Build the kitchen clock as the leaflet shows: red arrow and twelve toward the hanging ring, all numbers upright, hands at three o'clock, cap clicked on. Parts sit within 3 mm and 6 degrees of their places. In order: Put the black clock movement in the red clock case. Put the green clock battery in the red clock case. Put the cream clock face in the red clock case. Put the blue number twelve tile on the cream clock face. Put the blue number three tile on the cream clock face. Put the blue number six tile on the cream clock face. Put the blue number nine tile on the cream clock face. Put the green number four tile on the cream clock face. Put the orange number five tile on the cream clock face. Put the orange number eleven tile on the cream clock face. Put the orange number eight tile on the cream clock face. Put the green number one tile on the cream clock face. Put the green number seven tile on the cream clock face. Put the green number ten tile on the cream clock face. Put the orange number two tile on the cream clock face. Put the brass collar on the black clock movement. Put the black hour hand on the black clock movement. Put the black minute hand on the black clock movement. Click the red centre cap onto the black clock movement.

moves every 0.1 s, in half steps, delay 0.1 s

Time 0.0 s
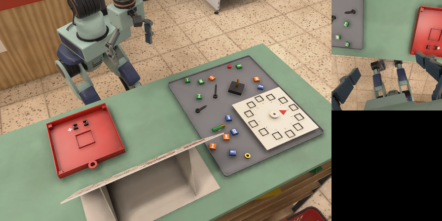C551 R468642435500600499429500430138e420553506

hold
B501502498
B502506494
B505511488
B508517482
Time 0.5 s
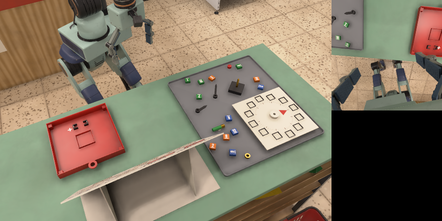C551 R468642435501600499428500431138e422553507

B510522476
B512526472
B513530468
B515533465
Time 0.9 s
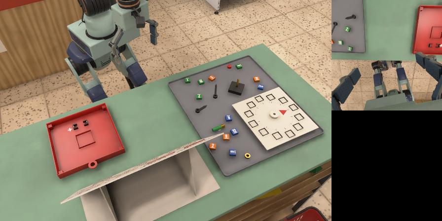C551 R472642434501600499422500437138e432553510

B516534464
B517534462
B516534462
B515533464
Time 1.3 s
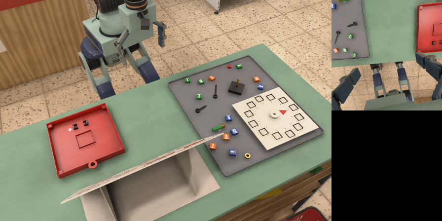C551 R478642432500600499415500447138e446553512

B514531467
B513528469
B511524473
B509521478
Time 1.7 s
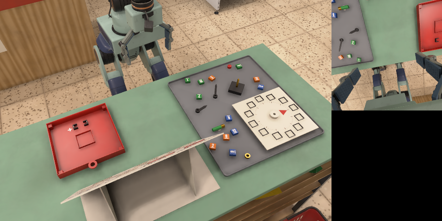C551 R482642430500600499411500455138e458553512

B507516483
B505510489
B502504495
hold
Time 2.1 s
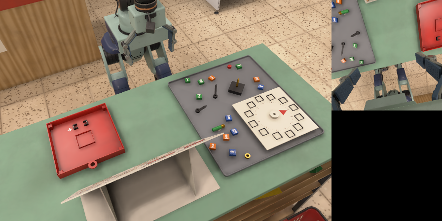C551 R483642429500600499409500459138e462553512

hold
hold
hold
R520496504500496500460
R543492508500492500460
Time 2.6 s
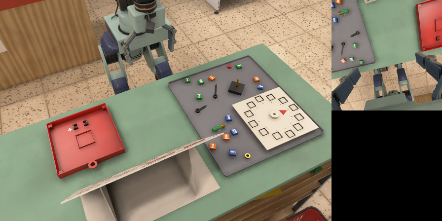C551 R483642429500600499409500458138e462553512

R573490514500486500460
R599488516500480500460
R617490520500472500460
R627494521500466500464
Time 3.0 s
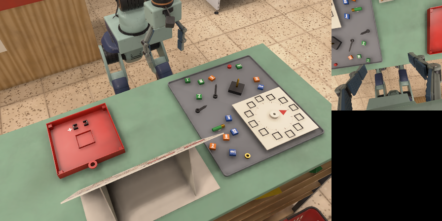C551 R498640432500600499414500449104e465553511

R628502523500462500500
R626510523502462498500
R624522523500462498500
R627534521500464498500
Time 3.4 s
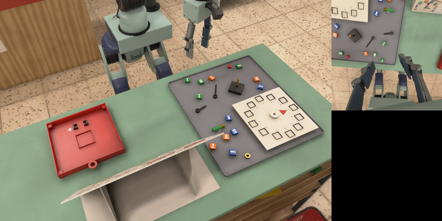C551 R530641438500600500434500425068e475557502

R619548520500468498500
R613566520500472498500
R597586518500478498500
R579600514498486498500
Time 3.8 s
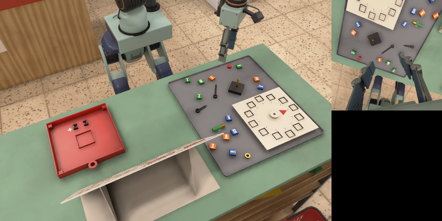C551 R555653443499600500453500412068e489564492

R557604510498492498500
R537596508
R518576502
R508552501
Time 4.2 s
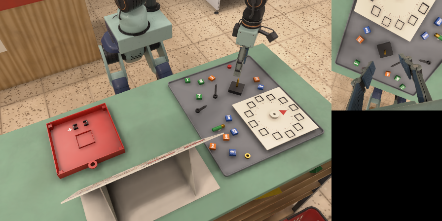C551 R567672445499600500458500409068e498571487

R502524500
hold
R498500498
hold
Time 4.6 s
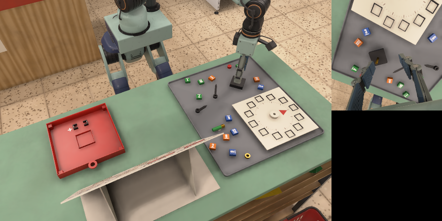C551 R568679445500600500458500409068e500573486

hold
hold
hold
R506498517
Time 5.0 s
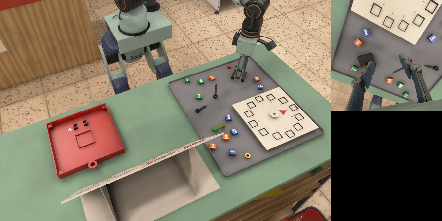C551 R568679445500600500458500409068e500573486

R516496538
R526494561
R531494572
R528498561500502500500
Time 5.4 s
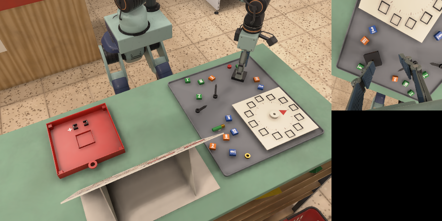C551 R571678452500600500458500409068e501572489

R520502542
R510504521
hold
hold
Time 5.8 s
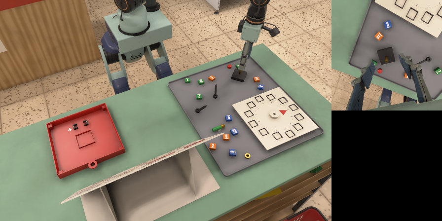C551 R575679463500600500457500410068e503571493

hold
R500518502
R500536504
R500548504
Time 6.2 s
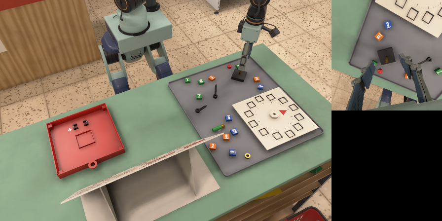C551 R575681463500600500457500410068e504572492

R500550502
R500548502
R500546502
R500536500
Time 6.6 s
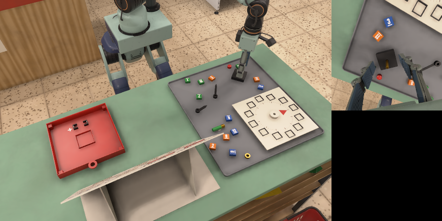C551 R575691463500600500457500410068e507575491

R500522500
R500510500
hold
hold
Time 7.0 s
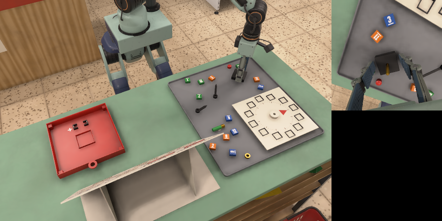C551 R576696463500600500457500410068e509577489

hold
R500500500500500500476
hold
hold
hold
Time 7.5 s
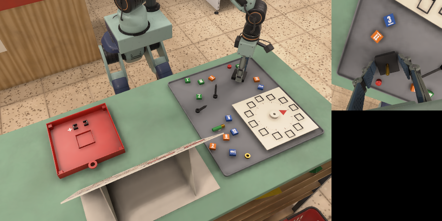C551 R576696463500600500457500410059e509577489

hold
hold
R498490500
R498474498
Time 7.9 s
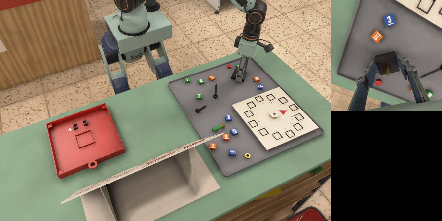C551 R576696463500600500457500410054e509577489

R483464490
R456466479502504500500
R425472464502508500500
R400476452500510500500
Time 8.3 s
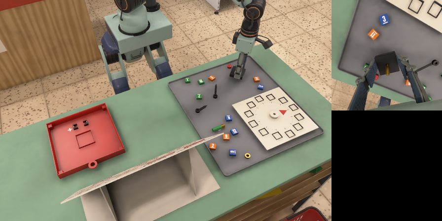C551 R569689460501600500455501411054e500571490

R383480444500512502500
R377486441500516502500
R379490441502516502500
R379492443502516502500
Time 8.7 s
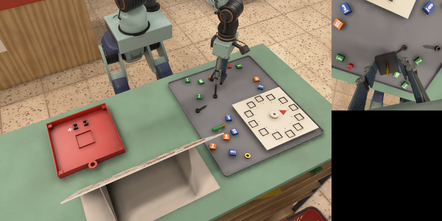C551 R543686447501600500446500416054e486564491

R379492441500518502500
R379494441500520500500
R379496441500520500500
R379498441500520502500
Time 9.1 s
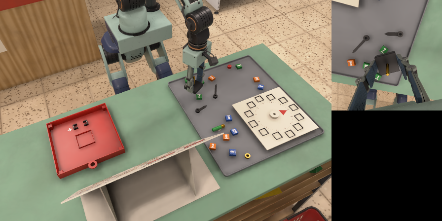C551 R520684436501600500436501423054e477561491

R379498441500520502500
R379498441500520502500
R377500441498520502500
R377502441498520502500
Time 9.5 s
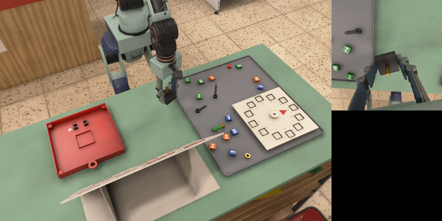C551 R489684421501600501424501435054e467562487

R377502441500520502500
R379502441500518502500
R378504439498518502500
R379506441498518500500
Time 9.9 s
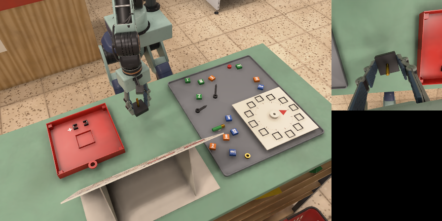C551 R462684408500600500415501447054e459566478

R379508441500516500500
R379510441500514502500
R385514444498510502500
R395516449498508502500
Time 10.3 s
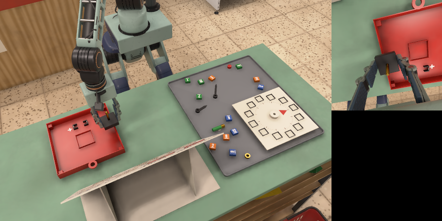C551 R439686396501600501410501456054e452572470

R414516459
R441516472
R469512485
R489504493
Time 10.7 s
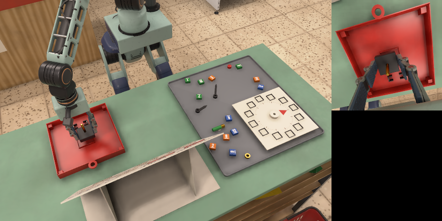C551 R419690387500600501409501459054e442582461

hold
hold
hold
R500514504498500500500
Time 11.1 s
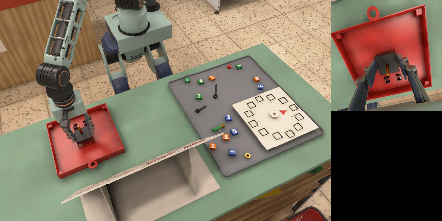C551 R418690386500600500409500459054e442582461

R497528508
R497530508
R500522502
R502516500
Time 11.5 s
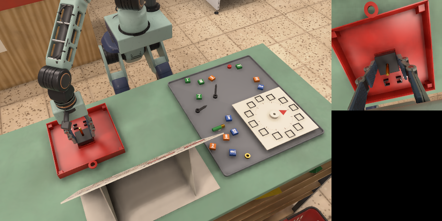C551 R418694387500600499409500459054e442583461

R502512500
hold
hold
R500504500500502500510
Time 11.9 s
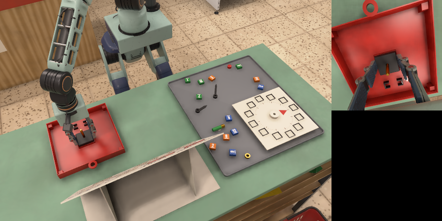C551 R418697387500600499409500459054e442584460

R500504500500502500507
hold
hold
R500488500
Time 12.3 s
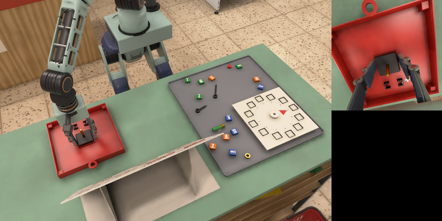C551 R418697387500600499408500460061e442584460

R500468500
R500448500
R500434500
R512432501500496500500
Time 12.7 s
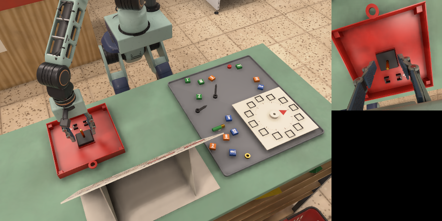C551 R418689387500600499408499460061e442581462

R534444501502492500500
R564460505504484502500
R594470506506474505500
R616476508508464505500
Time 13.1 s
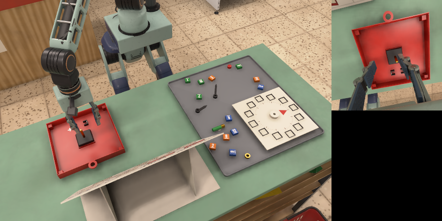C551 R428678388499600500412499452061e446576467

R622484510512458505500
R622490510511452507500
R622494508509450509500
R620496510509450509500
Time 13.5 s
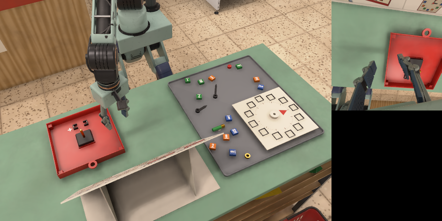C551 R459674391491599506437499422061e461574468

R616498508509448511500
R618502508507446511500
R618504508505446511500
R618506508503446512500
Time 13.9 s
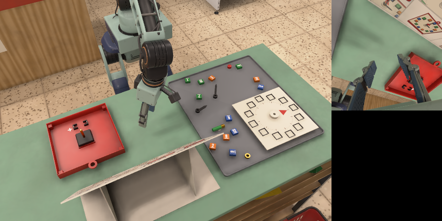C551 R481674393481598506468500405061e470575467

R620508508503448512500
R620512510501450512500
R620516506499452512500
R624520509499454512500
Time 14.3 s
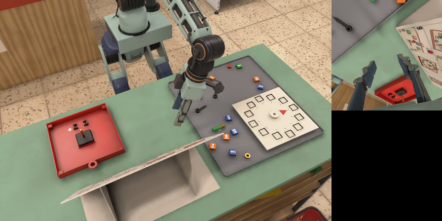C551 R511676395469595496512500401061e487581467

R622526508497460510500
R614532508497468506500
R604538507498476504500
R578540504498488502500
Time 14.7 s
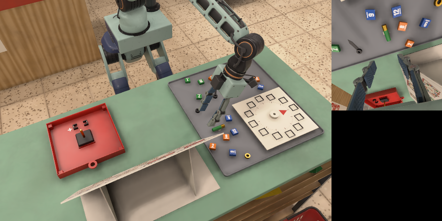C551 R536683397465593487536500407061e503592466

R548538503498496500500
R522526500
R508510501
hold
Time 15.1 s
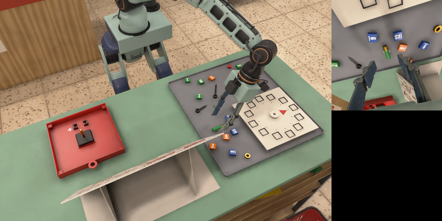C551 R543689397465593486538500407061e507598465

hold
hold
R500500500500500500465
hold
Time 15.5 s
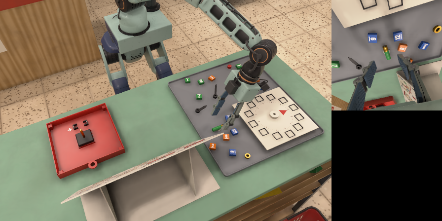C551 R543689397466593485538500407061e507598465

hold
hold
hold
hold
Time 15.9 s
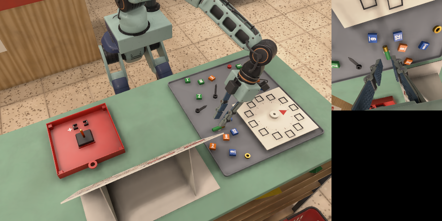C551 R543689397465593485538500408026e507598465

R498512498
R501530492502498500500
R501540492
R500534496
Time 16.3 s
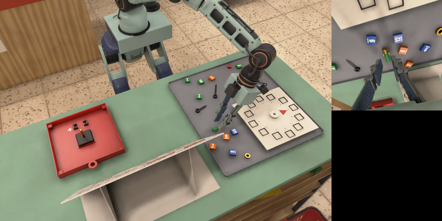C551 R543694396465593486539501408026e508601464

R500520500
hold
hold
R500500500
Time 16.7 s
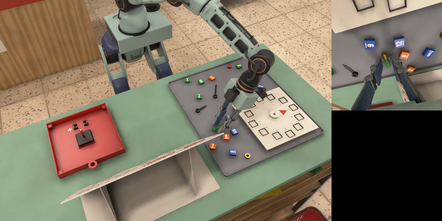C551 R543697396465593486539500408026e509602463

hold
R500500500500500500481
R500500500
hold
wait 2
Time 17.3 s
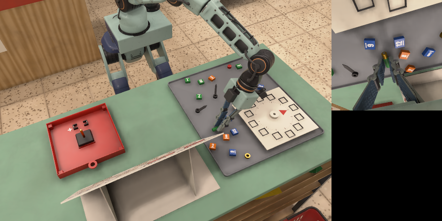C551 R543697396465593486539500408013e509602463

hold
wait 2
R500484500
R494466499500504500500
R470460503500514500500
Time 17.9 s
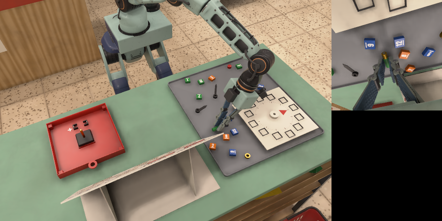C551 R543695396465593486539500408013e508601464

R441464504500526500500
R417472506500542500500
R399478508500556500500
R397484508502562500500
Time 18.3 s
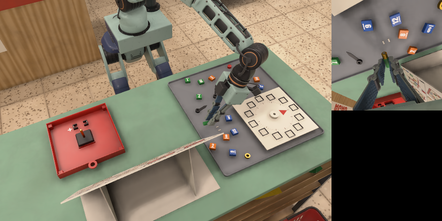C551 R529688397463593494515499401013e500592464

R401486508502566500500
R405490506500568502500
R409492509500568502500
R413496509502570500500
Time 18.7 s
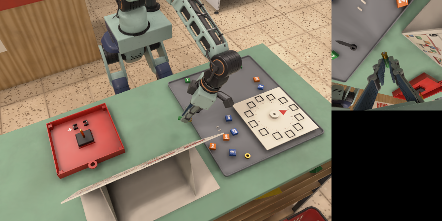C551 R507685399465593513465500406013e490589461

R413496507502572500500
R417496506500570500500
R417496506500570502500
R417498506500570502500
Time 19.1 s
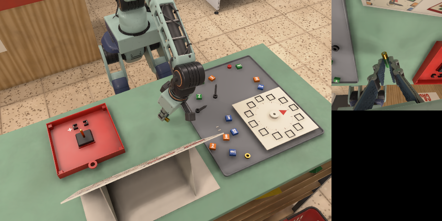C551 R490684400476593528425500433013e482588458

R419500506500570500500
R419498506500570500500
R417498506500570500500
R417500506500570500500
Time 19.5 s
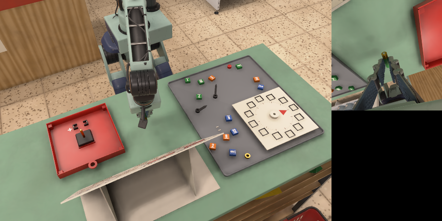C551 R472684401493593536402500482013e470587457

R417502506500570500500
R413502505500570500500
R409502505500570500500
R407504505500568500500
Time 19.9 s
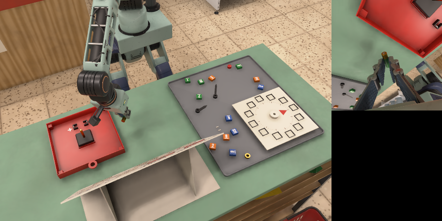C551 R453684402513593535406500535013e458585457

R403506504500566502500
R397508506500564502500
R395510507500560500500
R399514506500548500500
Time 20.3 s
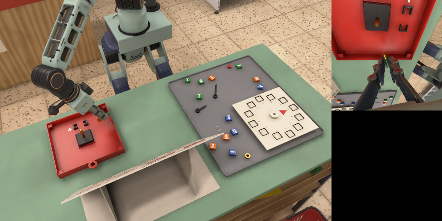C551 R429686403530593522440500580013e442585459

R407516505500536502500
R431518503500518502500
R453516503
R478510502
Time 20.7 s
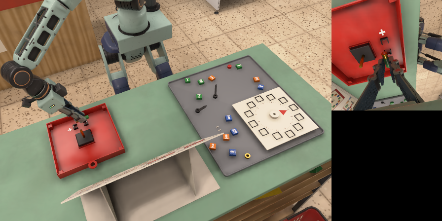C551 R412689404535593515459500591013e435588458

hold
hold
R502516500498500500500
R502532500
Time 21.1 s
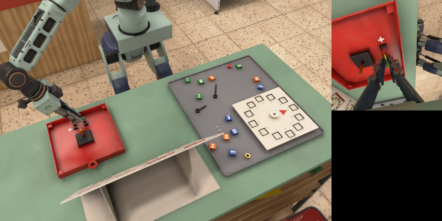C551 R409690404534593515459500591013e433590458

R500532500498500500500
R500524500
R500516502
R500512500
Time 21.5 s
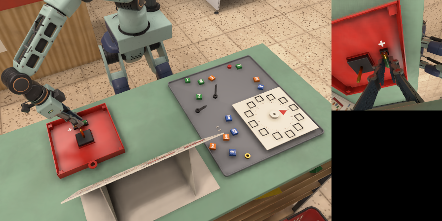C551 R410697404534593514459501591013e433592456

hold
hold
R500502500500500500510
R500502500500500500509
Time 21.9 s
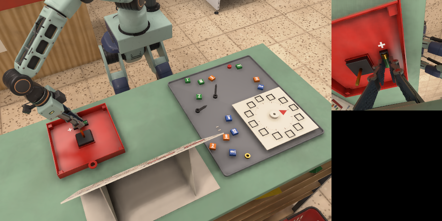C551 R410697404534593514459501591013e432592456

hold
hold
R500498500
R500482500
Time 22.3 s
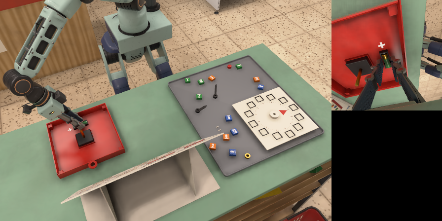C551 R410698404534593514459501591022e432592456

R502464500
R516460500500496502500
R538464500500488502500
R572472499498478504500
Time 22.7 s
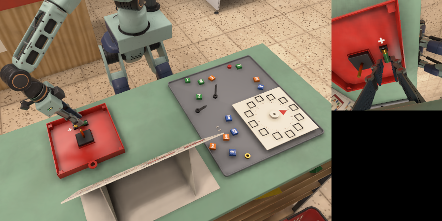C551 R412691404533593515457501590022e436587459

R596478502497468506500
R614482502497458508500
R621486500495452508500
R621488500493448507500
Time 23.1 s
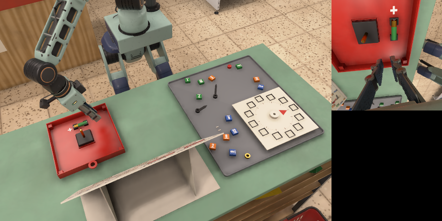C551 R434686405524595519435501576022e451579463

R616490502491446507500
R614492502491446507500
R614494502489444505500
R613496499490440503500
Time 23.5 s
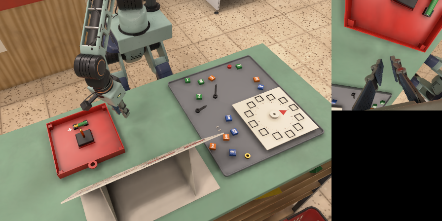C551 R460684405510598520410500543022e464574468

R611494499488440503500
R608496501488440501500
R610496501488438499500
R609498499486438499500
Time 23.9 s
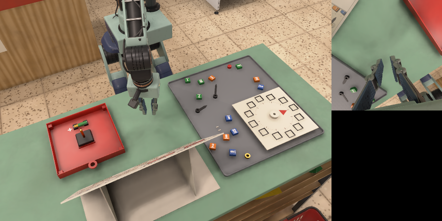C551 R482683406501599514400500503022e472572472

R609498499486438497500
R610498501488438495500
R609500499489440493500
R611500499489440491500
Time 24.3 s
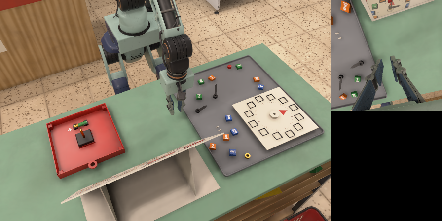C551 R509683406499600503413500451022e480572475

R613500499491440491500
R613500499491442489500
R614502502491440489500
R616502502493442487500
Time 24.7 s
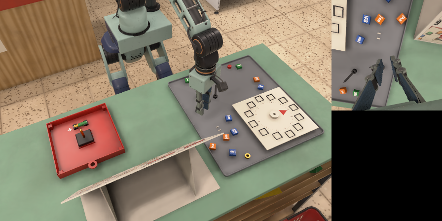C551 R534683406506600496444500417022e486575472

R619502500495444487500
R621504500495446487500
R624504503497450488500
R625506501499454488500
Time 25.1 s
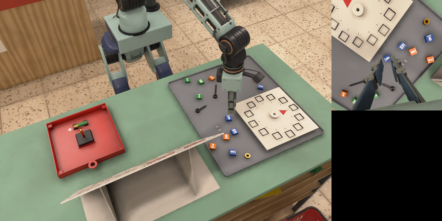C551 R561683406515599498483500401022e494586466

R623506500499458490500
R614508502499468492500
R602510500499480494500
R576512500
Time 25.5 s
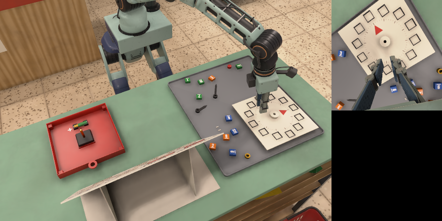C551 R586684407521598503512501401022e509605462

R550508499498498498500
R526502499
hold
hold
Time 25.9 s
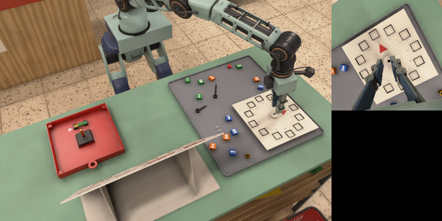C551 R596686407522598503514500401022e515613462

hold
R500500500500500498524
hold
hold
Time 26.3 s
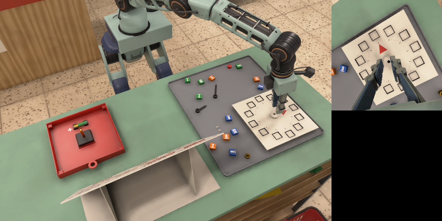C551 R596686407523597503514500401029e514612462

hold
R500504500
R500520496
R501536494500502500500
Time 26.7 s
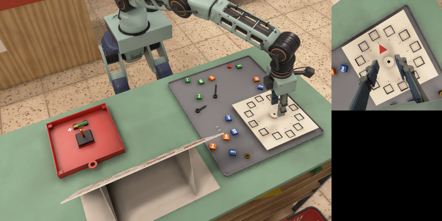C551 R596686407523597503514500401046e514613462

R500536496
R500524498
R500514500
hold
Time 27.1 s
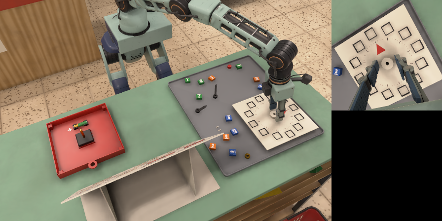C551 R596693406523597503513500401046e514615461

hold
R500498500500500500475
hold
R500500500
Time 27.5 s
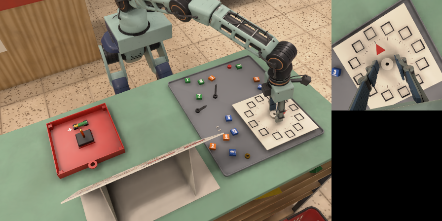C551 R596693406523597503513500401044e514615461

hold
hold
hold
R500498500
R500482500
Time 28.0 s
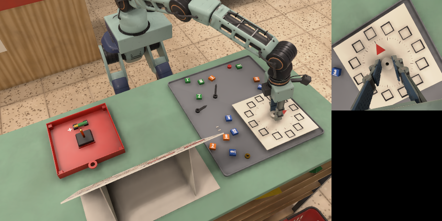C551 R596693406523597503513500401030e514615461

R498464500
R483456506500502500500
R463458512500504500500
R434464519500510498500
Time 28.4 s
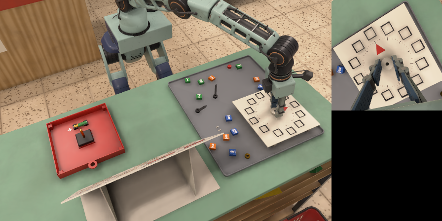C551 R594688407523597503512500401030e513610462

R409472527502514500500
R396478530502516500500
R394482529502516502500
R393486527502518502500
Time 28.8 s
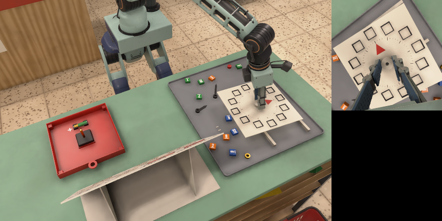C551 R577681412524597500503499400030e496587466

R395488525504522502500
R393490523502524502500
R393490521502524502500
R391492519502526502500
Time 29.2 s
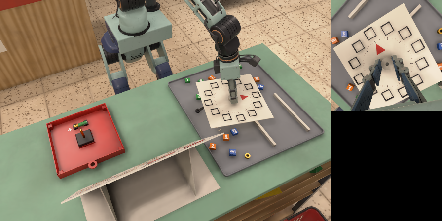C551 R553679417524597496486499401030e482572475

R392492513502528502500
R392492511502528502500
R393494507502530502500
R393494505502532502500
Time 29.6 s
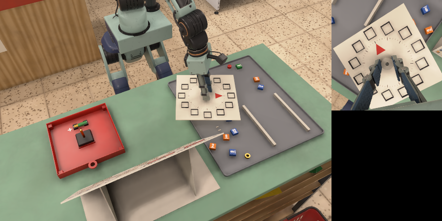C551 R529677420522597491466500406030e471562486

R391494503502532502500
R392496499500532500500
R392496493500534500500
R394496491502534502500
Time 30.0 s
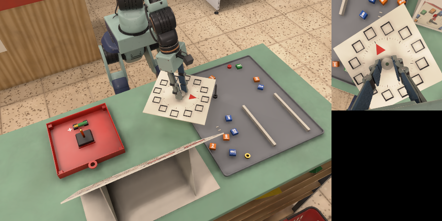C551 R505677420520597486444500417030e464558495

R395498487502534502500
R393498483500534502500
R391498481500534502500
R396498475500534502500
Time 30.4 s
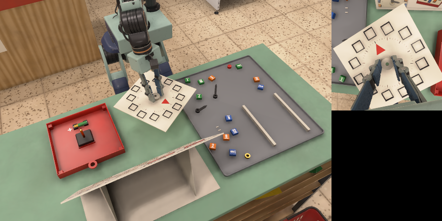C551 R482676418515597482424500435030e459556499

R396500471500532502500
R397500467500532502500
R397502463500532500500
R400502458500530500500
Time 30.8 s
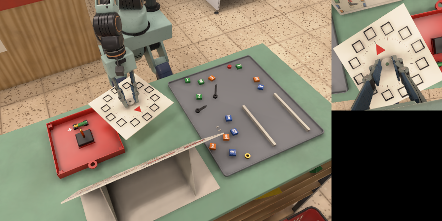C551 R459676411510597480410500456030e455557496

R402504456500526502500
R405504450500524502500
R407504448498522502500
R411506447498518502500
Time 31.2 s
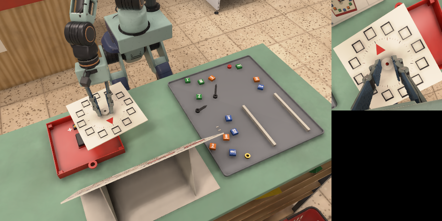C551 R434677400506598479403501477030e448563485

R421508448498512502500
R440510458
R463508472
R481502486
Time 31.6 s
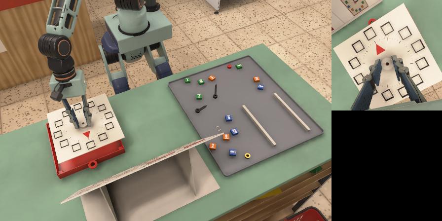C551 R419679389504597478401500485030e443569476

R494500495
hold
hold
hold
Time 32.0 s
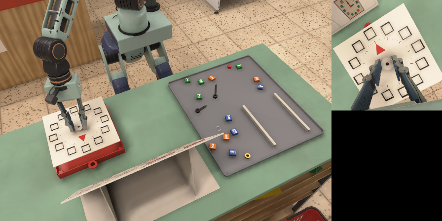C551 R417680388503597477401500485030e443569476

R500504500502502498500
R500508500
R500512500
R500510500
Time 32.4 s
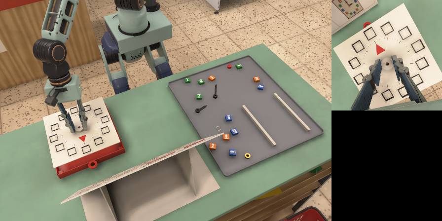C551 R417681388504597478401501486030e442570475

R500510500
R500510500
R502510502
R502508502
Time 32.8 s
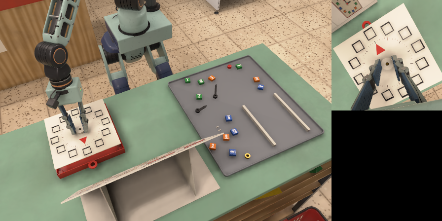C551 R417684388504597478401500485030e442571474

R500508500
R500510500
R500510500
R500510500
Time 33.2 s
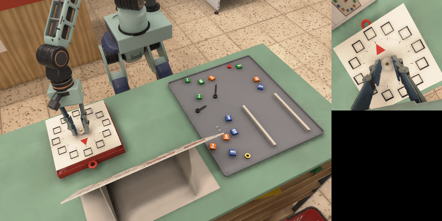C551 R418686388504597478401500485030e442571473

R500510500
R500510500
R500510500
R500510500
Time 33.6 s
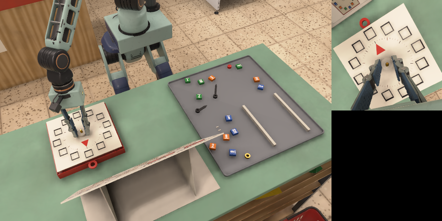C551 R418689388504597478401501485030e441573472

R500510500
R500510500
R500510502
R502510502
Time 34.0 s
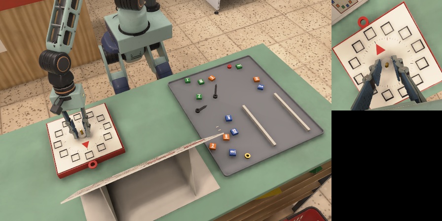C551 R417691388504597478401500486030e441573471

R502510500
R500508500
R500502500
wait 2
R500502500500500500510
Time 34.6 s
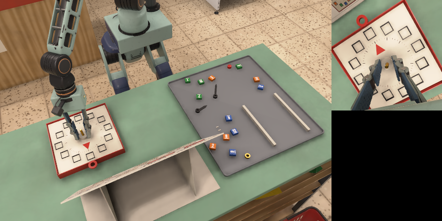C551 R418693388504597478401500486030e440574470

R500502500500500500508
hold
hold
R500494500
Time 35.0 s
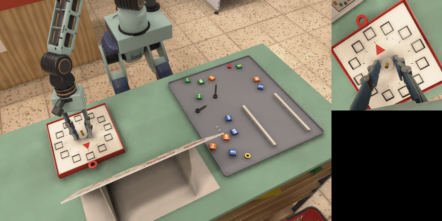C551 R418693388504597478401500486039e440574470

R500476500
R500456500
R504442500
R518440500502496500500
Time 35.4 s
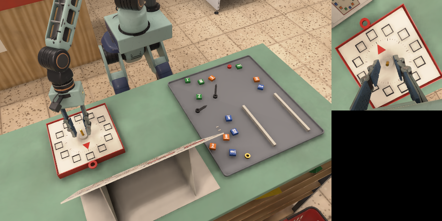C551 R418684388504597478401500486039e442571474

R550450499504486500500
R584464501504476500500
R612474503504466500500
R626480507506458503500
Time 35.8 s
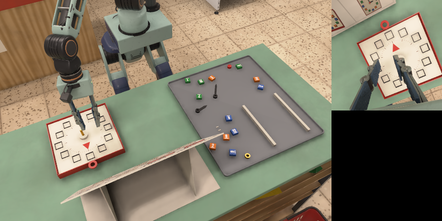C551 R435676389507598481405500469039e448567478

R630486507506450503500
R628492509506446503500
R626494509506444503500
R626496509506444503500
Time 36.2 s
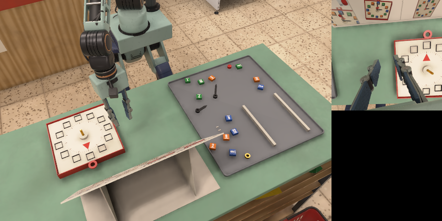C551 R460673391509599487421500438039e454566478

R626500509506442505500
R624504509505440507500
R626504507503440506500
R622508504504444504500
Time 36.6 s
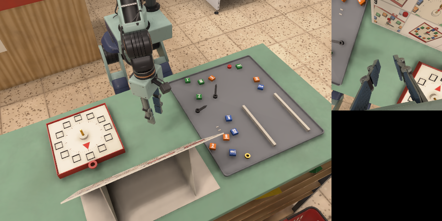C551 R491673393508600496462500408039e464570473

R624510503502444504500
R625512501501444506500
R629514499499448506500
R631520495500452504500
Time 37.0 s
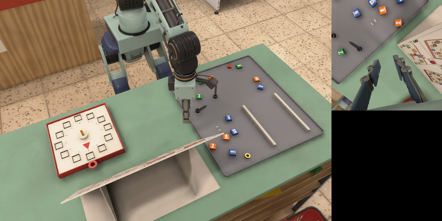C551 R519676393503600500503500400039e476578465

R629526493500456504500
R626532489498462504500
R618540488498474502500
R596542488498486500500
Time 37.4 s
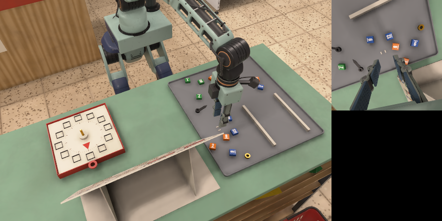C551 R547683392500600501531501405039e493595458

R565540489498492500500
R537532492
R515518495
hold
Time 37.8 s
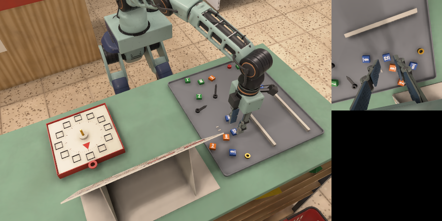C551 R556689390499600501534501406039e501606456

hold
hold
R498518502498502498495
R498536504
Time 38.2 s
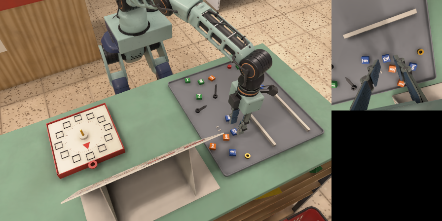C551 R557690390500600500534500406039e501606456

R498536502
R498526500
R500512500
hold
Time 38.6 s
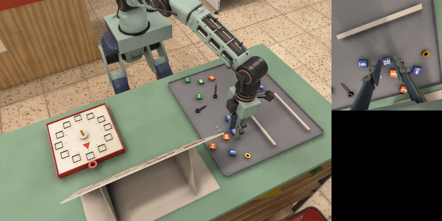C551 R556697390501600499533499406034e500606455

R500500500
hold
R500500500500500500478
R500500500
hold
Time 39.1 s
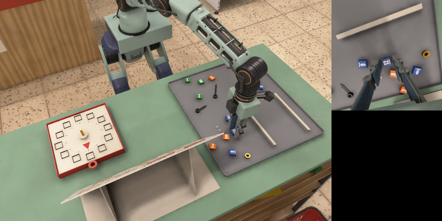C551 R556697390501600499533499406022e500606455

hold
R500498500
R500484500
R494468501500502500500
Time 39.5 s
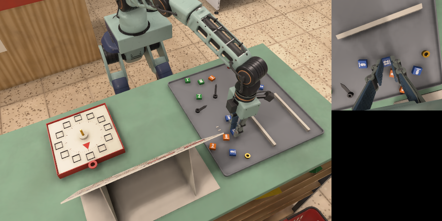C551 R556696390501600499533499406021e500606455

R471462505500512500500
R443468510502522500500
R416472514502536500500
R398478516500548500500
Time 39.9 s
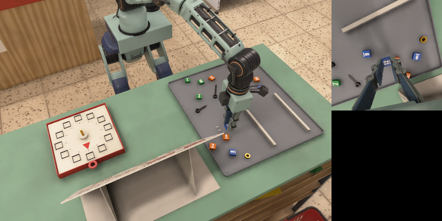C551 R548689392501600499522499402021e495598457

R390482515500558500500
R392486513502562500500
R401490508502564502500
R403492504502566502500
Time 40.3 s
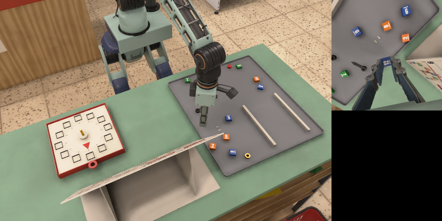C551 R521685395501600499471499404021e481580465

R405492500502568502500
R408494499502570500500
R414496495502568500500
R414496493500570502500
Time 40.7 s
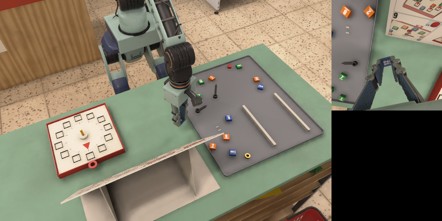C551 R501684395501600500426500432021e475575468

R416496491500570502500
R417498489500570502500
R419498486500570500500
R419498484500572502500
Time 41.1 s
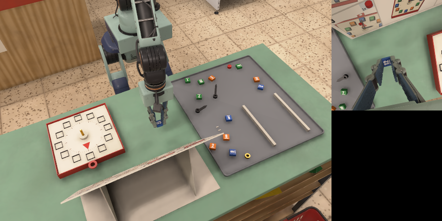C551 R483684392500600500402500480021e471574469

R419498482500570502500
R420500480500568500500
R418500476500568500500
R416502471500570502500
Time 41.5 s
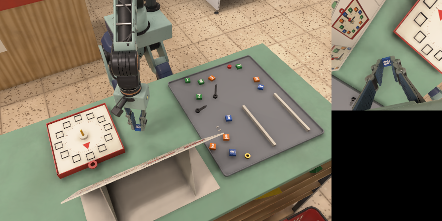C551 R465683387500600500406500533021e468576466

R415502467500570502500
R413504465498568500500
R412504459498564500500
R408506452498560502500
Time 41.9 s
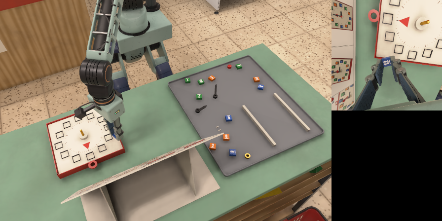C551 R446684379500600500435500576021e463583459

R413508449500550502500
R422510452500536500500
R442512462498520500500
R462512474
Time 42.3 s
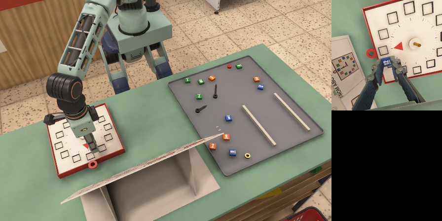C551 R429686369501600501459500591021e455595450

R481506486
hold
hold
hold
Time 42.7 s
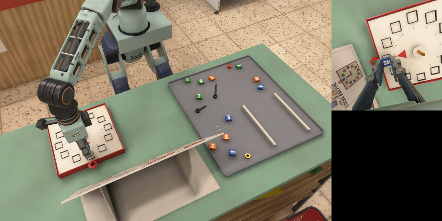C551 R427687368500600500459500591021e453597449

R502516500
R502530500
R502528500
R502516502
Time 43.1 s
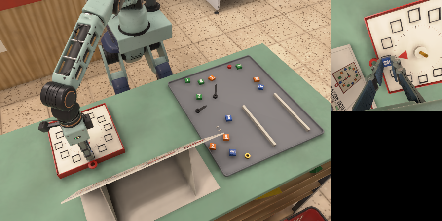C551 R427691368500600500459500591021e454598448

hold
hold
R500502500500500500510
R500502500500500500509
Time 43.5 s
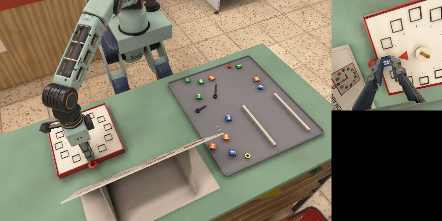C551 R427692368500600499459500591021e454598448

hold
hold
R500498498
R502488500
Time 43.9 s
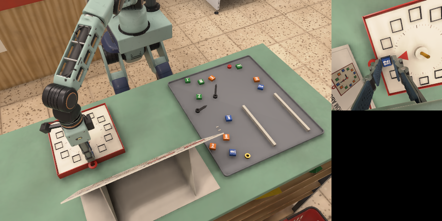C551 R427692368500600499459501591030e454598448

R506478503
R525478513500498500500
R550486523500494500500
R579490536500492500500
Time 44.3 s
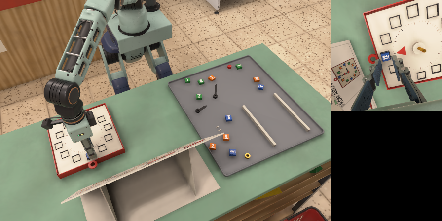C551 R433688370500600499457501590030e457593451

R600492544500490500500
R613494552502488500500
R617494554502486500500
R621496557502482500500
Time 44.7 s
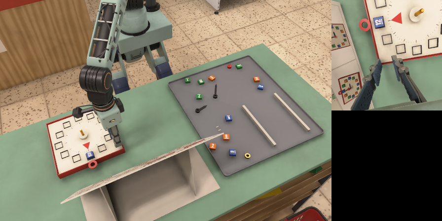C551 R453687380500600499450501587030e467584458

R619496556502482500500
R617498554500482500500
R619498556500480498500
R621498557502480498500
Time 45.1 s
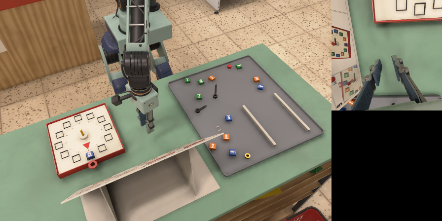C551 R480687393500600499439501579030e478576469

R619498554502480500500
R621500555502480500500
R621500557502480500500
R619500556500478500500
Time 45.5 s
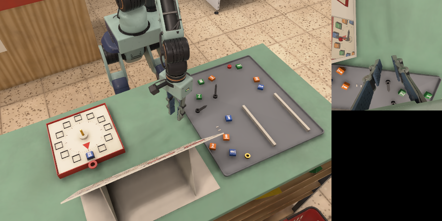C551 R510686407500600500426500567030e489572479

R619500554500478498500
R621502555500480498500
R619504554502482500500
R619502556502482500500
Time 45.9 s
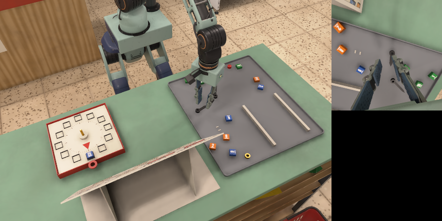C551 R536687419500600500416500555030e498573485

R621502555500482498500
R619504554500482498500
R619504554500484500500
R621506555500486500500
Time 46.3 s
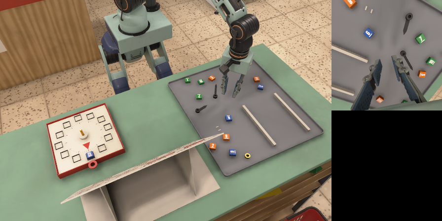C551 R559687430500600500410500544030e506576487

R621508557500486498500
R609508551500490498500
R596508544500494498500
R571510531
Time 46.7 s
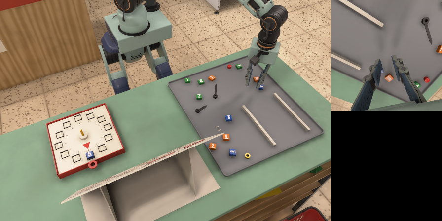C551 R585688442499600500407499536030e519585491

R546508521
R523504510
hold
hold
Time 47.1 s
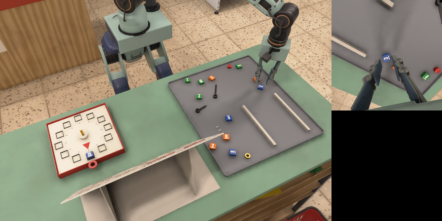C551 R593690446500600500407500536030e525591492

hold
R500520498498500500503
R500536498
R500538500
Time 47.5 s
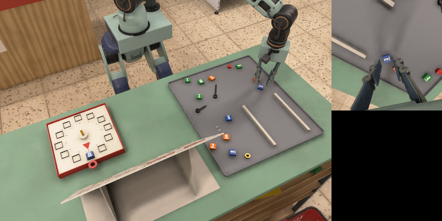C551 R593693446500600500407500536033e525592492

R500526500
R500512500
hold
hold
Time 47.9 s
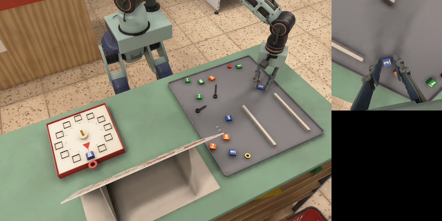C551 R593697446500600499407500536033e526594491

R498500500500500500478
hold
hold
hold
hold
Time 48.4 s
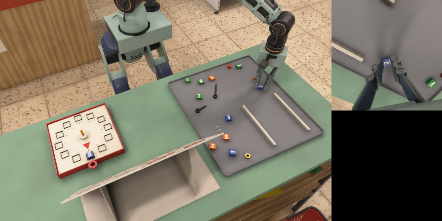C551 R593697446500600499407500536021e526594491

hold
R500496500
R500480500
R496460498
R471440489500502500500
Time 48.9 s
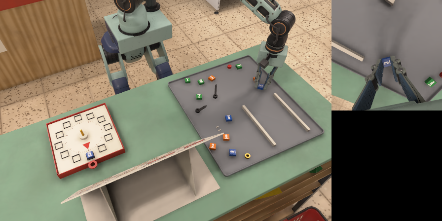C551 R593694446500600499407500536021e525592492

R442430480500506500500
R413434471502508500500
R393446465502508500500
R383460460502510502500
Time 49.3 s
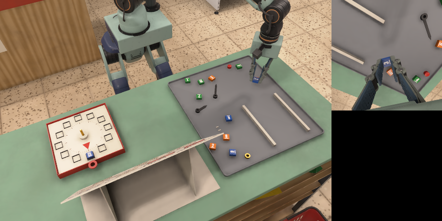C551 R578680441501600499408501540021e512578493

R379466462502514502500
R377474459500514502500
R377478459500514502500
R376482459502516502500
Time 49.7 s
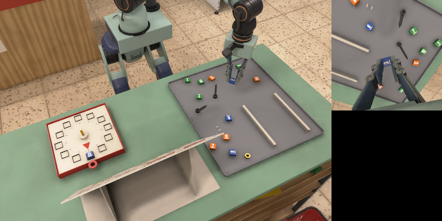C551 R551673432501600499413501549021e498568494

R377486459502516502500
R378488459500518502500
R379490460500518502500
R376492459500518502500
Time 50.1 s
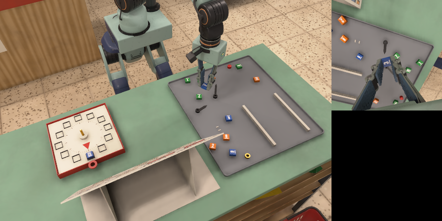C551 R524670422501600499420501560021e487563493

R376494459500518500500
R376496459500518500500
R377498459500518502500
R378500457500518502500
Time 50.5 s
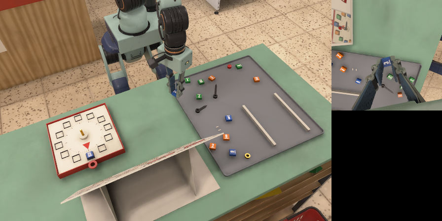C551 R496669413501600500429501570021e479562490

R376502457500518502500
R376504459500518502500
R376506459500518500500
R378508459500516500500
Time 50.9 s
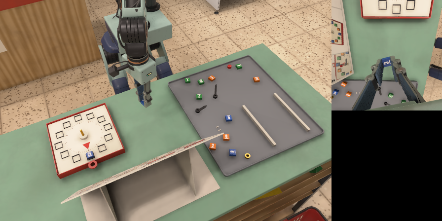C551 R472670405500600500438500578021e474564484

R378510459500516502500
R378512459498516502500
R376514459498514502500
R376518459500514500500
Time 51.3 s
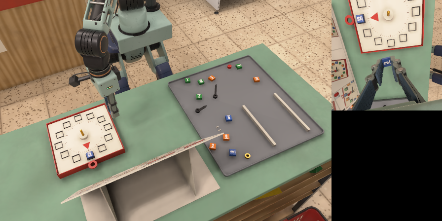C551 R445672396500600500448500585021e466569474

R376522457500512500500
R379528460498510502500
R381532462498510502500
R397538465
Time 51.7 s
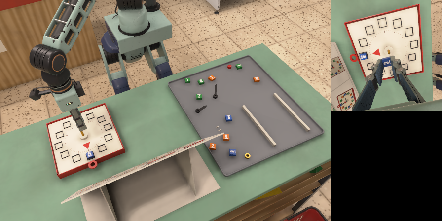C551 R418677386501600501456499590021e454581461

R411544471498504502500
R440540478
R467532487
R486518495
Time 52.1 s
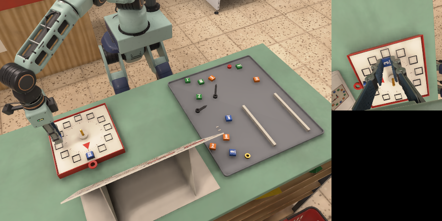C551 R398686380501600501459500591021e441595452

hold
hold
hold
R500514498500498500500
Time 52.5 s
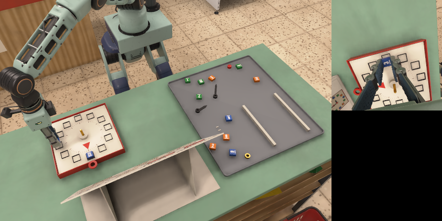C551 R397687379500600500459500591021e441595452

R500528498
R500528500
R500516500498500500500
R500506500
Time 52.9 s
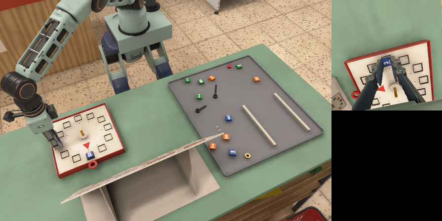C551 R397692379500600500458500591021e440597451

hold
hold
R500502500500500500512
hold
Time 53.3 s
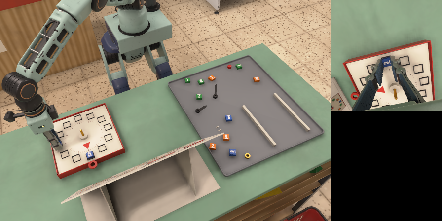C551 R396692379500600499459501591021e440597451

hold
R500500500
R500488500
R502468500
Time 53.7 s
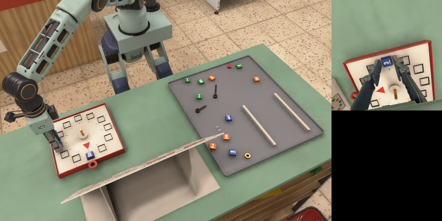C551 R397693379500600499458501591033e440596451

R524448504500496500500
R561438510500490500500
R595442514500484500500
R619452518502478500500
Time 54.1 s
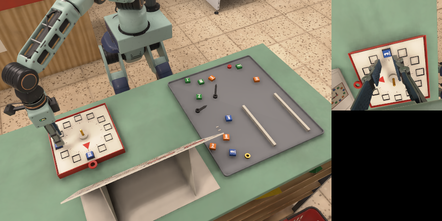C551 R403683380500600499455501589033e445590455

R629464521502474500500
R632474522502472500500
R634480524502468498500
R634486522502464498500
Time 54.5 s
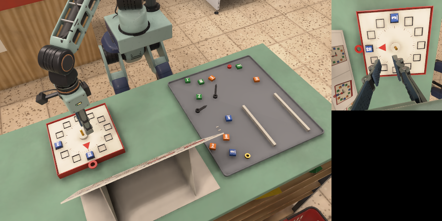C551 R430674385500600499439501580033e459577464

R634490522502464500500
R636494522502462500500
R632496522502462498500
R631498521502462498500
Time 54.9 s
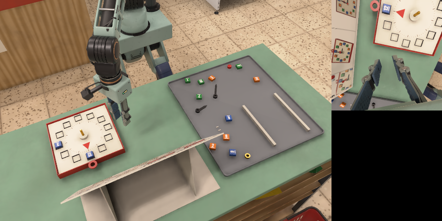C551 R460672390499600499420500559033e469571472

R632502522500462498500
R634504524500462500500
R634508524500464500500
R634512522500464498500
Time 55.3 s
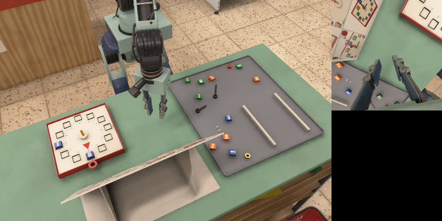C551 R493672396499600499405500530033e480570476

R635514520502466498500
R634518522500468500500
R634526522500470500500
R632530522500474498500
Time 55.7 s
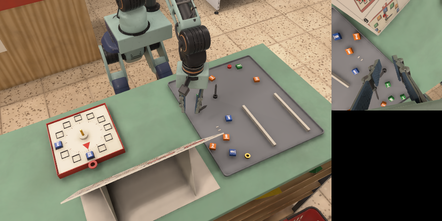C551 R523676401499600500400499505033e491576475

R625538521500480498500
R607546519500488498500
R583548515498492498500
R552542507
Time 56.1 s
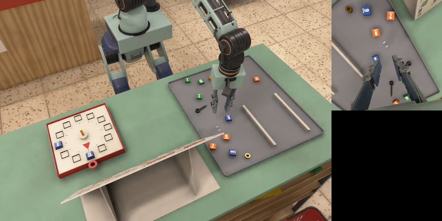C551 R546683405499600500400500493033e501583473

R524528502
R508512501
R502502500
hold
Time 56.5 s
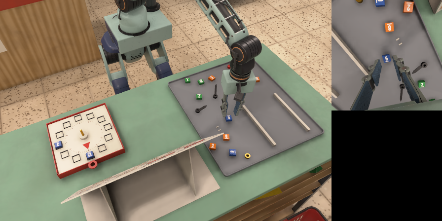C551 R554690406500600500400500491033e505588472

hold
R498520500502502500500
R498538502
R500538500
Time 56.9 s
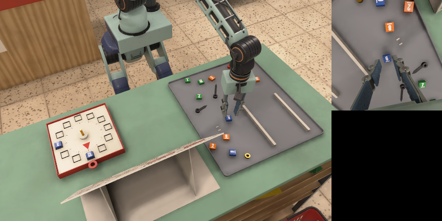C551 R553693406500600500400500492033e506590471

R500524500
R500512500
R500504500
hold
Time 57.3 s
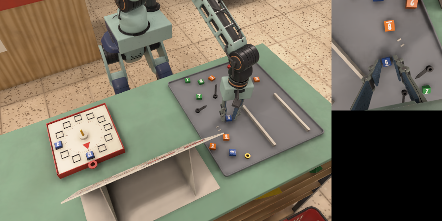C551 R554697406500600500400500492033e507591470

hold
R500500500500500500478
hold
hold
hold
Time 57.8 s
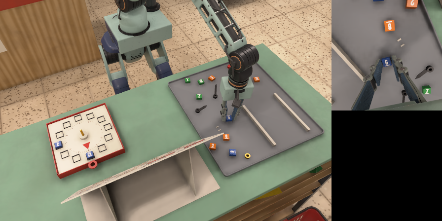C551 R554697406500600500400500492022e507591470

R500498500
R498482500
R492466499
R464462500
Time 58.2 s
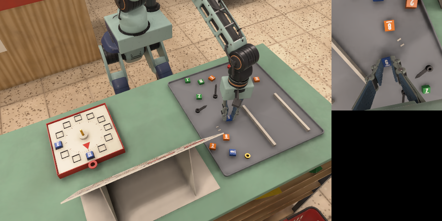C551 R553696406500600500400500492021e506590471

R431468503500498500500
R399470504500494500500
R379476504502492500500
R369484503502492500500
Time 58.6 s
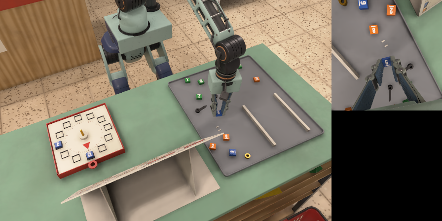C551 R536688407501600499401501489021e494577475

R365488504502492502500
R363488504502490502500
R367490504500488502500
R365494504500488502500
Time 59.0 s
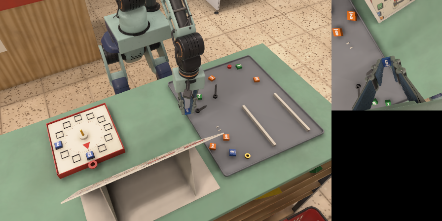C551 R510685407501600500402501483021e483571477

R367496504502488500500
R365496502502488500500
R363498504500490502500
R363498504500490502500
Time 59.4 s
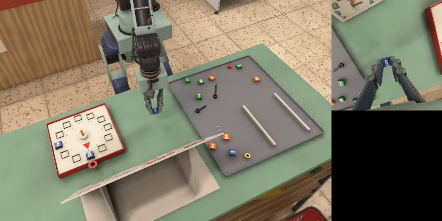C551 R476684408501600500404501472021e466565480

R367500503500488500500
R367502504502490500500
R367502504500490502500
R365504504500490502500
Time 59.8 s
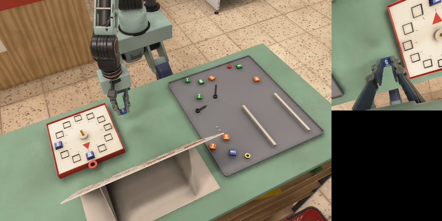C551 R446684409501600500406501465021e455565480

R367506504500492502500
R377508504500494502500
R391510503
R419510502500498502500
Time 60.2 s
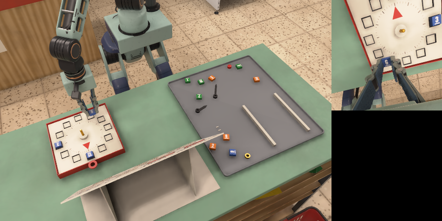C551 R418686409500600500409500459021e444568476

R450510501e485512488
R476506500e497506492
R494502499e500502498
Re502500500
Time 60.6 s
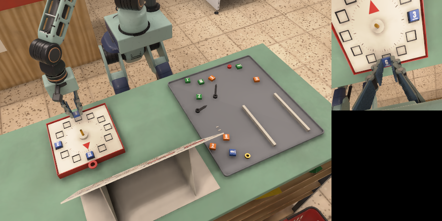C551 R408688409500600500409500459021e442570475

hold
R500502500
R500514500
R500526502498500498500
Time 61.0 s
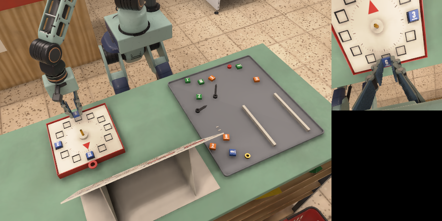C551 R408688409500600500409500459021e442570475

R500526502
R500518500
hold
hold
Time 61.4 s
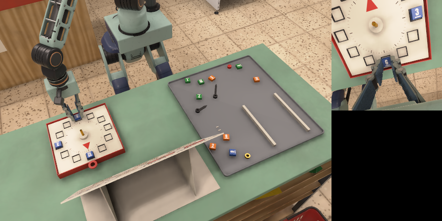C551 R408692410501600499409500459021e441572473

hold
R500500500500500500512
hold
hold
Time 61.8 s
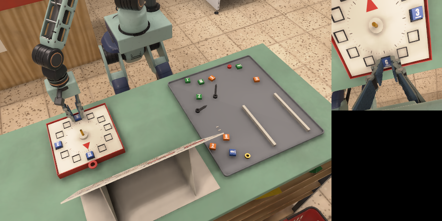C551 R408693409500600499409500459024e441572473

hold
R500498500
R502486500
R510472499
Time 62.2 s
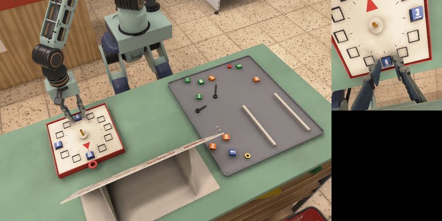C551 R408692410501600499409500459033e441572473

R535470492498502500500
R564476486498506500500
R596482490498510500500
R617486496496512498500
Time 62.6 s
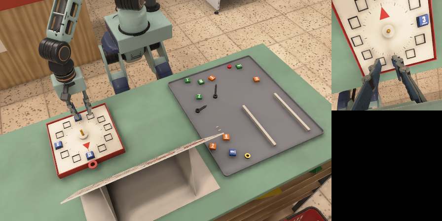C551 R419686408501600498408500462033e445569476

R626488507494516497500
R629490515492518497500
R631494521492520497500
R630496523492522497500
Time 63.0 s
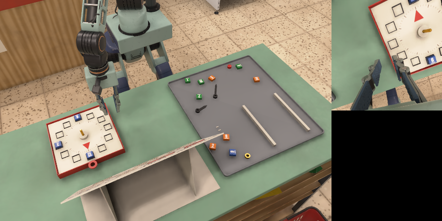C551 R447684410501600493403499474033e456563483

R631498519492522497500
R630500511492522497500
R631502497492522499500
R632502483492520499500
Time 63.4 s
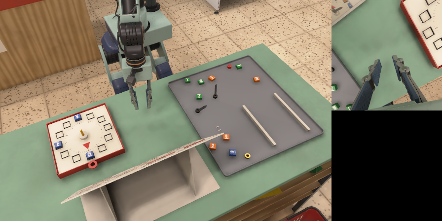C551 R479684413500599485400499493033e470560491

R630504467492516499500
R625504456494514497500
R620506444494514497500
R613508435494512499500
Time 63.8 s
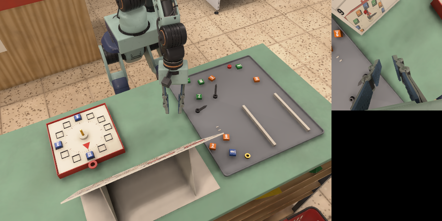C551 R507684404499598481400500505033e484566485

R612508427496510500500
R609508421496508500500
R605510416494506499500
R599512416
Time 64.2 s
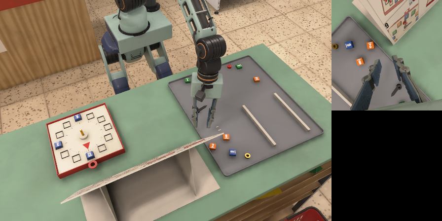C551 R532686387496598479401499512033e499582474

R591512417496502498500
R576512423
R556512441
R534512461
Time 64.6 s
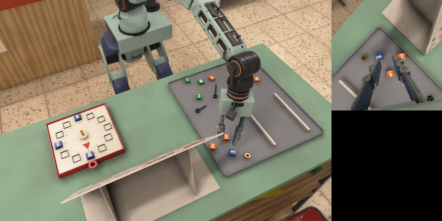C551 R548688373496598478401499513033e507599464

R516506480
hold
hold
hold
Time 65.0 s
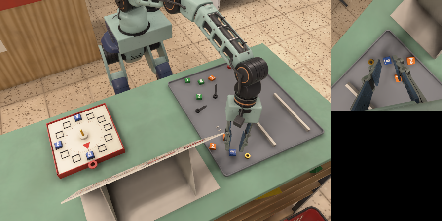C551 R551690370497597478401500513033e509609460

hold
hold
R500518496
R501536494
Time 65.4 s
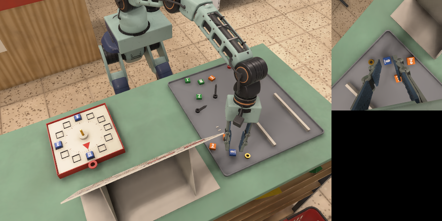C551 R551691369497597477401500512033e509609459

R498538496
R498526500
R500512500
hold
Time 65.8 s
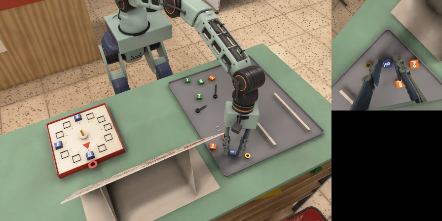C551 R551697369497597477401500513033e509612459

hold
hold
R500500500500498500478
hold
hold
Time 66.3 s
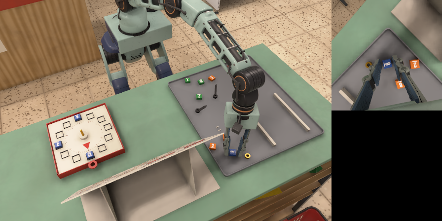C551 R551697369497597477401500512028e509612459

hold
hold
hold
R500492500
R498476502
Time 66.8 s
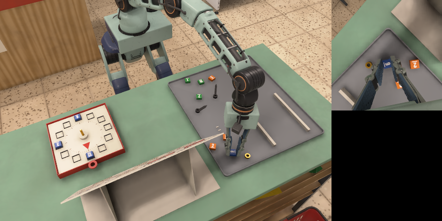C551 R551697369497597477401500512021e509612459

R487466513500498500500
R467468531502494500500
R445474551502488500500
R427478567500480500500
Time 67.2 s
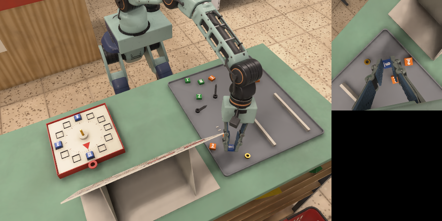C551 R546690373498597477400500508021e505596464

R414480578502474500500
R405486585504470500500
R399490586504464500500
R397490584504460502500
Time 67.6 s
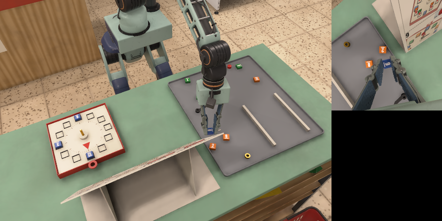C551 R527687390504597477401501487021e489573477

R397492580504456502500
R396494574504450500500
R395494566504446500500
R396496558504442500500
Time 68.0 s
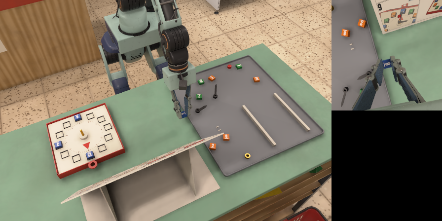C551 R504684407511597479412500453021e470562487

R398498552504438500500
R399498544502434500500
R402498532502432500500
R403498520502430500500
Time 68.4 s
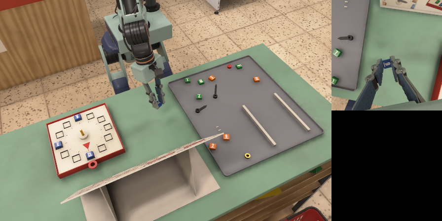C551 R484684416518597485439499421021e458559491

R403500508502428500500
R406502494502428500500
R410504479500428500500
R410504461500430500500
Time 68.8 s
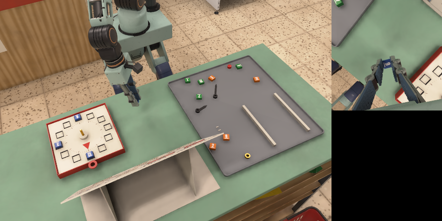C551 R460684418523597499495500400021e443563486

R415506443500436500500
R429512430500450500500
R443514432498466502500
R462514444498484502500
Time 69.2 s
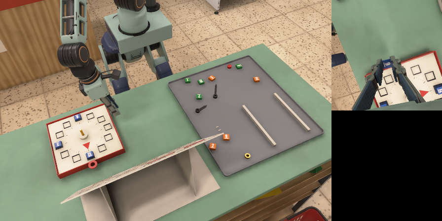C551 R443685405522597509537501407021e433575472

R480510462498496502500
hold
R498500496
R500500500
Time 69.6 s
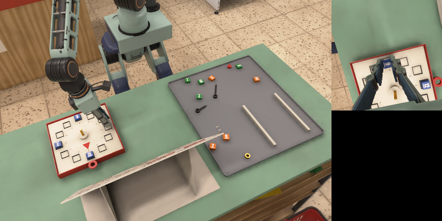C551 R439687398521597510541500409021e432579469

hold
R500506500
R500518500498500500500
R500528502
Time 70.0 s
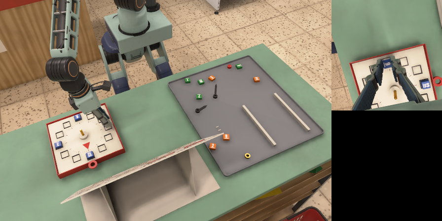C551 R439687398520597509541500409021e431579469

R500524502
R500514500
hold
hold
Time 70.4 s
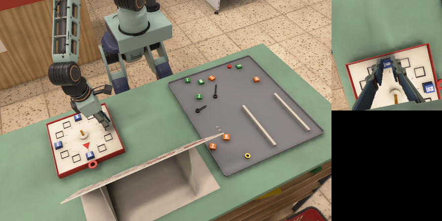C551 R439692398521597508541499409021e431580467

R500502500500500500512
hold
R500500500
hold
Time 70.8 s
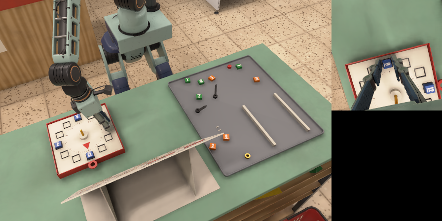C551 R439692398521597508541499409033e431580467

hold
R500490500
R502478500
R519476510500504500500
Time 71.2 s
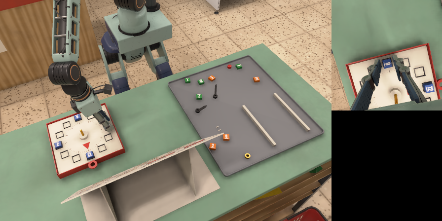C551 R439691398521598508541499409033e431580468

R540484522500508502500
R567490537500516502500
R589492549500524504500
R603494559500532504500
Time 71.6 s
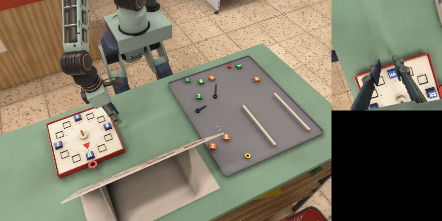C551 R450688404520598506532499405033e435574473

R608494561500536504500
R608496561499540506500
R610496562499542506500
R610496562502546504500
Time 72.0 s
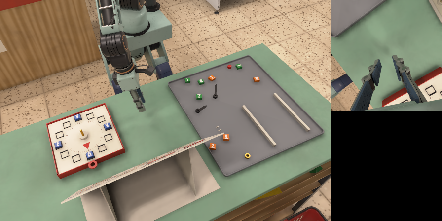C551 R473687418517599499504499400033e449563483

R607498559504548504500
R605500559503548506500
R607500559503548506500
R607500559504548504500
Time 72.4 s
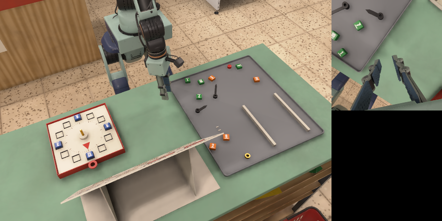C551 R500686433510599495464499407033e465558494

R607500559504550504500
R607500559504550504500
R607502559504548504500
R607504559506546503500
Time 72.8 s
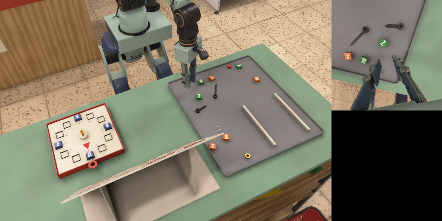C551 R524687446504600494433499426033e476558498

R608502561506546503500
R606502561504544502500
R608504561504542502500
R610506562504538500500
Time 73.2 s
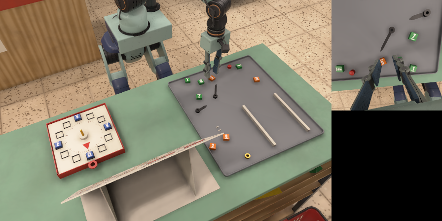C551 R548687460500600497412499452033e490562499

R611508560504534498500
R605508557504528498500
R591510552502518500500
R568510539502508498500
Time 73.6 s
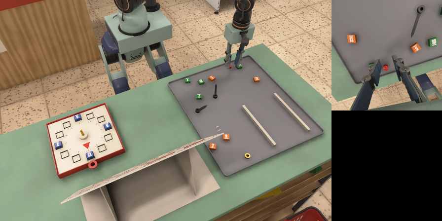C551 R568688472499600499404499470033e501567500

R548508527500502498500
R523504512
R508502505500500498500
hold
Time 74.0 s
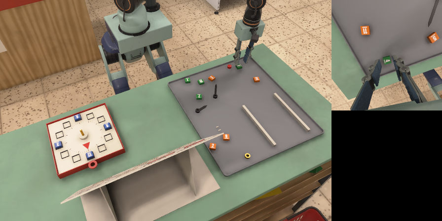C551 R577690477499600500404499473033e509572501

hold
R500520498
R500538498
R500538500
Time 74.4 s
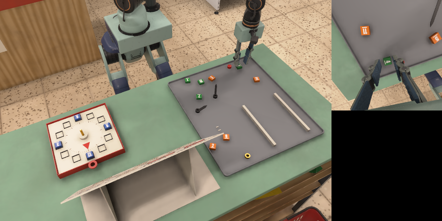C551 R577694476500600500404500473033e510573500

R500524502
R498512500
hold
hold
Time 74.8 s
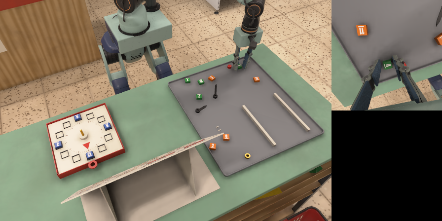C551 R577698477500600500404500473033e512574499

hold
R500500500500502500478
hold
hold
hold
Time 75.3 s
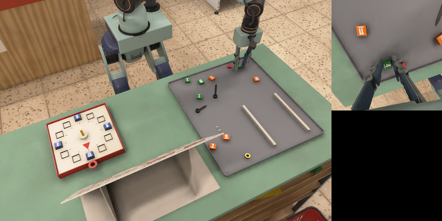C551 R577697477500600500404500473022e512574499

R500498500
R500484500
R494468497500498500500
R471464487500494500500
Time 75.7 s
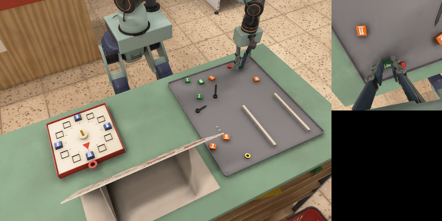C551 R577696477500600500404500473021e511574500

R442470474502490500500
R414474459502484500500
R392480451502478500500
R383484446500472500500
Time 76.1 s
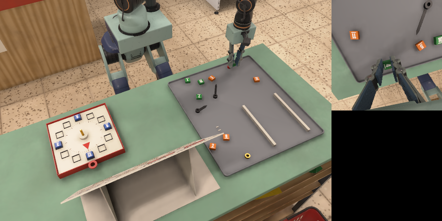C551 R562689469501600500407501464021e496565499

R381486446500470502500
R381488446500468502500
R381492446500464502500
R381494444500462502500
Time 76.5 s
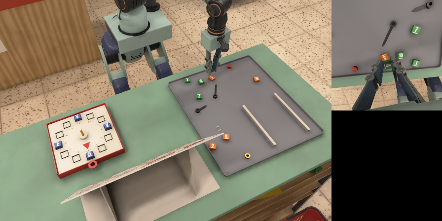C551 R536686457501600500418501442021e481559499

R383494446500462502500
R381494446500460502500
R381494446500460502500
R383496446500460502500
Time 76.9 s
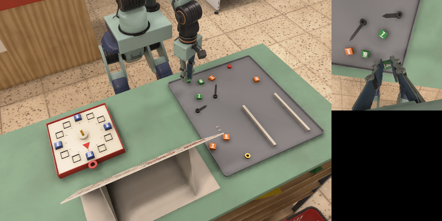C551 R513685446501600500436501423021e473557499

R383498446500458502500
R381498444500456502500
R383498444500458502500
R383500446498458502500
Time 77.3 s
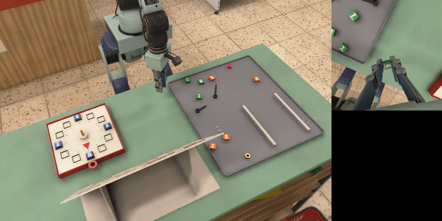C551 R483684432501600501467501406021e462558495

R379500445498458502500
R379500443500460500500
R383500444500462500500
R381502444498462502500
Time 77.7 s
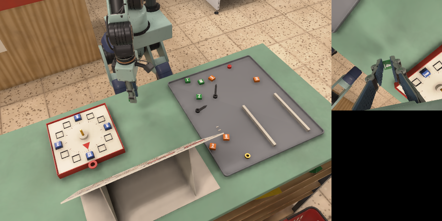C551 R460684422501600501493501400021e456560490

R381502446498464502500
R381504444498466502500
R381504444498468502500
R379504443498470502500
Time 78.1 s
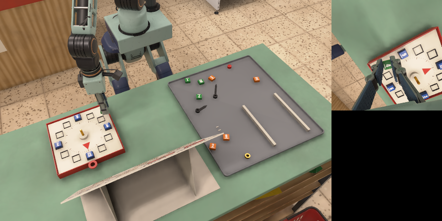C551 R434684409500600500520500402021e444566481

R383506446498474500500
R391510449500482500500
R404510456500490502500
R429510467498494502500
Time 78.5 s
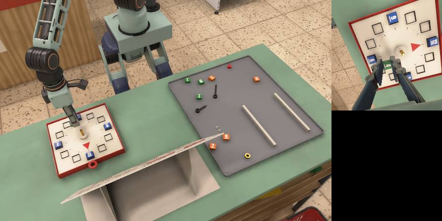C551 R405686396501600501540501408021e428580469

R456508477
R479504488
hold
hold
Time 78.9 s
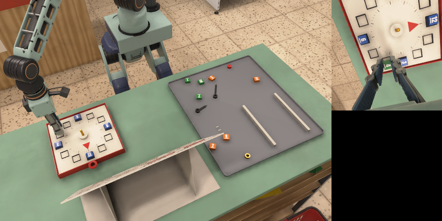C551 R396687392501600500541500409021e425583467

hold
R500516502
R500530502500498502500
R500528502
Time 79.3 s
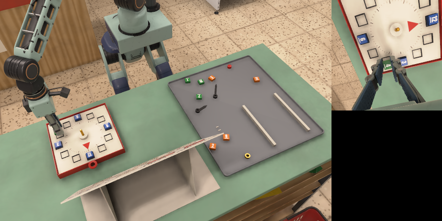C551 R396689392500600500541500409021e425584466

R502514500
R500506500
hold
hold
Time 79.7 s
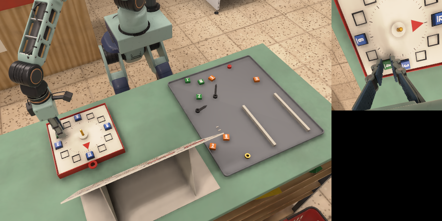C551 R397692392499600500542500409021e425585466

R500502500500500500512
hold
hold
hold
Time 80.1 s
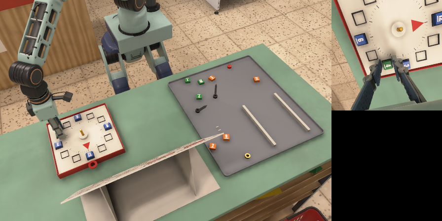C551 R397693392499600500542500409033e425585466

R500496500
R502480502
R512462505
R540452518
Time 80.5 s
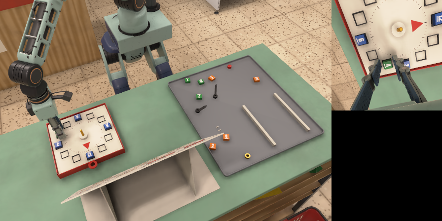C551 R397690392499600500542500409033e426582468

R573454534500498500500
R600462546500496502500
R615470554500494502500
R623478555500494502500
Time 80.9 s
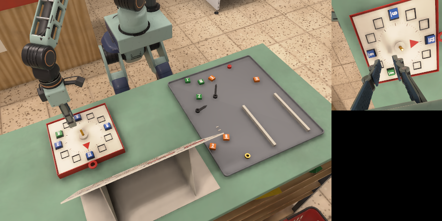C551 R415681400498600499544499410033e437569478

R625484557500494502500
R627488559500492502500
R623490557502492502500
R625494557502492502500
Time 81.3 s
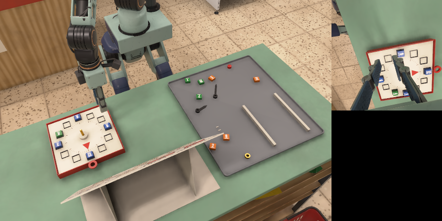C551 R439678412496600497548499412033e447561488

R623496557500492500500
R625498557500492500500
R623500557500492502500
R625502557500492502500
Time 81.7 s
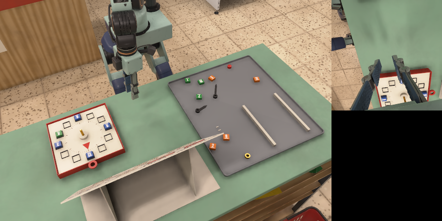C551 R466677425494600496553500415033e456557497

R625504559500492502500
R625506557500492502500
R625508555500492502500
R625512557500492502500
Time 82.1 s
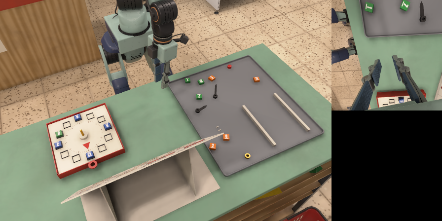C551 R497678439492599494559500419033e466556501

R623516557498492500500
R625520557498494500500
R621524555500494500500
R610530549500496500500
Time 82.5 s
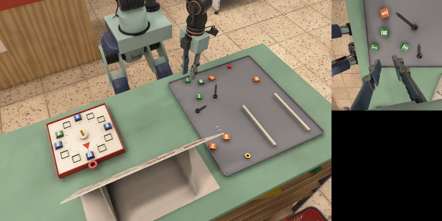C551 R521681450490599492563500422033e473558498

R596534544
R569534533
R540528518
R517516508500498498500
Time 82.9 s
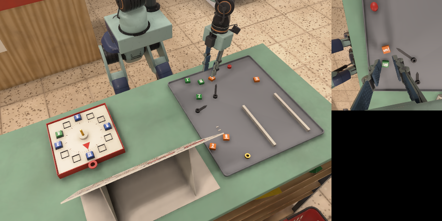C551 R542688460490599492564500423033e486564492

hold
hold
hold
R500520500
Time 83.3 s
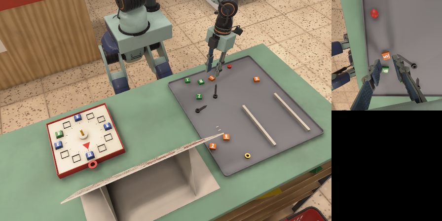C551 R544690461490599492565500424033e488565491

R500538500500500498500
R500538500
R500526500
R500514500
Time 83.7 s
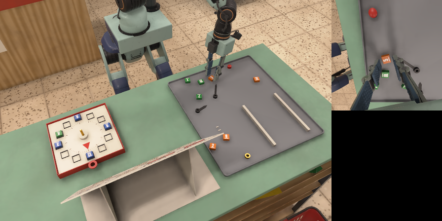C551 R544697461491599492565500424033e491567488

hold
hold
hold
R500500500500500500478
hold
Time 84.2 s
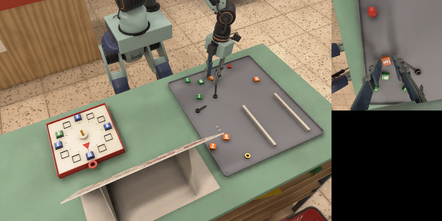C551 R544698461491599492565500424033e491567488

hold
hold
hold
hold
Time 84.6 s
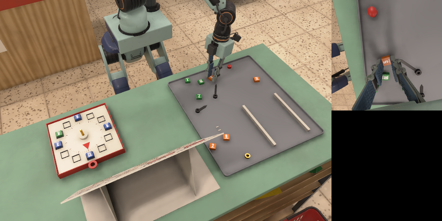C551 R544698461491599492565500424021e491567488

R500490500
R500472500
R483458492500508500500
R454456481500522500500
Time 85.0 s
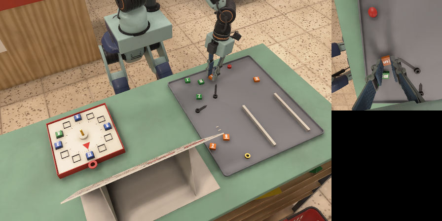C551 R544695461491599492565499424021e490566489

R425462470502536500500
R405468462502550502500
R398476459500560502500
R398482459500564502500
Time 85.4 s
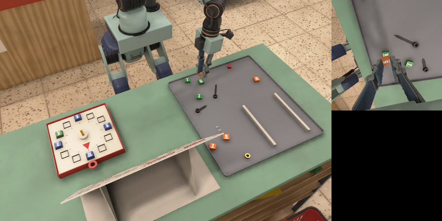C551 R529686455490599495543500410021e480561494

R401486462500568502500
R405490462500570502500
R409492465500570502500
R413492465500570502500
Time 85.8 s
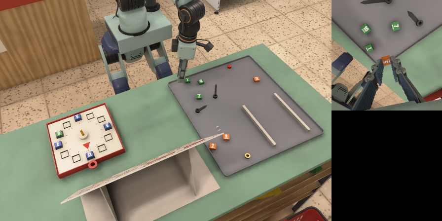C551 R507683446489599501492500400021e472558497

R413494465500570502500
R415496467500570502500
R417496467500572502500
R417496467500572502500
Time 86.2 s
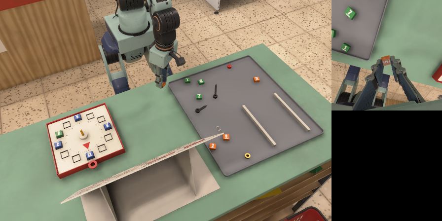C551 R485682438491599508436500423021e466558495

R417498467500572502500
R417498465500572502500
R417500465500572500500
R417500467498570500500
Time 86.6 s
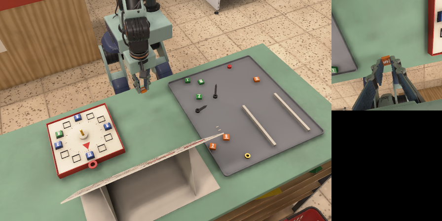C551 R469681431495599512407500463021e463559492

R415500467498570502500
R415502465500570502500
R411502463500572502500
R409504463500570502500
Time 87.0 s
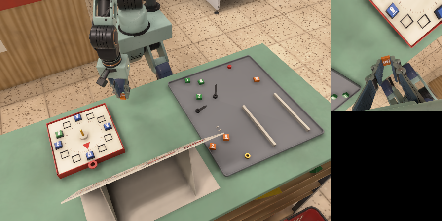C551 R451681423502599512401500516021e458562486

R407504464500568502500
R401506462498568502500
R398506459498566502500
R396510457498562500500
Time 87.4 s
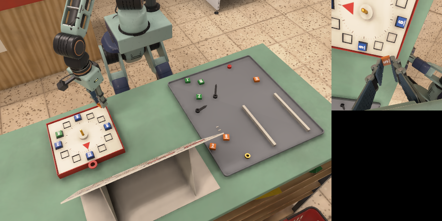C551 R430682415508599510424500564021e452567477

R398514457498552500500
R400516460498540502500
R417516467500524502500
R444518476500510502500
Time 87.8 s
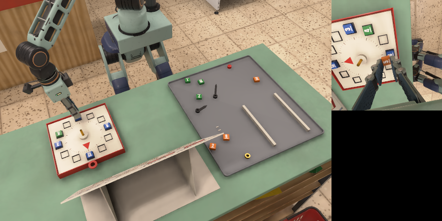C551 R407684406511599506455500589021e443576467

R469514487498502502500
R488506495
hold
hold
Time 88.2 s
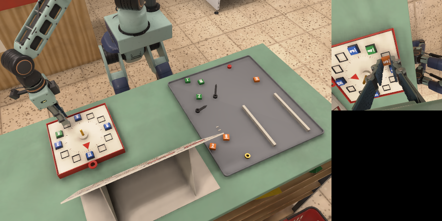C551 R399687402511599505459500591021e438582463

hold
R500516502
R502530502
R502528500
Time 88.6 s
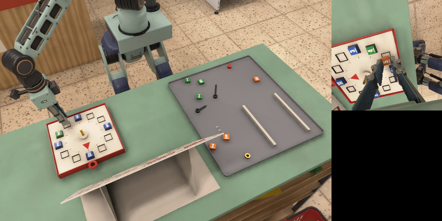C551 R399689402511599505459500591021e438583462

R502516500
hold
R500502500
hold
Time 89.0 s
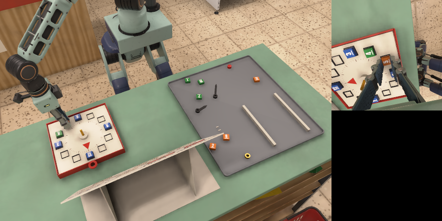C551 R399693402511599505459500591021e438583462

hold
R500500500500500498512
hold
hold
hold
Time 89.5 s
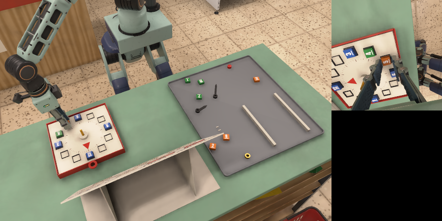C551 R399693402512599505459501591033e437583462

R502492500
R504476500
R521466506500498502500
R551468515500494502500
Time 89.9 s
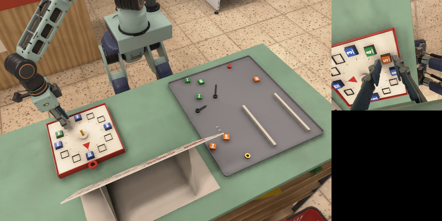C551 R400689402512599505459501591033e439581464

R582472522500490500500
R606476529500484500500
R621482534500480502500
R625486535500480502500
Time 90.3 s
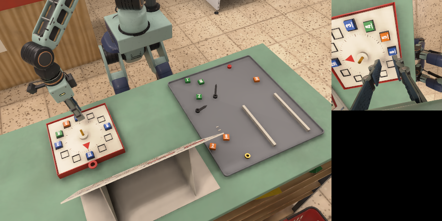C551 R416684407511599505452501588033e447573470

R629488535500478502500
R627490535500476502500
R625494535500474500500
R627494535500472500500
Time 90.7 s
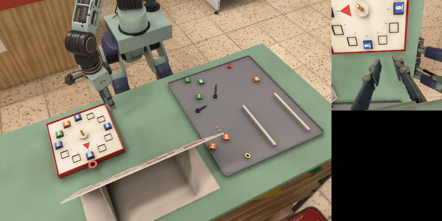C551 R448681416507600505436501577033e461562484

R625494535500474502500
R627496535500472502500
R627500535500470500500
R627500535498470500500
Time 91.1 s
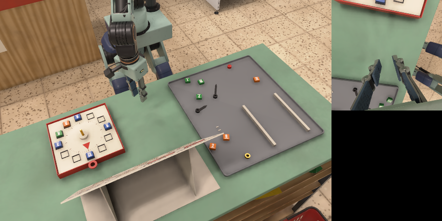C551 R476680424504600505421500561033e469559492

R627500535498470500500
R625500533498472500500
R625502533498472500500
R627502535498472500500
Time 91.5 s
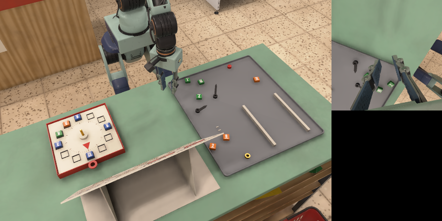C551 R500680431502600504410500544033e475559494

R627504535498472500500e537512494
R625504535498472500500
R627506535498472500500
R629508535498474500500
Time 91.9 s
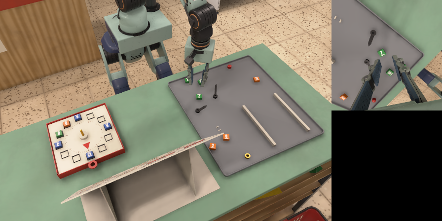C551 R532681440500600503402499521033e487563493

R627510535498476498500
R627510533496478498500
R627512535496480498500
R629516535498482498500
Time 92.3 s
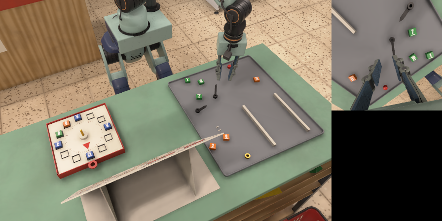C551 R557683447499600501400499505033e497569492

R619520532498486498500
R608522529498490498500
R586522523498494498500
R557522516
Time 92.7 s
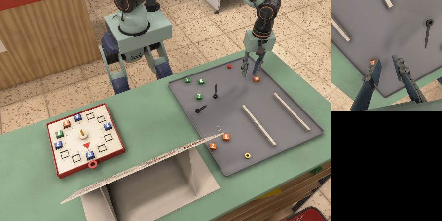C551 R586687455499600500400499494033e516583491

R531516507
R512506501
hold
hold
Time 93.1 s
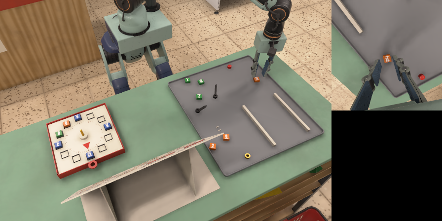C551 R592690457499600500400499493033e519586491

hold
R498518502
R498536504500502500500
R498536502
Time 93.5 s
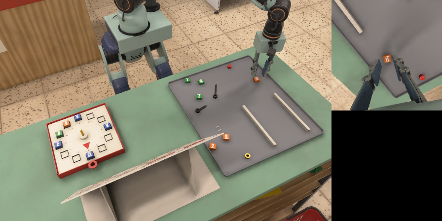C551 R591693457500600500400500493033e520587491

R500522500
R500512500
hold
hold
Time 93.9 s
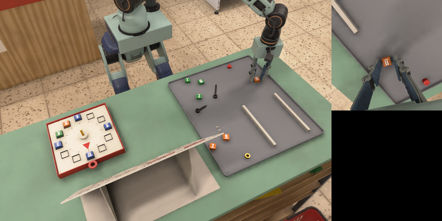C551 R591697457500600500400500494033e521588490

hold
R500500500502500500478
hold
hold
hold
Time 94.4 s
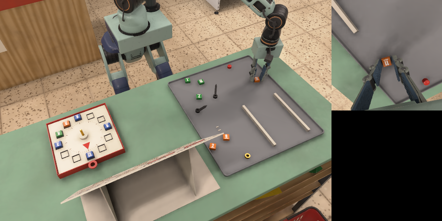C551 R591697457500600501400500494022e521588490

hold
hold
R500490500
R498474498
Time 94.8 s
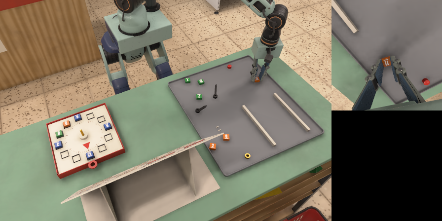C551 R591697457500600501400500494021e521588490

R485466490498504498500
R462468480500512500500
R433472467500524500500
R410476453500536500500
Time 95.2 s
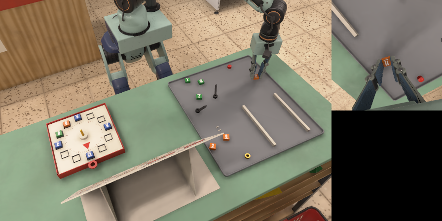C551 R587691455501600500400501498021e517583491

R399480447502544500500
R395486443502550502500
R393490443500554502500
R395490447500554502500
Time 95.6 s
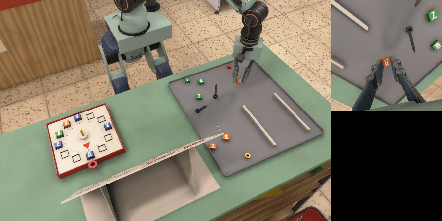C551 R563687442501600500406501535021e503572490

R395492447500558502500
R401494448500560502500
R403494448500560502500
R401494450500562502500
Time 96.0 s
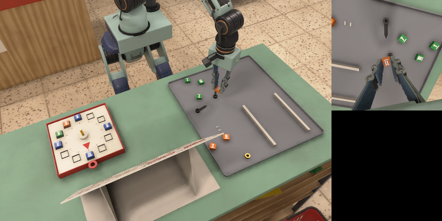C551 R541685430501600500431501572021e495568489

R403496450500562502500
R403498450500564502500
R405498450500564502500
R407498450500562502500
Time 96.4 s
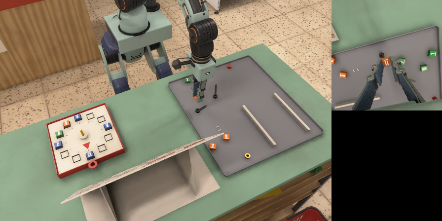C551 R519684419500600500473500596021e490568486

R405498450498562502500
R403500450498562502500e476504475
R403500450498560500500
R401500448500560500500
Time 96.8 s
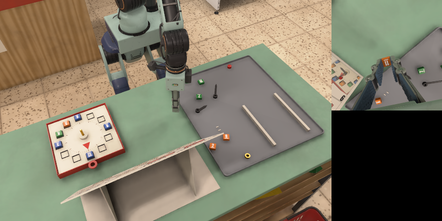C551 R498684408500600500520500598021e485569481

R401500448500560502500
R399502447498560502500
R399502447498556502500
R395502445500554500500
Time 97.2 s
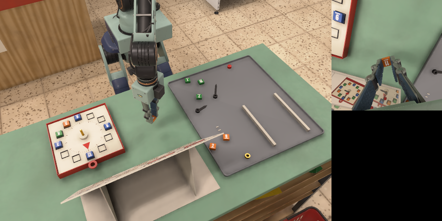C551 R479684398500600500558500582021e482572474

R393504443500550500500
R389506442498548502500
R397506447498538502500
R405508450498526502500
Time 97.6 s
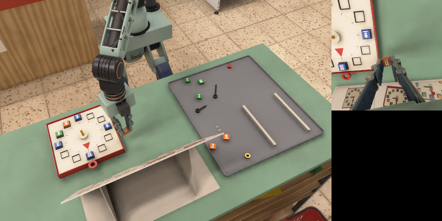C551 R455685385500600501585500553021e475581462

R424510460498514500500
R445510472498506500500
R470506483
R489504493
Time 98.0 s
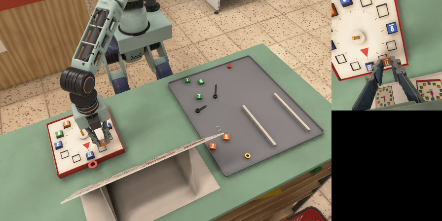C551 R438687376500600500591500541021e467590454

hold
hold
hold
R502516500
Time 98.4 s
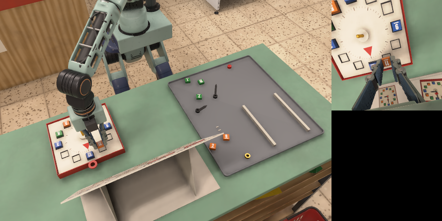C551 R436687375500600500591500541021e466590453

R502530500
R502528500
R500516500
R500508502
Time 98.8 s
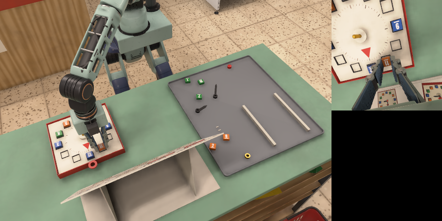C551 R436692375500600500591500541021e466592452

hold
R500502500500500498500
hold
R500502500500500500500
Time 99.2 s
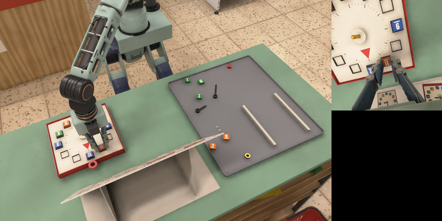C551 R436693375501600500591500541021e466592452

R500502500500500502512
hold
R500500500500500500500
hold
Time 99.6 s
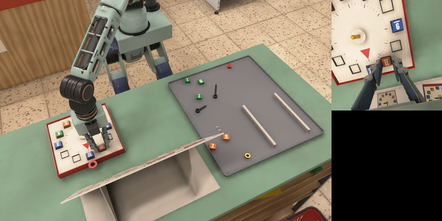C551 R436693375500600500591500541033e466592452

R500496500
R502484500
R508472503500496500500
R528470517500484500500
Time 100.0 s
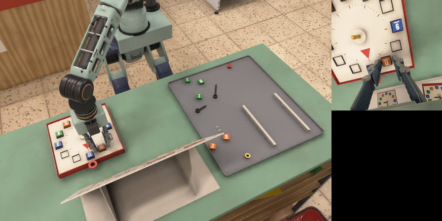C551 R437690375500600499591500542033e466590453

R549476533500470500500
R568482543502454500500
R582486545502442500500
R586490541502434500500
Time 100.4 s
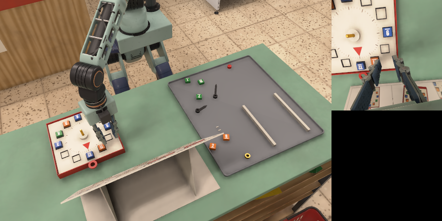C551 R449686383500600500576500565033e472581462

R587492537502428500500
R584494529502428500500
R582496524502428498500
R581498518500428498500
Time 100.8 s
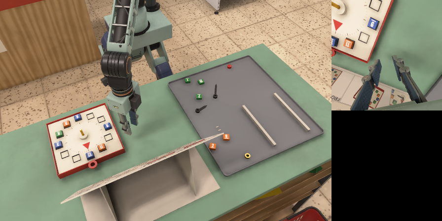C551 R465684390500600500538500592033e476576468

R581500516500428498500
R583500513502426500500
R582500508502426500500
R586502505500428498500
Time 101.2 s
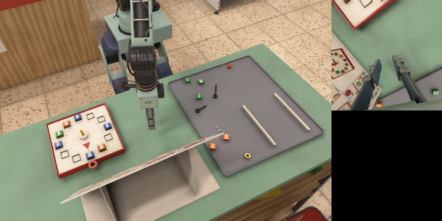C551 R485684394500600500476500597033e480574471

R586502503500430498500
R589502497500430500500
R593506493500430500500
R598506490500430498500
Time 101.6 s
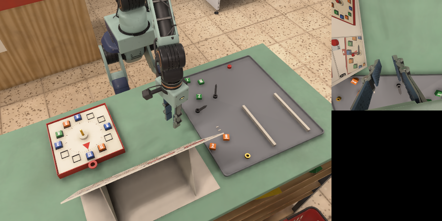C551 R502684394500600500434500575033e483576470

R602506486500432498500
R609508481500436500500
R611512477500442500500
R605516475500456498500
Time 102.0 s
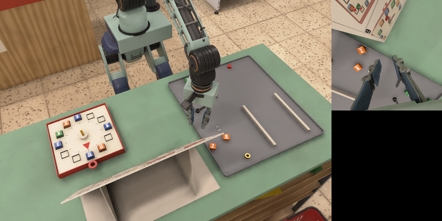C551 R528686391499600500404499527033e493588463

R595518474500470498500
R571518477498484500500
R546516485
R521508492498500498500
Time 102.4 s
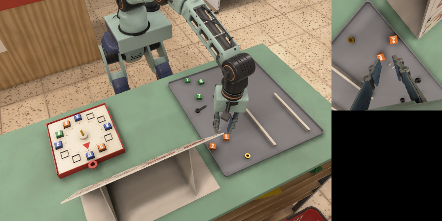C551 R546689386499600500400499507033e501603458

R506504499
hold
hold
hold
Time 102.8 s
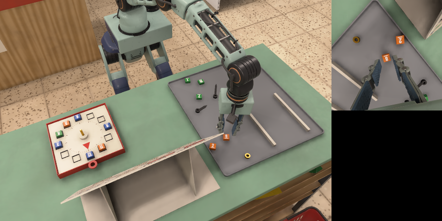C551 R548690385500600500400500507033e502603458

hold
R500518498
R500534496
R500536496
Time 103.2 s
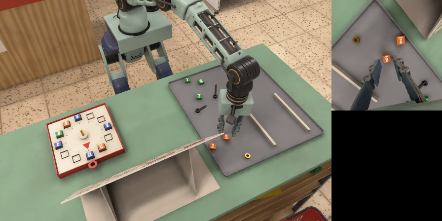C551 R548693385500600500400500508033e502604457

R500524500
R500512500
hold
hold
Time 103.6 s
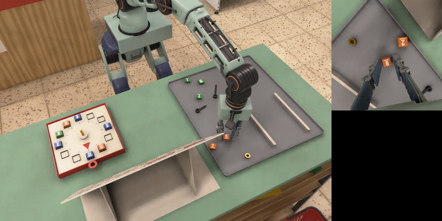C551 R548697385500600500400500508033e502606456

hold
R500500500500500500478
hold
hold
hold
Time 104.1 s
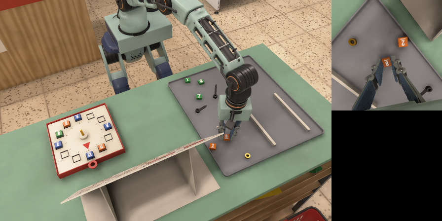C551 R548697385500600500400500508022e502606456

hold
hold
R500490500
R498474502
R483464504500508500500
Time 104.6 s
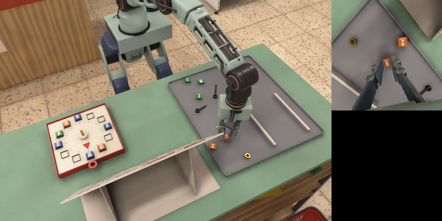C551 R548695385500600500400500508021e502605457

R457464510500520500500
R428468515500534500500
R405474522500548500500
R397480526502560500500
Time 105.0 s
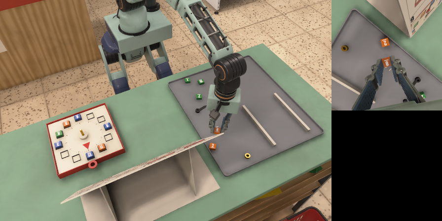C551 R536688387500600499404500527021e497595460

R397486526502566500500
R401488524502566500500
R405492526500568502500
R407492525500570502500
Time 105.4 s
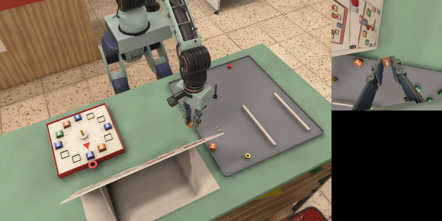C551 R511685394501600499433501575021e486578469

R411494525502570502500
R411496523502570500500
R413496523500570502500
R413496523500570502500e476478520
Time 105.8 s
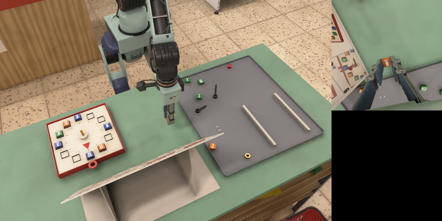C551 R492685399500600499481501598021e482572475

R413498521500570502500
R411500521502570500500
R414498519502570500500
R410500519500570502500
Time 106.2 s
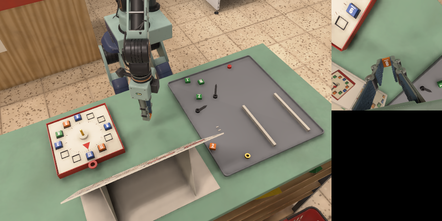C551 R472684403501600500535500594021e477569478

R406500518500570502500
R404502516500568500500
R398504514500566500500
R398506512502560502500
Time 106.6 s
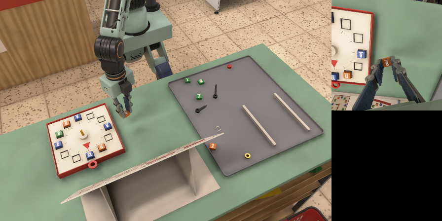C551 R451685407501600500577500563021e472568477

R405508508502550502500
R419510504500534502500
R439512502
R466508501500502502500
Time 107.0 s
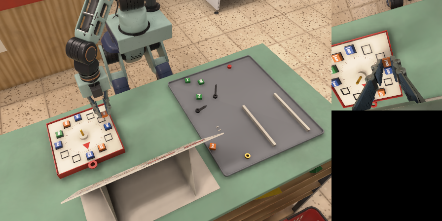C551 R433687408500600500591500541021e468570473

R488504499
hold
hold
hold
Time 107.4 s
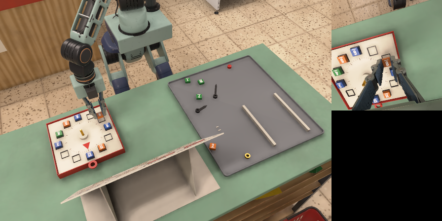C551 R431687408500600500591500541021e467571472

R500516500
R500530500498498498500
R500526500
R500514500
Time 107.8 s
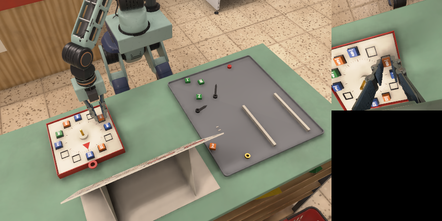C551 R431692407500600500591500542021e467572471

R500508500
hold
hold
R500500500500500500512
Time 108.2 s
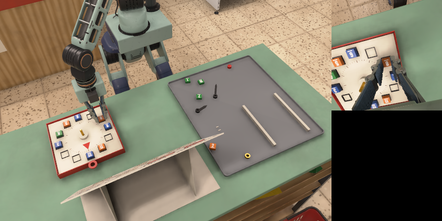C551 R431693408501600499591500542021e466572470

hold
hold
hold
R500498500
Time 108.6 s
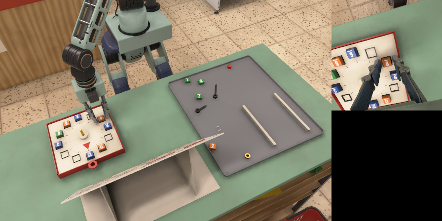C551 R431693408501600499591500542033e466572470

R502486500
R508472505500496500500
R526468517500484500500
R548474527500468500500
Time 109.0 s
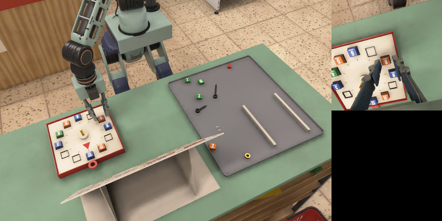C551 R434688409501600499588500547033e467569474

R565482537502452500500
R574486544502438500500
R576490542500432500500
R574494542500430500500
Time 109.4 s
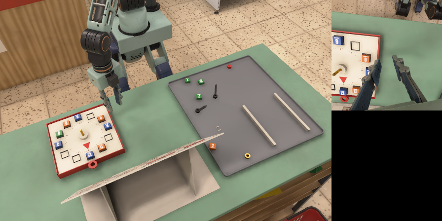C551 R449685418500600499560501580033e469562486

R568496539502428500500
R564496539502428498500
R563498537502428498500
R563498537502428500500
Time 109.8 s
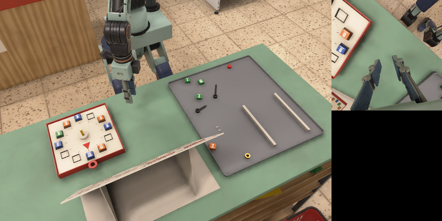C551 R464684427500600499509501600033e469558494

R563498535502426500500
R563500535502426498500
R561500534500426498500
R561502536500428498500
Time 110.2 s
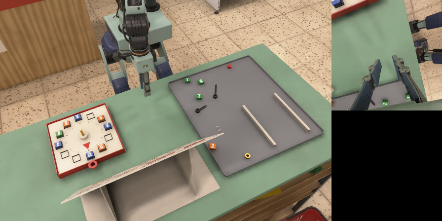C551 R477684435500600499453500589033e469556500

R564502539502428498500
R563502537502428500500
R567504537500428500500
R568506539500430498500
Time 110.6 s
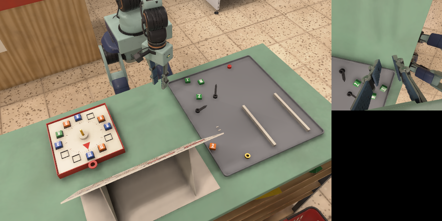C551 R492685443499600499413500550033e470555504

R576506544502430498500
R578508546502432500500
R578514546500442500500
R572516542500456498500
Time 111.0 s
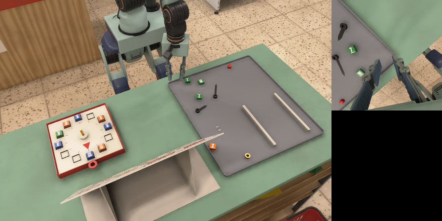C551 R509687453499600499400499502033e474556505

R555518532502474498500
R538518522
R519512510500500498500
R506502503
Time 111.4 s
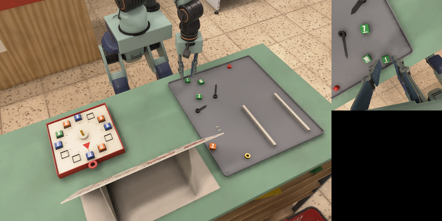C551 R518690458499600500400499490033e478557503

hold
hold
R500520500
R500538500
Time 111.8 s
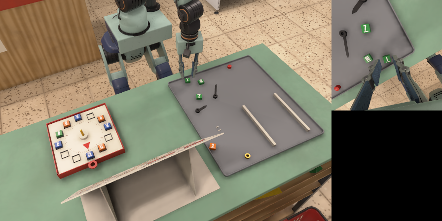C551 R518691458500600500400500490033e478557503

R500538498
R500528500500502500500
R500514500
hold
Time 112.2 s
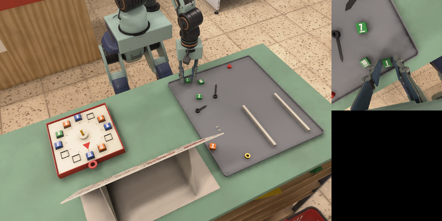C551 R518698458500600500400500491033e482559499

hold
hold
R500500500500500500478
hold
hold
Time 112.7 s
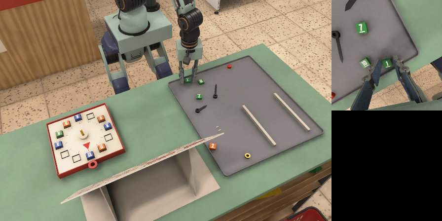C551 R518698458500600500400500491027e482559499

hold
hold
hold
R500490500
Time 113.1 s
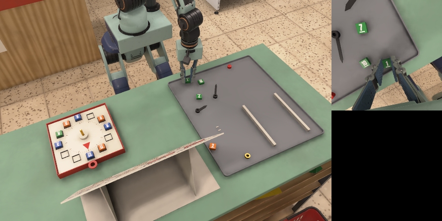C551 R518698458500600500400500491021e482559499

R498472500
R485460486
R465456466500498500500
R441458446502494500500
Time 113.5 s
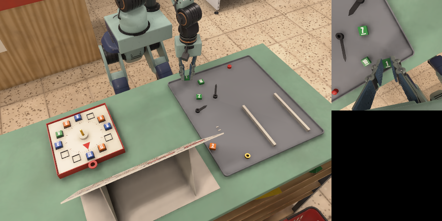C551 R516691456500600499400500491021e479558502

R419466427502494500500
R408474416500492500500
R404482414500490500500
R404486414500490502500
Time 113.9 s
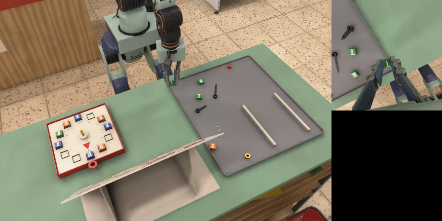C551 R498684440501600500401501485021e472557500

R406490414498490502500
R404492414498490502500
R404494414498490502500
R404496412498488502500
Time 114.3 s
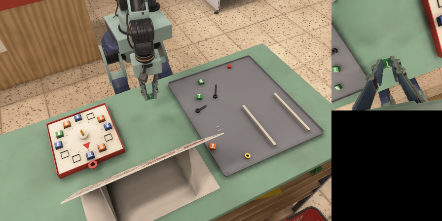C551 R476682420501600500403501478021e467559491

R406498414498488500500
R406500414500490500500
R404502412498490502500
R404504412498490502500
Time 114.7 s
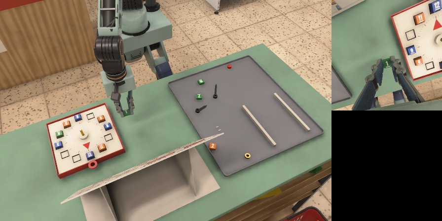C551 R455681401501600501405501469021e461566478

R404506414498490500500
R406508414498490500500
R404512412498492502500
R410516416498494502500
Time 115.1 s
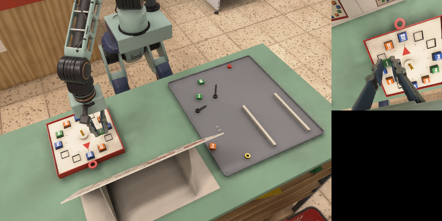C551 R431683379500600501408501461021e449583459

R421518426498494502500
R438518439
R458520460
R478514478
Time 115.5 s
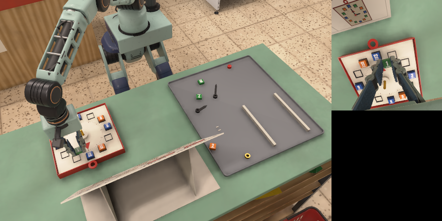C551 R418686367500600501409500459021e441598450

R493506491
R498500498498500500500
hold
hold
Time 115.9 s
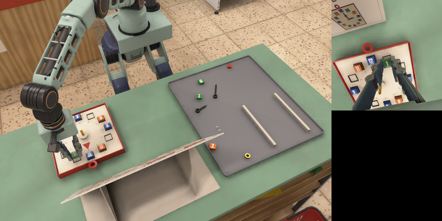C551 R416687365500600500409500459021e440602448

R500514498
R498526498
R498526500
R498514500
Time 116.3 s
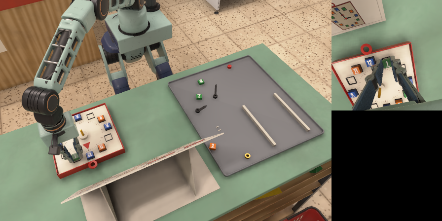C551 R416691365500600500409500459021e439604448

R500506500
hold
hold
R500502500500500500512
hold
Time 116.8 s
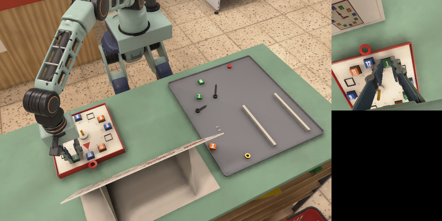C551 R416692365500600500409500459021e439604447

hold
hold
R500496500
R502484502
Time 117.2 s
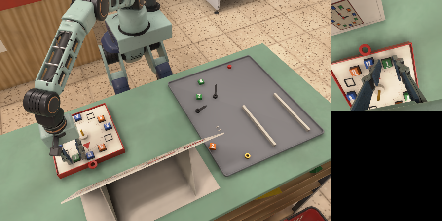C551 R416692365500600500409500459033e439604447

R510470505500502500500
R534468520500504500500
R561476536500504500500
R587480555500508500500
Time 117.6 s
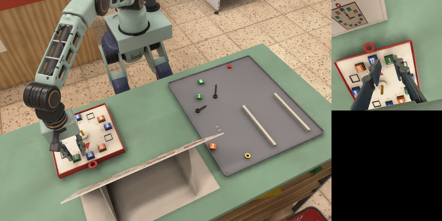C551 R421687368500600500408500461033e444594452

R604484567500510500500
R615488572502512500500
R617490572502514500500
R617494572502516500500
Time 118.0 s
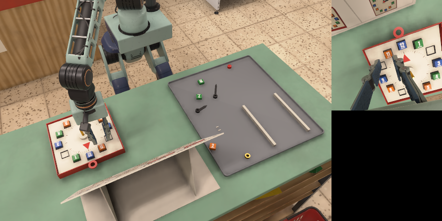C551 R444684382500600499405499468033e457577464

R615496574502516498500
R617498574502516498500
R615500572502518500500
R617502572502518500500
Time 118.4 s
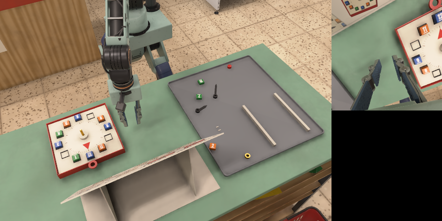C551 R466683397500600499402500479033e465570473

R617502572502516498500
R617504572502514498500
R615506572500514500500
R615508572500514500500
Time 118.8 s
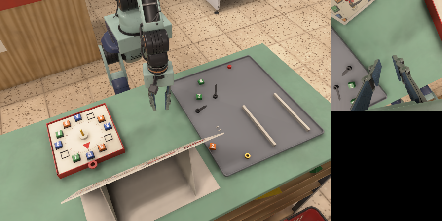C551 R492684413500600499400500491033e475565483

R615510570502512498500
R606514563502510498500
R591518558
R568520543500504498500
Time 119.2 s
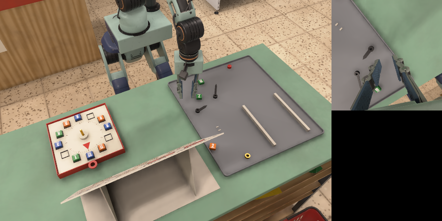C551 R520687430500600500400500501033e486564490

R544518527
R521510512
hold
R500500500
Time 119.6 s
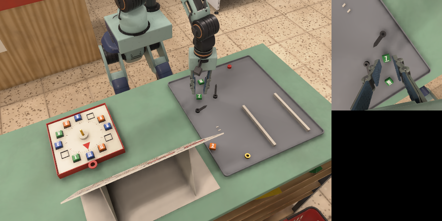C551 R528690435500600500400500503033e489565491

hold
R500504500
R500520500500498500500
R500536500
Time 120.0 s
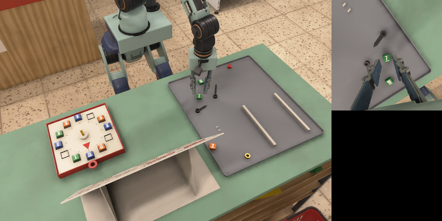C551 R528690435500600500400500503033e489565491

R500536498
R500524500
R500512500500500500500
hold
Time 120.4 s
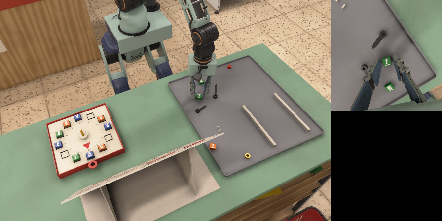C551 R528697435500600500400500502033e491568487

hold
hold
R500500500500500500478
hold
hold
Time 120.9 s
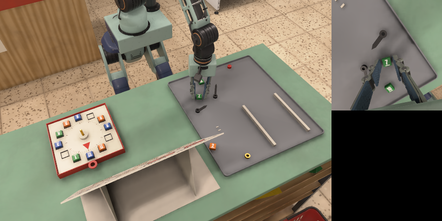C551 R528698435500600500400500502032e491568487

hold
hold
hold
R498492500
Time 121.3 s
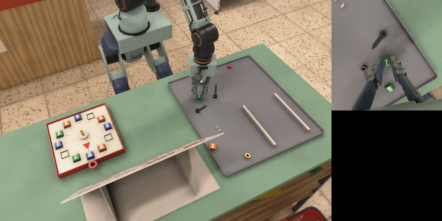C551 R528698435500600500400500502021e491568487

R498474500
R480462496500498500500
R453460489500496500500
R421464484502494500500
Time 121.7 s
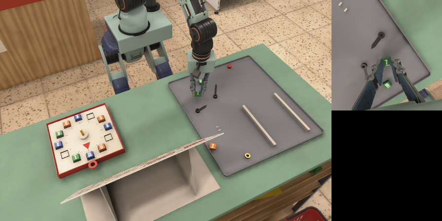C551 R525692434500600500400500500021e489566489

R394470477500490500500
R378478473500486500500
R374484473500484502500
R374488473502484502500
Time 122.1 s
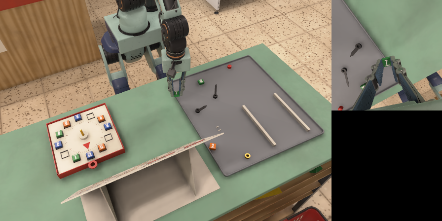C551 R501686429501600499400501492021e477561492

R374492473502482502500
R374494473500482502500
R372496473500480502500
R374498473500480500500
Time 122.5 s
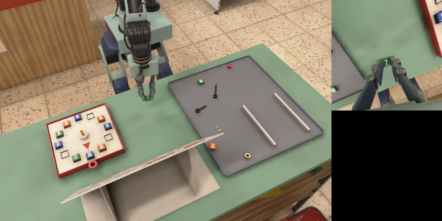C551 R470684422500600500403500476021e465560490

R372502473500482500500
R370502473498484502500
R372504473498484502500
R380506474500486502500
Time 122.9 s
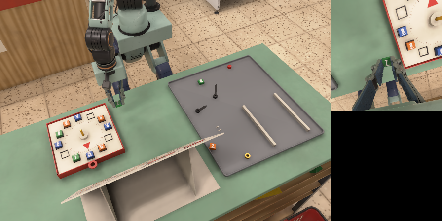C551 R445684417500600500406500465021e458561486

R392510475500490502500
R413512481
R441512488
R467508493
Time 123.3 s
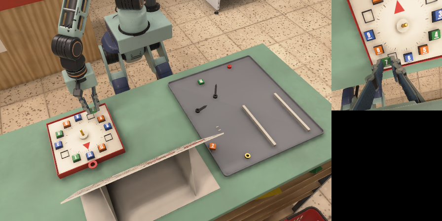C551 R422687412500600500409500460021e448567478

R486504497
R498500500500500500500
hold
hold
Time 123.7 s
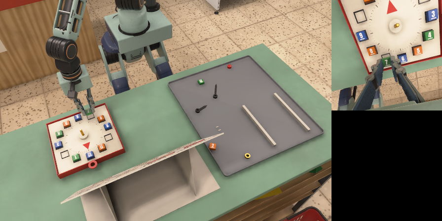C551 R420687411500600500408500460021e447567478

R502516500498498500500
R502530500
R500528500
R500518498
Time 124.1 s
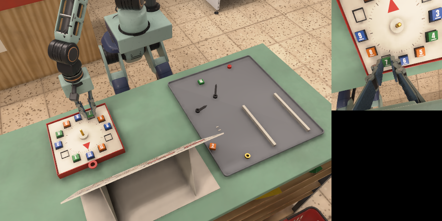C551 R420691411500600499409500459021e447568477

R502508500
hold
hold
R500502500500500500512
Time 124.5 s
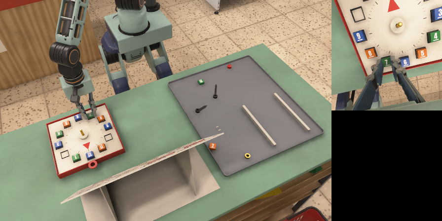C551 R420693411500600499409500459021e446569476

hold
hold
hold
R500496500
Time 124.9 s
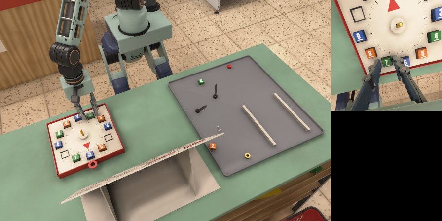C551 R420693411500600499409500459033e446569475

R502484500
R508472503
R529470511
R554476522
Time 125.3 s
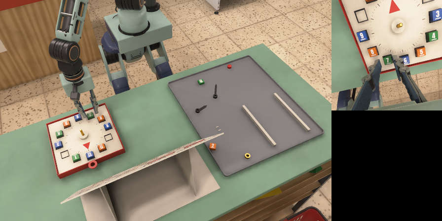C551 R422689412500600499409499459033e447567477

R583482533
R604486541502502498500
R614488546502504500500
R616492546
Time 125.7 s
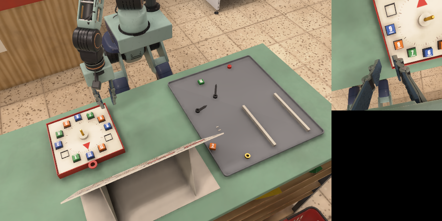C551 R441685420500600499408500460033e454561486

R620494546500504498500
R618496546
R618498546502504498500
R618500548
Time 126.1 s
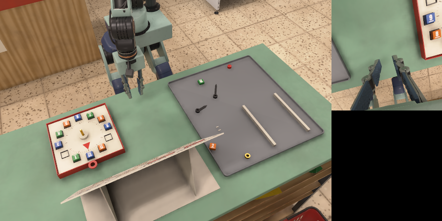C551 R467684430500600499407500462033e462557496

R618502546502502500500
R616502546500504500500
R618504546500504498500
R620506546
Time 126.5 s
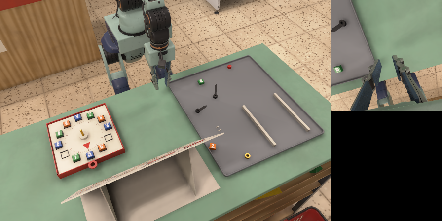C551 R497684442499600499406499465033e470556502

R618510544502502498500
R614512544502504498500
R602514541
R589516535
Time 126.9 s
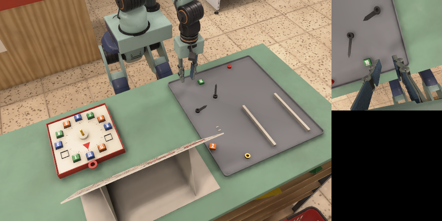C551 R522687452499600500406499467033e479558500

R566518525
R541518516
R519510506
hold
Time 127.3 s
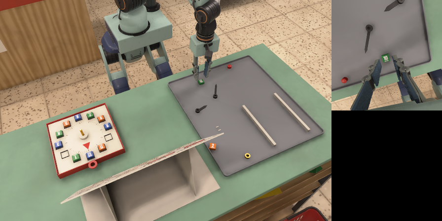C551 R532690456500600500406500467033e485560499

hold
hold
hold
hold
R500520502
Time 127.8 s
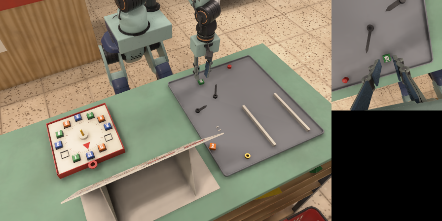C551 R532690456500600500406500467033e485560499

R500538502498500502500
R500538500
R500524500500500500500
R498514502
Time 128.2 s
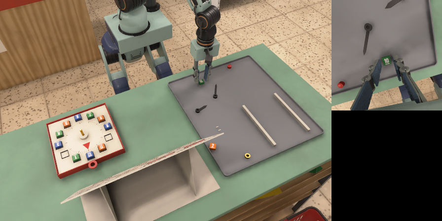C551 R532697456499600499406499467033e488563495

hold
hold
hold
R500500500500500500478
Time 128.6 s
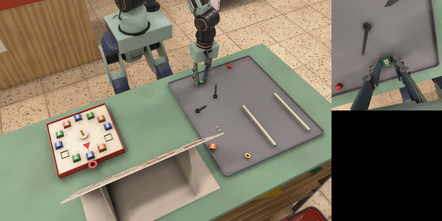C551 R532698456500600500406500467033e488563495

hold
hold
hold
hold
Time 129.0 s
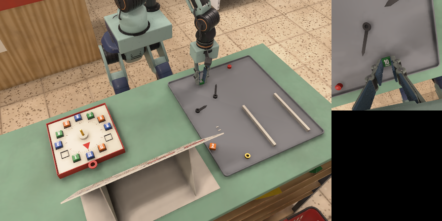C551 R532698456500600500406500467021e488563495

hold
R500490498
R498472498
R483460488
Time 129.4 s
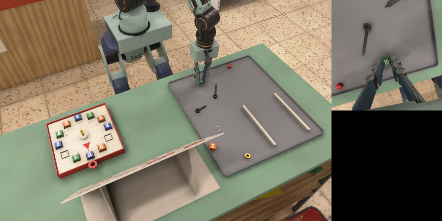C551 R532695456500600500406500467021e487562496

R459460470
R433466447500498500500
R411474431
R397480423500498500500
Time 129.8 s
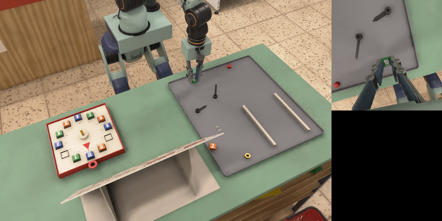C551 R518687446500600499406500466021e478559497

R394484419500496500500
R392488417
R392494419500498502500
R394496419500496502500
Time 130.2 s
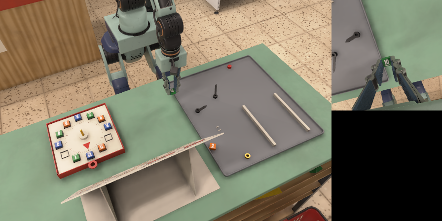C551 R494685427500600500407500464021e471560491

R394496419
R392498419500496500500
R394500419498496500500
R394504419
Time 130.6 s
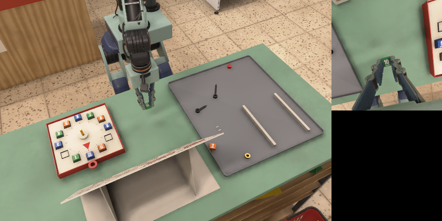C551 R470684409501600501408501461021e464565480

R394504421498498502500
R397508421
R407510428498498500500
R427512444
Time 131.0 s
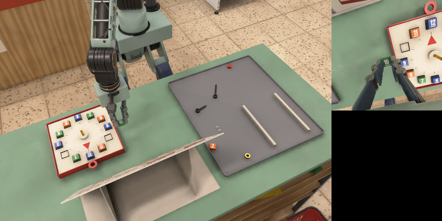C551 R448685392501600500409501460021e455573468

R448512460
R472510477
R491504491
R498500498500500502500
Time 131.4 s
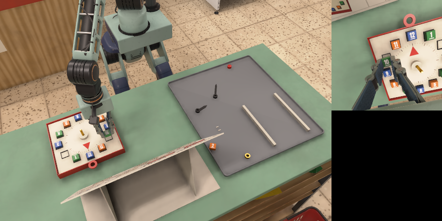C551 R441687386501600500409501459021e452578463

hold
hold
R502514502
R502528502500498500500
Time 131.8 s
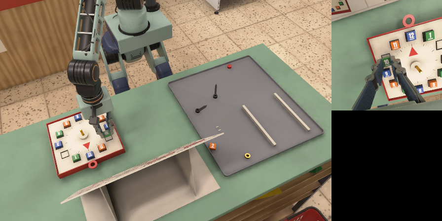C551 R441688386500600500409500459021e452578463

R502528500
R500518500
hold
hold
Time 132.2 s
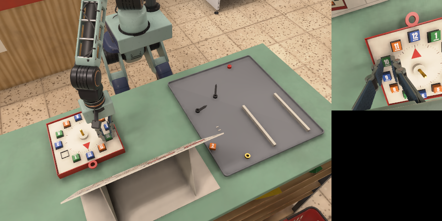C551 R441693386500600500409500459021e452580462

hold
R500500500500500500510
R500500500500500500507
hold
hold
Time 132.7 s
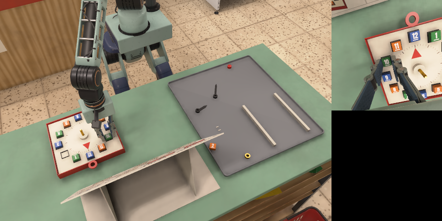C551 R441693386500600500409500459028e452580462

R502492500
R504476498
R522468500500496500500
R554470505500488500500
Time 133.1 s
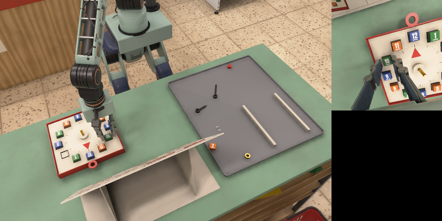C551 R441689386500600500409500458028e453578463

R585476519500478500500
R604482541502468500500
R611488560502458500500
R610492569502454500500
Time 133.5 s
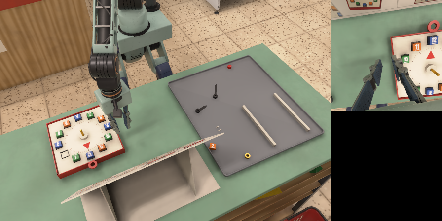C551 R461684393500600500419500441028e460571471

R612496568502452500500
R615500556502450500500
R622502531502450500500
R627504499502458500500
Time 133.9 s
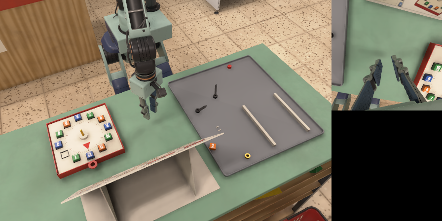C551 R486684406499600500447499415028e468567477

R626508469502464500500
R620512446502472500500
R612512429500480500500
R609514417500484500500
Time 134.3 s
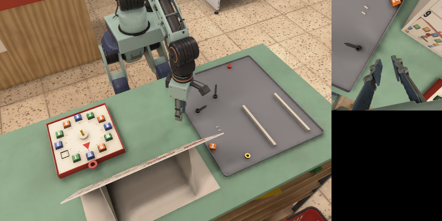C551 R510685400498600501468500405028e477575469

R597516415498488500500
R581516420498494498500
R565514430498498498500
R545514448
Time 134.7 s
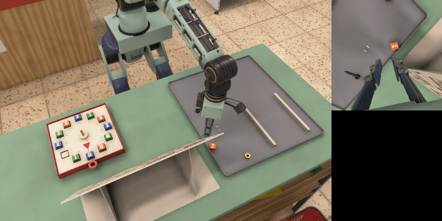C551 R533688381497600502477501403028e493605452

R528512467
R512504483
R503502494498500500500
hold
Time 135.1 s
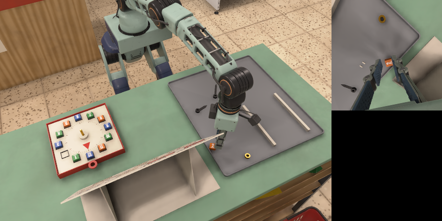C551 R539690375497600501477501403028e497614450

hold
R496518498
R494534497498498498500
R496536498
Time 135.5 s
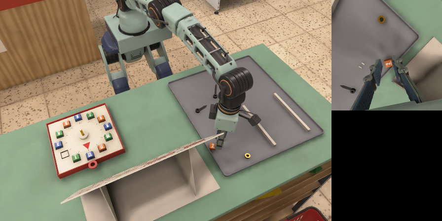C551 R539691375497600500477500403028e497614450

R500522500
R500512500
R500504500
hold
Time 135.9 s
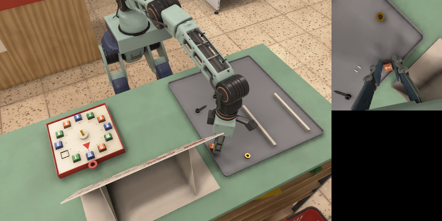C551 R538697375498600500478500402028e496614450

hold
R500500500500500500483
hold
hold
hold
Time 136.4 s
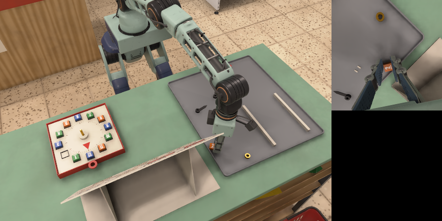C551 R538697375498600500478499402022e496614450

R500496500
R500478500
R498458504500502500500
R486440521500514500500
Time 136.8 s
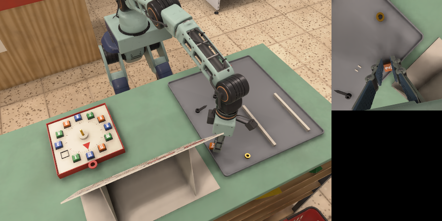C551 R538695375498600500478499402021e496614450

R470434541502532500500
R447440551502550500500
R428460551502562502500
R416474540502568502500
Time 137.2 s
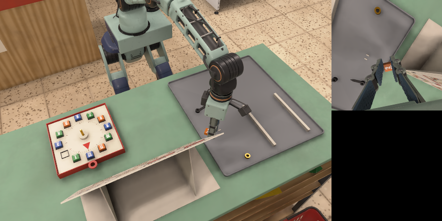C551 R532682382499600500456499410021e490595457

R413480527502570500500
R408486517502572500500
R402490510502572500500
R401494502502570500500
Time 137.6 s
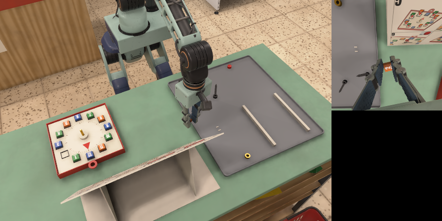C551 R512678389499600501416500445021e481581465

R396496497502568502500
R394498493500568502500
R393498489500566500500
R389498485500564500500
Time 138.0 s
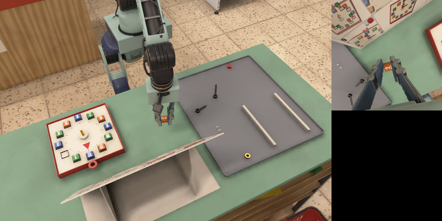C551 R487677388500600502400500502021e473576467

R387500482500562502500
R387504480500560502500
R386506478500558502500
R378506473500556502500
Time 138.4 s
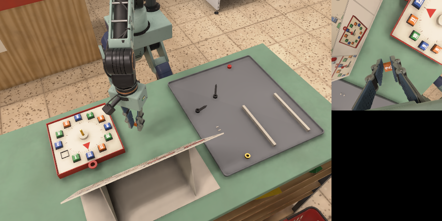C551 R462677384501600502412500547021e465578464

R378508471500552500500
R378510471500550500500
R376512469498546502500
R376516469498540502500
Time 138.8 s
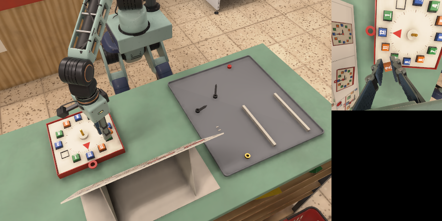C551 R438679378502600502434500575021e458584458

R378520469498536500500
R386524470500526500500
R400526474500516502500
R430528481
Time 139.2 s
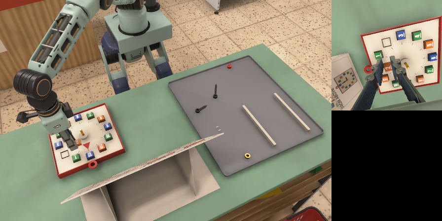C551 R412682371503600502456500590021e443598450

R457524488
R481512494
R494504497498500500500
hold
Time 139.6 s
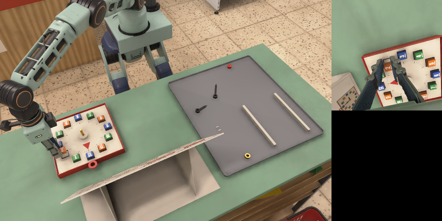C551 R400687368502600501459500591021e436608447

hold
R502514502
R502528502500498500500
R500526500
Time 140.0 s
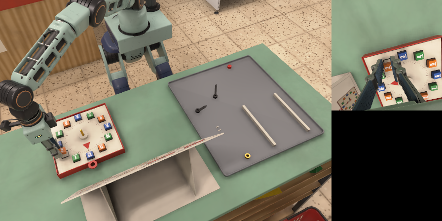C551 R401689369502600501459500591021e436608446

R500516500
R500508500
hold
hold
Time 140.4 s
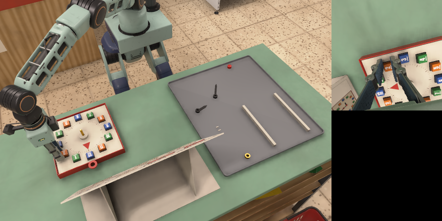C551 R401692369502600501459500591021e436608446

R500502500500500498510
R500502500500500498509
hold
hold
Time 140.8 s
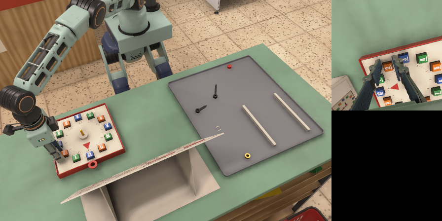C551 R401693369503600501459501591030e436609446

R500488500
R502468502
R517450512500496502500
R543440533498490502500
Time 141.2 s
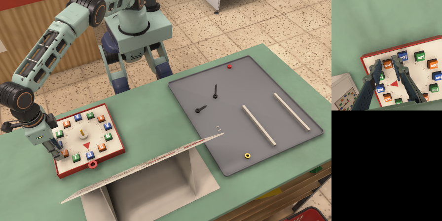C551 R402687370503600501458501591030e437604448

R571440550498482504500
R590448563497476506500
R604462569497470508500
R607472571497466508500
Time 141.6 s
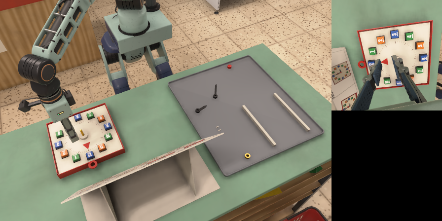C551 R421676382499600497442502582030e452579462

R612480568497462508500
R614484562495458508500
R615490556495456506500
R618492548493456505500
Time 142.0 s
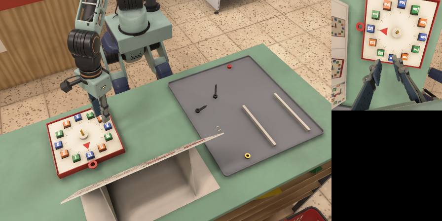C551 R446672396494599491420501560030e463565480

R621496536493456505500
R626500527493456505500
R625502515492458503500
R626504503492460503500
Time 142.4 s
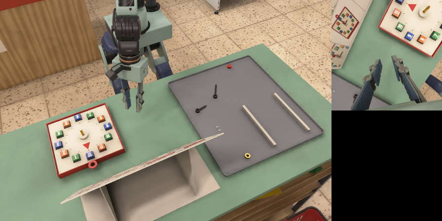C551 R473672403494598482405500530030e469560491

R629506493492460501500
R631510481492462499500
R628512471492466499500
R626514463492470499500
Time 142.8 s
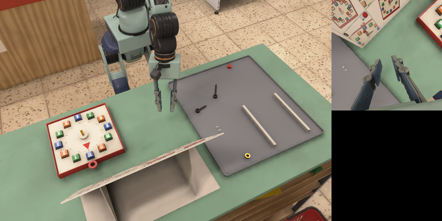C551 R498673400499597475400500505030e475561490

R621516454492472499500
R618516448492476497500
R617520442494478497500
R615522437494480497500
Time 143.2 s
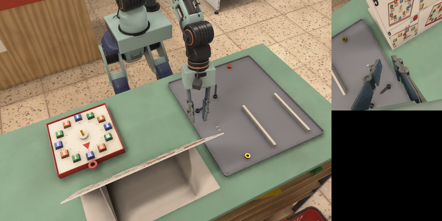C551 R525677390504596471401500485030e485569481

R614526431494484497500
R610528427494486497500
R600534430496490498500
R585536434
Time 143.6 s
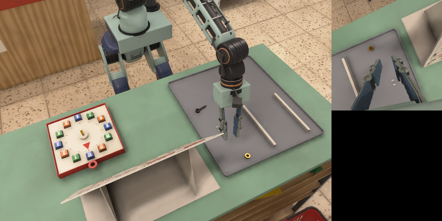C551 R550682375508595470404500473030e498586468

R568536447
R544532464
R522522480
R507508491
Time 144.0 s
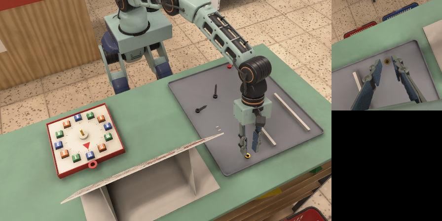C551 R563690366509595470404500472030e507609459

hold
R498498498498500500500
hold
R500510500
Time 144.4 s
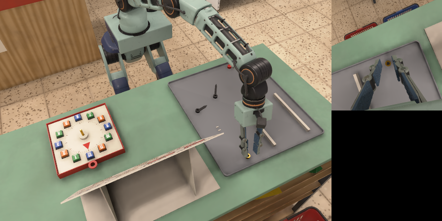C551 R563690365509595469404500472030e508610458

R500530502
R498538502
R498532500
R500518500
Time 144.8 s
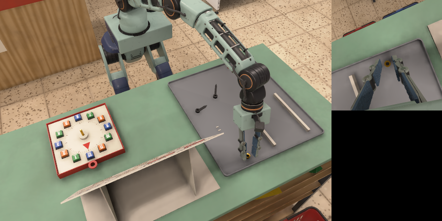C551 R563696365509594468404500472030e508612458

hold
hold
hold
R498500500500500500478
hold
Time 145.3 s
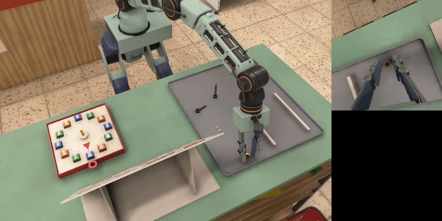C551 R563697365509594468404500472030e508612458

R500500500
hold
hold
hold
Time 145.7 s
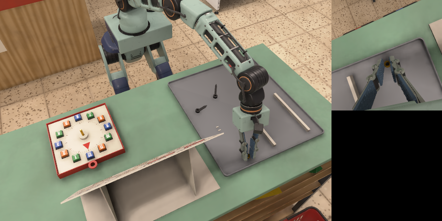C551 R563697365509594468404500472017e508612458

R500490500
R498472500
R483456512
R457452532500498500500
R428454551
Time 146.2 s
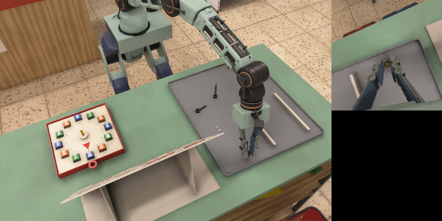C551 R562692366509594468404500472017e507607459

R409460567
R396468574
R388476573504498502500
R384480569
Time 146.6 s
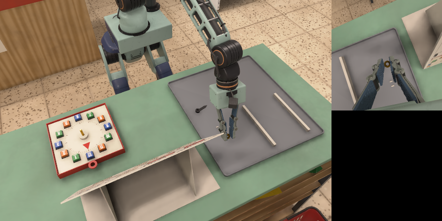C551 R540683382510594467404500471017e491576474

R385484567504498502500
R381486562
R380486556502498500500
R377488548502496500500
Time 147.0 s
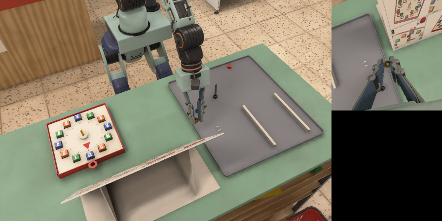C551 R517679394510594467405500469017e479566483

R371490543504496500500
R368492535504496500500
R369492525502496500500
R368494513502496502500
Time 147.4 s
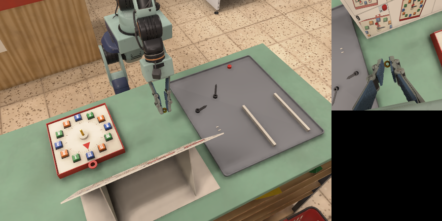C551 R489677403512594468406500466017e464558493

R367496501502496502500
R366498490502496500500
R367500480500496500500
R371502469500496500500
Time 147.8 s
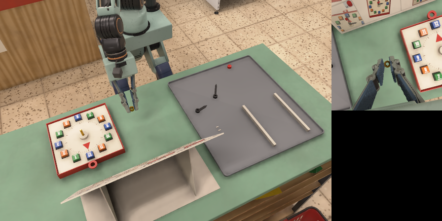C551 R456676403513594470407501463017e451558494

R372504457500496502500
R382508450500496502500
R395512449
R420514456
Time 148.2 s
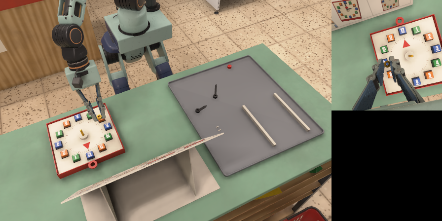C551 R432676395513595470408500460017e442563486

R447514468
R470510481
R489504493
R498500498
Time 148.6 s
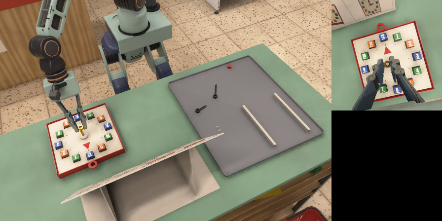C551 R418679387513595470408500460017e435569479

hold
hold
R500502502
R498504504
R497508506
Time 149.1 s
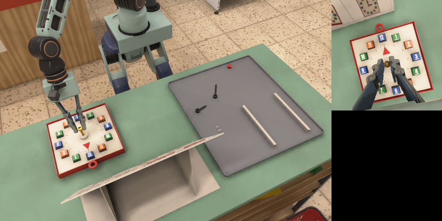C551 R418680388513594470408500460017e435569479

R497510506
R498510504
R498510502
R500512500
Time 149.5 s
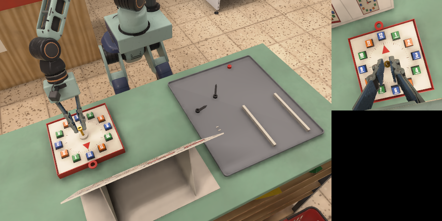C551 R418682389513594470408500460017e434569479

R500512500
R500512500
R500512500
R500512500498500500500
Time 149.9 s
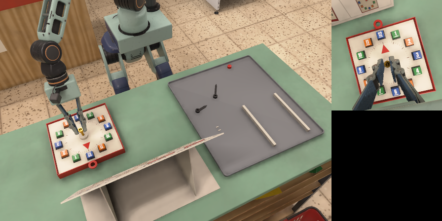C551 R417684389513594470408500460017e434570478

R500510500
R500510500
R502512498
R500512500
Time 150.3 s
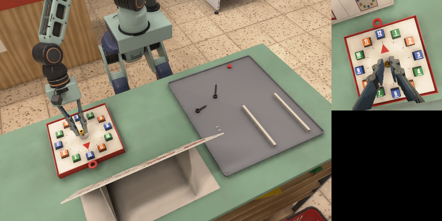C551 R417687389513594469408500460017e433571477

R500510500
R500512500
R502512500
R500510500
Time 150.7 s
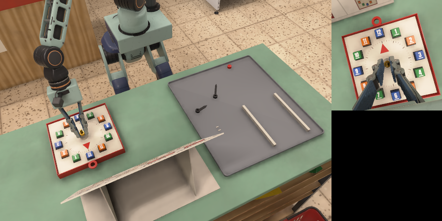C551 R417689388513594469408499460017e432572476

hold
R500502500
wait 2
R500502500500500500513
hold
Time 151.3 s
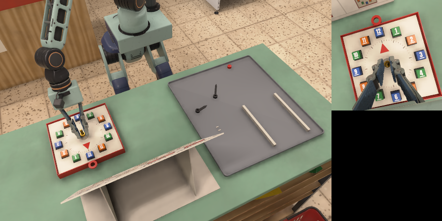C551 R418690389513594469408499460017e432572476

hold
hold
R500496498
R500478500
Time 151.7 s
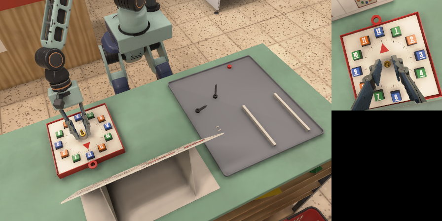C551 R418690389513594469408499460030e432572476

R502460500
R510454503502500500500
R522458504502504500500
R551466513504510500500
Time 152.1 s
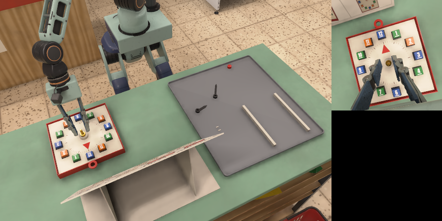C551 R418683389513594469408499460030e435569479

R582474520506516503500
R606482527510524503500
R620488530512532503500
R623492533512536503500
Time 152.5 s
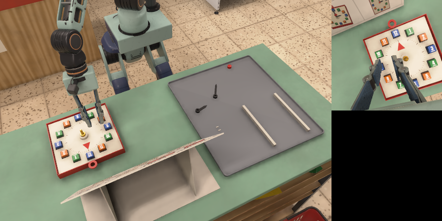C551 R435677393508596472404500472030e447563484

R623496533514538501500
R622500531516540502500
R624504531516542500500
R622506530514542497500
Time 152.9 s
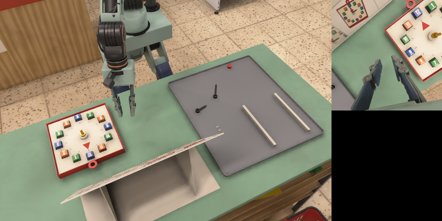C551 R463676401500598481400500501030e463561488

R620508530512542497500
R625512533513540495500
R625518533513536495500
R622522531511534495500
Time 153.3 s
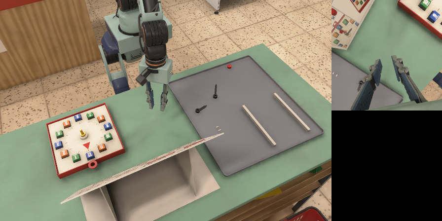C551 R490678408497600491405500532030e475563486

R622528531509530495500
R610534529507522495500e540524482
R590538523505514494500
R561536514
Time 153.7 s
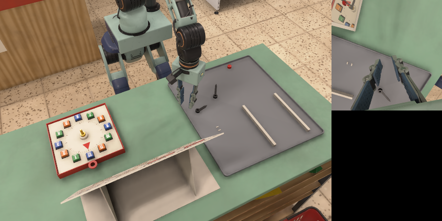C551 R516684415498600499414499551030e486568483

R533530509500502498500
R514518503
hold
R500500500
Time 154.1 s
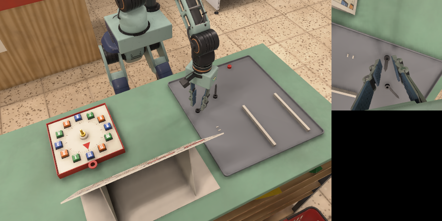C551 R525691417500600500416500554030e491572481

hold
R500504500
R500520502500498500500
R500536504
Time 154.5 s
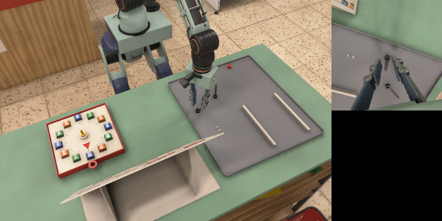C551 R525691417500600500416500554030e491572480

R500534502500498500500
R500524500
R500512500
hold
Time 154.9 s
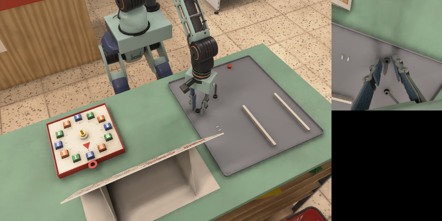C551 R525698418500600500415500553030e493574478

hold
R500498500500500500479
hold
hold
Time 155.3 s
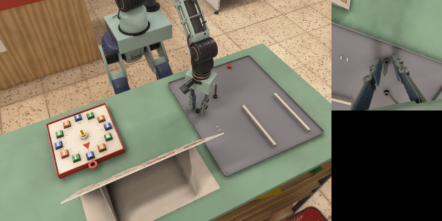C551 R525698418500600500415500553026e493574478

hold
hold
R498486500
R498466498
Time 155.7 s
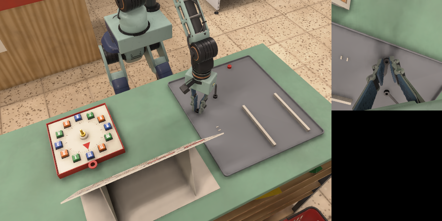C551 R525698418500600500415500553016e493574478

R479448494500488500500
R449438487500470500500
R423442482500452498500
R412458479502440500500
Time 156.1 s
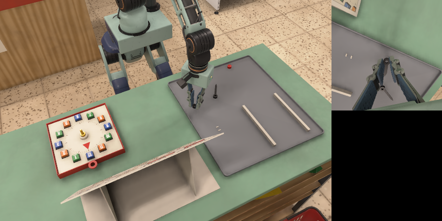C551 R520687416500600499410500543016e487569482

R408472477502430500500
R412478477502428500500
R416482479500426500500
R422486480500424500500
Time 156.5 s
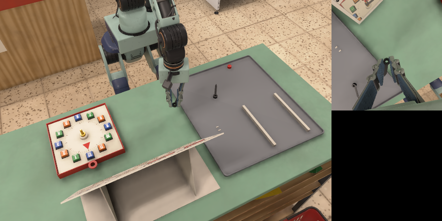C551 R500680411501600500400501494016e474565482

R422490480500422502500
R424492480500424502500
R426494480500424500500
R426494480500424500500
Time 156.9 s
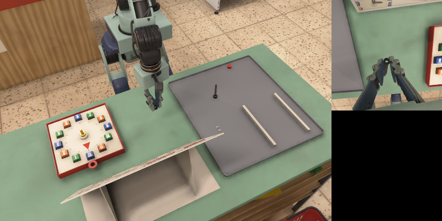C551 R480677406500600500424500435016e463565480

R425496482500422500500
R427496483500424500500
R426498480500422500500
R424498480500424500500
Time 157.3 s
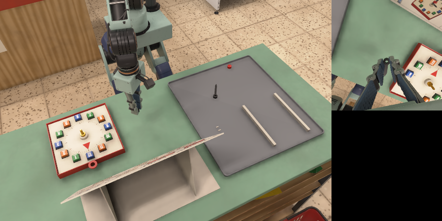C551 R464676402500600500473500404016e453566478

R422500480500424500500
R418500480500424500500
R412502477498426500500
R406504476498426500500
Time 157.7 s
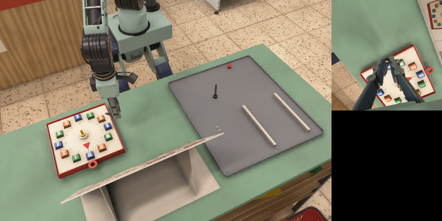C551 R446676397500600500530500405016e443569476

R406508476498432500500
R408512477500442500500
R424514480500464500500
R443514486498484502500
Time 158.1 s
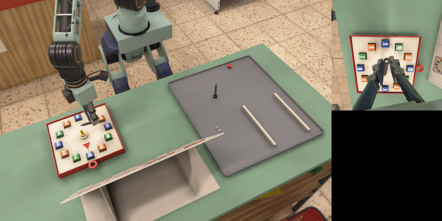C551 R425678392501600500570500429016e431576472

R467510493498496502500
hold
hold
R502500500
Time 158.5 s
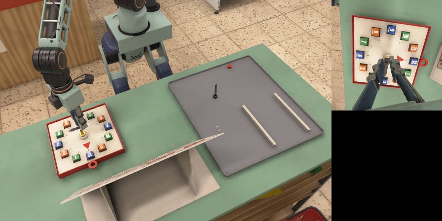C551 R419680390500600499573499431016e430577471

hold
R498502498
R494504495
R493506493
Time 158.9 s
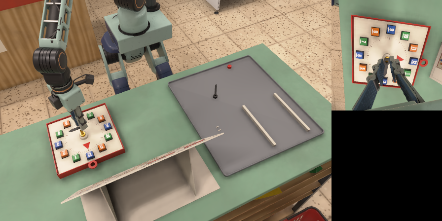C551 R419680390500600499573499431016e429577471

R493506493
R494506495
R496508496
R498512498
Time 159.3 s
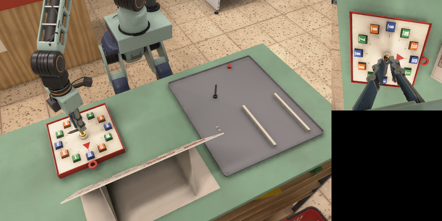C551 R418682389500600499573499431016e429579469

R498512500
R500510500
R500510500
R502512500
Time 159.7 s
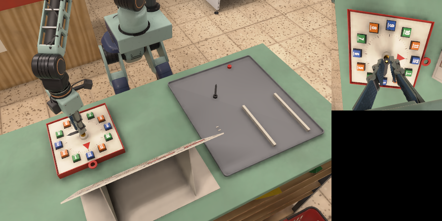C551 R417684389500600499573499431016e428580469

R500512500
R500512500
R500512500
R502512500
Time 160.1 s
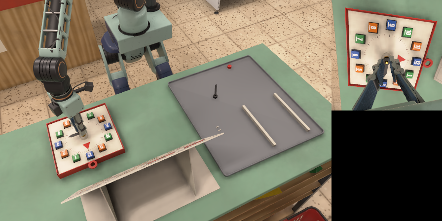C551 R417686389500600499573500431016e428580468

R502512500
R500512500
hold
hold
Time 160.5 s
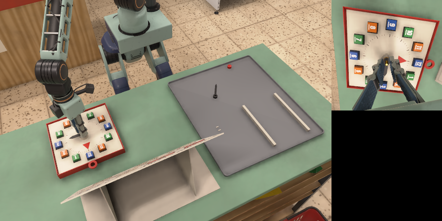C551 R417688389500600499573499431016e428581467

R500500500
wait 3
R500500500500500500514
hold
hold
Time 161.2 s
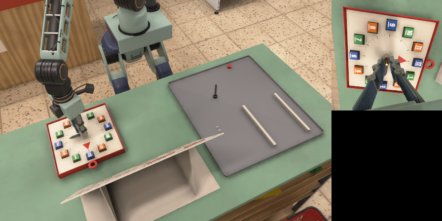C551 R417688389500600499573499431019e428581468

hold
R500496500
R500482500
R504468500
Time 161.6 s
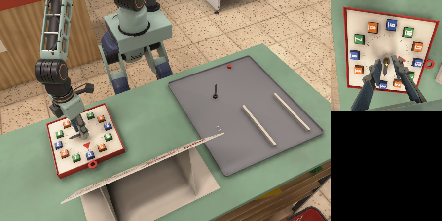C551 R417687389500600499573499431030e428580468

R514468505502500500500
R531476511
R562484522500498500500
R589488531500496500500
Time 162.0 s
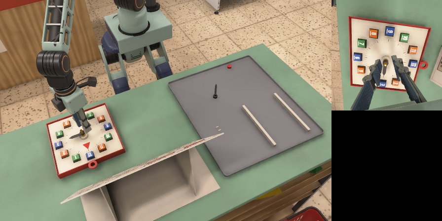C551 R423682391500600500573500431030e430578470

R609490539500496500500
R622494545500496500500
R626496545502494500500
R626498545502494498500
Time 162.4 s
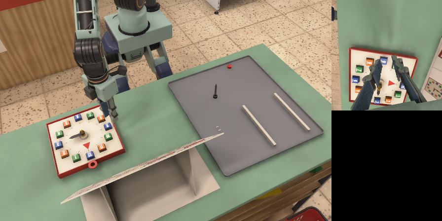C551 R451680401499600499576500435030e443568478

R626500545502494498500
R626500547500494500500
R626504547500492500500
R628504545500492498500
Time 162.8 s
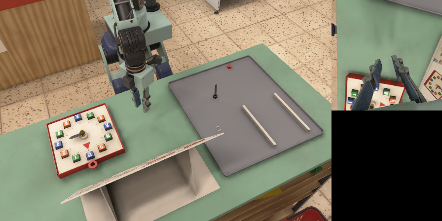C551 R476680410499600499578500438030e451565481

R624506545502494498500
R628506545502494498500
R628510545500494500500
R626512545500494500500
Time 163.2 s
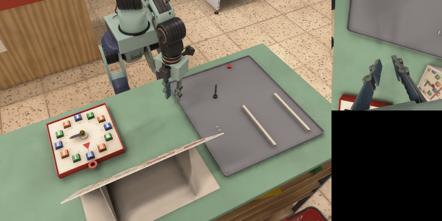C551 R504681420500600500581500442030e461564481

R624516547500494498500
R624518545500494498500
R614524542
R595528534
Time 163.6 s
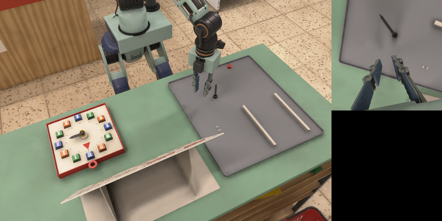C551 R534686432499600500584500445030e477569477

R566526523500498498500
R543522514
R518514506
R504504502
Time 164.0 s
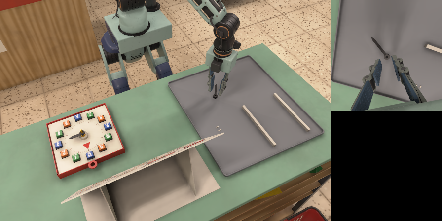C551 R545691435500600500584500446030e483573475

hold
hold
R500520500
R500538500
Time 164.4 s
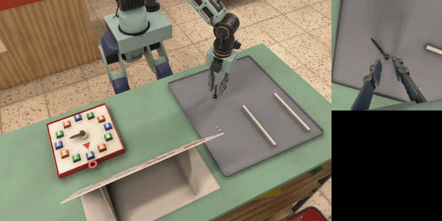C551 R545691435500600500584500446030e483572475

R500538500
R500524500
R500512500
R500504500
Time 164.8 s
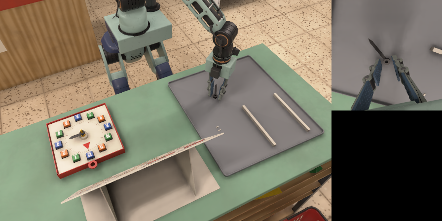C551 R545698435500600500584500446030e485575472

hold
hold
R500500500500502500478
hold
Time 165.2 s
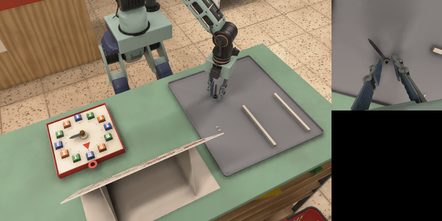C551 R544698435500600500584500445029e485575472

hold
hold
hold
hold
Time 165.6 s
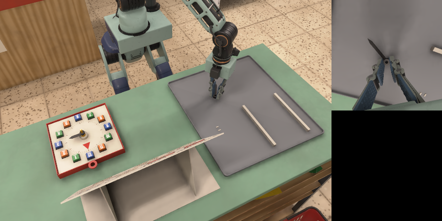C551 R545698435500600500584500445016e485575472

R500496500
R500478500
R492458495500502500500
R465444486500514500500
R434440473500528500500
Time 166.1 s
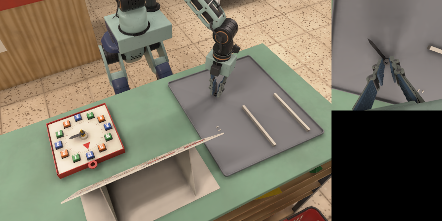C551 R543692435500600500583499444016e481571476

R407448464502540500500
R396462459502552500500
R392472459502560502500
R393478461500562502500
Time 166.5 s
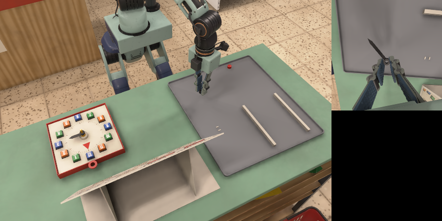C551 R525682428501600500563499423016e473566481

R395484461500566502500
R399486462500568502500
R401488462500570502500
R401490462500570502500
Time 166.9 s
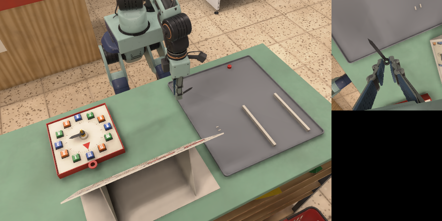C551 R500678418500600500512500401016e465562485

R403492462500570502500
R405494462500570500500
R403496464500570500500
R403498464500570502500
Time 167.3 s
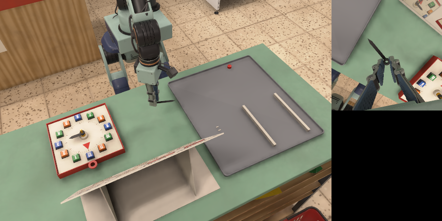C551 R481676411501600500465500406016e461563484

R401498462500570502500
R401500462500568502500
R397500461500568502500
R396502459498566502500
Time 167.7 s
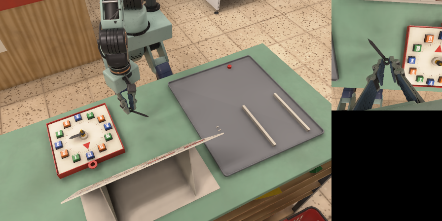C551 R459676402500600500422500438016e457565479

R388504456498562502500
R388506456500556502500
R394510459500546500500
R401512462498534502500
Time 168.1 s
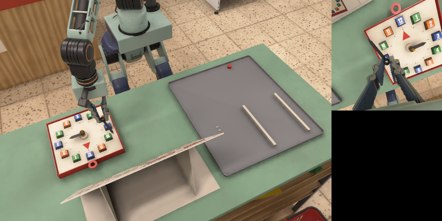C551 R432677392500600500401500485016e449574468

R424514472498520502500
R453514483
R479508492
hold
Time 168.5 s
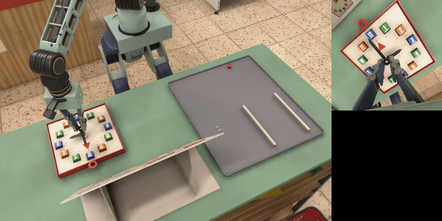C551 R418679387500600500400500498016e445579464

hold
hold
hold
R500502504
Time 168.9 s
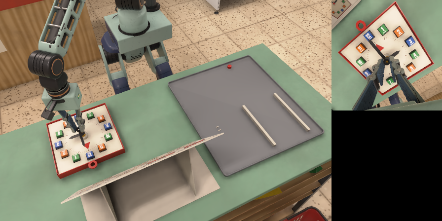C551 R418680386500600500400500498016e445579464

R499504508
R499506510
R501508510500500498500
R501508506
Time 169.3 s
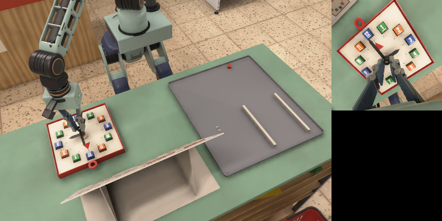C551 R417681388500600500400500497016e445578465

R500508504
R500510502
R500512500
R502512500
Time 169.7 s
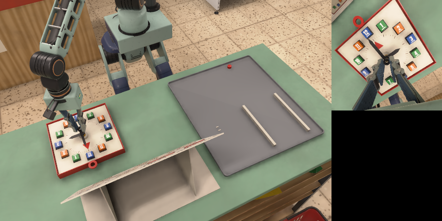C551 R417683389500600500400500497016e444578464

R502512500
R500512500
R500512500
R500510500
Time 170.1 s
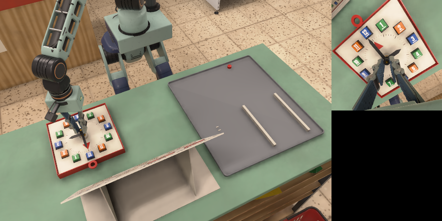C551 R418686389500600500400500497016e444579464

R500510500
hold
hold
R500502500500500500514
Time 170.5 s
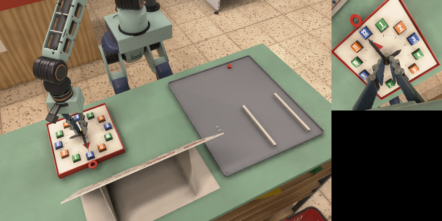C551 R418687389500600500400500497016e444579463

hold
hold
hold
R500494500
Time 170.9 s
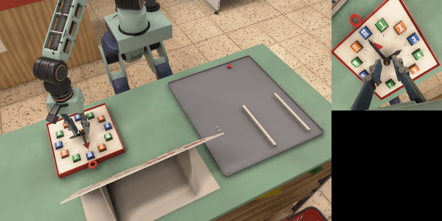C551 R418687389500600500400500497030e444580463

R500476500
R510462505
R534460520
R563464537500498500500
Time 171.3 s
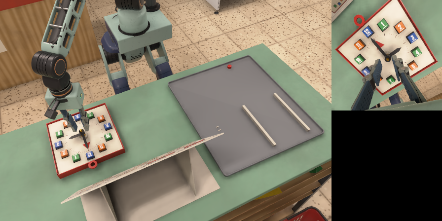C551 R419681390500600499400500498030e445578465

R589470555502496500500
R608476565502494500500
R616482568500494500500
R615488570502494500500
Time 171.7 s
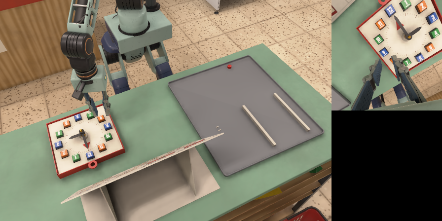C551 R440675402500600499400500494030e453567477

R617492570502492500500
R618494568502492498500
R619496572502492498500
R617498570502492500500
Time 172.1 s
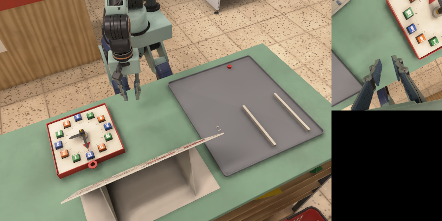C551 R466674418500600499401500489030e462559491

R617500570502492500500
R619502571502492498500
R615502570502492498500
R617504570500492498500
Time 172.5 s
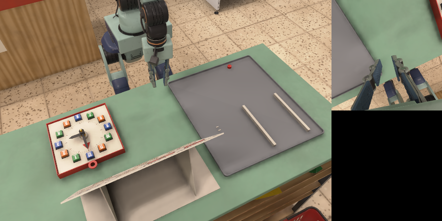C551 R495674436499600499402499482030e468555503

R616508568500492498500
R616510568502492498500
R617512570502492498500
R619514570500492498500
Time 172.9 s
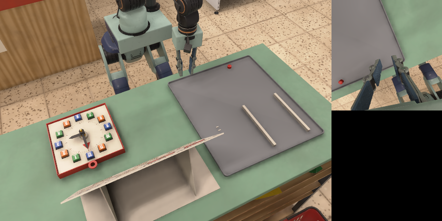C551 R518676450499600499403499476030e472555505

R618516568500492498500
R616520568502494498500
R614526568500494498500
R610532566500494498500
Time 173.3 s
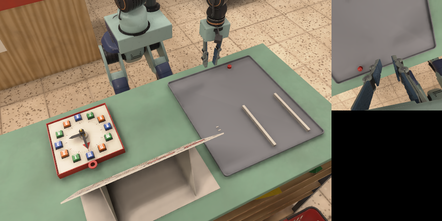C551 R544680465499600500404499471030e482558503

R599536558e562530480
R583540549500498498500
R555538534
R532530519
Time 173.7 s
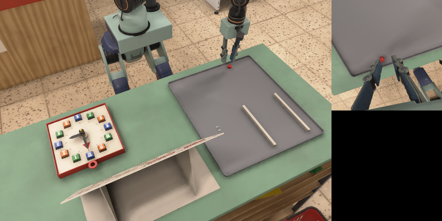C551 R564688478499600500405499469030e497565500

R514516505
hold
hold
hold
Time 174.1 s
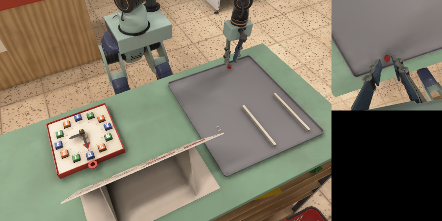C551 R566691479500600500405500469030e501567499

R498518500
R498536500
R498538500
R500526500
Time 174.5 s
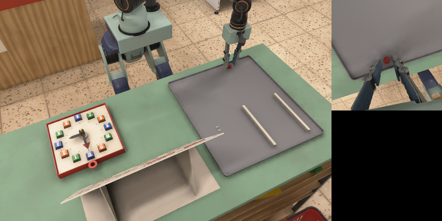C551 R566697479500600500405500469030e503569498

R500512500
hold
hold
R500500500500500500478
hold
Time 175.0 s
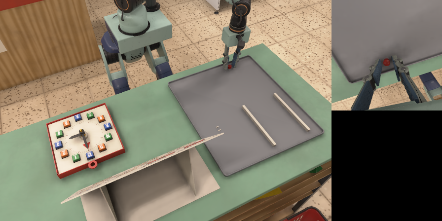C551 R566698479500600500405500469030e504570497

hold
hold
hold
hold
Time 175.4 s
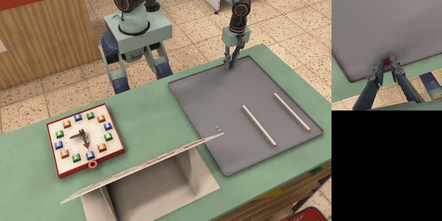C551 R566698479500600500405500469017e504570497

R500496500
R498480500
R492460495
R468448481
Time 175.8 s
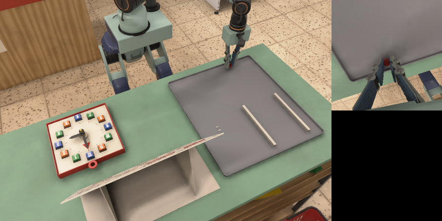C551 R566695479500600500405500469017e503569498

R439446464502498500500
R413452447
R398462435
R390472431500498502500
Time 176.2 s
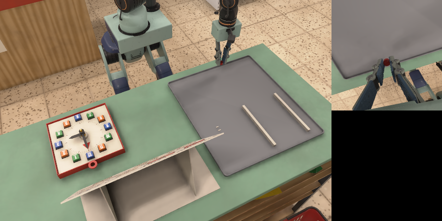C551 R551684469501600500405501468017e490562500

R389478430
R387482430500498502500
R387484430500498502500
R387486430500498502500
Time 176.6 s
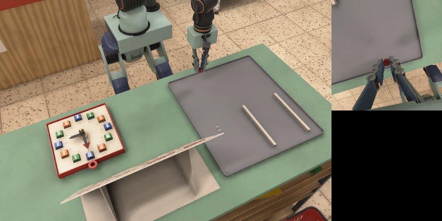C551 R526679454501600500406501466017e477557502

R387490430500498502500
R389492428500496502500
R387492428
R389494430498498502500
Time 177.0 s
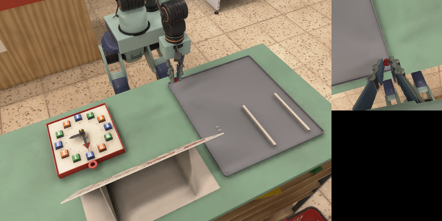C551 R501677438501600500407501464017e469556501

R385496428498496502500
R385496426
R385498428500498502500
R385500428500498500500
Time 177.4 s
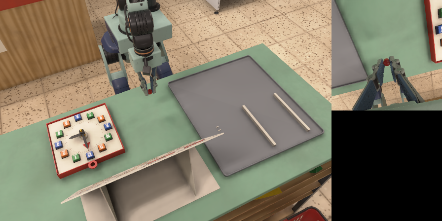C551 R476676422500600500407501463017e464557495

R387500428498498500500
R387502428498498502500
R389504430498498502500
R387506428498498502500
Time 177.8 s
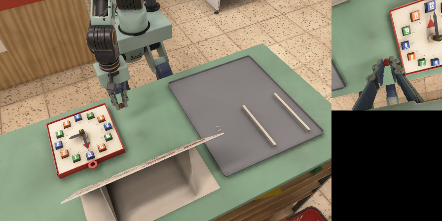C551 R447676404501600500408501461017e455565480

R387508430
R398510435
R411512443498498502500
R434512457
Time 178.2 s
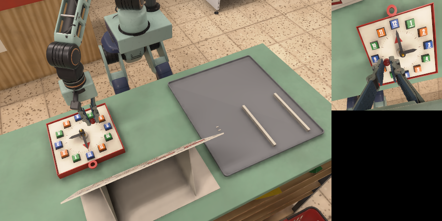C551 R424678390500600500409500460017e445575468

R458512474
R481506488
R496502496
hold
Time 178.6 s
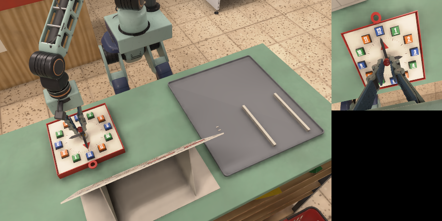C551 R419680386500600500409500459017e442579465

hold
R500500500
R498502504
R497504508
R497504510500500498500
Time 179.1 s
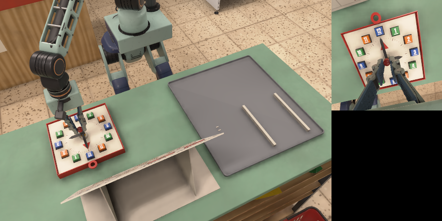C551 R418680386500600499409499459017e442578465

R497506510
R495506506502500500500
R498508504
R500512502
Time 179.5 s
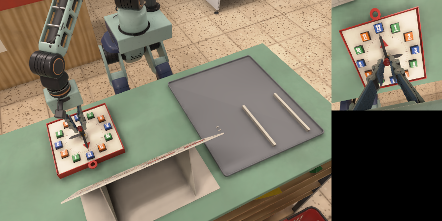C551 R418681388500600500409500459017e442578465

R500512502
R500510500
R500512500
R500512500
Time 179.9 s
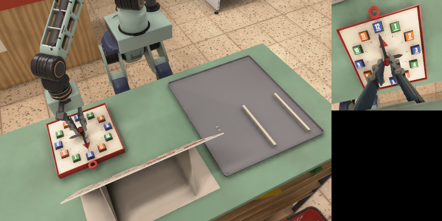C551 R418684388500600500409500459017e442579464

R500510500
R500510500
R500514500
R500516500
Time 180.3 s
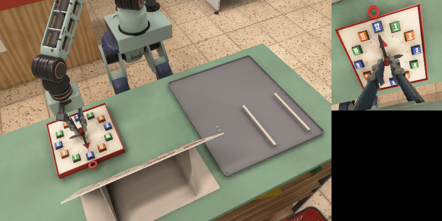C551 R418684388500600500409500459017e441579464

hold
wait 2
R500508500
R500502500
R500498500
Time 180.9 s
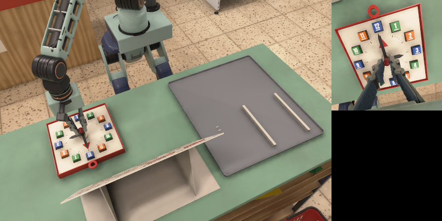C551 R418685388500600500409500459017e441579464

R500494500
hold
hold
hold
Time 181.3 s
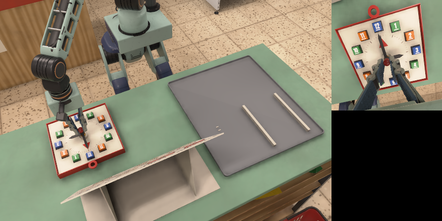C551 R418684388500600500409500459017e442579465

R500500500
R500504500
hold
hold
hold
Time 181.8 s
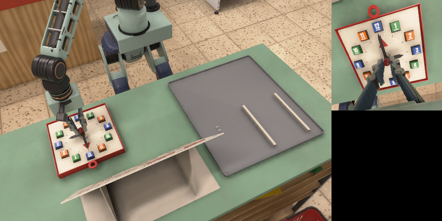C551 R418685388500600500409500459017e441579464

R502502500500500500540
R502502500500500500540
R500502500500500500540
R500500500500500500536
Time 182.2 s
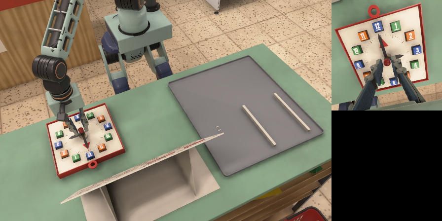C551 R418685388500600500409500459036e442579464

hold
hold
R500496500
R498482498
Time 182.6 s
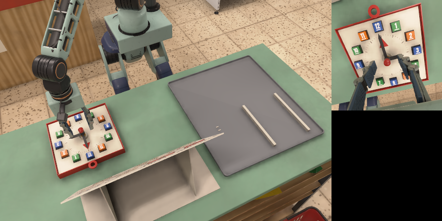C551 R418684389500600500409500459060e442579465

R498462498
R500436502
R502412502
R503394510
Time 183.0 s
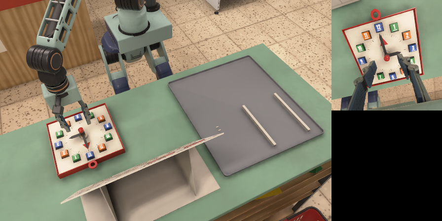C551 R418671389500600500409500459060e443575468

R506392521
R510410537
R515438548
R514476544
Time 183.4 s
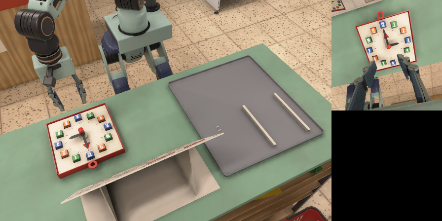C551 R419653395500600499409500459060e445569476

R509504531
R505512515
R502506504
hold
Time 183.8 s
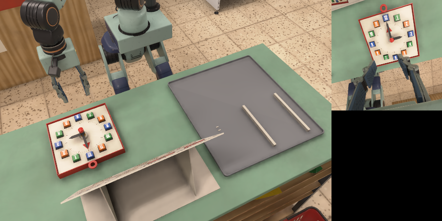C551 R421652400500600500409500459060e447564482

hold
hold
hold
hold
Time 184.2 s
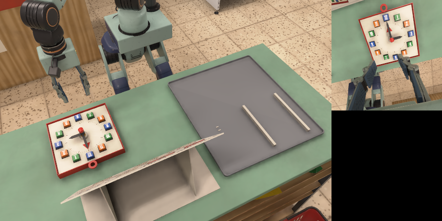C551 R421652401500600500409500459060e447564482

hold
hold
hold
hold
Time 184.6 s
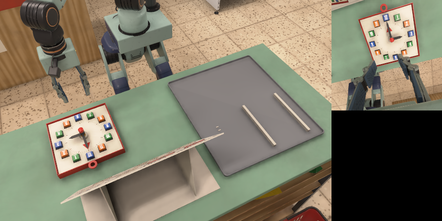C551 R421652401500600500409500459060e447564482

done
